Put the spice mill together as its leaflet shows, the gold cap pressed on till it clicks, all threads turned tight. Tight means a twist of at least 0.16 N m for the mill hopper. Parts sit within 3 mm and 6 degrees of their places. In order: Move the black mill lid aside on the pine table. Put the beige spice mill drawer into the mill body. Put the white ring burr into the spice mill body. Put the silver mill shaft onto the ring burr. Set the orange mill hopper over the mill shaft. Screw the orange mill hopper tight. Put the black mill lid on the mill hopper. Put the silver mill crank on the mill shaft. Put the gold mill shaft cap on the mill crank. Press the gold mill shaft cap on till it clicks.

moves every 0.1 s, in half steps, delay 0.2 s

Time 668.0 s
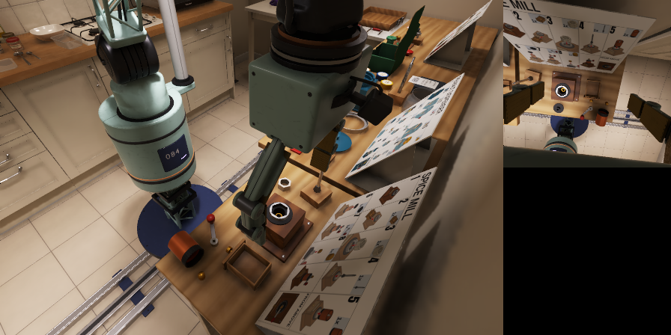C546 R513586317500600500436500423176e451436393

hold
B500504500
B500513500
B500526500
B500539500
B500548500
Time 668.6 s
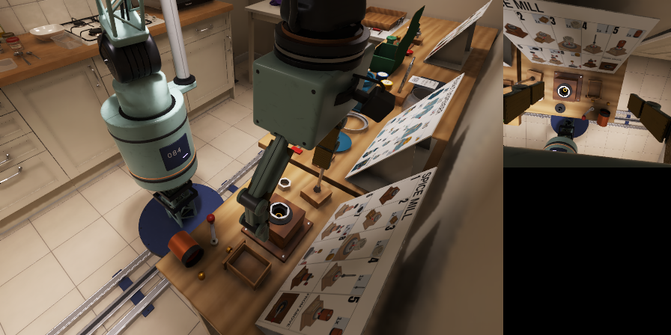C546 R517586321500600501436501423176e454436397

B500554501
B500557501
B500557500
B500554500
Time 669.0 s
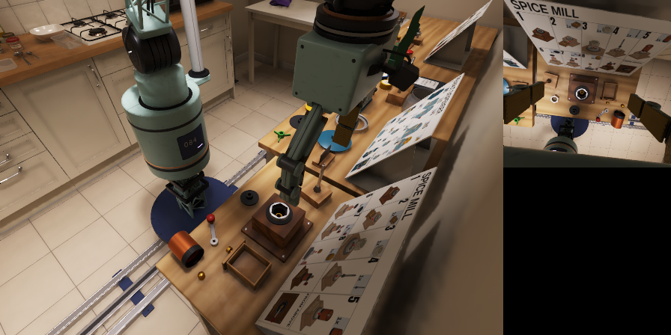C546 R532586339500600500436500423176e469436415

B500547500
B500538500
B500527500
B500514500
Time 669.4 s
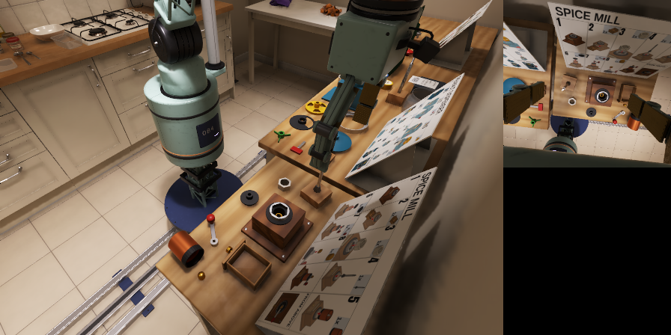C546 R547586357500600500436499423176e483436431

hold
hold
hold
hold
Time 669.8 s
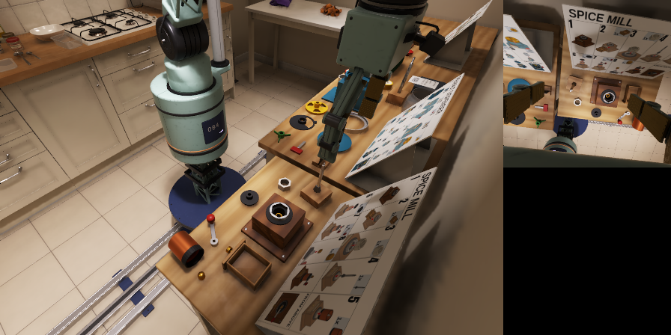C546 R548586358500600500436500423176e485436434

hold
R488512505500500500460
R472528509500500500460
R449548516500500500460
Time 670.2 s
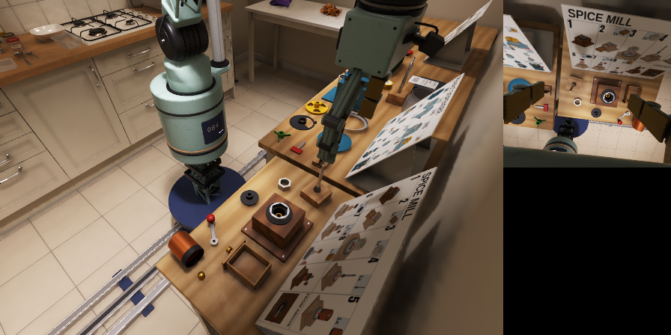C546 R546588359500600500436500423176e485436434

R431564521
R421574526500500500460
R417576528500500500460
R417576526498500500460
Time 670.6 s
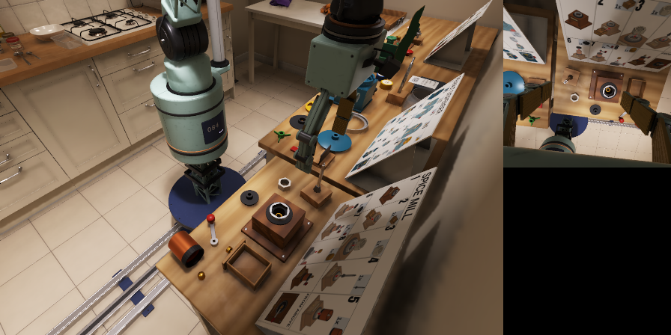C546 R531603364501600500436501423136e482436432

R417576526500500502460
R417576528500500502460
R417578528500500502460
R417578528500500504460
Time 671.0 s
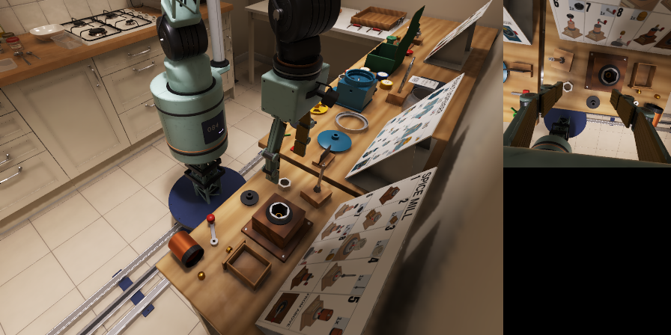C546 R513620370502600500436501423089e478437427

R423578524500500504465
R439576521
R457570516
R478556507
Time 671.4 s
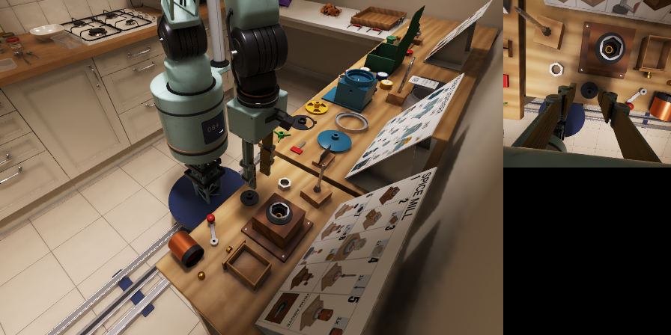C546 R498636374501600500436501423047e476442415

R492534502
R500514500
R500504500
hold
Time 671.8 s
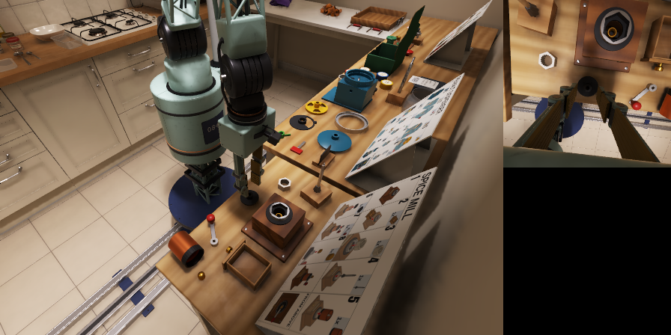C546 R495644376500600500436500423047e479447408

hold
R500508500500500500493
R500520500
R500534498
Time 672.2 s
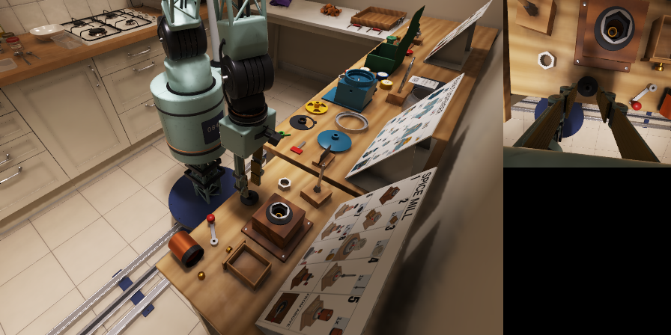C546 R495645376500600500436500423047e479448408

R500538498
R500532498
R500522500
hold
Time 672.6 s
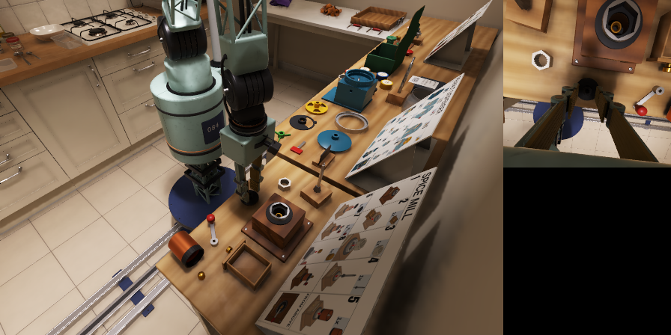C546 R495653375500600500436500423040e482453401

R500502500
R500500500
R500500500500500500460
hold
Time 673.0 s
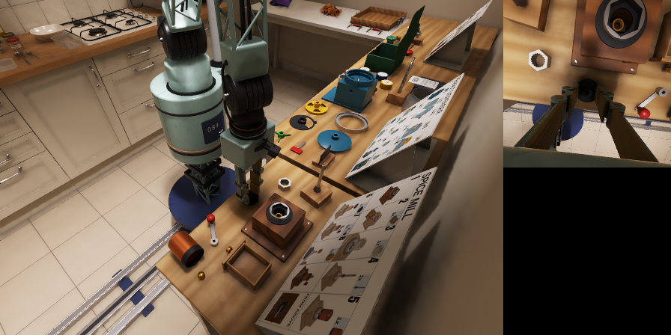C546 R495654375500600500436500423040e483454400

R500500500
hold
hold
hold
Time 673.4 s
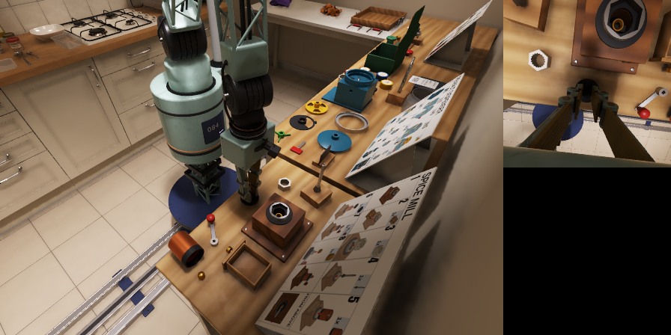C546 R495654375500600500436500423020e483454400

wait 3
R500492500
R500484502
R504476510
R511472519
R518478533
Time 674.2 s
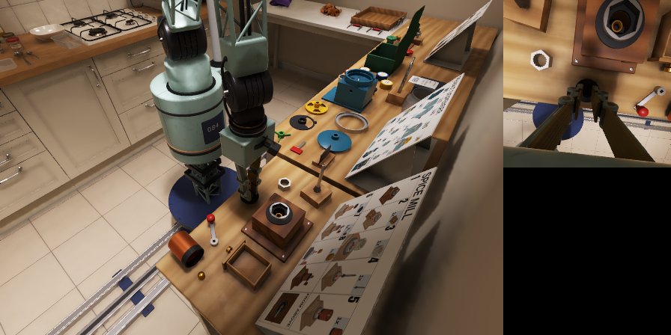C546 R496651376500600500436500423020e482452403

R520490541
R522508539
R518520535
R513528523
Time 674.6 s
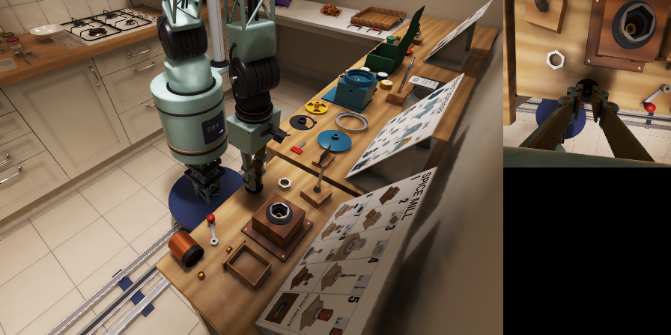C546 R500648384500600499436499423020e486449409

R507522512
R502514504
R500506500
R500502500
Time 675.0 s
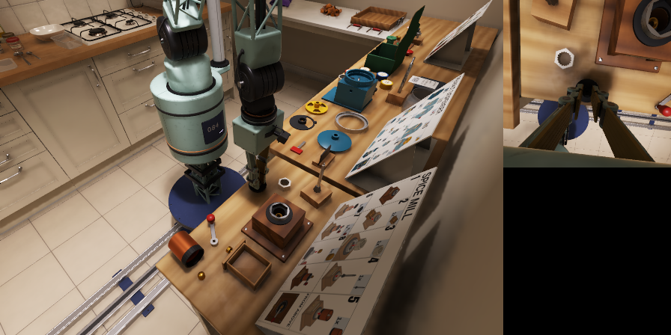C546 R502654387500600500436500423020e490453406

hold
hold
hold
R500500500500500500515
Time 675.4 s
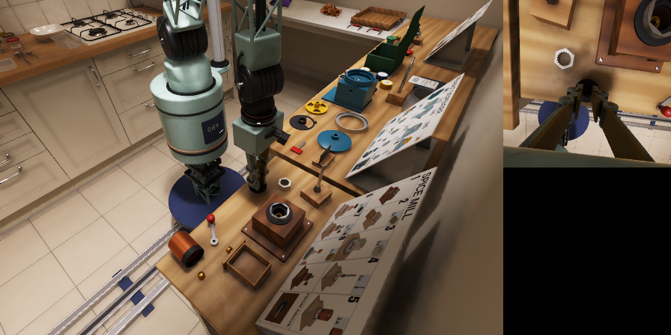C546 R502654387500600500436500423020e490453406

hold
hold
hold
hold
hold
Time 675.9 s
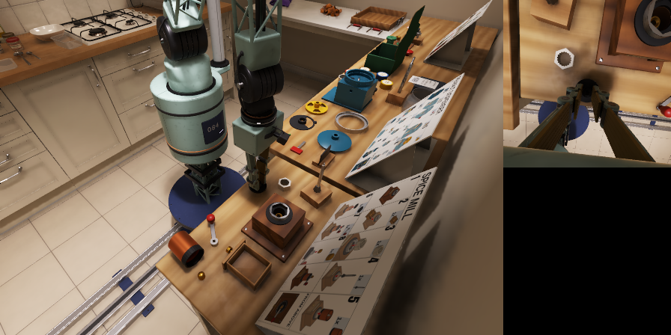C546 R502654387500600500436500423035e490453406

R498494500
R498484500
R498470494
R497456482
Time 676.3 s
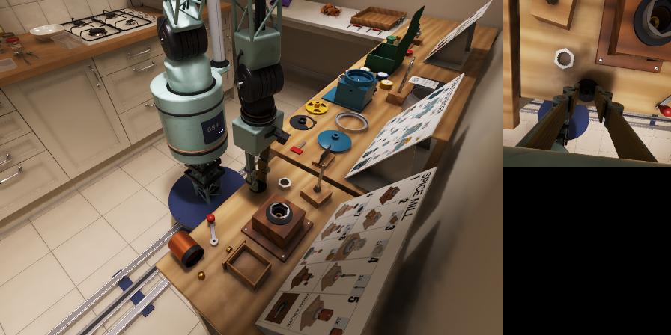C546 R502652387500600500436500423035e489452407

R488450465500500500540
R481452441500500500540
R474462419500500500540
R469472401500500502540
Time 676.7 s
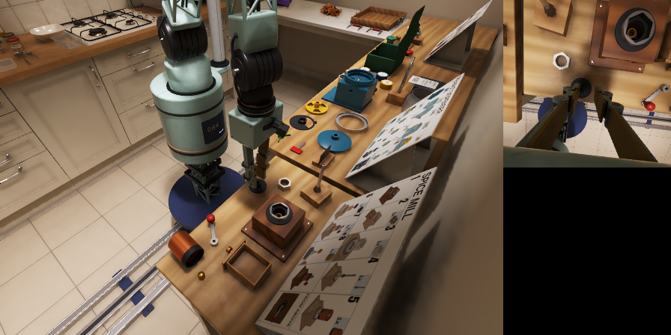C546 R499642380501600500436500423037e481445413

R465480392500500502540
R465482388498500502540
R465482388498500502532
R465482388
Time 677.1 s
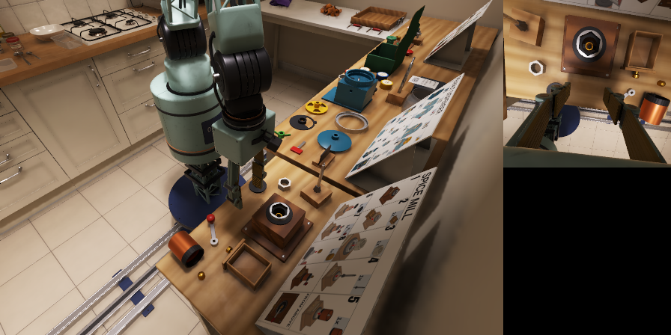C546 R492636357501600501437502423092e471447406

R467494395
R472508415
R481524435494498502500
R486538459
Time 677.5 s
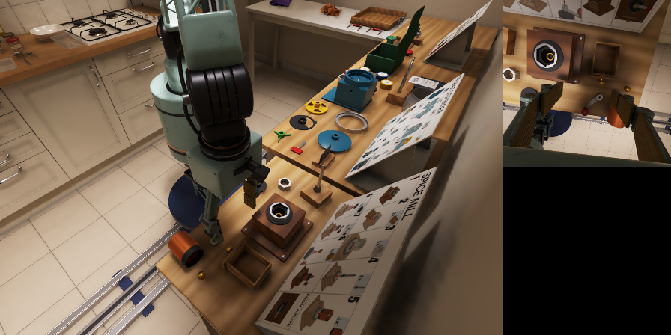C546 R485634335501600502437502423110e465452397

R493540480
R498532492
R500518500
hold
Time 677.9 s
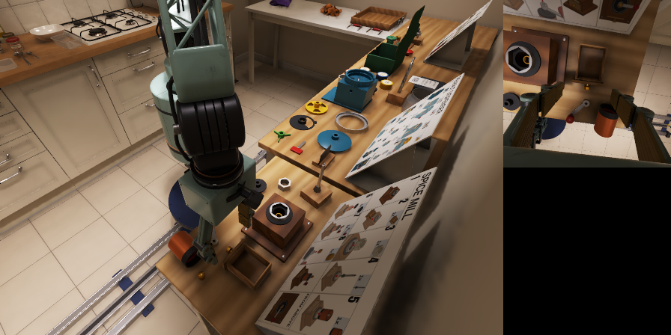C546 R483642329500600501437501422110e466458389

hold
hold
R502512500500500500486
R502526500
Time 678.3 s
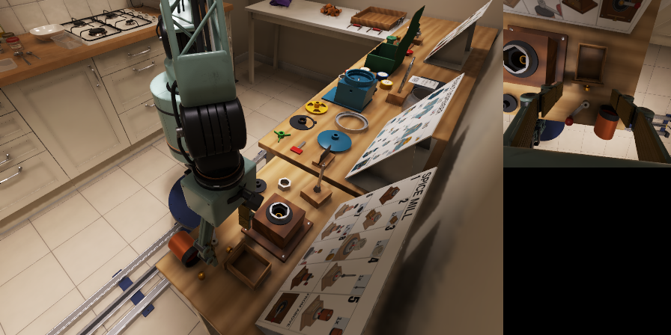C546 R483643329500600500437500422110e466458389

R502542500
R500546500
R500540500
R500526500
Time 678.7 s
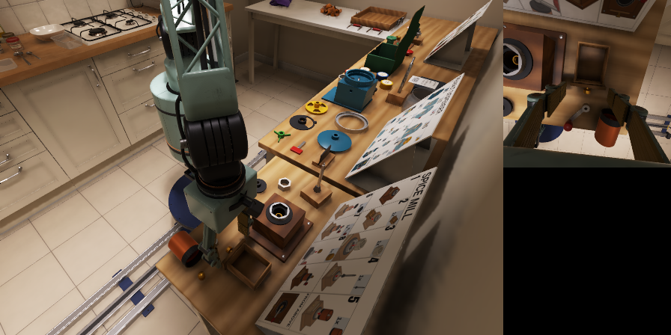C546 R483651329500600500437500422096e468463384

R500512502
R500504500
hold
R500498500500500500474
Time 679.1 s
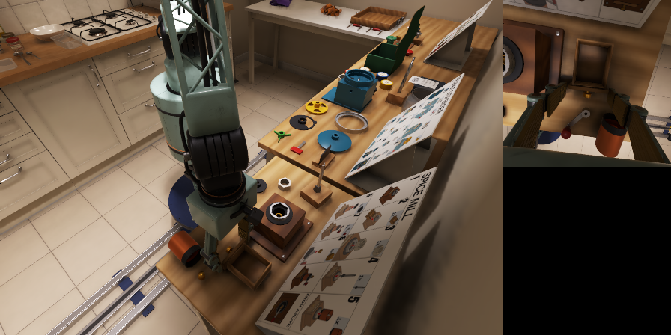C546 R483654329500600500437500422096e468465382

R500500500
hold
hold
hold
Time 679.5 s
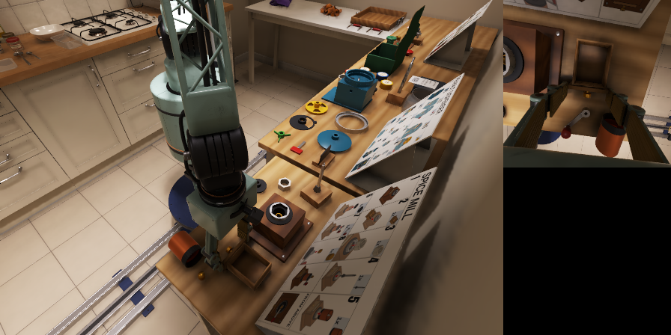C546 R483654329500600500437500422083e468465382

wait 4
R500488500
R500472500
R500444500
R500418500
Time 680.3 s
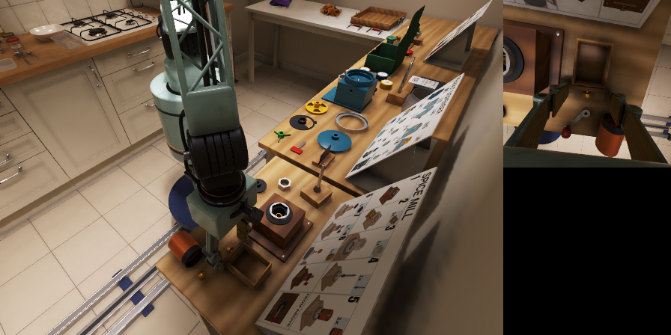C546 R483652329500600500437500422083e468463384

R500400506
R501396514
R500406536
R499420560
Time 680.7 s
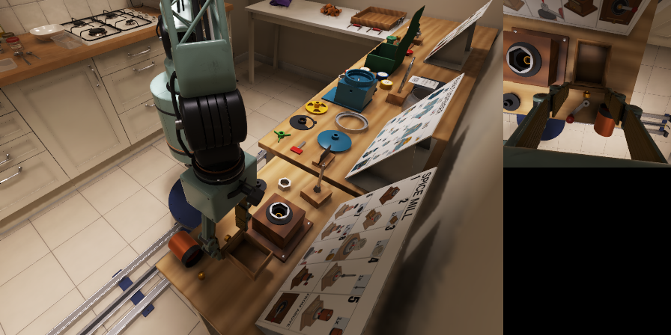C546 R483634330500600499437499422083e464451398

R498436582502502502500
R497444598
R497450606
R497452606
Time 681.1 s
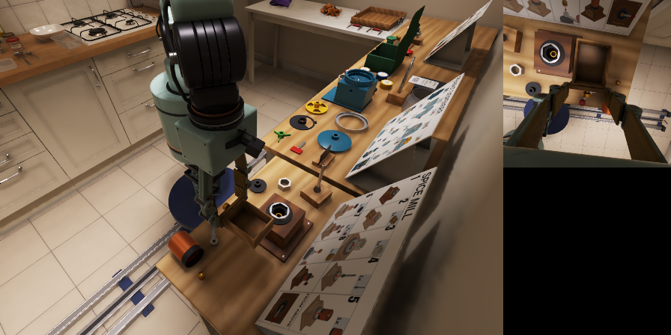C546 R483616348499600498437498423083e461438418

R497458600508500502500
R498470592
R499502570
R498536546
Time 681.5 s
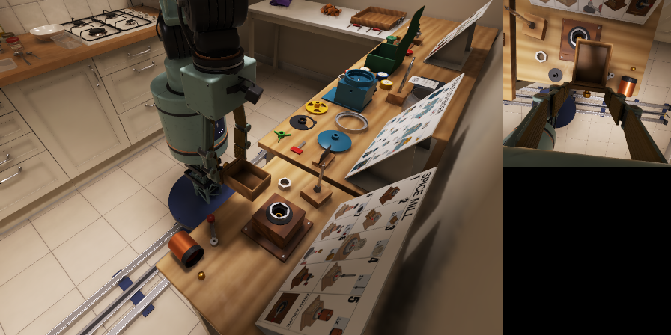C546 R483607367498600499437498423083e458428438

R499570520
R498590508
R500600500
R500598500500500500500
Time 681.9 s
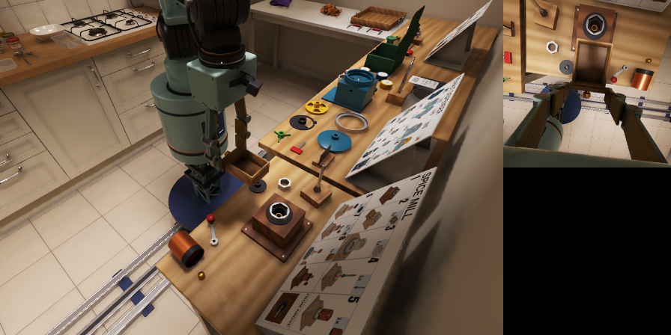C546 R482617376498600502437500423083e462433429

R502592500
R502586500498500500500
R504572498
R504554498
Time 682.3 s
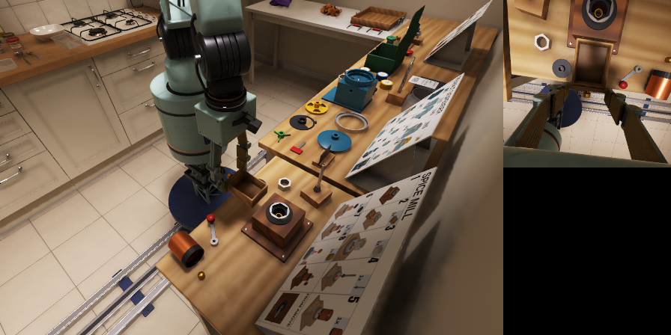C546 R483641376497600503437501423083e471445409

R504532498
R502516498
hold
R500502500
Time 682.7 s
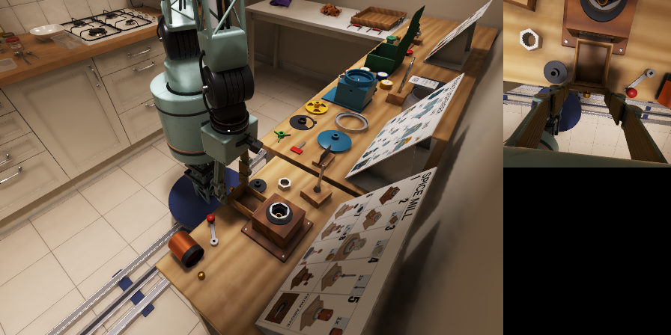C546 R483650375497600502437500423083e474451401

R500500500
hold
hold
R500500500
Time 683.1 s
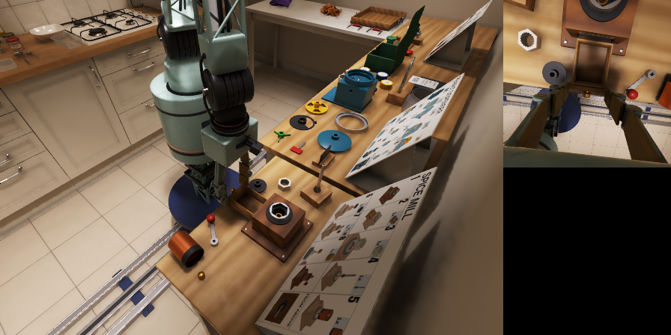C546 R483650375498600502437500423083e474451401

R500502500
R502504500
R504504498
R506502496
R506502494
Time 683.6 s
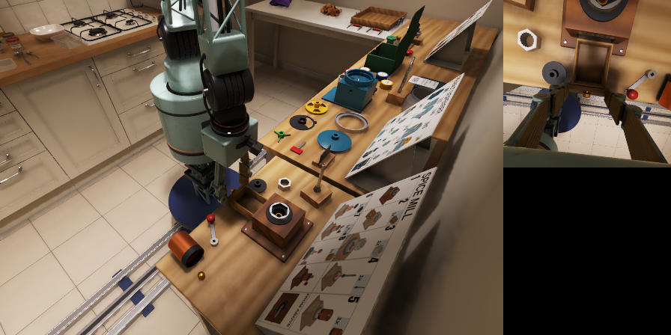C546 R484651375498600502437500423083e475451400

R508502494
R510500494
R510500494
R508500492
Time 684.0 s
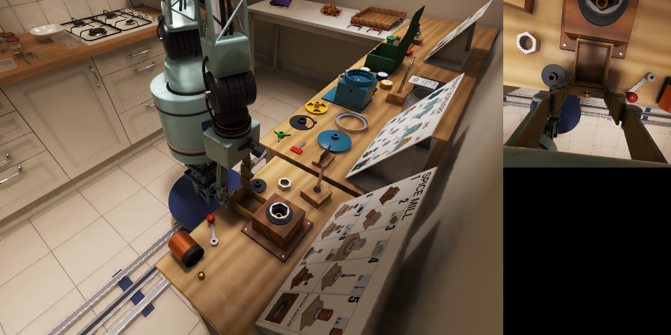C546 R485651374498600502437500423083e476452400

R508500494
R506500496
hold
hold
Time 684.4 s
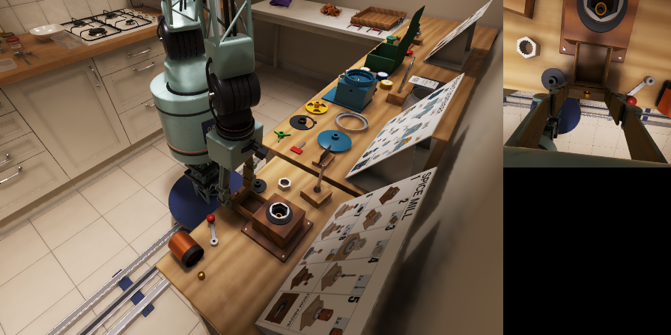C546 R487651373498600502437500423083e477453400

hold
R506500494
R513500487
R521500485
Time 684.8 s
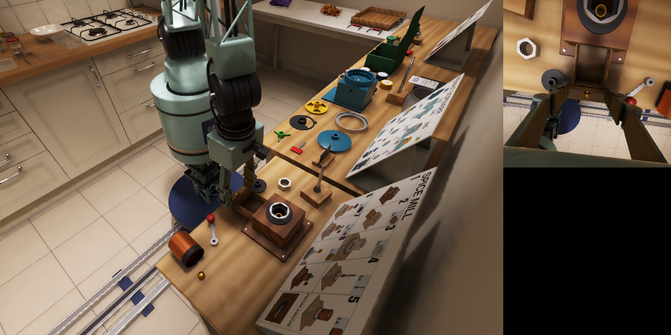C546 R488651371498600502437500423083e477453400

R525500483498500498500
R529500477
R531500472
R535500472
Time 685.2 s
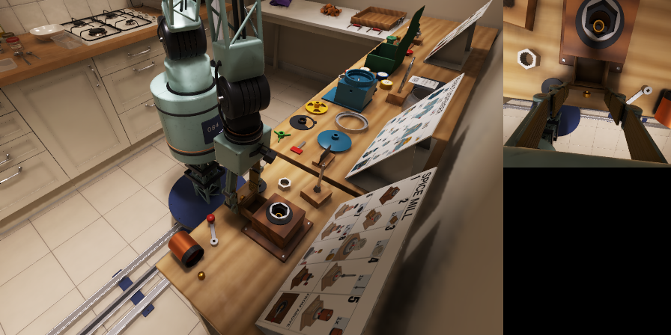C546 R493651368498600501437500423083e480454399

R533500474
R529500475
R523500481
R517498487
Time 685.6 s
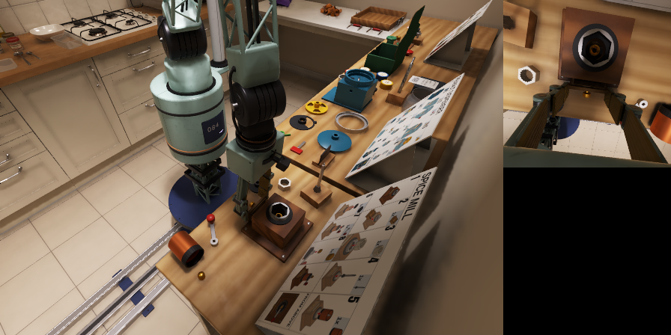C546 R500651362498600502437500423083e483456398

R510500494
R504500496
hold
hold
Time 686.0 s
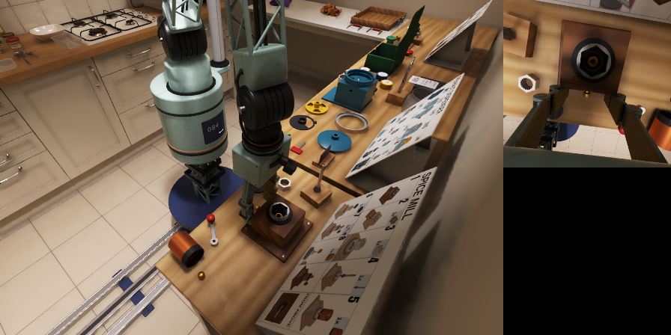C546 R502651360498600501436500423083e484457398

R500500498500500500513
hold
R502500500
R502500500
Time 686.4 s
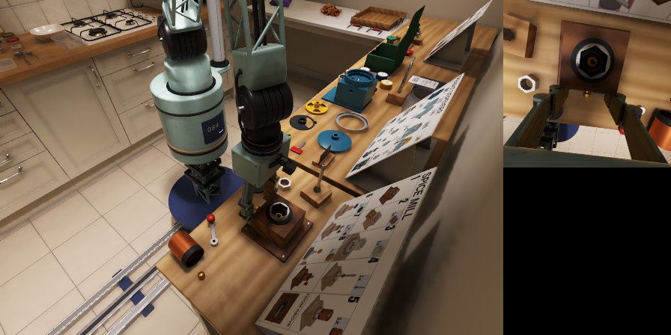C546 R502651360498600501436500423084e484457398

hold
hold
R500494498
R498486500
R496470502
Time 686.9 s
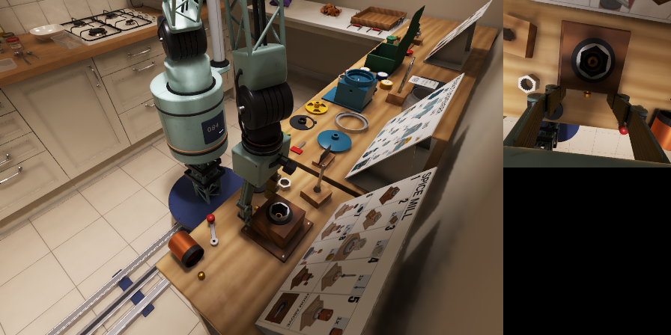C546 R502651360498600501436500423096e484456398

R494450506
R492428506
R494408504500502500500
R496396502
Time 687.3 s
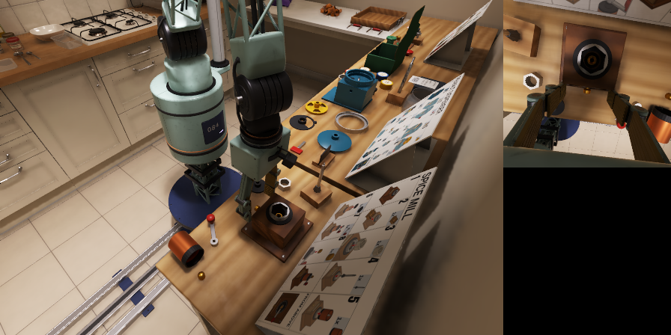C546 R501640361499600501436500423096e479449406

R498388502
R500388502502502500500
R504396506
R513420515502502502470
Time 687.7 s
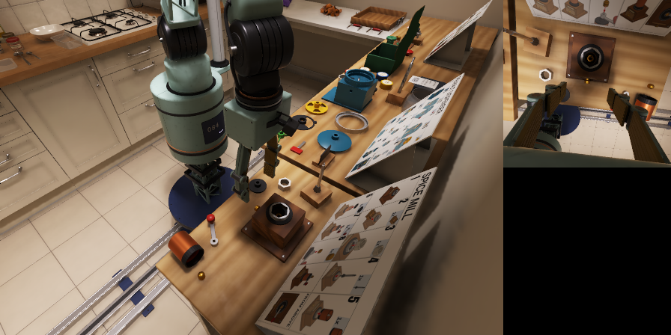C546 R500616361499600500435500424096e470436424

R525454529502504502500
R540492544
R553528558502502500500
R559550569
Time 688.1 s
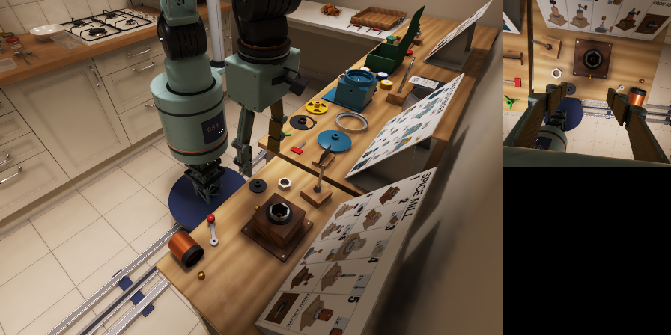C546 R506605367499600500434499425075e469431435

R561560571500502498500
R555568565
R547576554502502496500
R534582536
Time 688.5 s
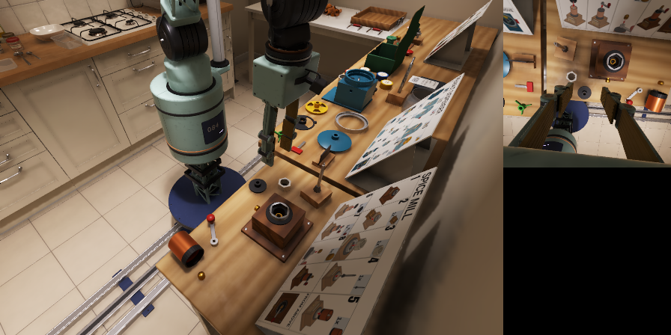C546 R517615381498600499433498426066e481434435

R519588523502502496500
R508584510502504496500
R500574504
R498556500
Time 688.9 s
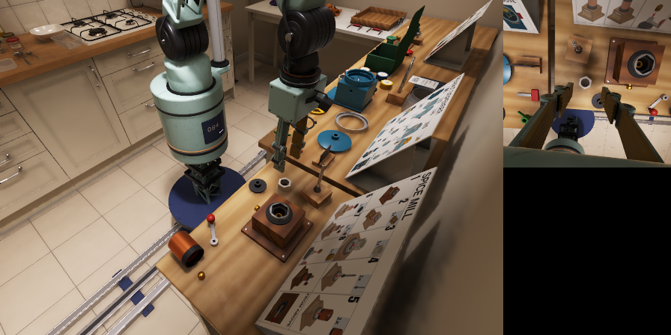C546 R524634388499600500432499427066e494443425

R500536500
R500518502
hold
hold
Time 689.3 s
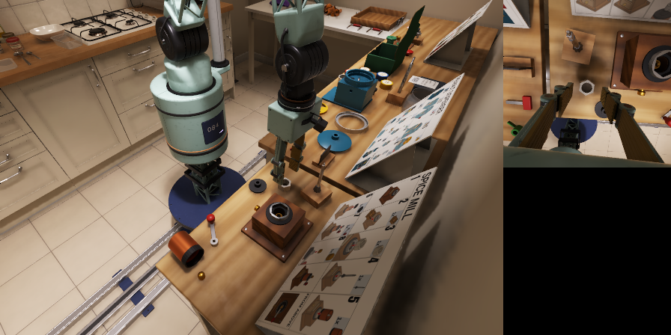C546 R524644388500600500431500428066e498449419

hold
hold
R498510500500500500492
R498520500
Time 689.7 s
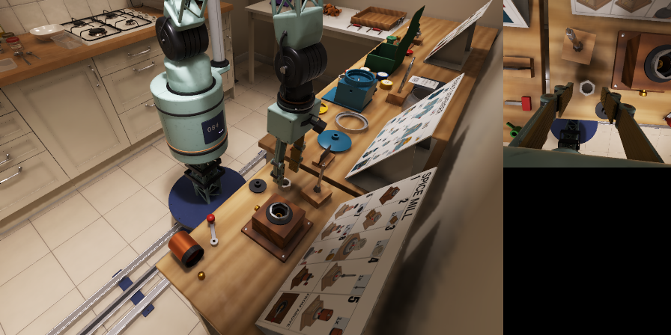C546 R524645388500600500431500428066e498449419

R500532500
R500536500
R500532500
R500520500
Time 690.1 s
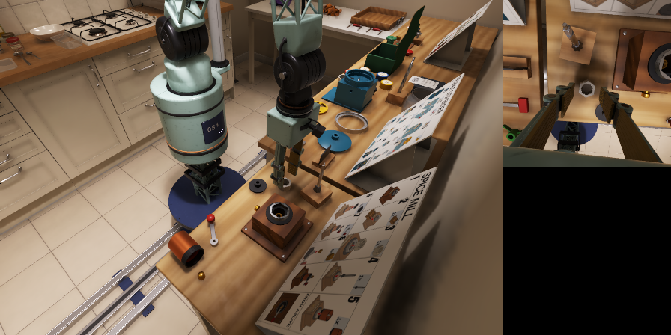C546 R524650388500600500431500428058e502453414

R498508500
R500502500
R500500500
R500500500500500500468
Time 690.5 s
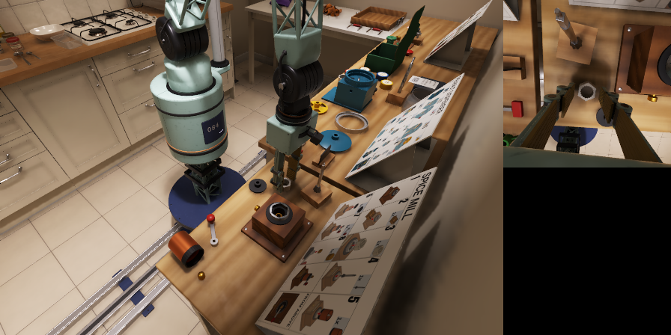C546 R524654388500600500431500428058e503455412

hold
hold
hold
hold
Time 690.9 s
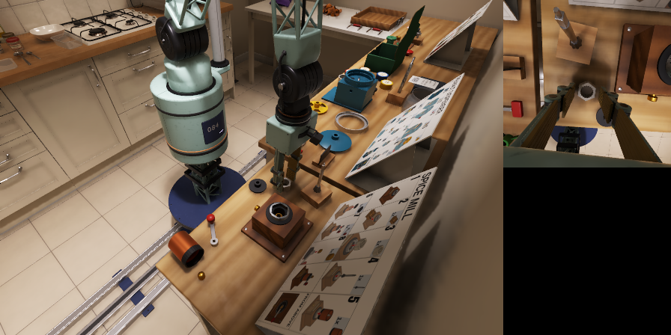C546 R523654388500600500431500428039e503455412

hold
hold
hold
R500490500
R500476498
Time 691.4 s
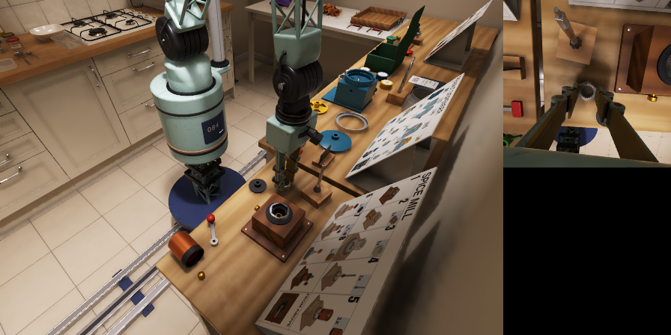C546 R523653388500600500431500428039e503455412

R497456488500498500500
R495442474
R490432454500498500500
R487430435500498500500
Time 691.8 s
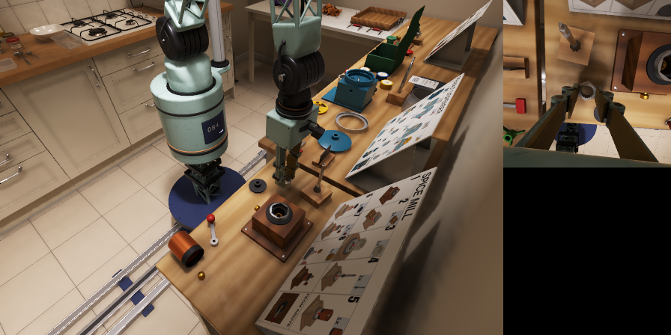C546 R523643384500600500432500427039e497449417

R482434417502496502500
R481440405500496502500
R481446403498496502500
R479452407
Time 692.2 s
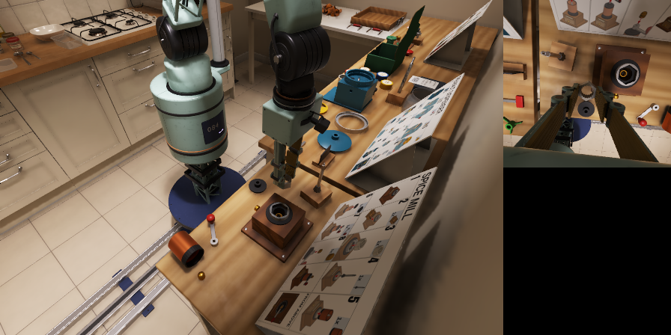C546 R519628365501600502434502425039e486444418

R484474423496498502500
R487500441
R492522464496498500500
R497534482
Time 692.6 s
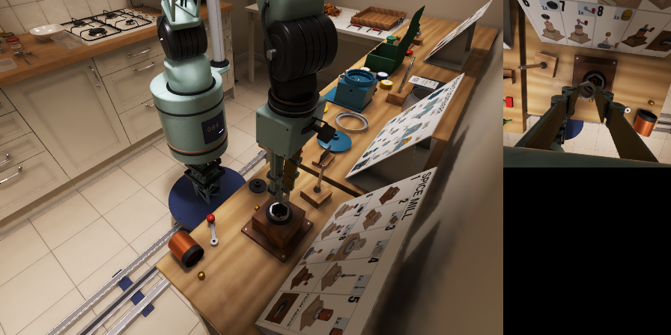C546 R515624350500600502435501424039e481445413

R500530496496498500500
R500518500
hold
R500502500
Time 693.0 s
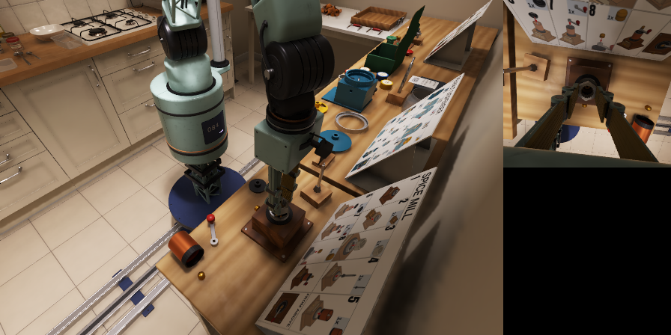C546 R515629349500600500436500423039e483448409

hold
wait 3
R500504500
R500510500
R500512500
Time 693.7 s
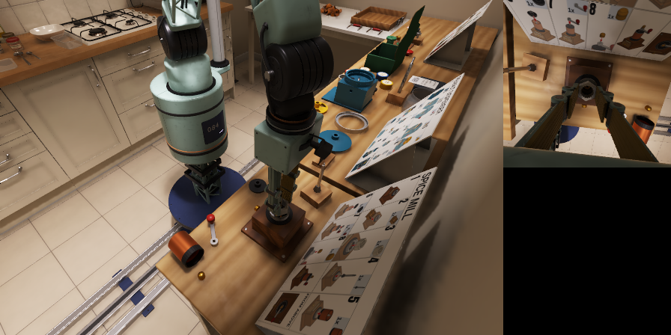C546 R515630349500600500436500423039e483449408

R500510500
R500510500
R500510500
R500510500
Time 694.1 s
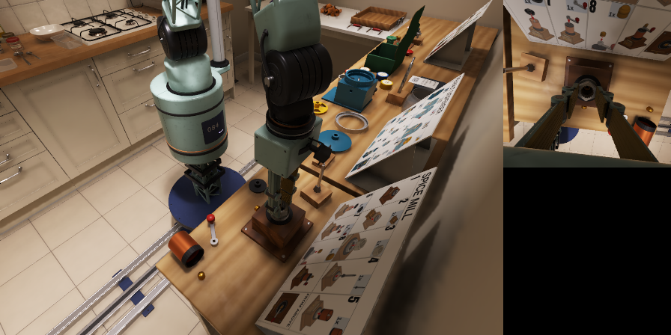C546 R515633349500600500436500423039e484450407

R500510502
R500508500
R500500500
hold
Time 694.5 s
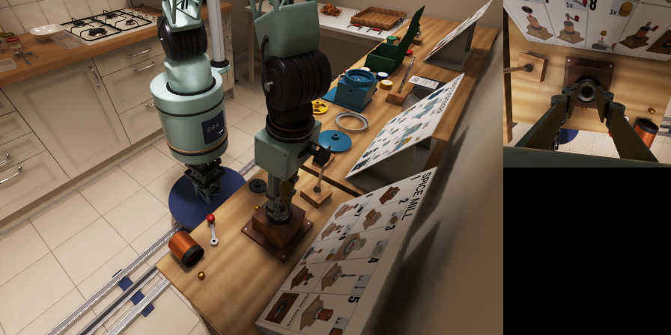C546 R515634349500600500436500423039e484451406

hold
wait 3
R498500500500500500516
hold
hold
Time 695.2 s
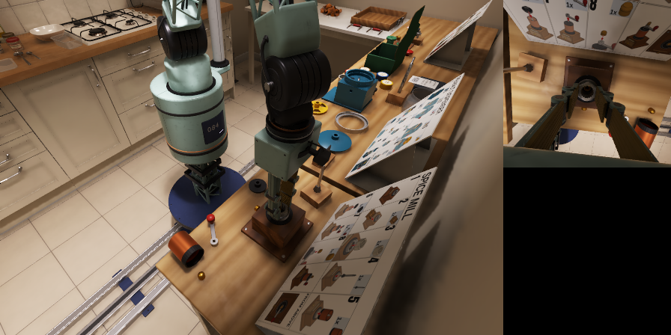C546 R515634349500600500436500423039e484451406

hold
hold
R500492500
R500482500
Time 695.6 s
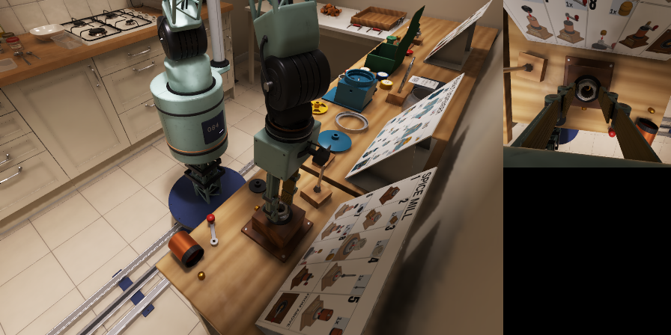C546 R515634349500600500436500423055e484451406

R506466506
R517452513500500500481
R531442527
R544438540
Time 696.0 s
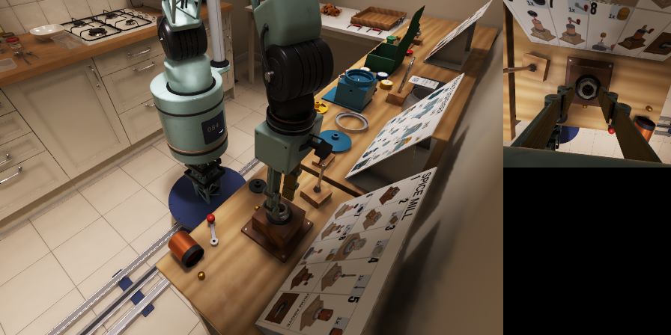C546 R517627350500600500436500423054e483447411

R561442553
R573448565
R579458568
R577462568
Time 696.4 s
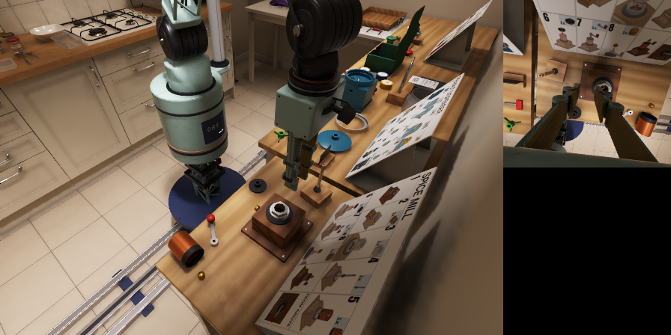C546 R532613364500600499436499423036e485440425

R567478559
R556498547
R538518532
R523530519
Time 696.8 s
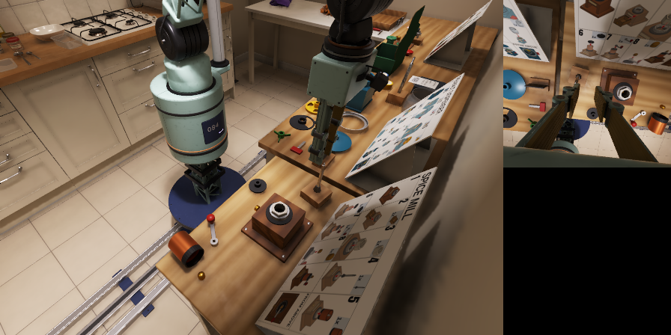C546 R544609374499600498436498423036e491438435

R510530508
R502524502
R500512500
R500504500
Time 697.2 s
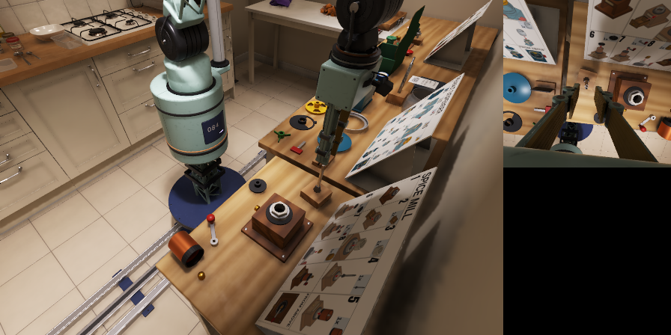C546 R547615377499600500436499423036e495440433

hold
hold
R500512500500500500492
R500526500
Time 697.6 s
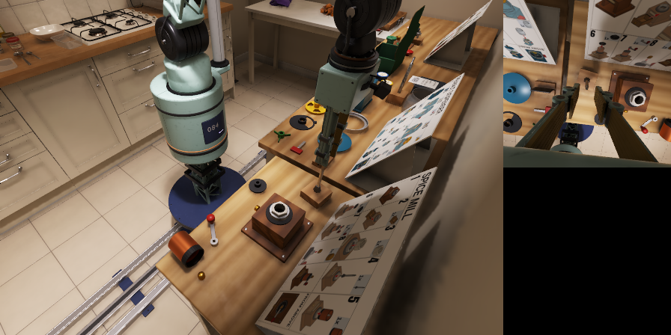C546 R547616377500600500436500423036e495441432

R502544500
R500554500
R500558500
R500550500
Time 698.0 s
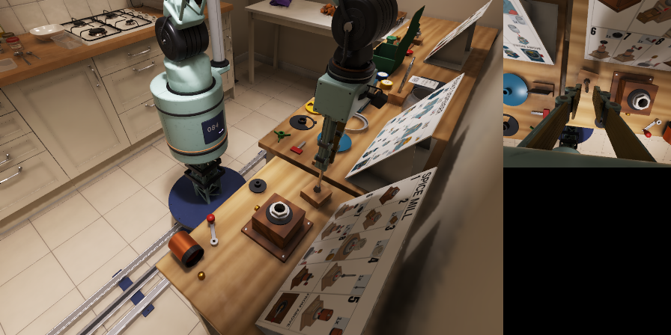C546 R547624377500600500436500423028e499445428

R500538500
R500524500
R500512500
hold
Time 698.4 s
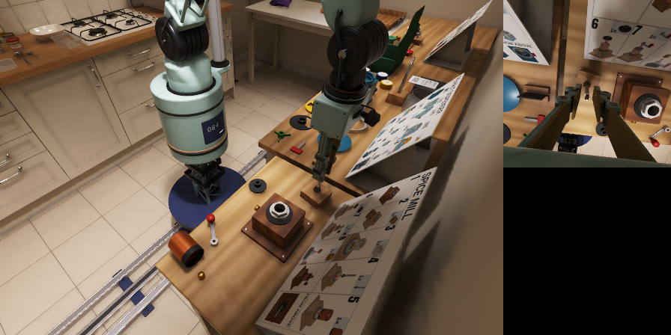C546 R548633377500600500436500423028e504449423

hold
R498498500500500500472
hold
R500500500
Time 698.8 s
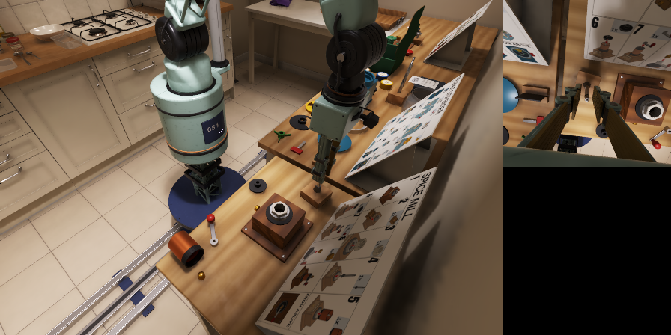C546 R547634377500600500436500423026e504449423

hold
hold
hold
hold
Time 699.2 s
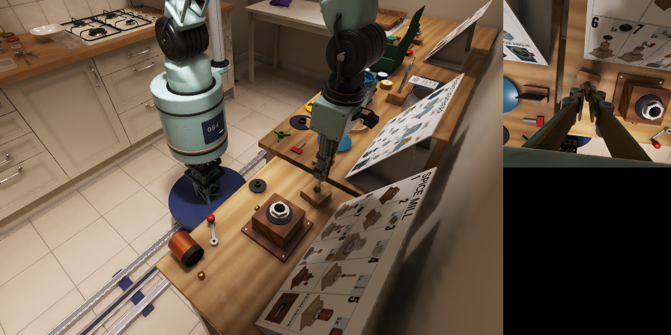C546 R547634377500600500436500423009e504449423

hold
R500490500
R500478500
R500456500
R498440498
R487430489502496500500
R473428475502494500500
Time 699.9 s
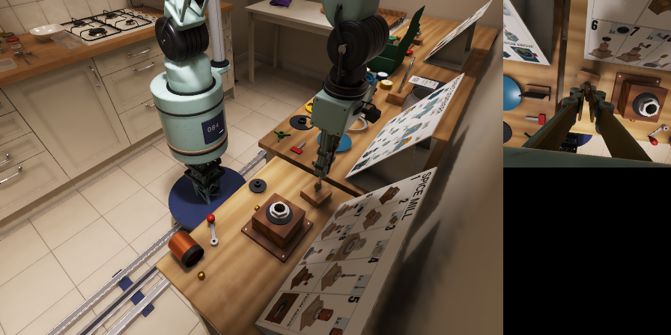C546 R547627377500600500436500423009e499445428

R450438454500494500500
R431450439500492502500
R423458430500492502500
R418462426498492502500
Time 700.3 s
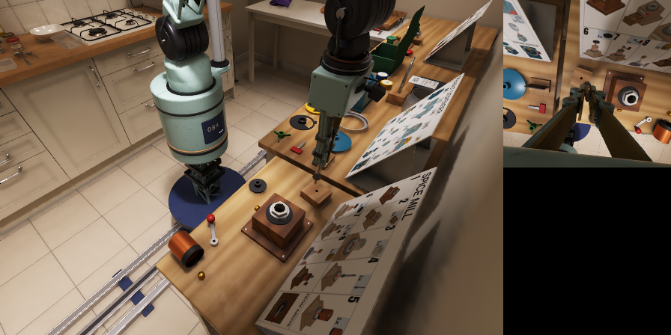C546 R539612370501600500440501420009e487439430

R419466430498492504500
R427478433496492504500
R448506450496492504500
R467532472496494504500
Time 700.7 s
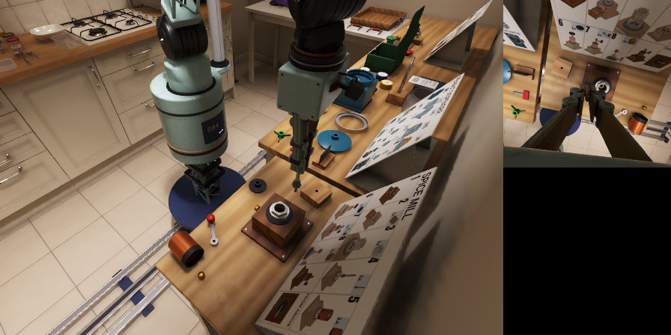C546 R520604353502600501446502416009e476437426

R485548487496496504500
R496548496
R502538500
R502522502
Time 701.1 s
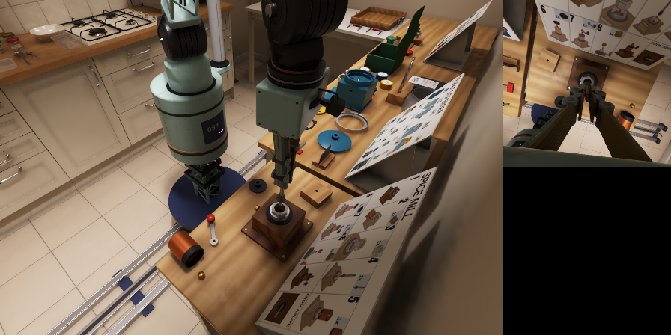C546 R515612349500600500448500414009e477440419

R500506502
R500502500
hold
hold
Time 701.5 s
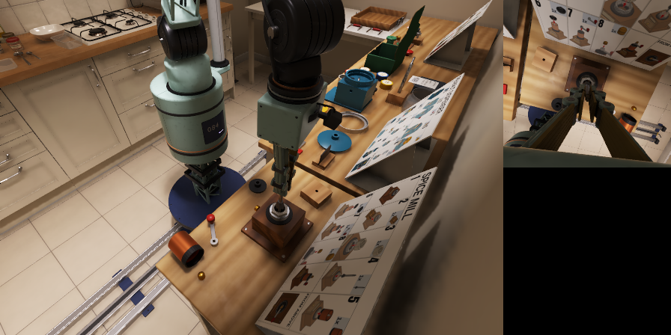C546 R515615349500600499448499414009e478441418

R500502500
R500506500
R500510500
R500512500
R500512500
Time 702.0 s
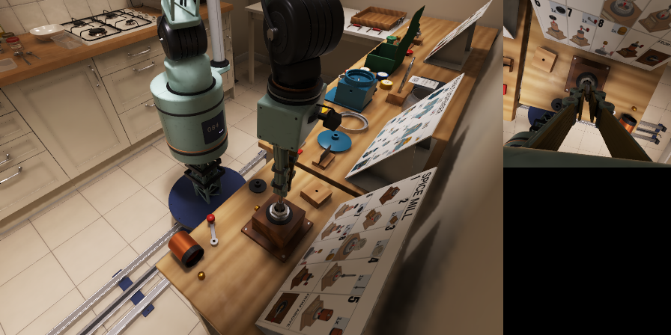C546 R515616349500600499448499414009e478442417

R500510500
R500510500
R500510500
R500510500
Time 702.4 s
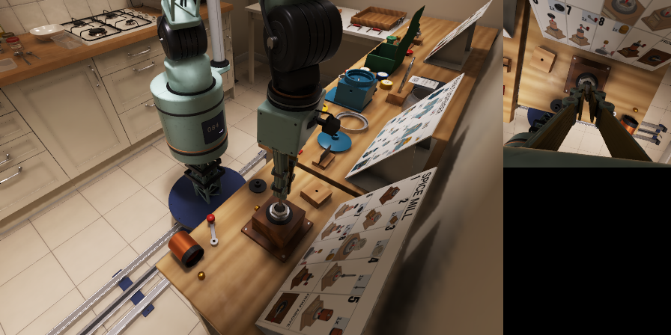C546 R515619349500600499448499414009e479443415

R500510500
R500510500
R500510500
R500508500
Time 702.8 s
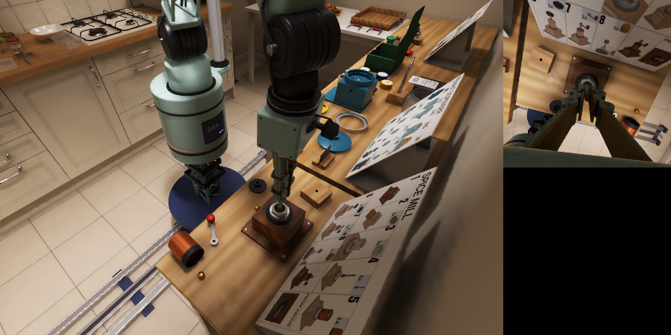C546 R515621349500600499448499414009e480444414

R500500500
hold
hold
hold
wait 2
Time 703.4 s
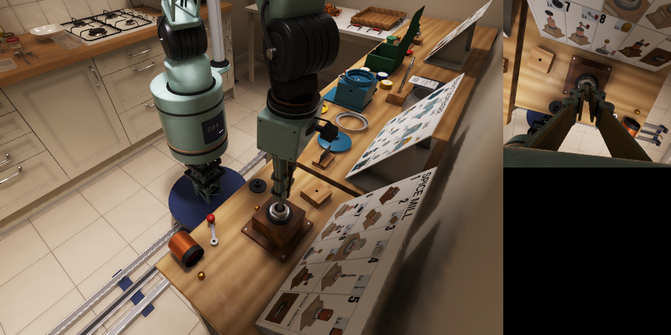C546 R515622349500600499448499414009e480444414

R500500500500500500516
hold
hold
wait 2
R500492500
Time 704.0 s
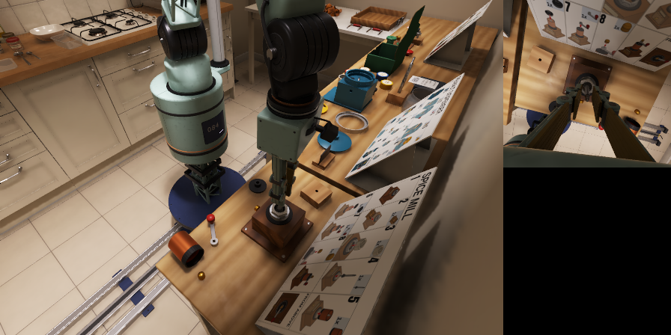C546 R515622349500600499448499414025e480445414

R500480500
R500458500
R500436500500500498500
R498420500500498492500
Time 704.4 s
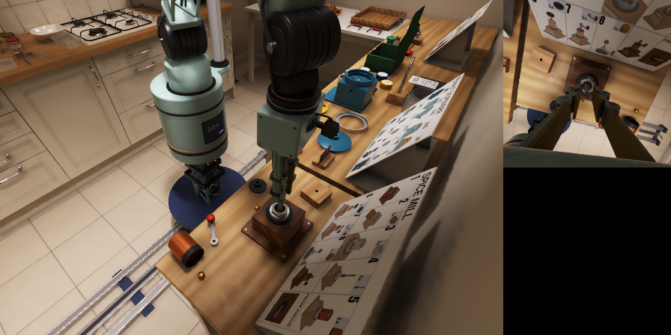C546 R515617349500600499448499414025e479442417

R496414498495496484540
R480432495495498476540
R455460490497504472540
R429498481499508474540
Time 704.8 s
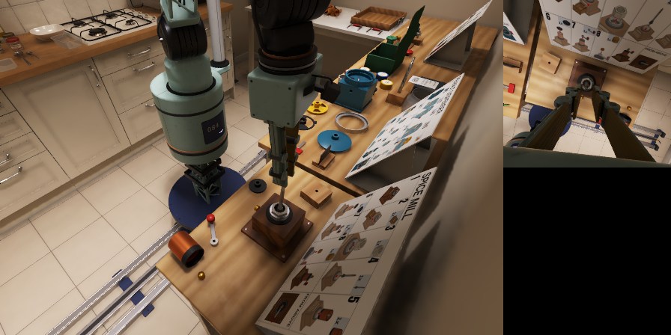C546 R512599349513599495449503414037e468434429

R413528478501510478533
R403544477499512480500
R399548477497514484500
R395546477493516488500
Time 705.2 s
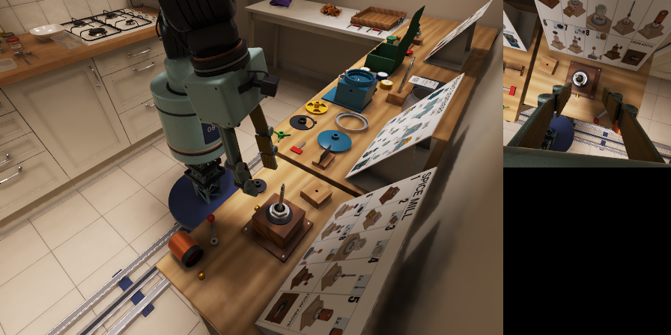C546 R496604344528596493445511417077e453433425

R395550477492516494500
R395550477490516498500
R397548477488514503500
R401552479488514507500
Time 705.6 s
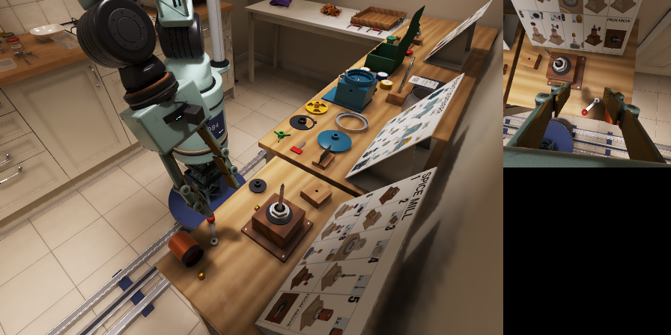C546 R469616339535592483435511425077e440437416

R409558480488512509500
R431562483490508510500
R455566490495502512500
R482558493499500512500
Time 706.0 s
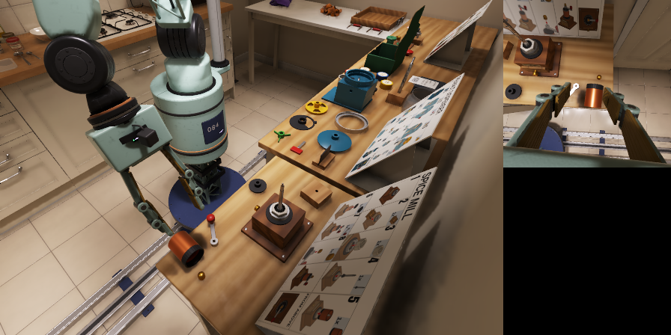C546 R452626335532591474430504429077e430442406

R498542496
R504522500
hold
R502500500500498502500
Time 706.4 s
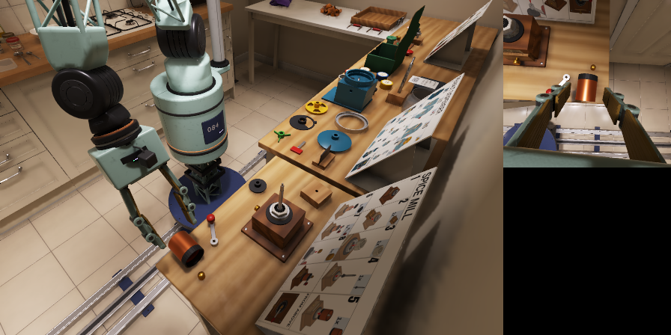C546 R450636334527593474430501428077e430448398

hold
R500502500
hold
hold
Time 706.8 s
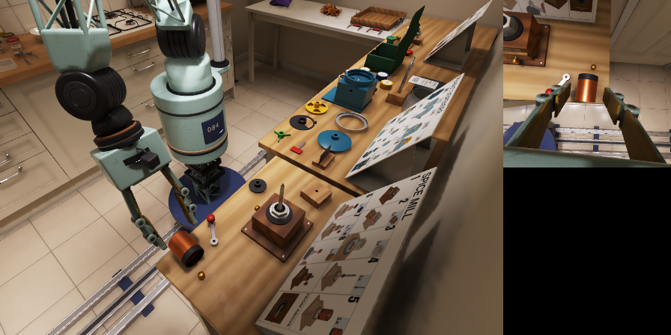C546 R450636334527593474431500428077e430448398

R502512498
R504526496
R508542492
R508550492
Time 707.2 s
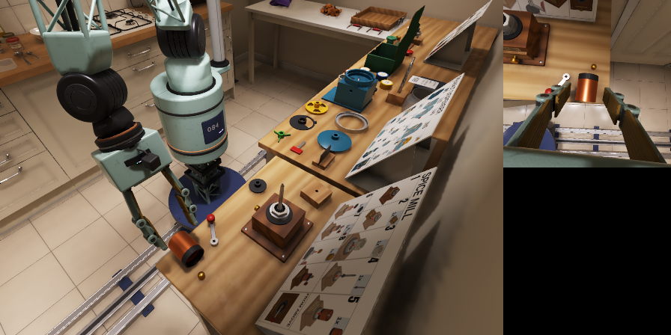C546 R450639334527593475431500428077e430450396

R508554492
R506550492
R504536494
R502524498
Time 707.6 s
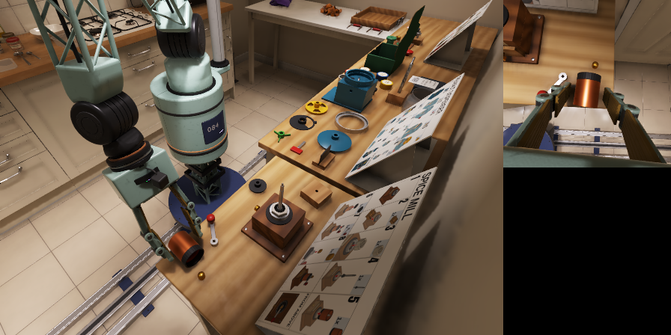C546 R452651332527593475431501428077e431458385

R502510500
hold
hold
R500498500500500500468
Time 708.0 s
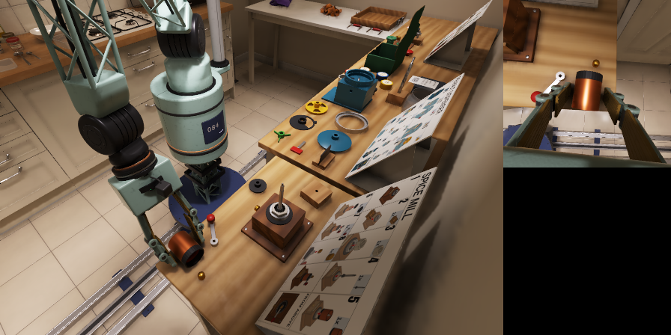C546 R453654332527593474431500428077e431461382

hold
hold
hold
hold
hold
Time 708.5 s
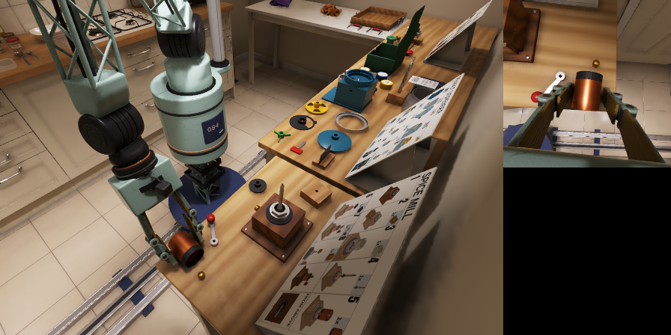C546 R453654332527593474431500428058e431461382

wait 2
R500492500500502498500
R500482500500506496500
R500464500502516490500
R502450500503526482500
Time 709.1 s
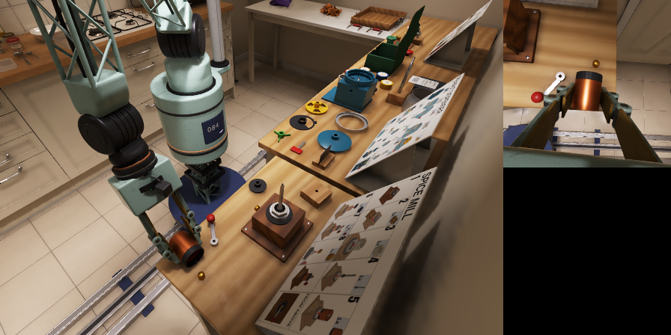C546 R453652332528592474429501429057e431460384

R508438504509534474500
R520436505512542465500
R530440509516542461500
R541446510518538459500
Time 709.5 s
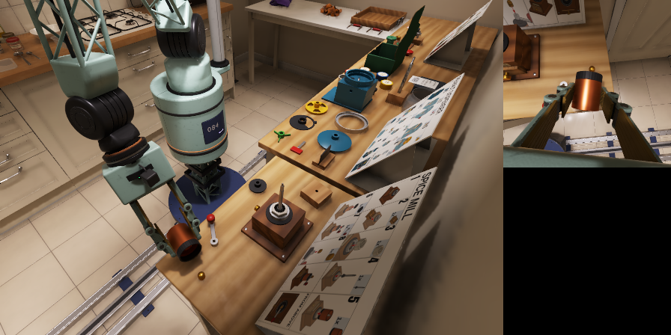C546 R455639332536588470415519451057e427452393

R551452514524536459500
R559454515528536459500
R565452517532534456500
R565454517536532456500
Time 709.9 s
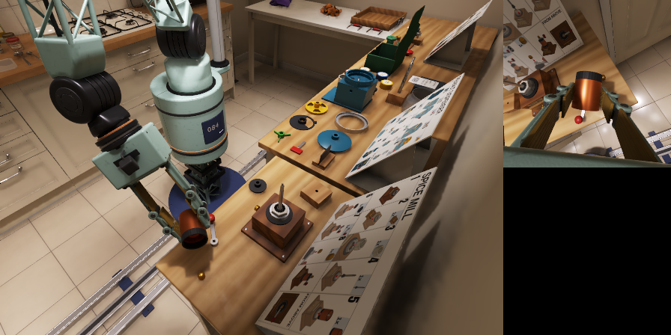C546 R464630334550582471413545479057e426448398

R565454517540528458500
R565454517542524460500
R565454519544522462500
R565454519548520466500
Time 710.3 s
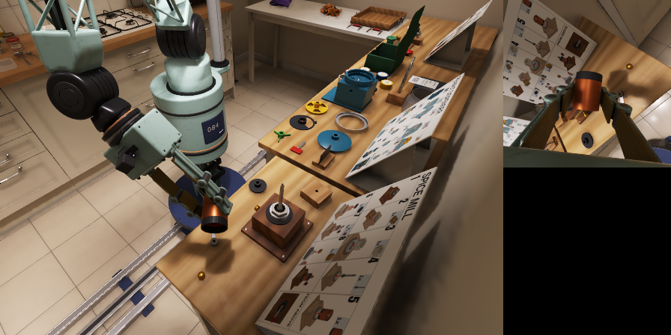C546 R478619338566572478430569516057e427448398

R565454519550516468500
R565454519553514471500
R565454517555510473500
R565454517555508477500
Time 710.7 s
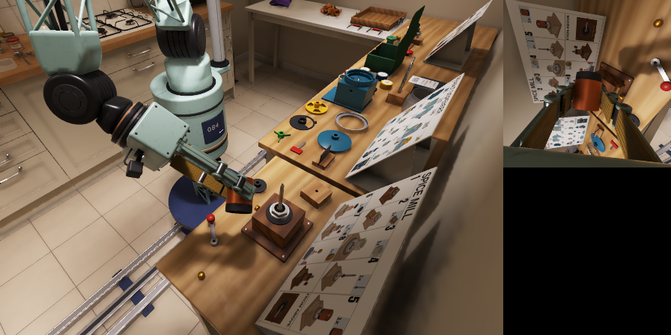C546 R494608343580560493454568556057e430449397

R563458515557504481500
R559464517559502485500
R549484514560502491500
R537506510560502493500
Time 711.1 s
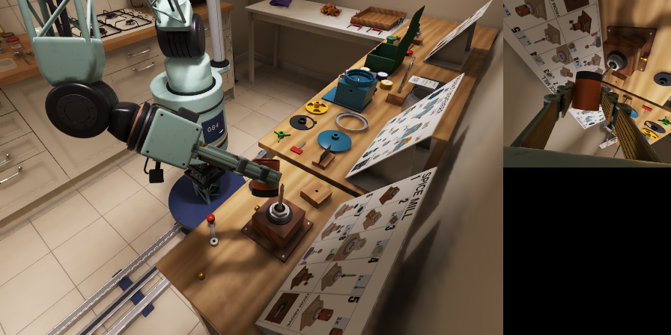C546 R507598346586549513463542583057e436453391

R522534505554502495500
R512560501544502498500
R504576502528502499500
R502584500514502499500
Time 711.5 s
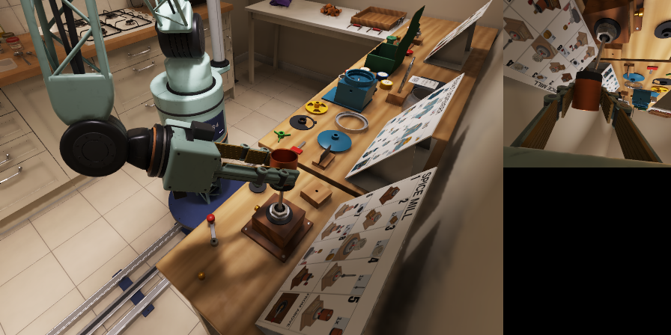C546 R513603348587540529464509593057e439466376

R500576500
R500564500
R500546500
R500530500
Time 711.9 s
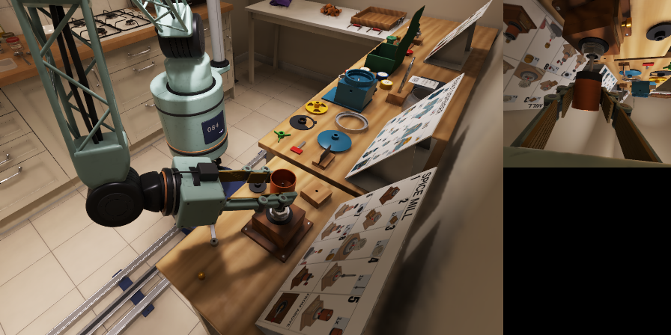C546 R513620348588535533465500594057e438481363

R500514500
R500504500
R500500500500500502500
hold
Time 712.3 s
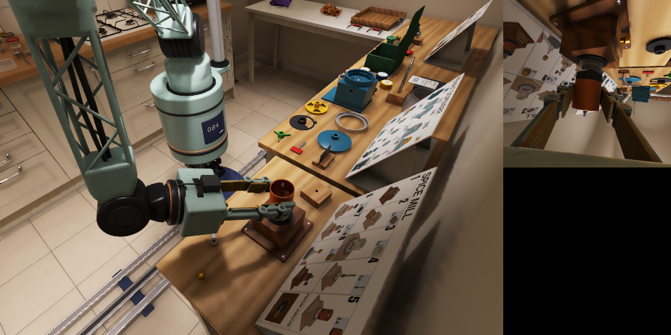C546 R513626348587537532465500594057e439484361

hold
R500502502
R500506502
R500508502
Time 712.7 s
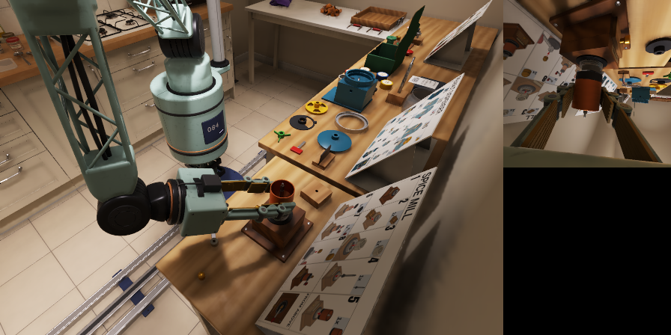C546 R513626348587537532465500594057e439483362

R498510500
R498510500
R500510500
R500510500
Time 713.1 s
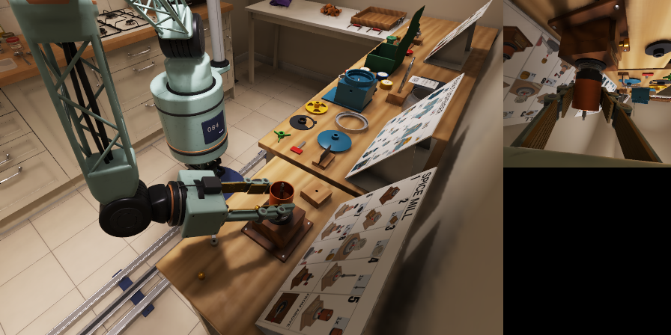C546 R513628348587537532465500594057e439485360

R500510500
R500510500
R500508500
R500504500
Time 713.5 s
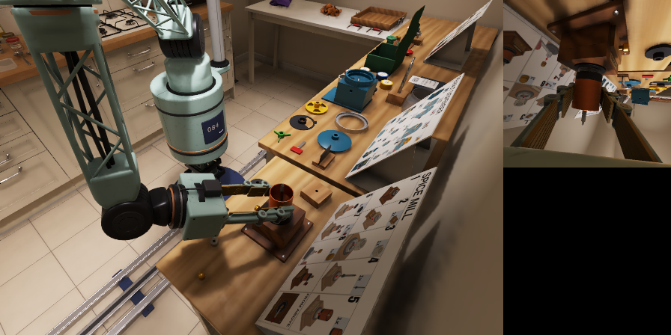C546 R513630348587537531466501594058e439487359

hold
hold
R500500500
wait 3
R500500500500500500519
hold
hold
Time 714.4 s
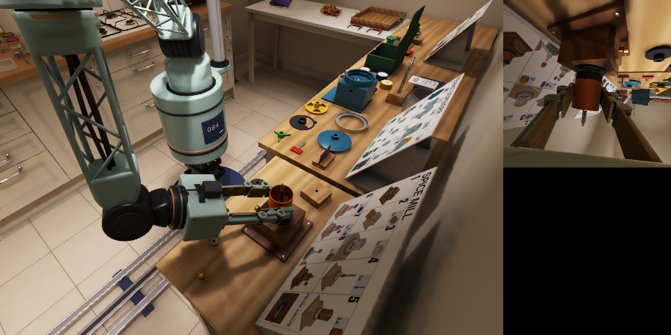C546 R513631348587537532465500594058e439487359

hold
R500500500498498504500
R502500500495488514500
R504500502489474525500
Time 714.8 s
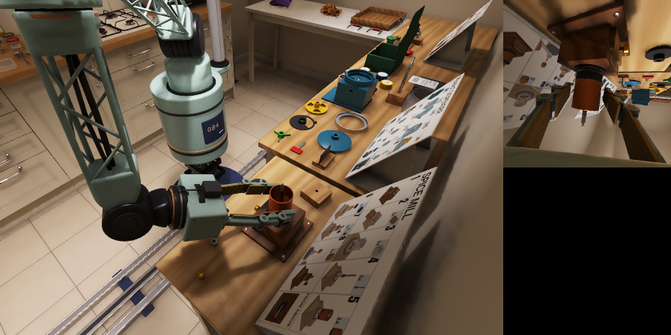C546 R513631348587537532465500594076e439487359

R506496502484464533500
R504494500478458537500
R504492500470454541500
R506492500462450542500
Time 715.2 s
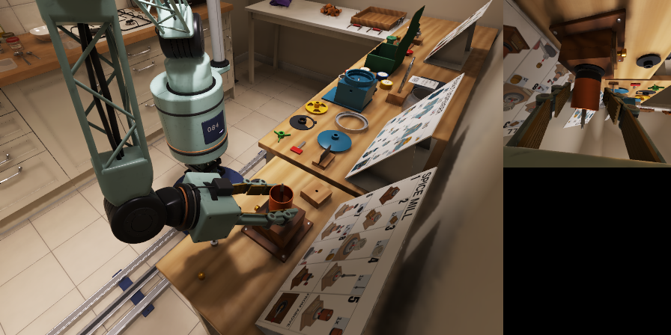C546 R514630349571555544447500585077e451477367

R506490502456448540500
R504490500452446538500
R504488500450446534500
R504488500449448528500
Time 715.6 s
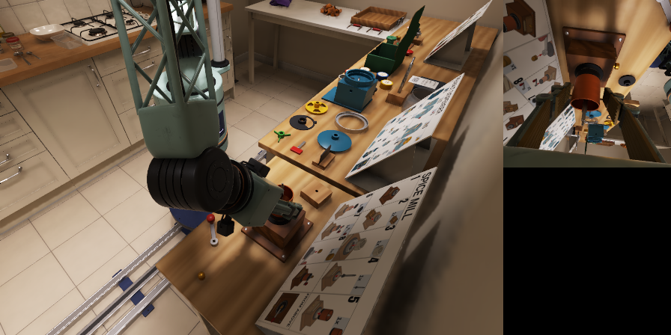C546 R514628349529586542416501555076e469463384

R502488500451452520500
R502490502455458514500
R500490502458464510500
R502492502468470508468
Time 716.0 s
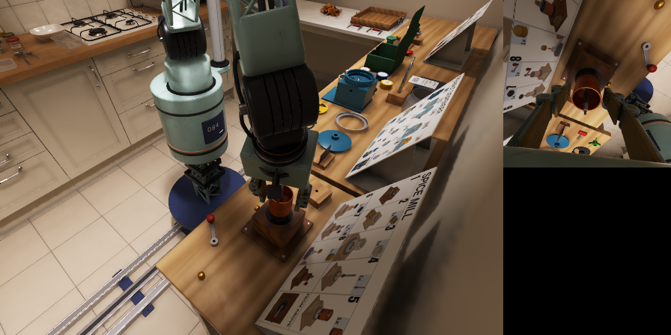C546 R515626349506598519403501525077e479451403

R502494502482484505500
hold
hold
R500500500500500500500
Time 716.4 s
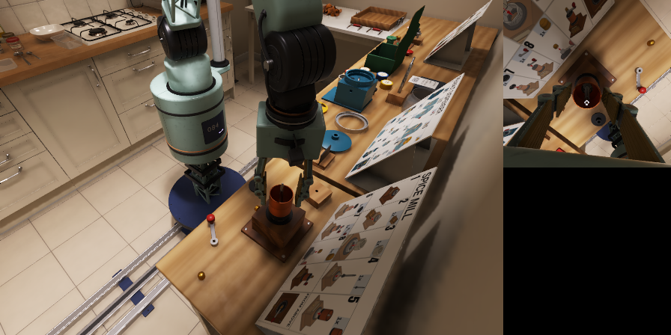C546 R515625349500600500400500508060e481446411

hold
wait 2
R500500500500524500500
R500500500500552500500
R500500500500568500500
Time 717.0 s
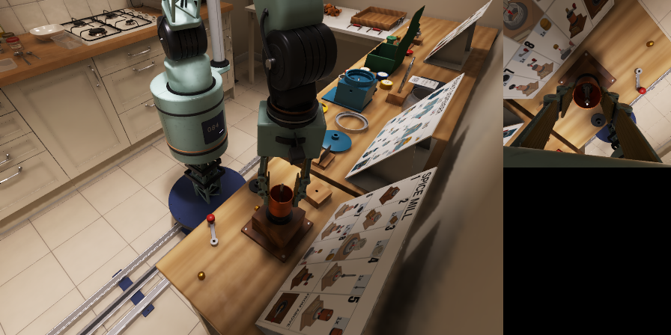C546 R515625349500600500401500510058e481446411

R500500500500574500500
R500500500500576500500
R498500500500578500500
R498500500500578500500
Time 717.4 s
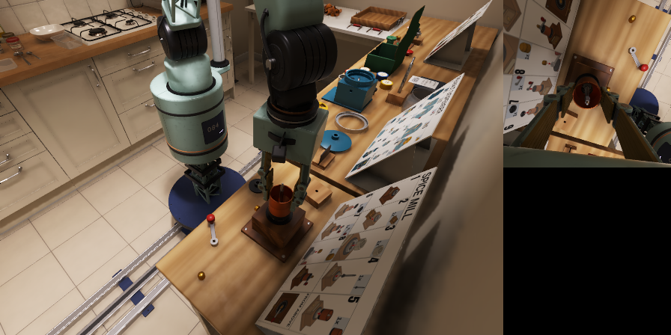C546 R515625349500600500420500559058e481446411

R498500500500578500500
R500500500500578500500
R498500500500578500500
R498500500500578500500
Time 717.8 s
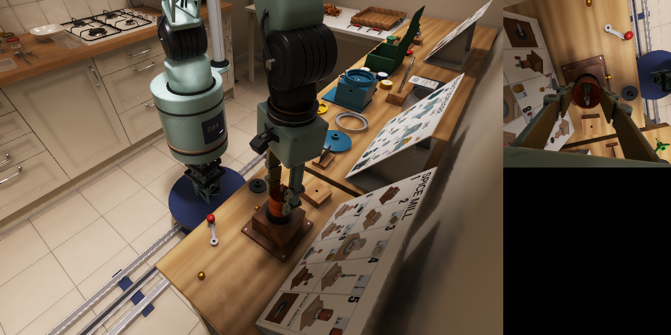C546 R515625349500600500468500595058e481446411

R498500500500578500500
R498500500500578500500
R498500500500578500500
R498500500500574500500
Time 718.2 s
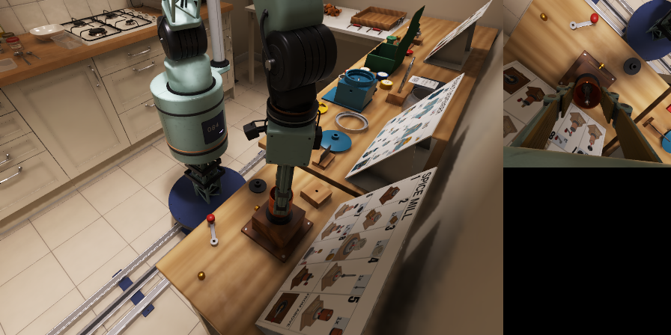C546 R515625349500600500527500596058e481446411

R498500500500566500500
R498500500500548500512
hold
R500500500500504500500
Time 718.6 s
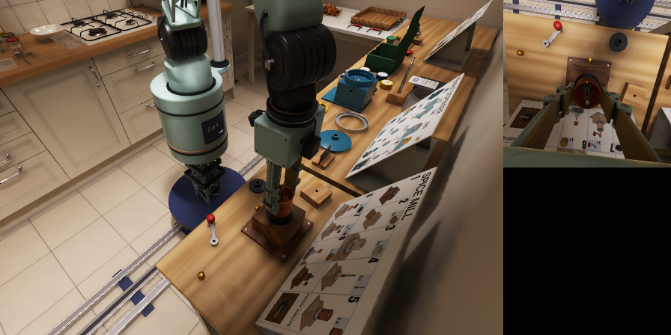C546 R515625349500600500572500569058e481446411

hold
R500500500
hold
R500500500500480500500
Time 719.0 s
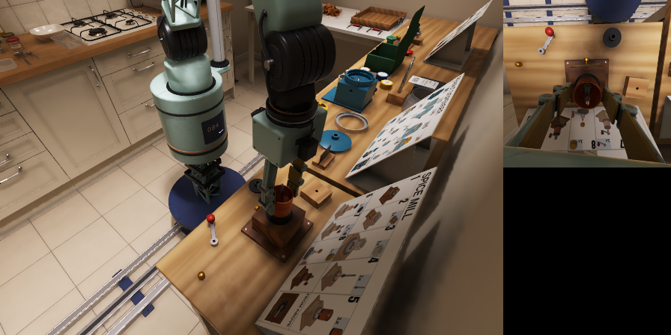C546 R515625349500600500576500565070e481446411

R500500500500450500500
R500500500500428500500
R500500500500420500500
R500500500500420500500
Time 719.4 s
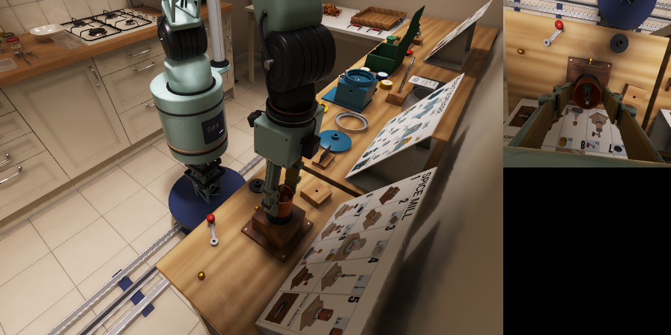C546 R515625349500600500543500590070e481446411

R500500500500420500500
R500500500500420500500
R500500500500422500500
R500500500500422500500
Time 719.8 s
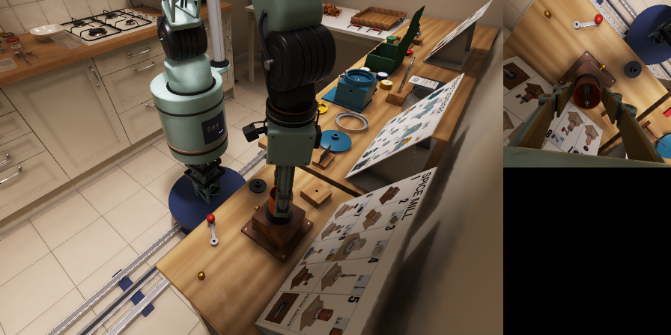C546 R515625349500600500491500600070e481446411

R500500500500420500500
R500500500500420500500
R500500500500420500500
R500500500500420500500
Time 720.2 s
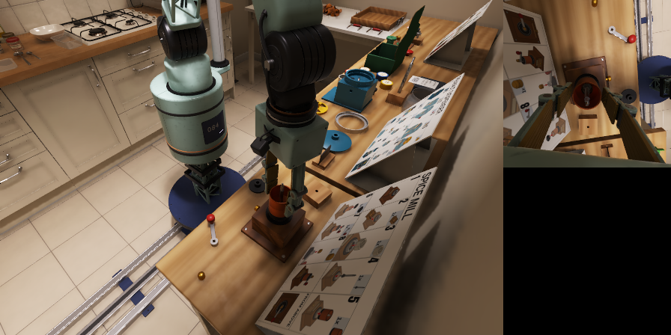C546 R515625349500600500429500570070e481446411

R500500500500422500500
R500500500500422500500
R500500500500420500500
R500500500500420500500
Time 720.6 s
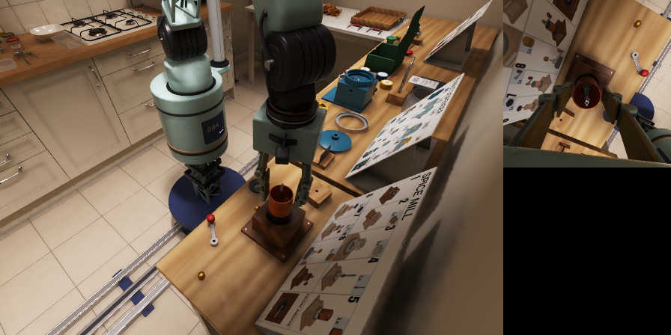C546 R515625349500600500403500524070e481446411

R500500500500420500500
R500500500500420500500
R500500500500422500500
R500500500500422500500
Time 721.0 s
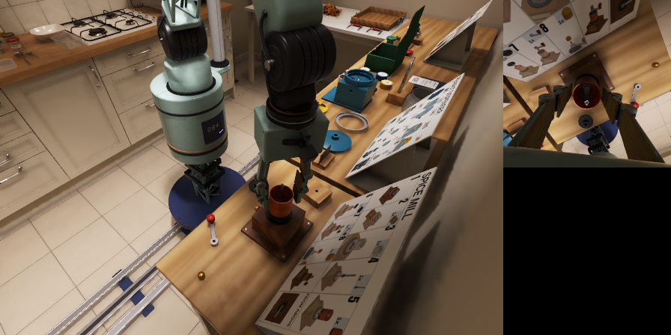C546 R515625349500600500407500463070e481446411

R500500500500420500500
R500500500500420500500
R500500500500420500500
R500500500500420500500
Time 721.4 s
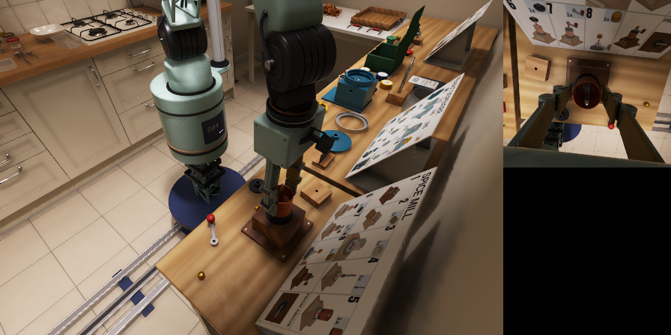C546 R515625349500600500446500416070e481446411

R500500500500420500500
R500500500500420500500
R500500500500422500500
R500500500500422500500
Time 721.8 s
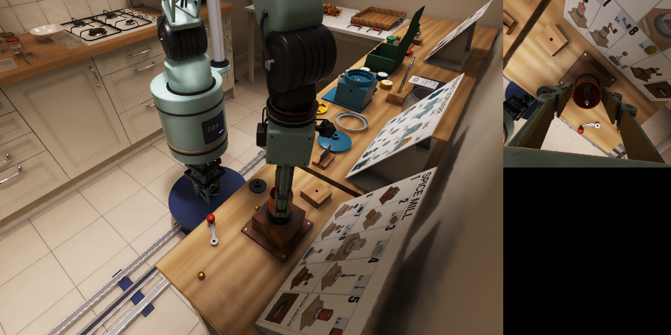C546 R515626349500600500512500401070e481446411

R500500500500420500500
R500500500500420500500
R500500500500420500500
R500500500500420500500
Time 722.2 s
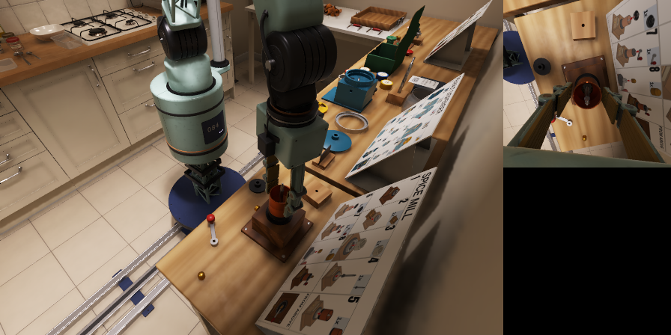C546 R515626349500600500562500421070e481446411

R500500500500420500500
R500498500500422500500
R500498500500422500500
R500500500500422500500
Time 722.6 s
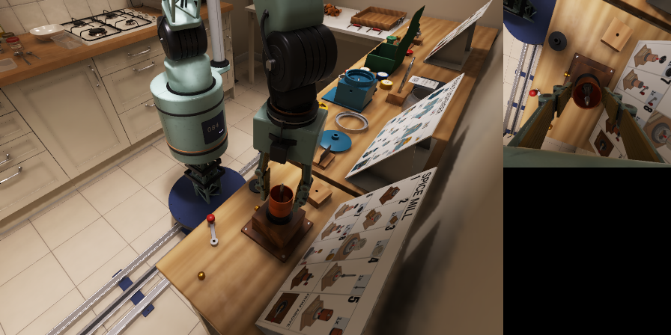C546 R515625349500600500598500479070e481446411

R500502500500426500500
R500500500500452500500
hold
hold
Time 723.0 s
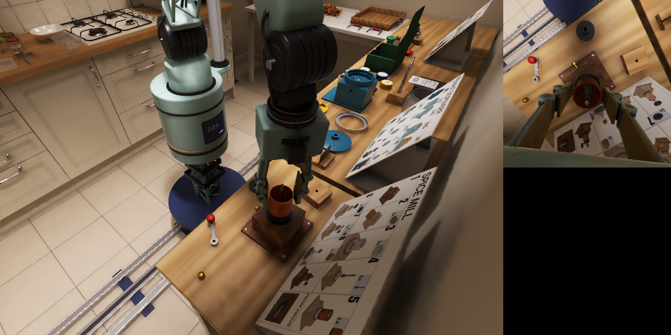C546 R515625349500600500597500522070e481446411

R500500500500502500474
hold
hold
hold
hold
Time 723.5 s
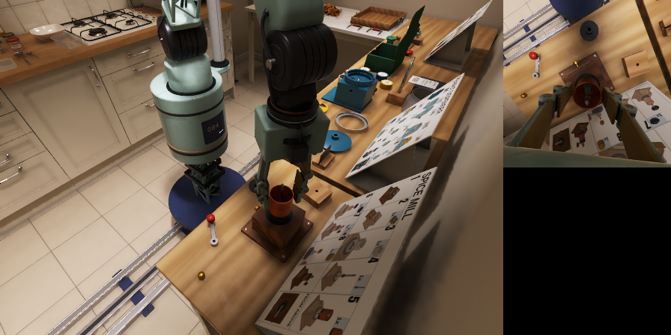C546 R515625349500600500597500523060e481446411

hold
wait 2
R500500500500534500500
R500500500500566500500
R500502500500578500500
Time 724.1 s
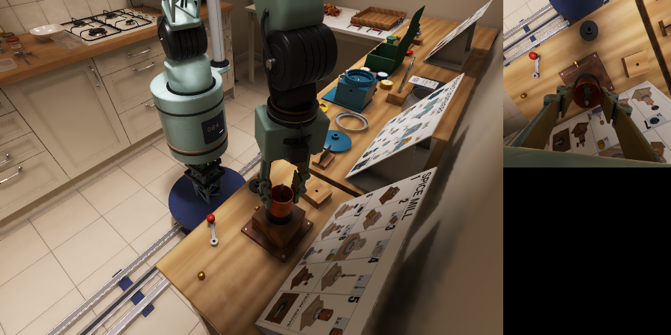C546 R515625349500600500600500505058e481446411

R500500500500578500500
R500500500500580500500
R500500500500580500500
R498500500500580500500
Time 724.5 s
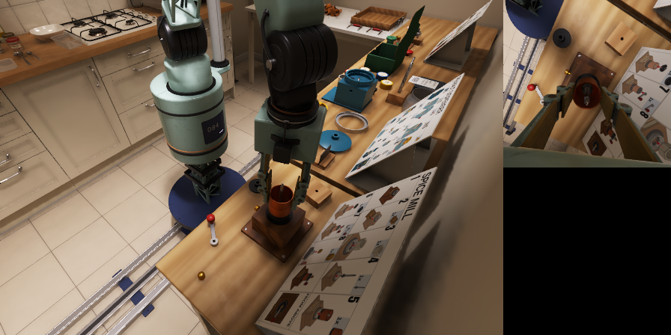C546 R515625349500600500588500453058e481446411

R498500500500580500500
R500502500500580500500
R500502500500580500500
R498502500500578500500
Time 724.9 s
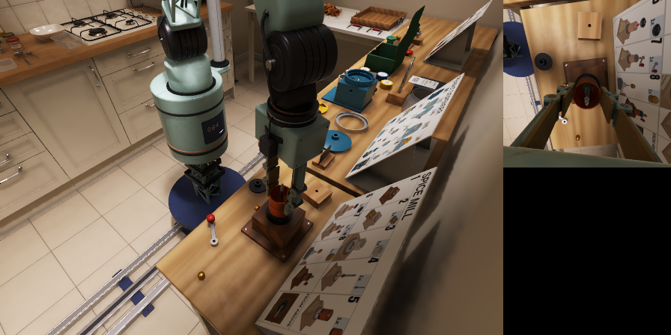C546 R515625349500600500545500411058e481446411

R498500500500580500500
R498500500500580500500
R498500500500578500500
R498500500500578500500
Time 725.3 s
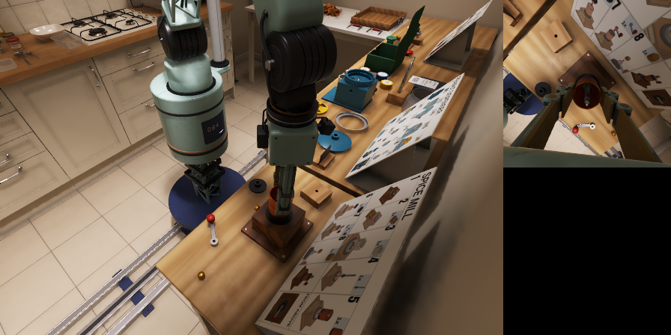C546 R515626349500600500477500403058e481446411

R500500500500580500500
R500502500500580502500
R498502500500580502500
R498502500500580500500
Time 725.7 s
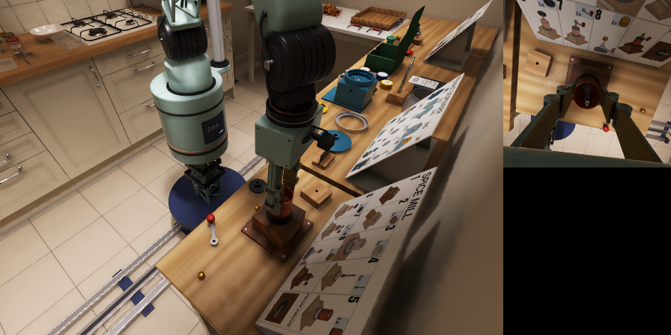C546 R515626349500600500430500428058e481447411

R498500502498580500500
R500500502500580500500
R500500500502580500500
R500500500502580500500
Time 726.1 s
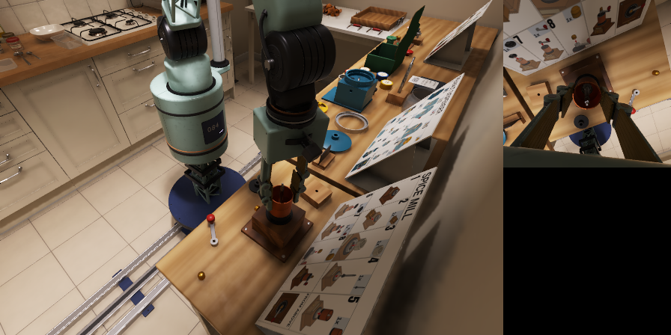C546 R515626349500600499402500482058e481446411

R500500500500580500500
R500500500500578500500
R500502500500578500500
R500502500500580500500
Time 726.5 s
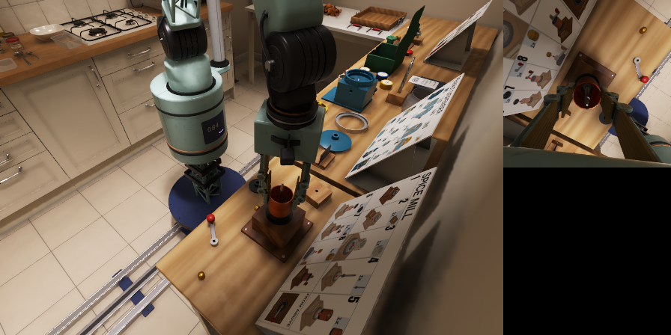C546 R515626349500600500413500549058e481447411

R500500500500580500500
R500500500500580500500
R500500500500580500500
R500500500500580500500
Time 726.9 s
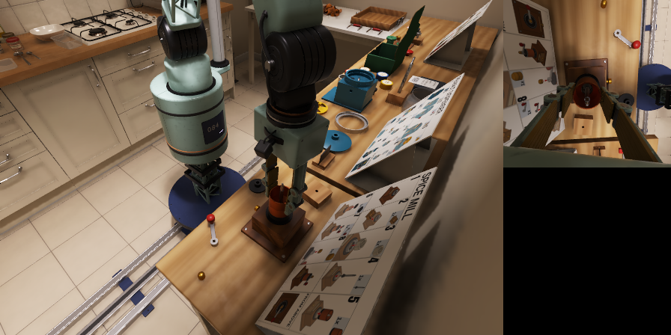C546 R515626349500600500458500591058e481447411

R500500500500580500500
R500500500500580500500
R500502500500578500500
R500502500500578500500
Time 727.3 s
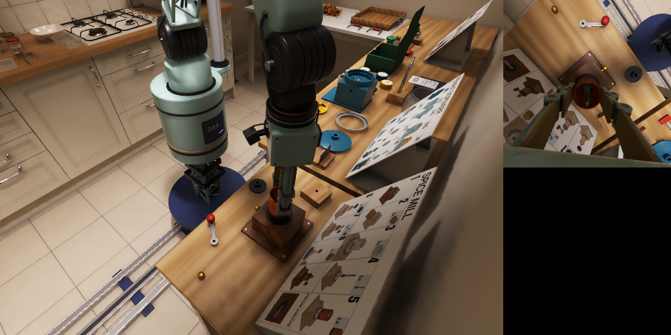C546 R515626349500600500519500598058e481447411

R500500500500578500500
R500500500500578500500
R500500500500564500513
R500500500500532500500
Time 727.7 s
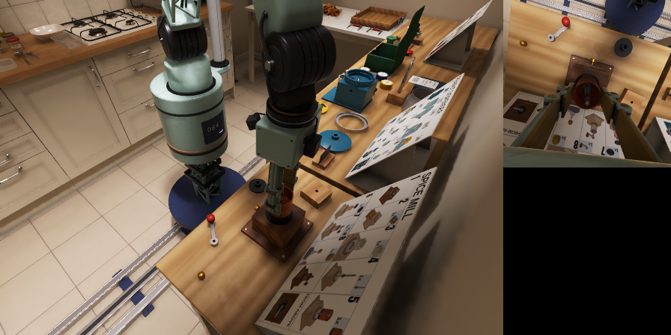C546 R515626349500600500566500575058e481447411

hold
hold
R500500500500484500500
R500500500500452500500
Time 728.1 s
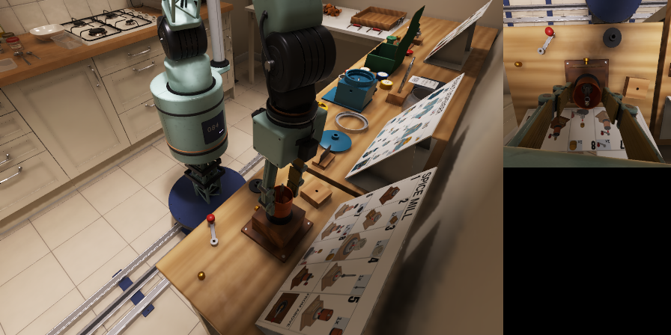C546 R515626349500600500576500565071e481447411

R500500500500430500500
R500500500500422500500
R500500500500420500500
R500500500500420500500
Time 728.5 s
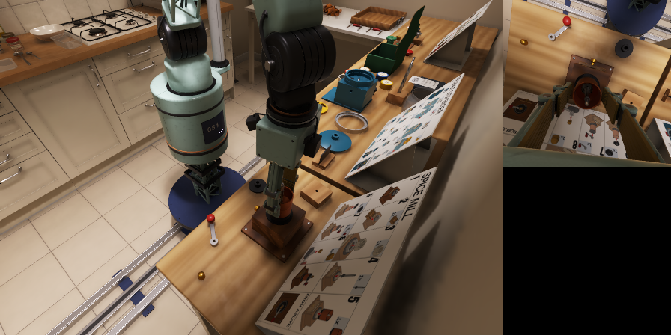C546 R515626349500600500538500592071e481447411

R500500500500420500500
R500500500500420500500
R500500500500420500500
R500500500500420500500
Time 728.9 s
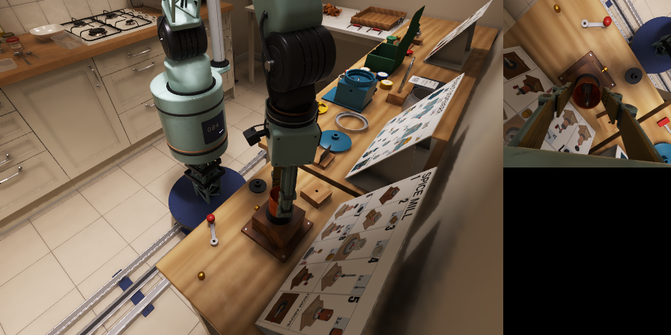C546 R515626349500600500477500597071e481446411

R500500500500422500500
R500500500500422500500
R500500500500420500500
R500500500500420500500
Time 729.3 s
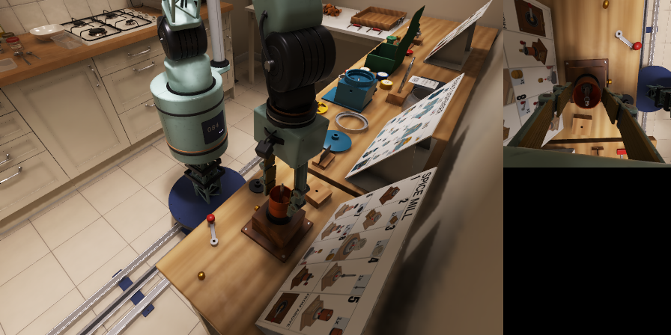C546 R515626349500600500425500566071e481446411

R500500500500420500500
R500500500500420500500
R500500500500420500500
R500500500500422500500
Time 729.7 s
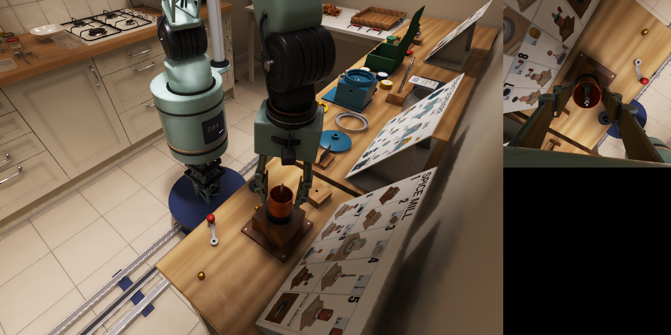C546 R515626349500600500400500510071e481446411

R500500500500422500500
R500500500500420500500
R500500500500420500500
R500500500500420500500
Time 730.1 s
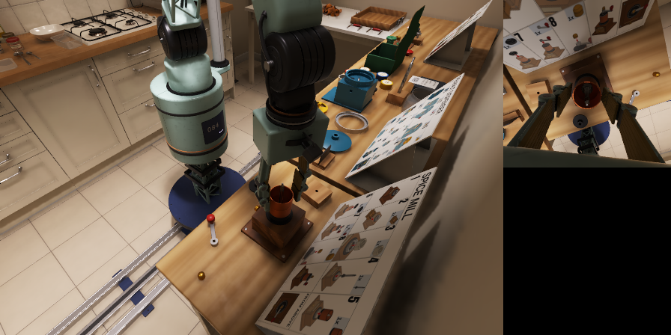C546 R515626349500600500413500450071e481447411

R500500500500422500500
R500500500500422500500
R500500500500420500500
R500500500498420500500
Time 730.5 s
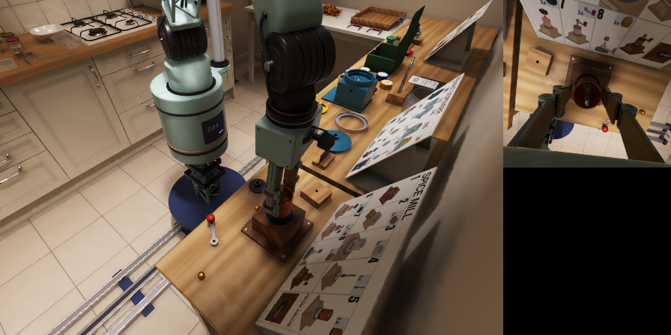C546 R515626349500600500465500406071e481447411

R500500500498420500500
R500500500500420500500
R500500500500420500500
R500500500500422500500
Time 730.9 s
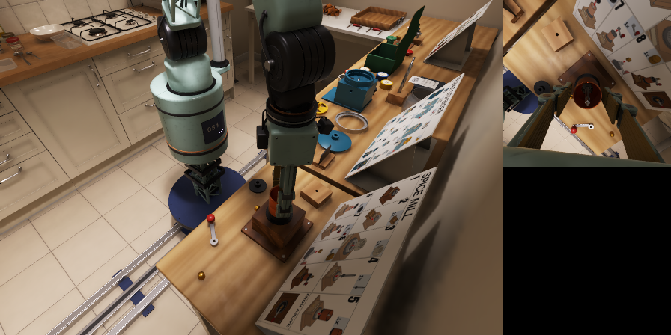C546 R515626349500600500526500404071e481446411

R500500500500422500500
R500500498500420500500
R500500500500420500500
R500500500500420500500
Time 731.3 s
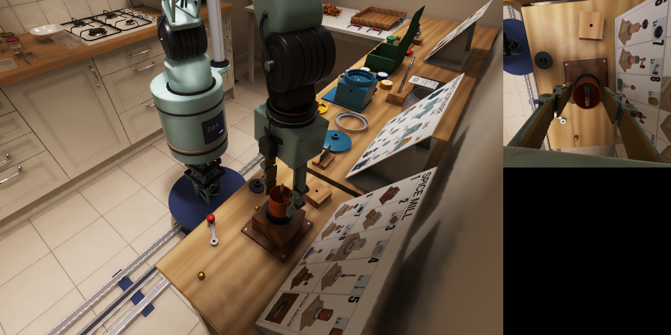C546 R515626349500600500572500431071e481447411

R500500500500422500500
R500500500500422500500
R500500500500422500500
R500500500500424500500
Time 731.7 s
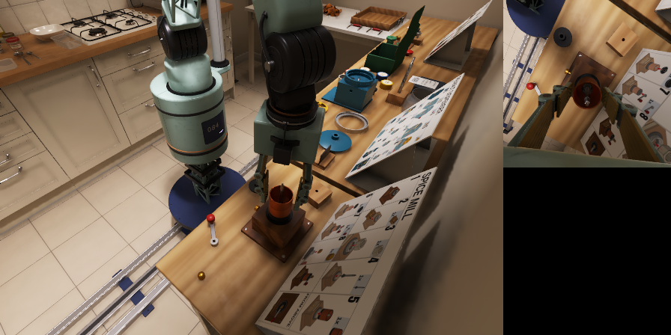C546 R515626349500600500599500485071e481447411

R500500500500450500500
R500500500500482500500
hold
R500500500500500500474
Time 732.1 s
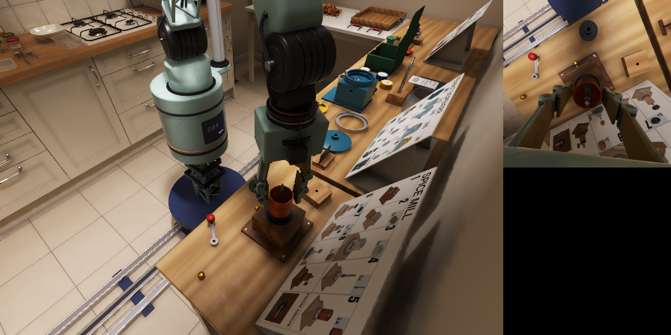C546 R515626349500600500597500523071e481447411

hold
hold
hold
hold
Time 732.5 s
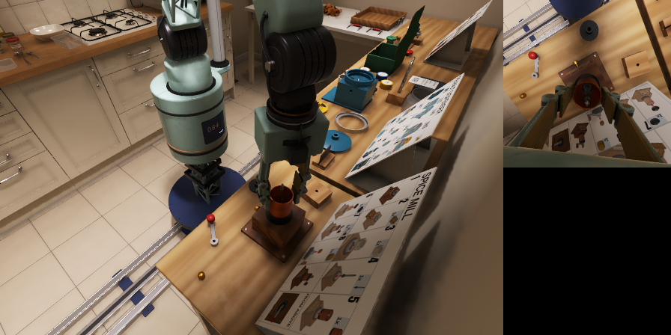C546 R515626349500600500597500523058e481447411

hold
R500500500500534500500
R500500500500568500500
R500500500500578500500
R500500500500578500500
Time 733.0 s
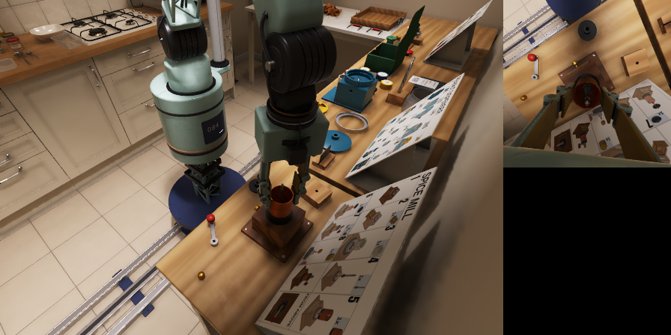C546 R515626349500600500600500505058e481447411

R500500500500580500500
R500500500500580500500
R500500500500580500500
R500500500500580500500
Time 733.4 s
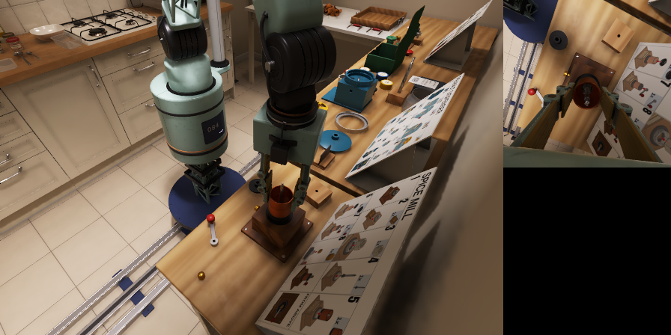C546 R515626349500600500580500440058e481447411

R500500500500580500500
R500500500500578500500
R500500500500580500500
R500500500500580500500
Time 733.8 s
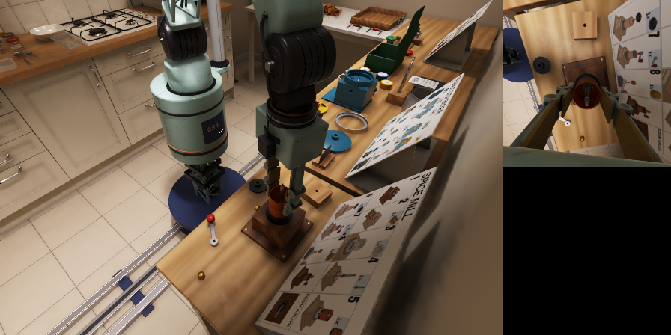C546 R515626349500600500531500405058e481447411

R500500500500580500500
R500500500500578500500
R500500500500580500500
R500500500500580500500
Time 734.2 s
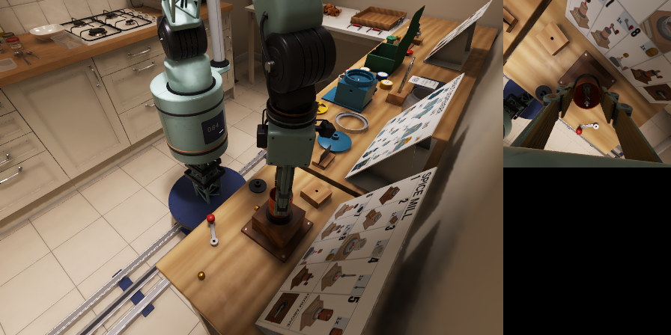C546 R515626349500600500470500405058e481447411

R500500500500580500500
R500500500500580500500
R500500500500580500500
R500500500500580500500
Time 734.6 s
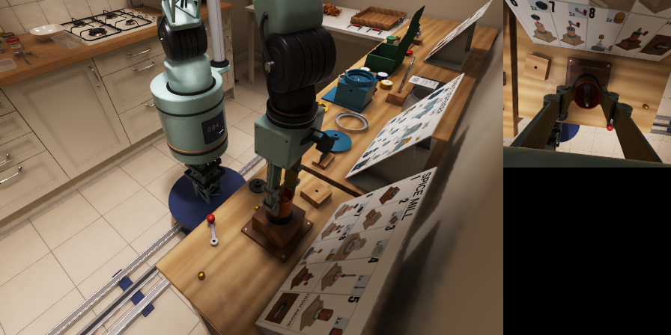C546 R515626349500600500425500434058e481447411

R500500500500580500500
R500500500500578500500
R500500500500580500500
R500500500500580500500
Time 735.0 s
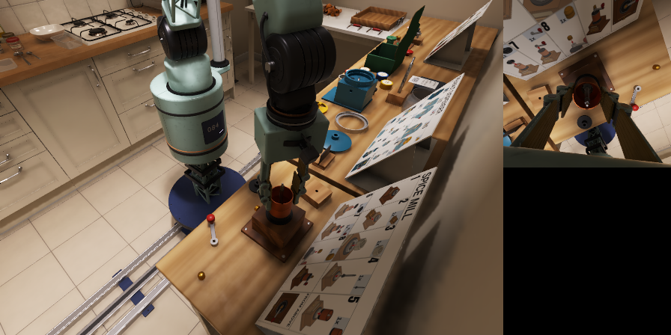C546 R515626349500600500401500490058e482447411

R500500500500580500500
R500500500500580500500
R500500500500580500500
R500500500500578500500
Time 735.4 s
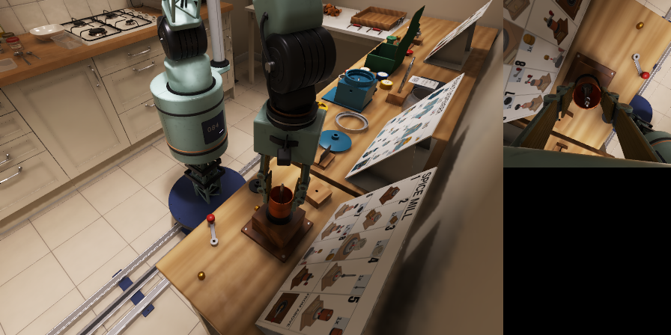C546 R515626349500600500417500556058e482447411

R500500500500580500500
R500500500500580500500
R500500500500580500500
R500500500500580500500
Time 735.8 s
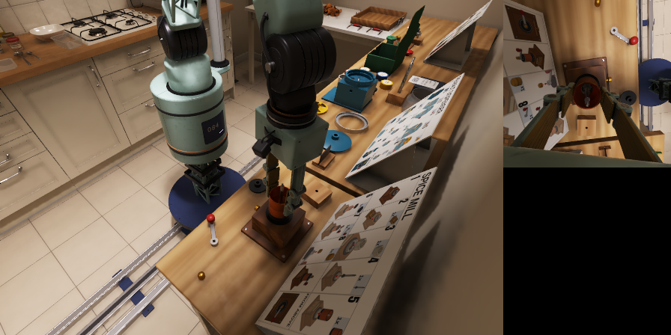C546 R515626349500600500458500591058e482447411

R500500500500580500500
R500500500500578500500
R500500500500578500500
R500500500500580500500
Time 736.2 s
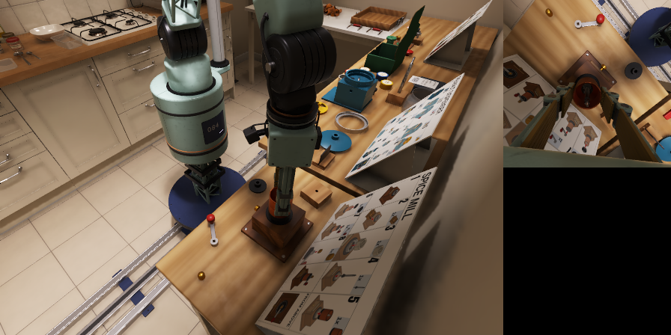C546 R515626349500600500518500598058e482447411

R500500500500578500500
R500500500500562500512
R500500500500532500500
hold
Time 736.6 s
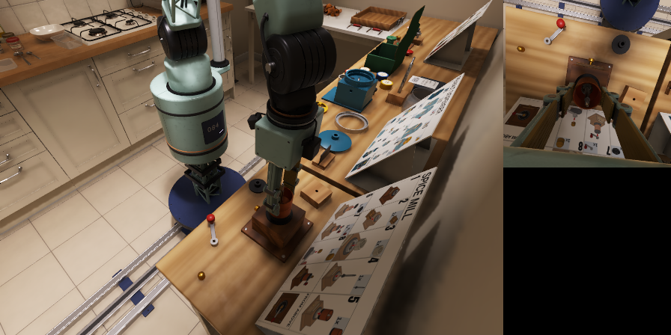C546 R515627349500600500573500568058e482447410

hold
hold
hold
R500500500500484500500
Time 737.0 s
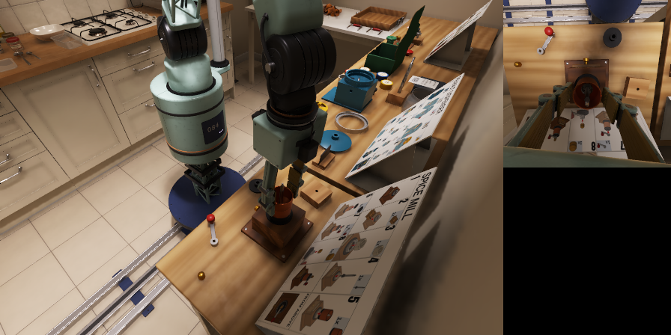C546 R515627349500600500576500565070e482447410

R500500500500452500500
R500500500500430500500
R500500500500422500500
R500500500500420500500
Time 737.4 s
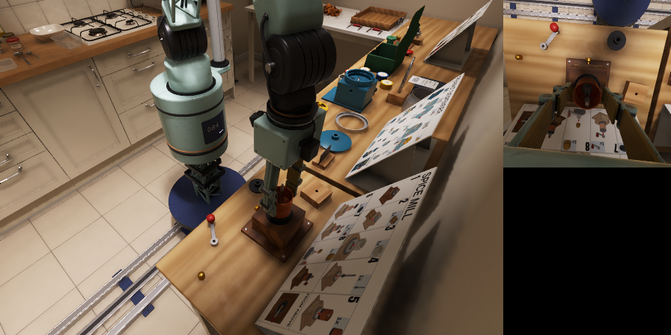C546 R515627349500600500552500586070e482447410

R500500500500420500500
R500500500500420500500
R500500500500420500500
R500500500500422500500
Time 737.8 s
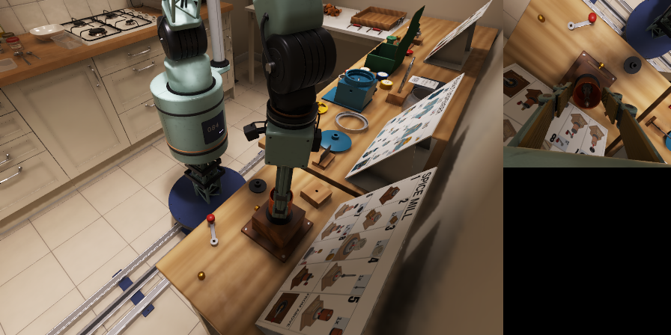C546 R515627349500600500500500600070e482447411

R500500500500422500500
R500500500500420500500
R500500500500420500500
R500500500500420500500
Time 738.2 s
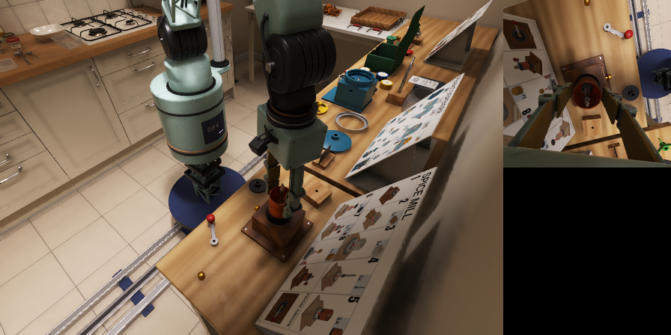C546 R515627349500600500442500582070e482447411

R500500500500420500500
R500500500500420500500
R500500500500422500500
R500500500500422500500
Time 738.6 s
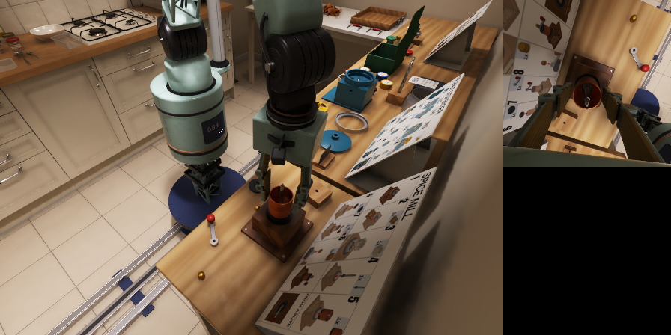C546 R515627349500600500403500525070e482447411

R500500500500420500500
R500500500500420500500
R500500500500420500500
R500500500500420502500
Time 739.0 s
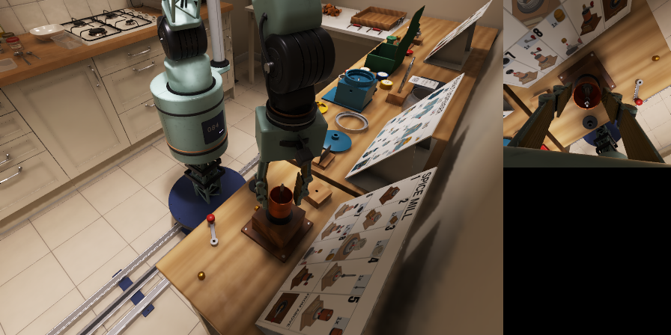C546 R515627349500600500404500472070e481447411

R500500500500420502500
R500500500500422500500
R498500500500422500500
R500500500500420500500
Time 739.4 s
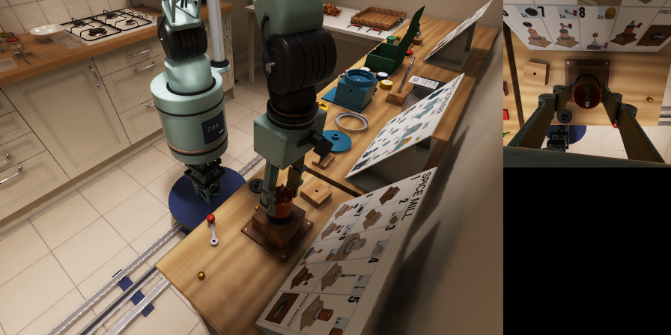C546 R515627349500600500444500417070e482447411

R502500500500420500500
R500500500500422500500
R500500500500420500500
R500500500500420500500
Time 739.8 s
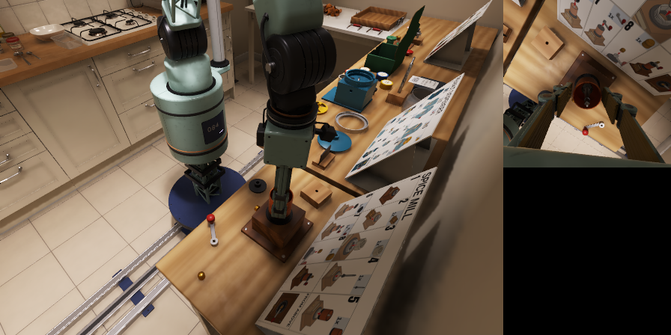C546 R515627349500600500503500400070e482447411

R500500500500422500500
R500500500500422500500
R500500500500420500500
R500500500500420500500
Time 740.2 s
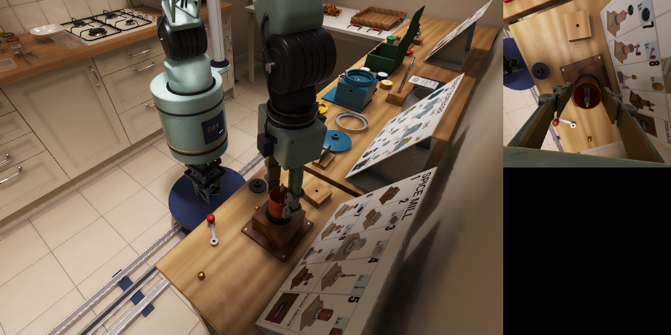C546 R515627349500600500554500416070e482447411

R500500500500420500500
R500500500500420500500
R500500500500422500500
R500500500500422500500
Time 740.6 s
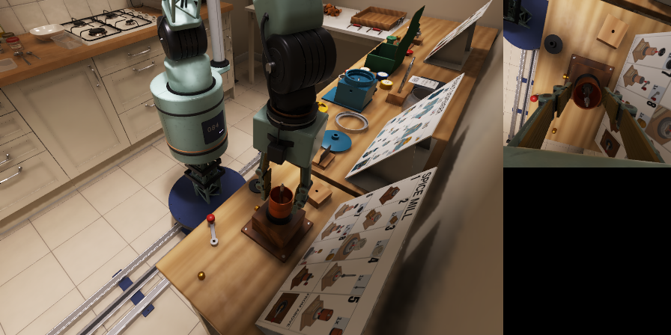C546 R515627349500600500593500463070e482447411

R500500500500424500500
R500500500500450500500
R500500500500482500500
hold
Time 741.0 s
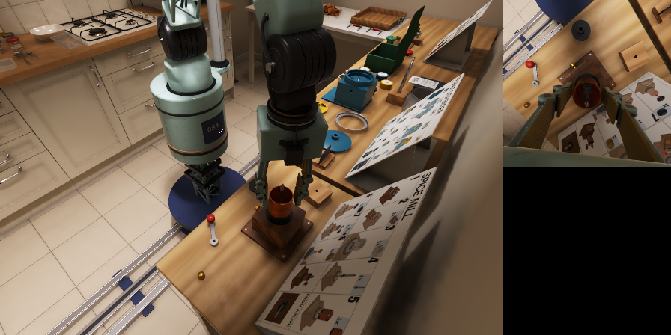C546 R515627349500600500598500522070e482447411

R500500500500500500474
hold
hold
hold
hold
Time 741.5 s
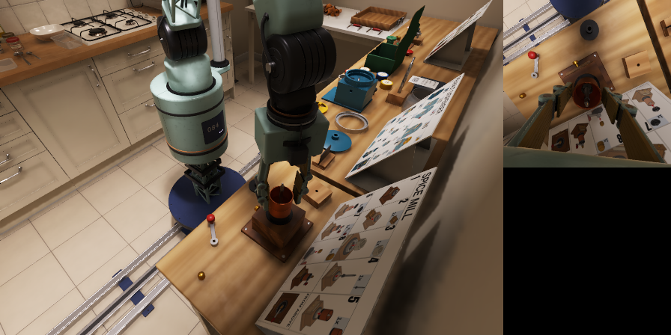C546 R515627349500600500597500523062e482447411

hold
hold
hold
R500500500500528500500
R500500500500554500500
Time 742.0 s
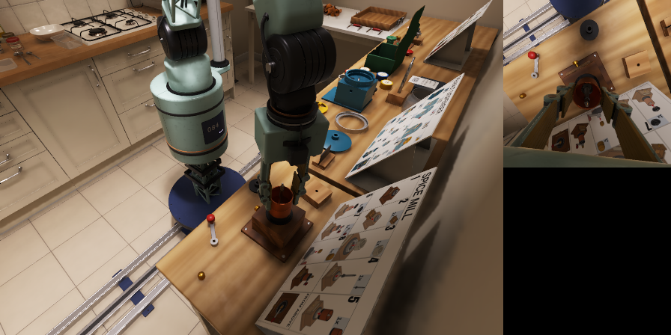C546 R515627349500600500598500521058e482447411

R500500500500568500500
R500500500500574500500
R500500500500576500500
R500500500500578500500
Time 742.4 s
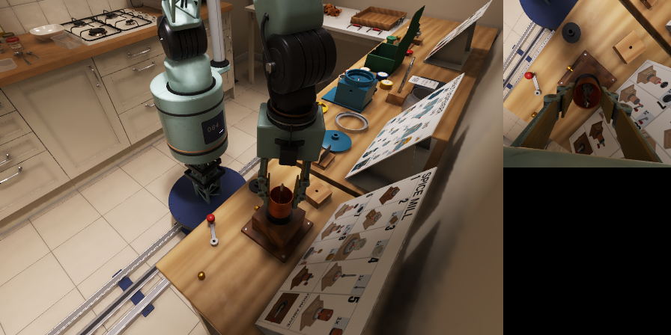C546 R515627349500600500594500467058e482447411

R500500500500578500500
R500500500500578500500
R498500500500578500500
R498500500500578500500
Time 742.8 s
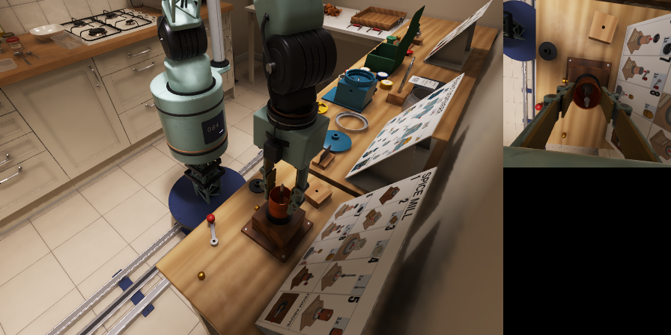C546 R515627349500600500565500424058e482447410

R500500500500578500500
R500500500500578500500
R500500500500578500500
R498500500500578500500
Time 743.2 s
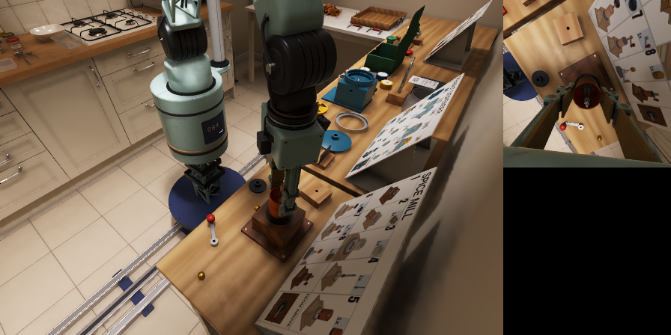C546 R515627349500600500502500400058e482447410

R498500500500576500500
R498500500500578500500
R500500500500578500500
R500500500500578500500
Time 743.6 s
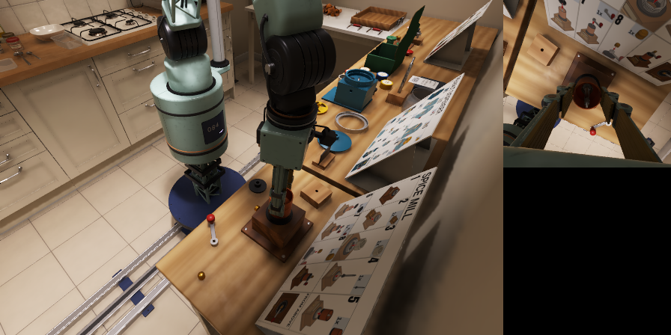C546 R515627349500600500452500412058e482447410

R500500500500578500500
R498500500500578500500
R498500500500578500500
R500500500500578500500
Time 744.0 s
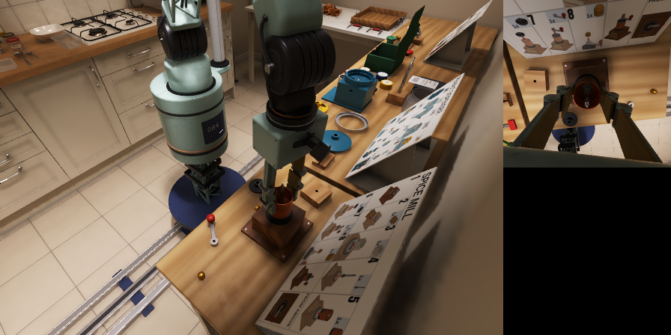C546 R515627349500600500410500456058e482447410

R500500500500576500500
R500500500500576500500
R500500500500578500500
R500500500500578500500
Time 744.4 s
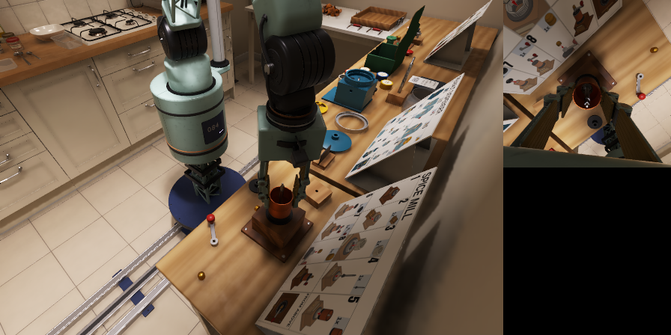C546 R515627349500600500401500514058e482447410

R500500500500578500500
R500500500500576500500
R500500500500570500500
R500500500500564500500
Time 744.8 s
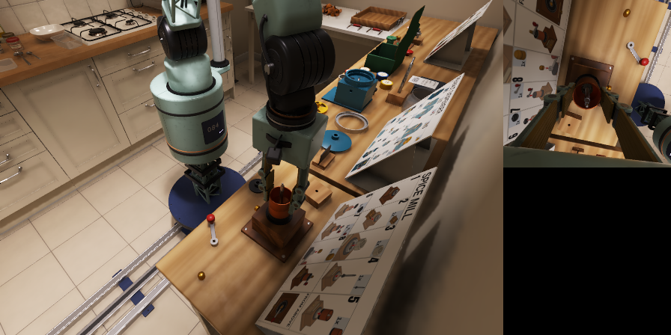C546 R515627349500600500431500572058e482447410

R500500500500558500500
R500500500500552500500
R500500500500552500500
R500500500500552500500
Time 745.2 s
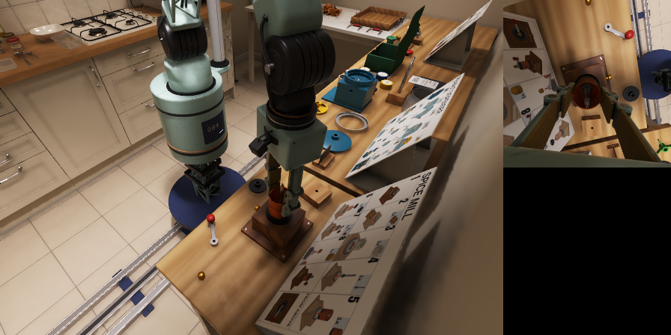C546 R515627349500600500463500593058e482447410

R500500500500552500500
R500500500500550500500
R500500500500490500500
hold
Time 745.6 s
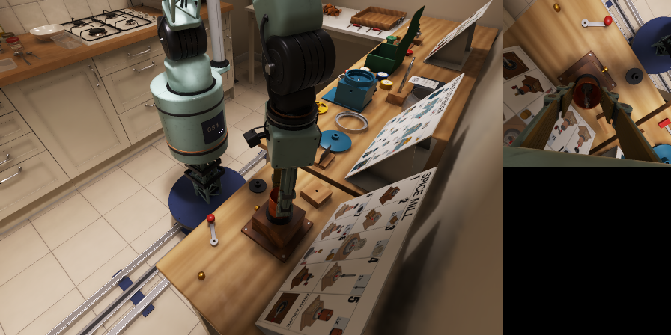C546 R515627349500600500500500600058e482447410

hold
hold
hold
R500500500500526500500
R500500500500552500500
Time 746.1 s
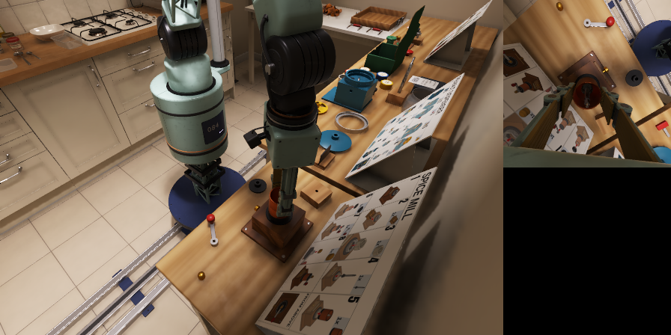C546 R515627349500600500491500600058e482447410

R500500500500562500500
R500500500500560500500
R500500500500538500500
hold
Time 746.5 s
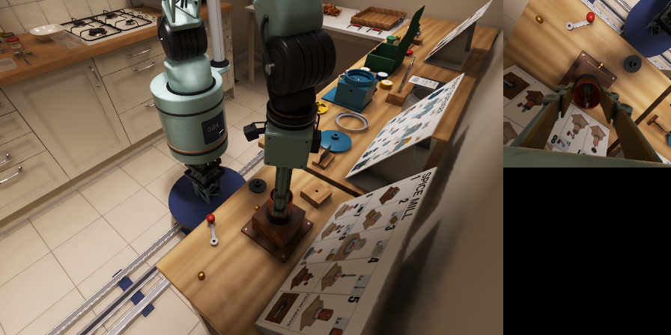C546 R515627349500600500532500595058e482447410

hold
R500500500500502500515
hold
hold
hold
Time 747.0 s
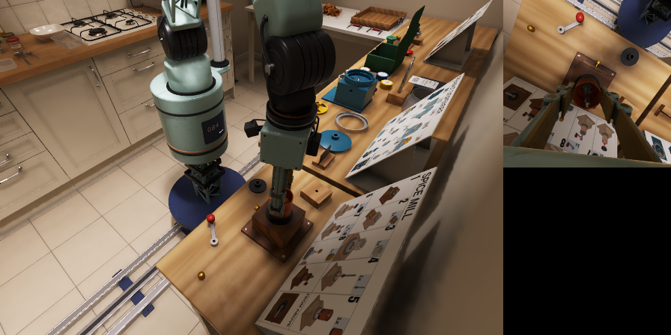C546 R515627349500600500534500594063e482447410

R500500500500502500500
hold
R500498500
R500488500
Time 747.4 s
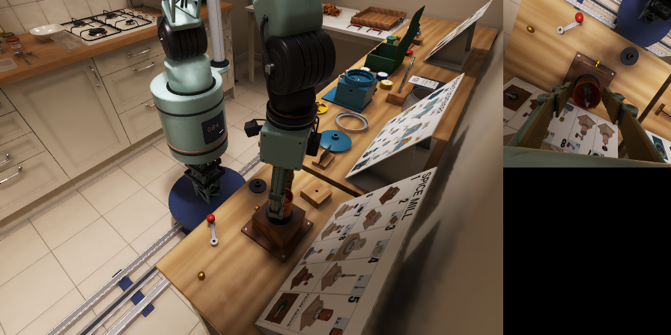C546 R515627349500600500535500594073e482447410

R500472500
R500446500
R500424500
R498408502
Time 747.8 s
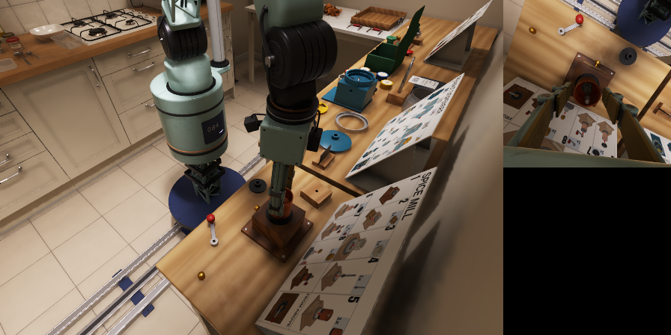C546 R515618349500600500535500594073e480444414

R498406508500500500474
R491434526
R482474549
R473520571
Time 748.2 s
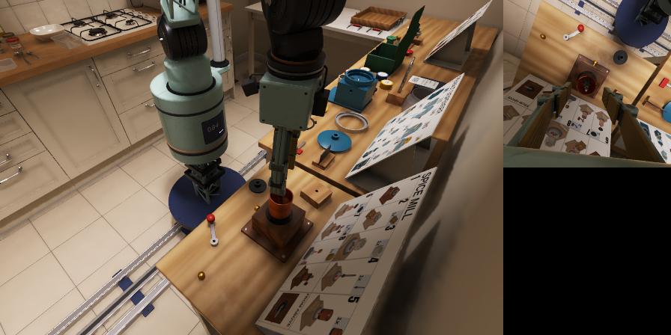C546 R514602352501600499535501594073e473436427

R468546590
R467558596
R467558596
R468562590
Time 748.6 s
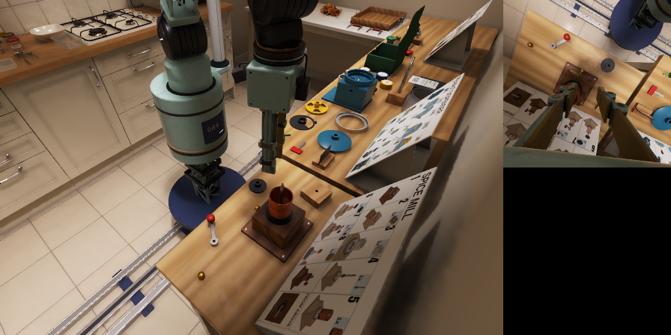C546 R507612372500600498535501594047e471432434

R472566575
R480576551504500502500
R489586527
R496590510
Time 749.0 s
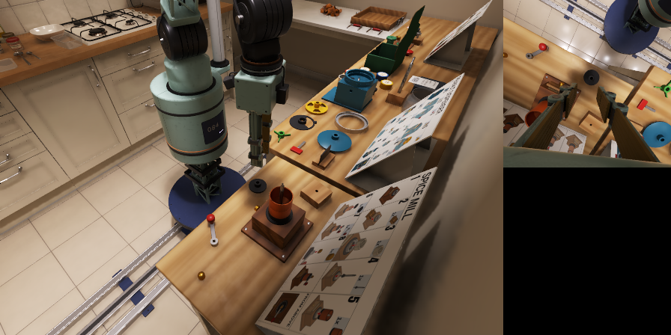C546 R502625386500600498535502594047e475434431

R498580502
R500558500
R500536500
R500514500
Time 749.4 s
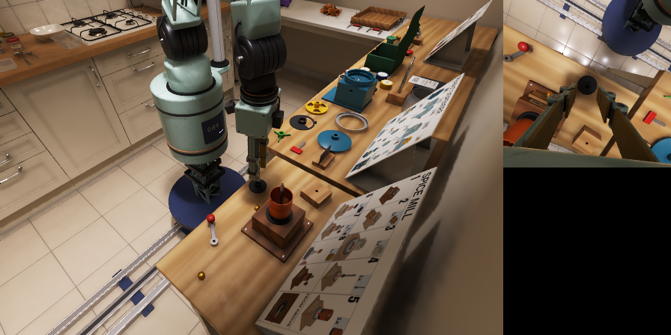C546 R502643387500600500535500594047e484445416

hold
hold
hold
hold
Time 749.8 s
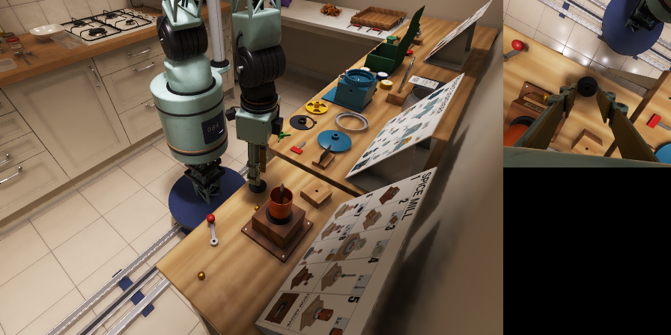C546 R502644387500600500535500594047e485446414

R500510500500500500492
R500522500
R500534500
R500538502
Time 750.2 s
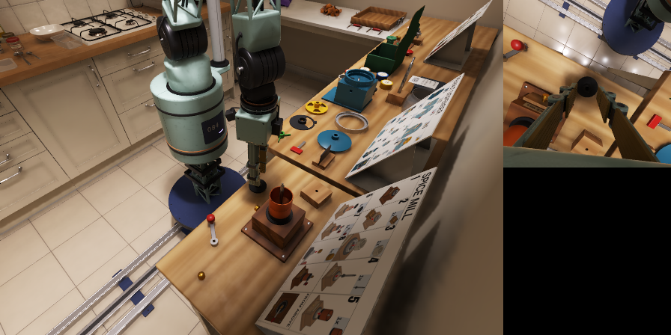C546 R502647387500600500535500594047e487448412

R500534500
R500522500
R500508500
hold
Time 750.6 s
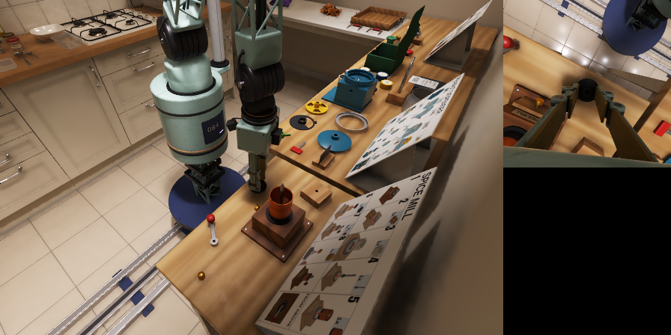C546 R502654387500600500535500594039e490453406

hold
R500500500500500500461
hold
hold
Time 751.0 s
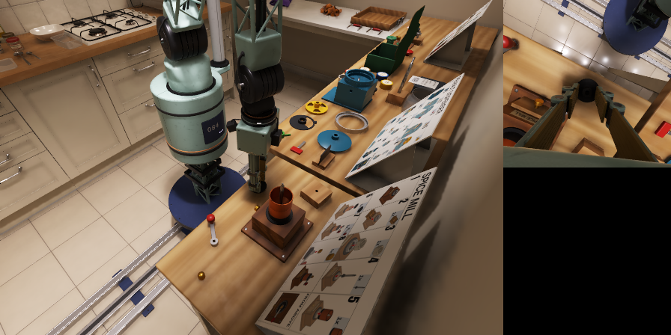C546 R502654387500600500535500594039e491453406

hold
hold
hold
hold
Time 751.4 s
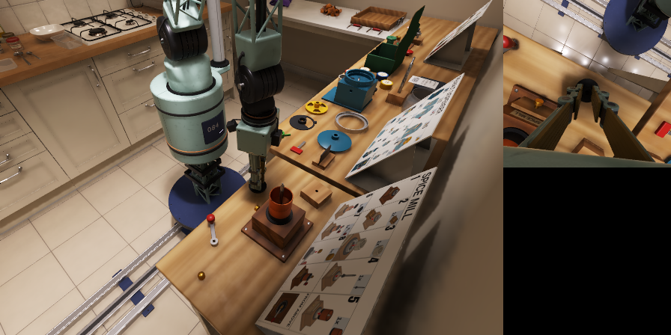C546 R502654387500600500535500594021e491453406

hold
R500488500
R502472496
R504446490
R507424482
R509404476
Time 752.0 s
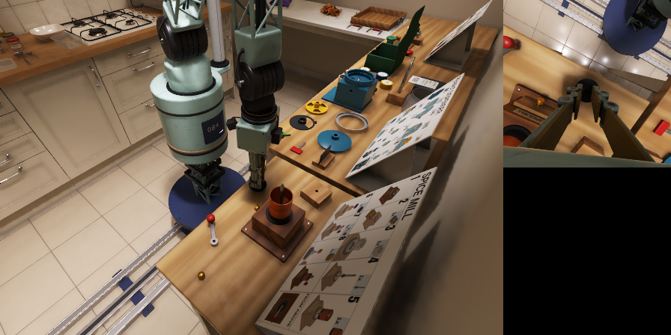C546 R502650387500600500535500594021e487449411

R511394469
R514394459
R518398449
R523408439
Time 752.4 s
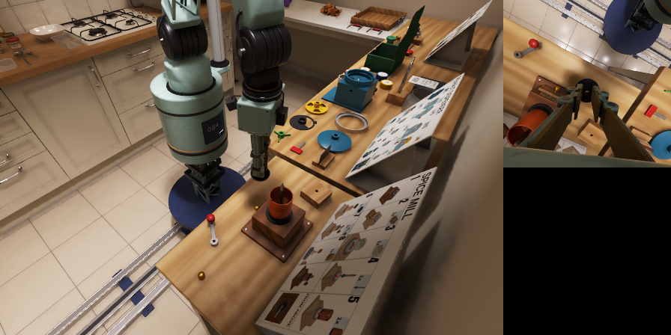C546 R504628381500600500535500594021e476436427

R527414429
R528420421
R528426421
R526446425
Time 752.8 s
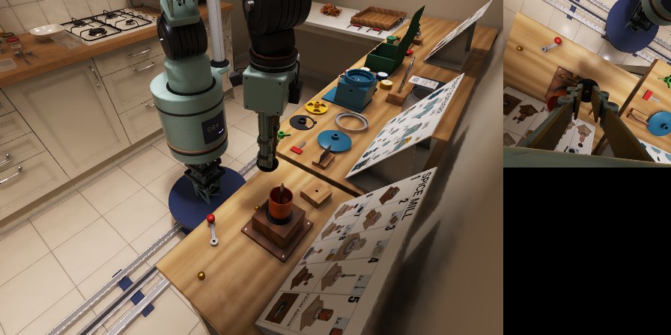C546 R509608367500600501535499594021e471433433

R525472435
R518506451
R511528469
R505530484
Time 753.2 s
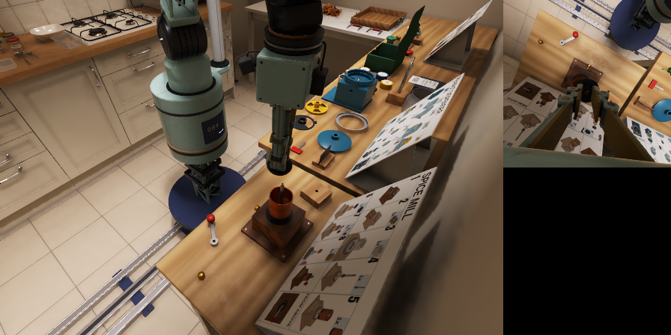C546 R515598351499600501535499594021e473435428

R502520494
hold
hold
R500500500
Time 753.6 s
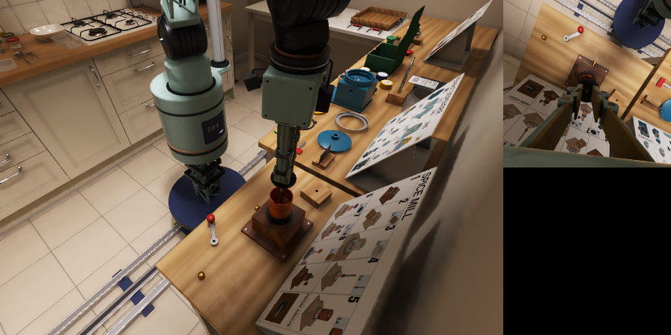C546 R515603349500600500535500594021e474437424

hold
hold
hold
R500504500
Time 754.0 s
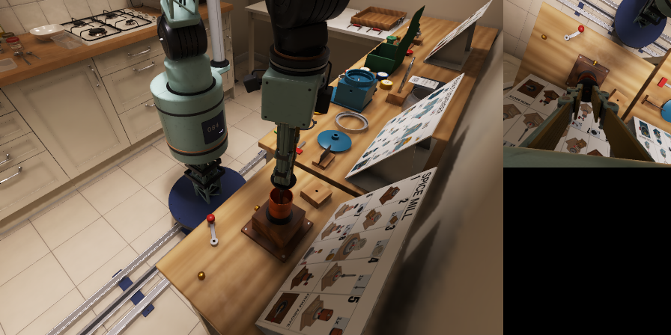C546 R515603349500600500535500594021e474437424

R500508500
R500518500
R500528500
R500536500
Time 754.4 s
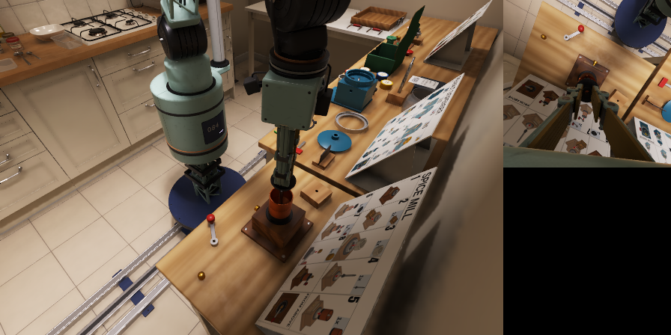C546 R515605349500600500535500594021e475438423

R500538500
R500534500
R500530500
R500522500
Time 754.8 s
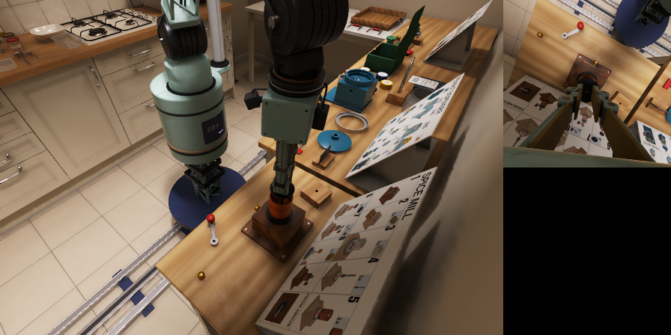C546 R515613349500600500535500594021e478441418

R500516500
R500510500
R500504500
R500502500
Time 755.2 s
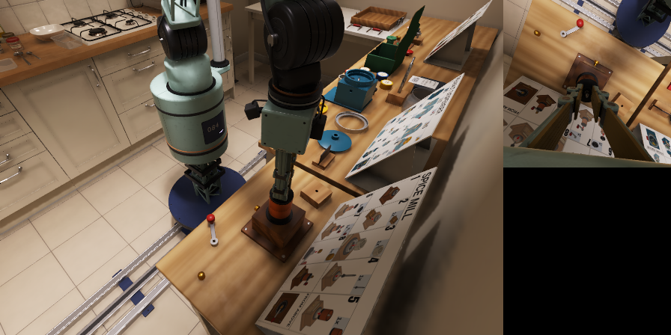C546 R515617349500600500535500594021e479443416

hold
hold
R500502500500500500516
hold
hold
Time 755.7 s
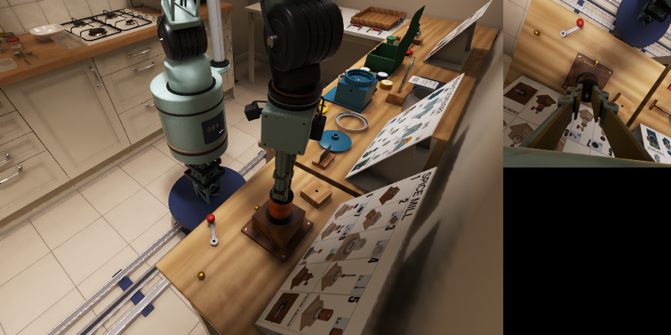C546 R515618349500600500535500594023e479443416

hold
R500492500
R500482500
R500466500500496500500
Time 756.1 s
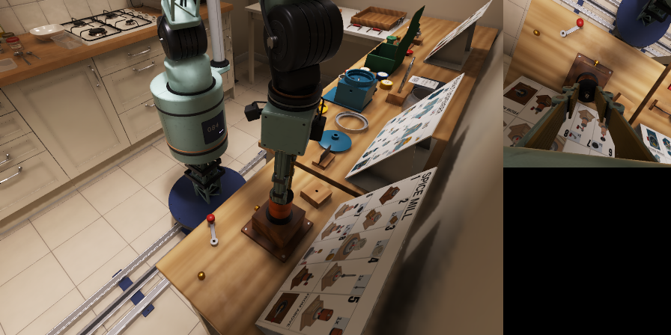C546 R515617349500600500535500594037e479443416

R500448500500490500500
R496442500500476500510
R486450499500458500500
R474478491502444502500
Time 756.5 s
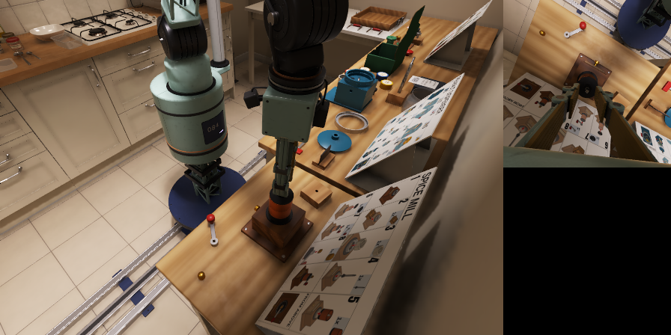C546 R515606349500600499521501598037e475438422

R459508488502436502500
R451532484500432500500
R443544485500432500500
R439548485500432500500
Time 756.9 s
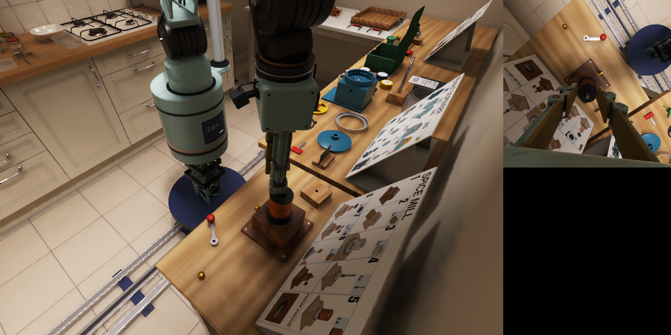C546 R507607347500600500478500598047e471438421

R441550483500432502500
R439550485498430502500
R441550483498430502500
R439548485498432502500
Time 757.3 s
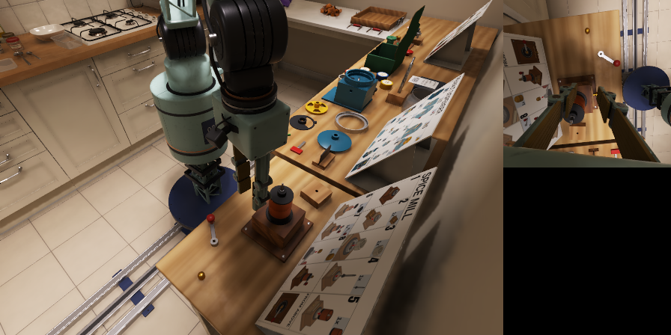C546 R494618343501600500432500573047e467442413

R441550485498432502500
R441550485498432502500
R445550485498432502500
R449552486498432502500
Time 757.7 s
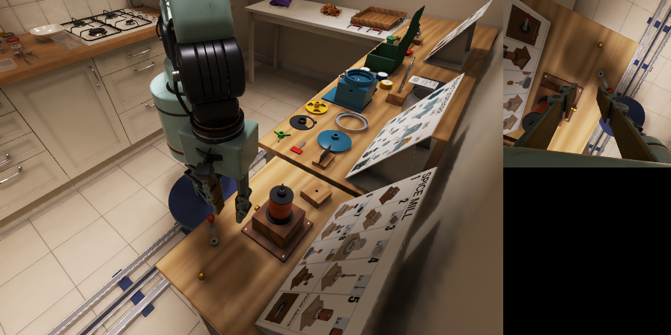C546 R481629340501600500404501529047e462447403

R459552490498442502500
R474552491498452502500
R486540497498470502500
R496526498498486502500
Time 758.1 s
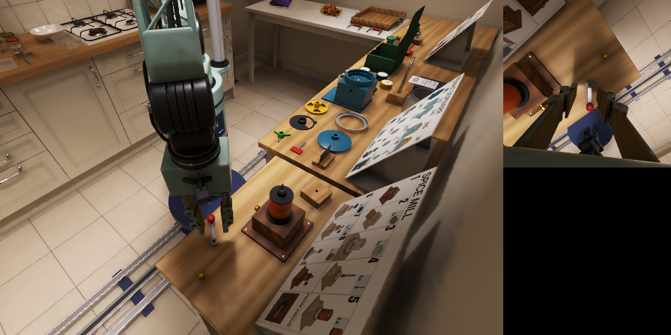C546 R472641338501600501401501484047e458453393

R500512502
R502504500
hold
R500500500
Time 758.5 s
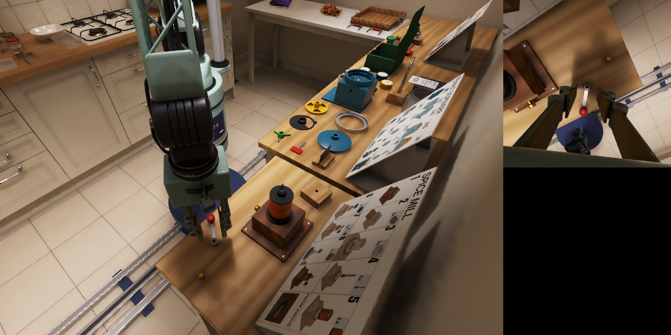C546 R471645337500600500403500478047e459455391

R500502500500500500492
R500510500
R500522500
R500538500
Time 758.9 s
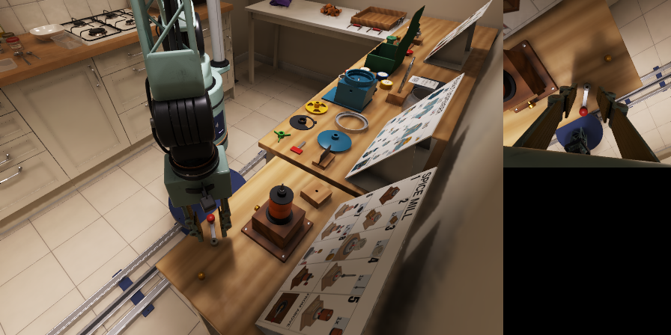C546 R471645337500600500403500477047e459456390

R500548500
R500542500
R500526500
R500512500
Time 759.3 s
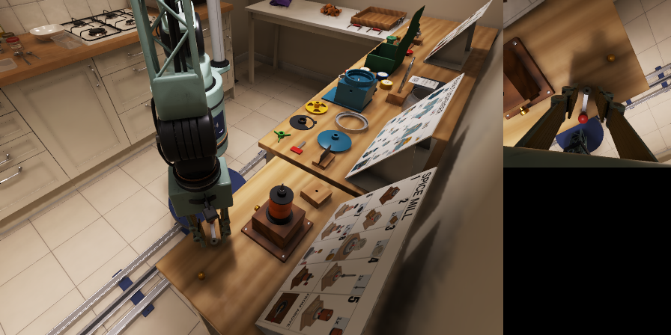C546 R471654337500600500403500478039e461462384

hold
R500500502
R500500500500500500461
R500500500
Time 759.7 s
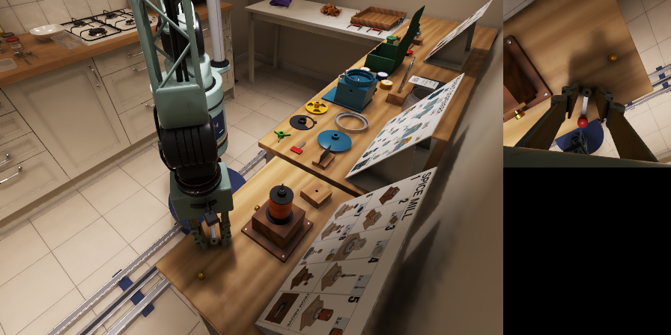C546 R471656337500600500403500478039e461463382

hold
hold
hold
hold
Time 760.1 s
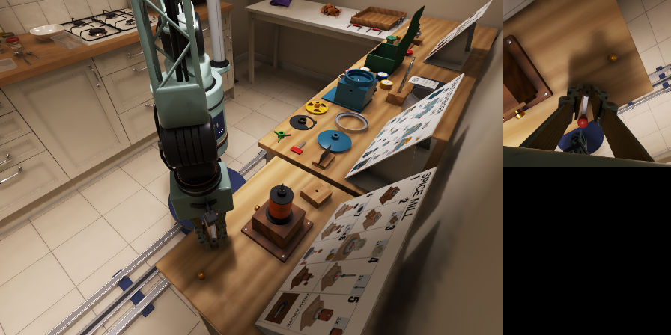C546 R471656337500600500403500478019e461463382

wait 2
R502490500500498500500
R502478500500492500500
R506458502500478500500
R510440504500464500500
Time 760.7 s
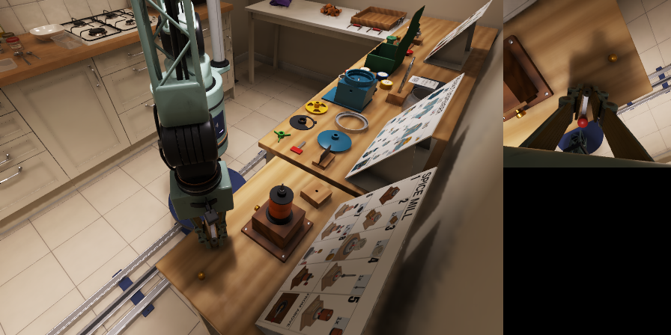C546 R471654337500600500403500475019e461461384

R516422505500450502500
R518412505502438502500
R520408505502432500500
R520408505502430500500
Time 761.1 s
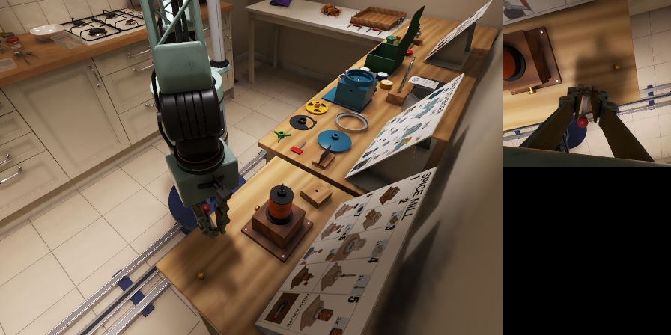C546 R475637338499600499419499441019e461451397

R524410505502428500500
R528414507502426500500
R537424510504428500500
R551434514502428500500
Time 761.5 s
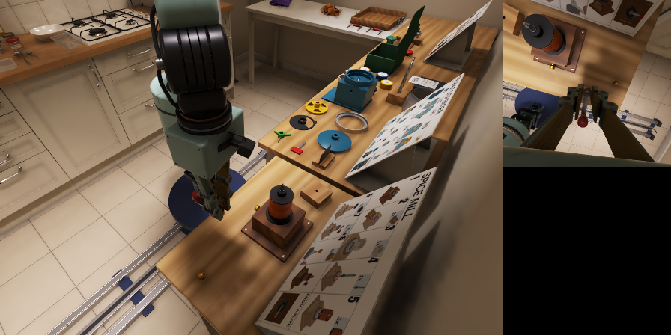C546 R480618340500600499462499407019e460441412

R567450517502428500500
R577462520502428500500
R585470520502428500500
R585474522502428498500
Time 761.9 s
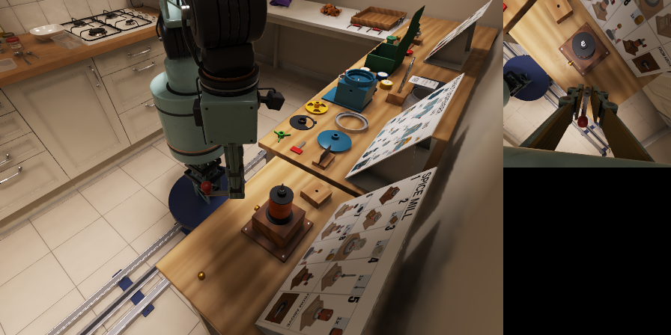C546 R493605343499600499517500401019e464437421

R579482522502430498500
R569494519502436496500
R551510514502450496500
R532518508502466496500
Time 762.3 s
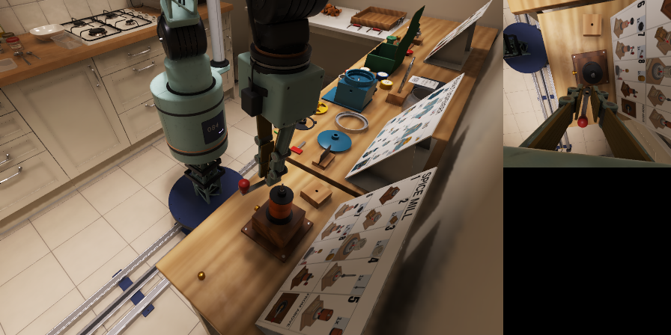C546 R511601348498600499565501424019e472436425

R516520503502480498500
R506514500500492498500
R500508500
R498502500
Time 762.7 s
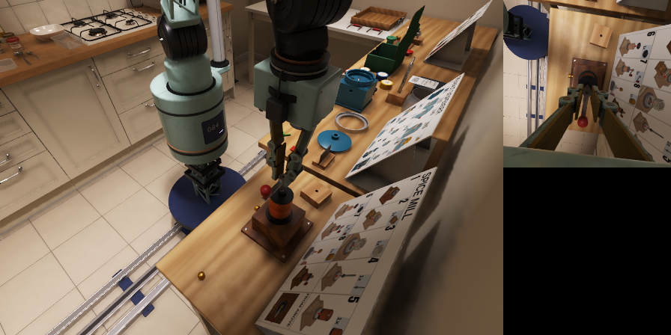C546 R515605349499600500578501437019e475438423

R500500500500500500500
hold
hold
R500502500
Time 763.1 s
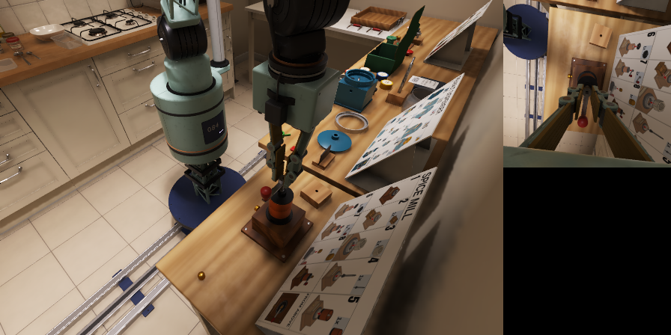C546 R515605349500600500578500437019e475438423

R500506500
R500508500
R500510500
R500510500
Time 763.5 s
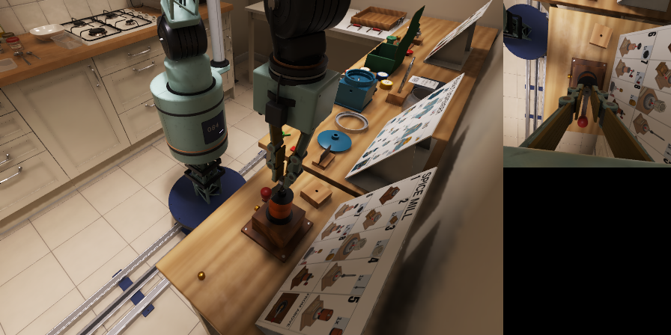C546 R515607349500600500578500437019e475438422

R500512500
R500512500
R500512500
R500510500
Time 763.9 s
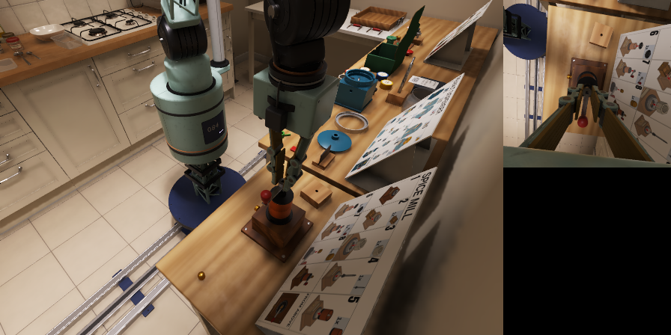C546 R515609349500600500578500437019e476439421

R500510500
R500510500
R500510500
R500508500
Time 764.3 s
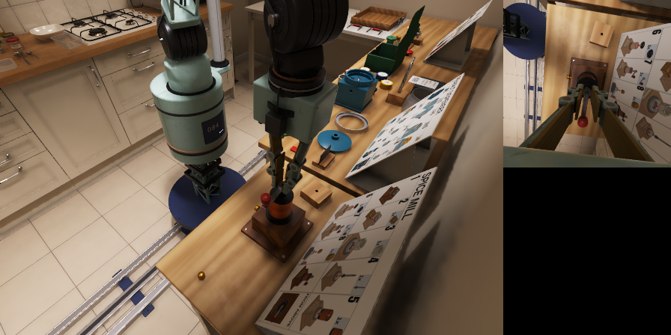C546 R515612349500600500578500437019e477440419

R500506500
R500500500
hold
hold
hold
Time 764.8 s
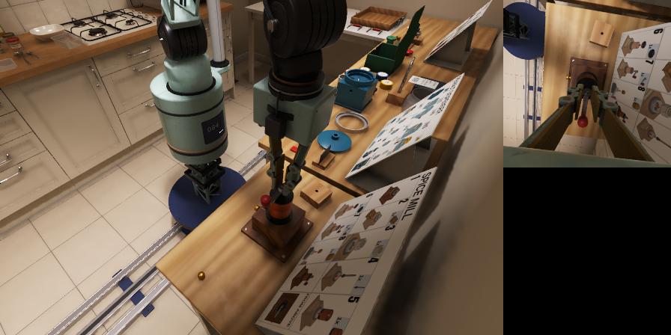C546 R515613349500600500578500437019e477441419

hold
hold
R500500500500500500516
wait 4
R500492500
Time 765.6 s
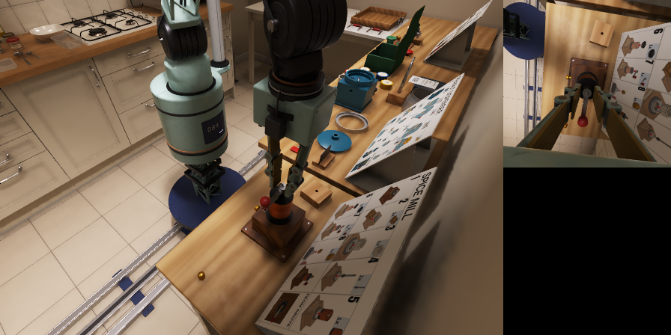C546 R515613349500600500578500437035e477441419

R500480500
R496464500
R492450496500500500509
R479446485
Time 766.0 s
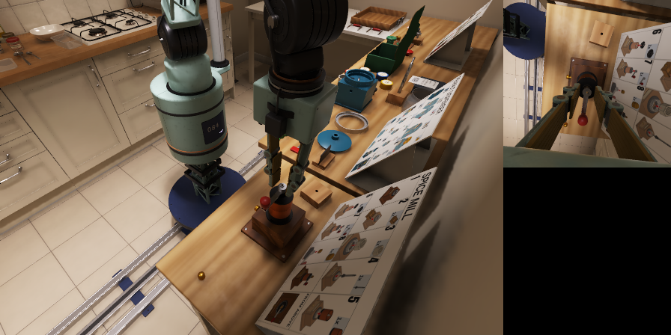C546 R515608349500600500578500437035e476439422

R463452474
R442476459
R423500446
R413516436
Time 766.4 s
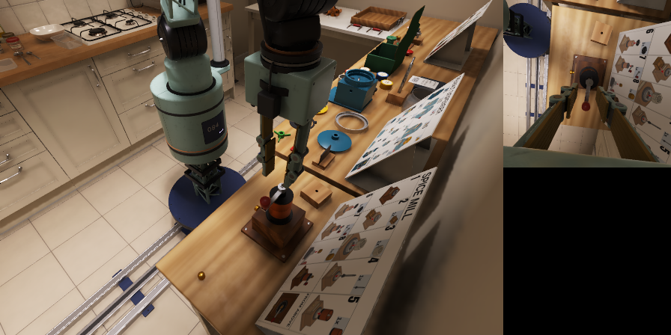C546 R507598344500600500578500437044e469436424

R407520434
R405524435
R405526433
R409530436
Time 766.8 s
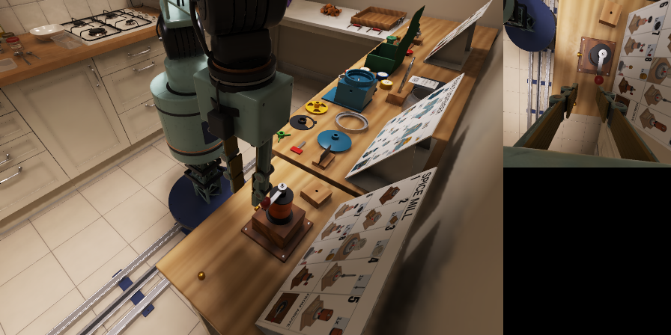C546 R490602332501600501578500437044e461440414

R417536442
R434548453
R452562464
R473578479
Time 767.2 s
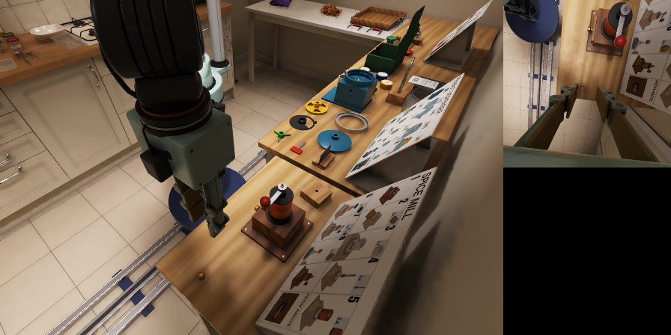C546 R469610318501600501578500437044e453446402

R488592491
R498598498
R500596500
R500584500
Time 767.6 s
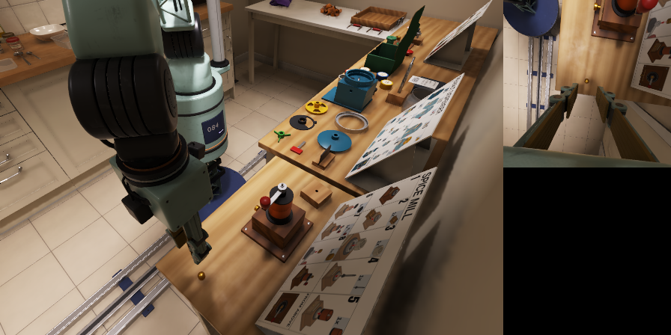C546 R465629315500600501578501437044e453455390

R500570502
R500548502
R502530500
R502512500
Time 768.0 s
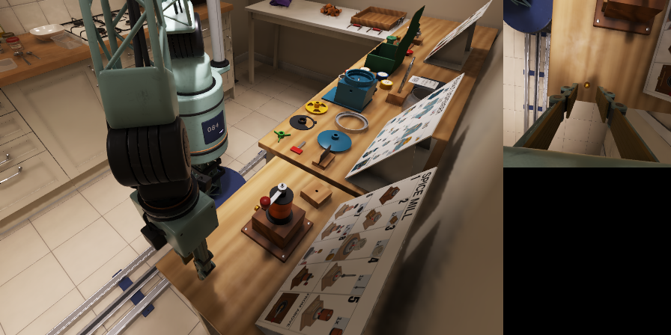C546 R465645315500600501578501437044e455463381

R500504500
hold
hold
R500510500500500500492
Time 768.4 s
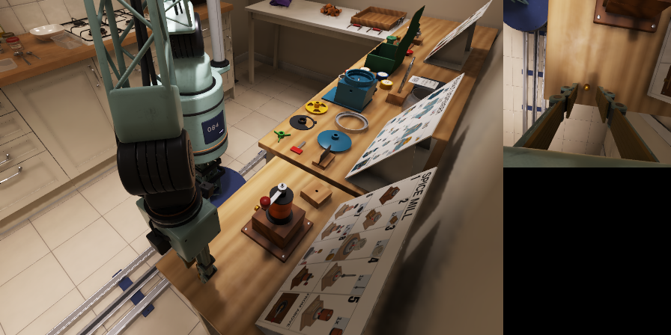C546 R465647315500600500578500437044e455464380

R500520502
R500534500
R498540500
R498534500
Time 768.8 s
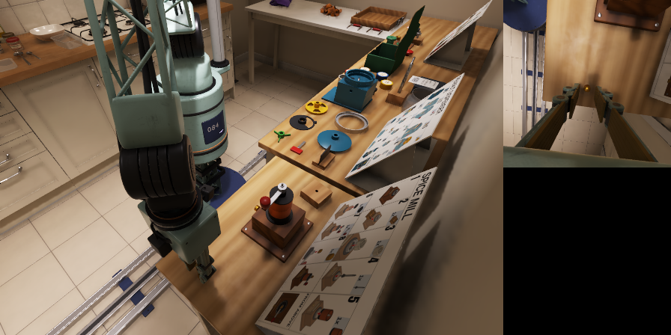C546 R465651315500600500578500437036e455467377

R500522502
R502508500
hold
hold
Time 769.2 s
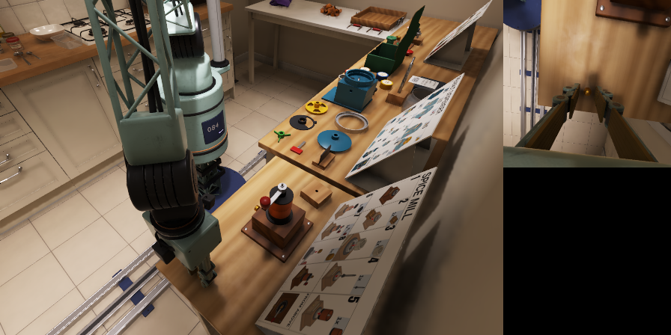C546 R465656315500600500578500437036e456470374

R500500500500500500464
hold
hold
hold
hold
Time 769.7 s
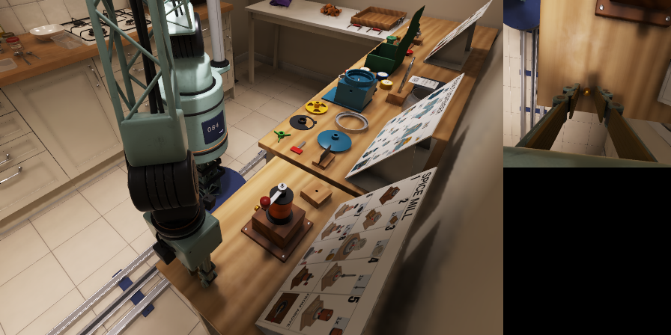C546 R465656315500600500578500437024e456470374

hold
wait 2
R500488500
R502472502
R508446506
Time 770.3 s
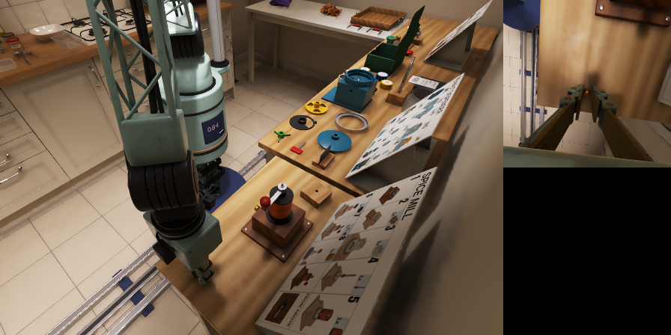C546 R465656315500600500578500437017e456469375

R512426509
R519404515
R523392517
R525388517
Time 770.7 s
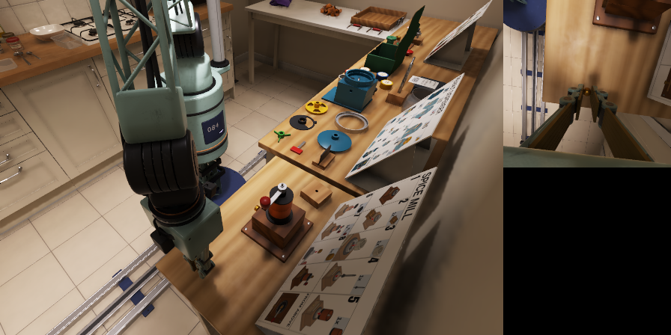C546 R467643316500600499578500437017e456459385

R525388517
R527392519
R533398524
R550418532
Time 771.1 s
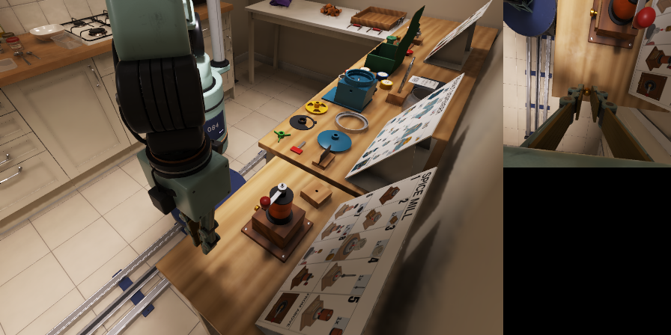C546 R474615321500600499578500437017e456446403

R564438543
R579458554
R589472564
R595482565
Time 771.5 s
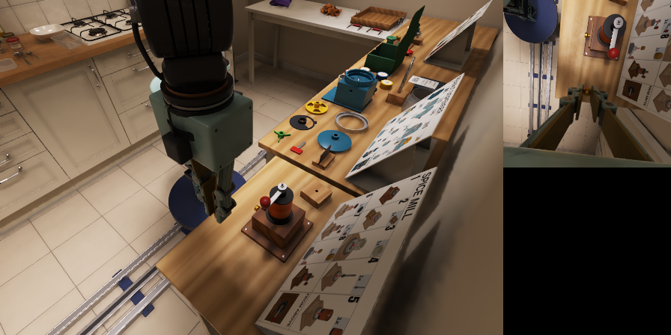C546 R485601328499600499577500437017e461439416

R593486564
R585500558
R572514549
R552530534
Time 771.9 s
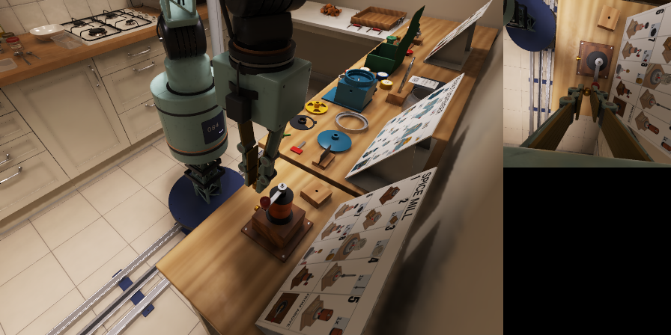C546 R505597342498600499578501437017e469436425

R531540523
R515536511
R506522504
hold
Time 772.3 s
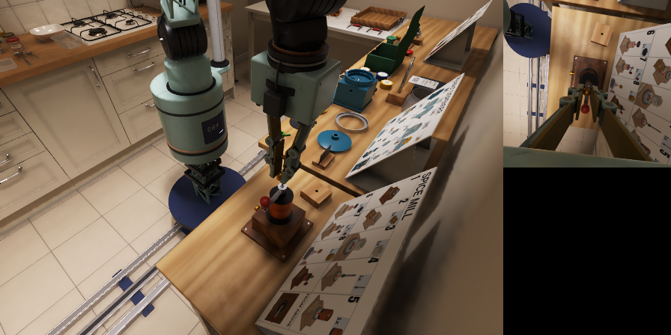C546 R515604349499600500578501437017e475438424

hold
R500500500
hold
hold
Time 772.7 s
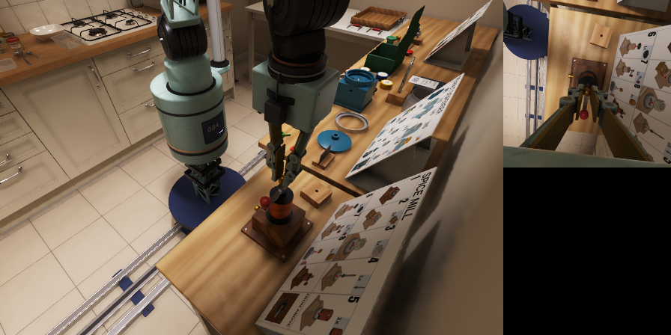C546 R515605349500600500578500437017e475438423

R502502498
R502506498
R502508498
R500510500
R500512500
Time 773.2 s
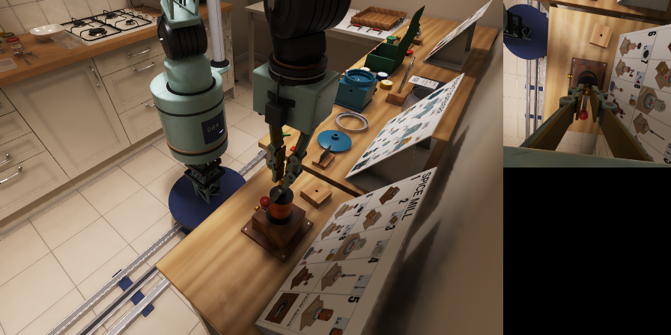C546 R515606349500600500578500437017e475439422

R500512500
R500508502
R500506502
R500500500
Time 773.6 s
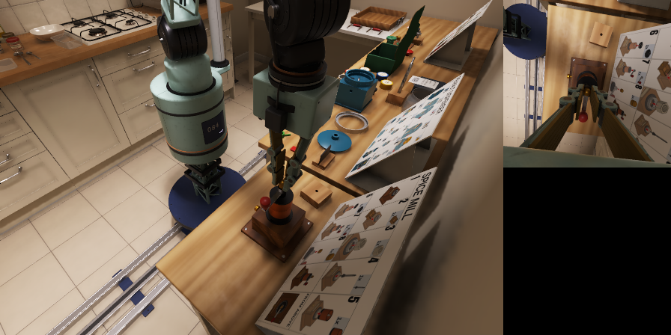C546 R515608349500600500578500437017e476439421

hold
hold
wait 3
R500500500500500500511
hold
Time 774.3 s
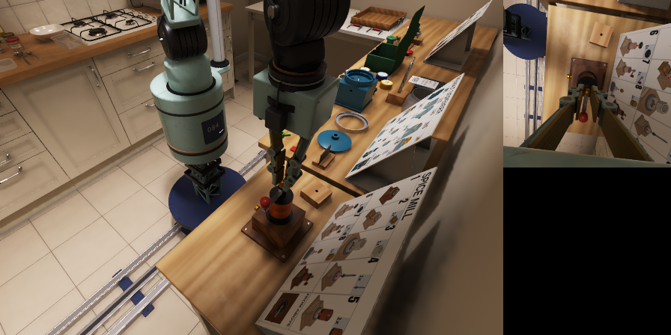C546 R515608349500600500578500437017e476439421

hold
hold
R500498500
R500490500
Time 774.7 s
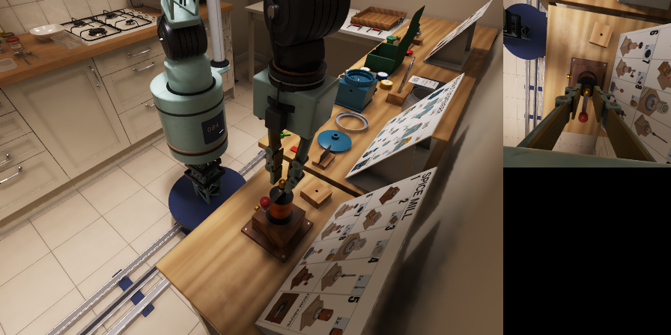C546 R515608349500600500578500437028e476439421

R500484500
R500480500
R500484500
hold
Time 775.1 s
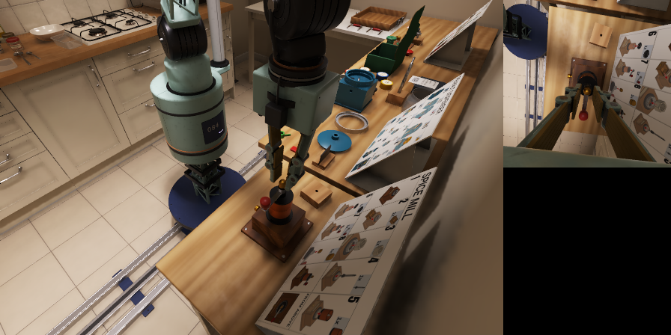C546 R515605349500600500578500437028e475438423

hold
R500500498500500500472
hold
R500500500
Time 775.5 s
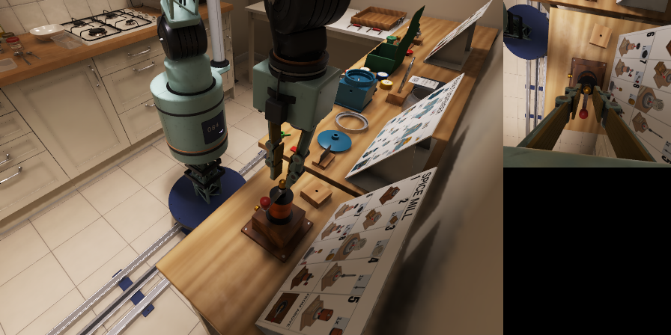C546 R515604349500600500578500437028e475438423

hold
hold
hold
hold
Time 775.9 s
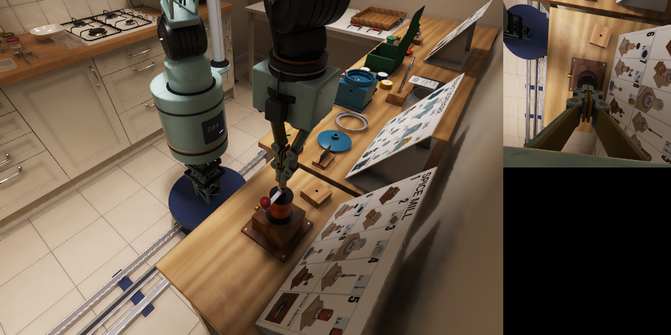C546 R515604349500600500578500437000e475438423

R500502500
R500506500
R500512500
R500516500
R500514500
R500518500
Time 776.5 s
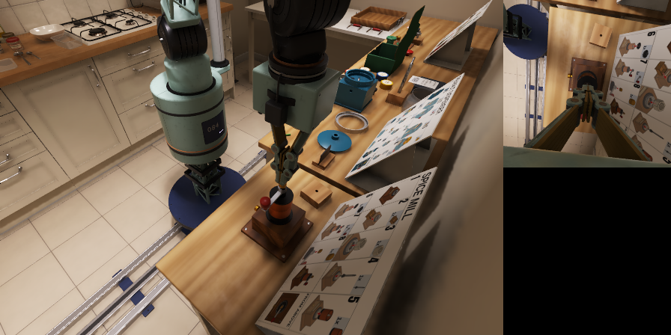C546 R515606349500600500578500437000e475438422

R500522500
R500522500
hold
hold
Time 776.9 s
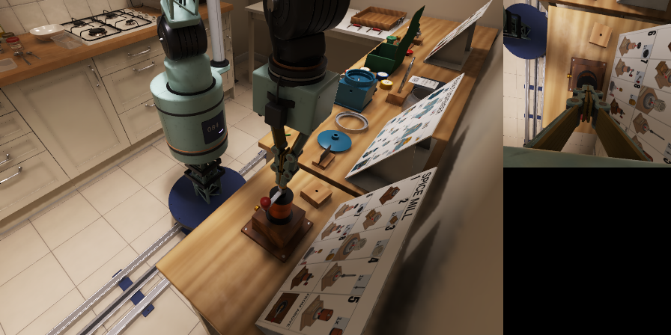C546 R515606349500600500578500437000e475439422

R502516504
R504508508
R504498508
R500482506
R492452506
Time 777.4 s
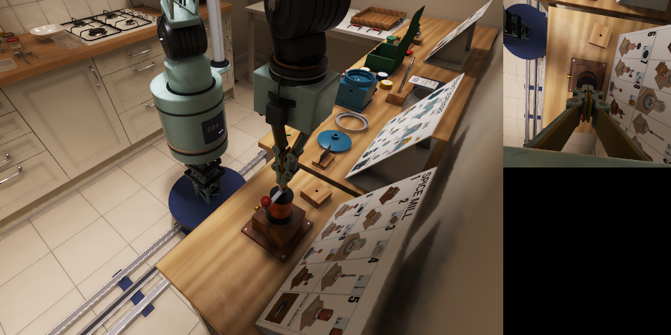C546 R516606349500600500578500437000e475438423

R484426509500500500540
R475418515500500500540
R469426522502500500540
R469448522502500500540
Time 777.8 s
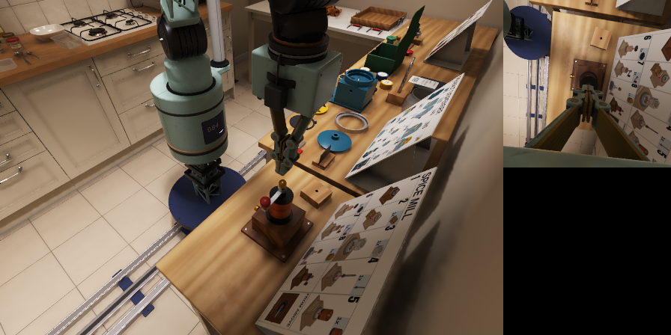C546 R514595351500600499578500437003e469432433

R477472515502500502540
R486490509502500502532
hold
hold
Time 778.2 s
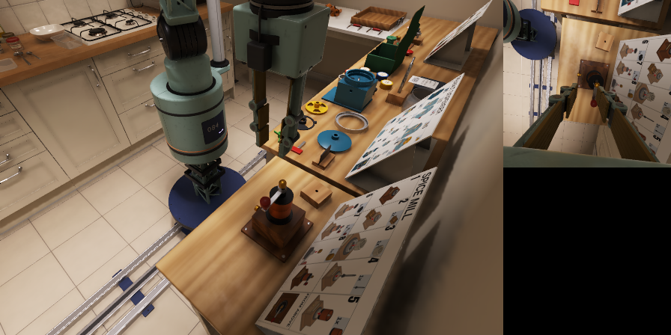C546 R508585355501600499578499437067e464429440

hold
hold
hold
R500500500
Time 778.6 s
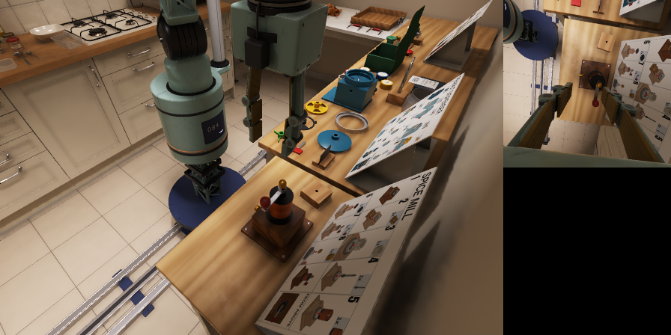C546 R508585355500600500578500437070e464429439

hold
hold
hold
hold
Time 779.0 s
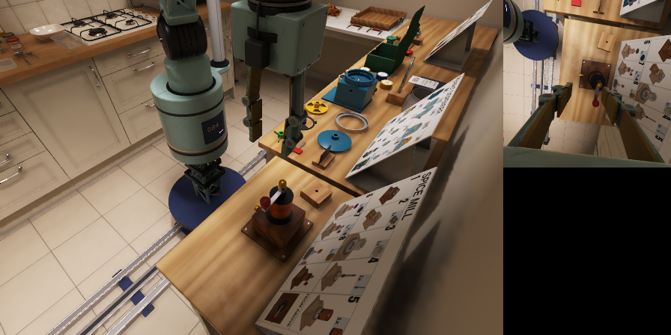C546 R508585356500600500578500437070e464429439

hold
hold
hold
hold
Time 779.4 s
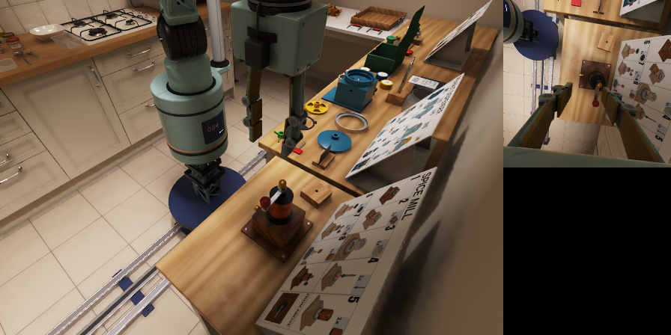C546 R508585355500600500578500437070e464429439

done
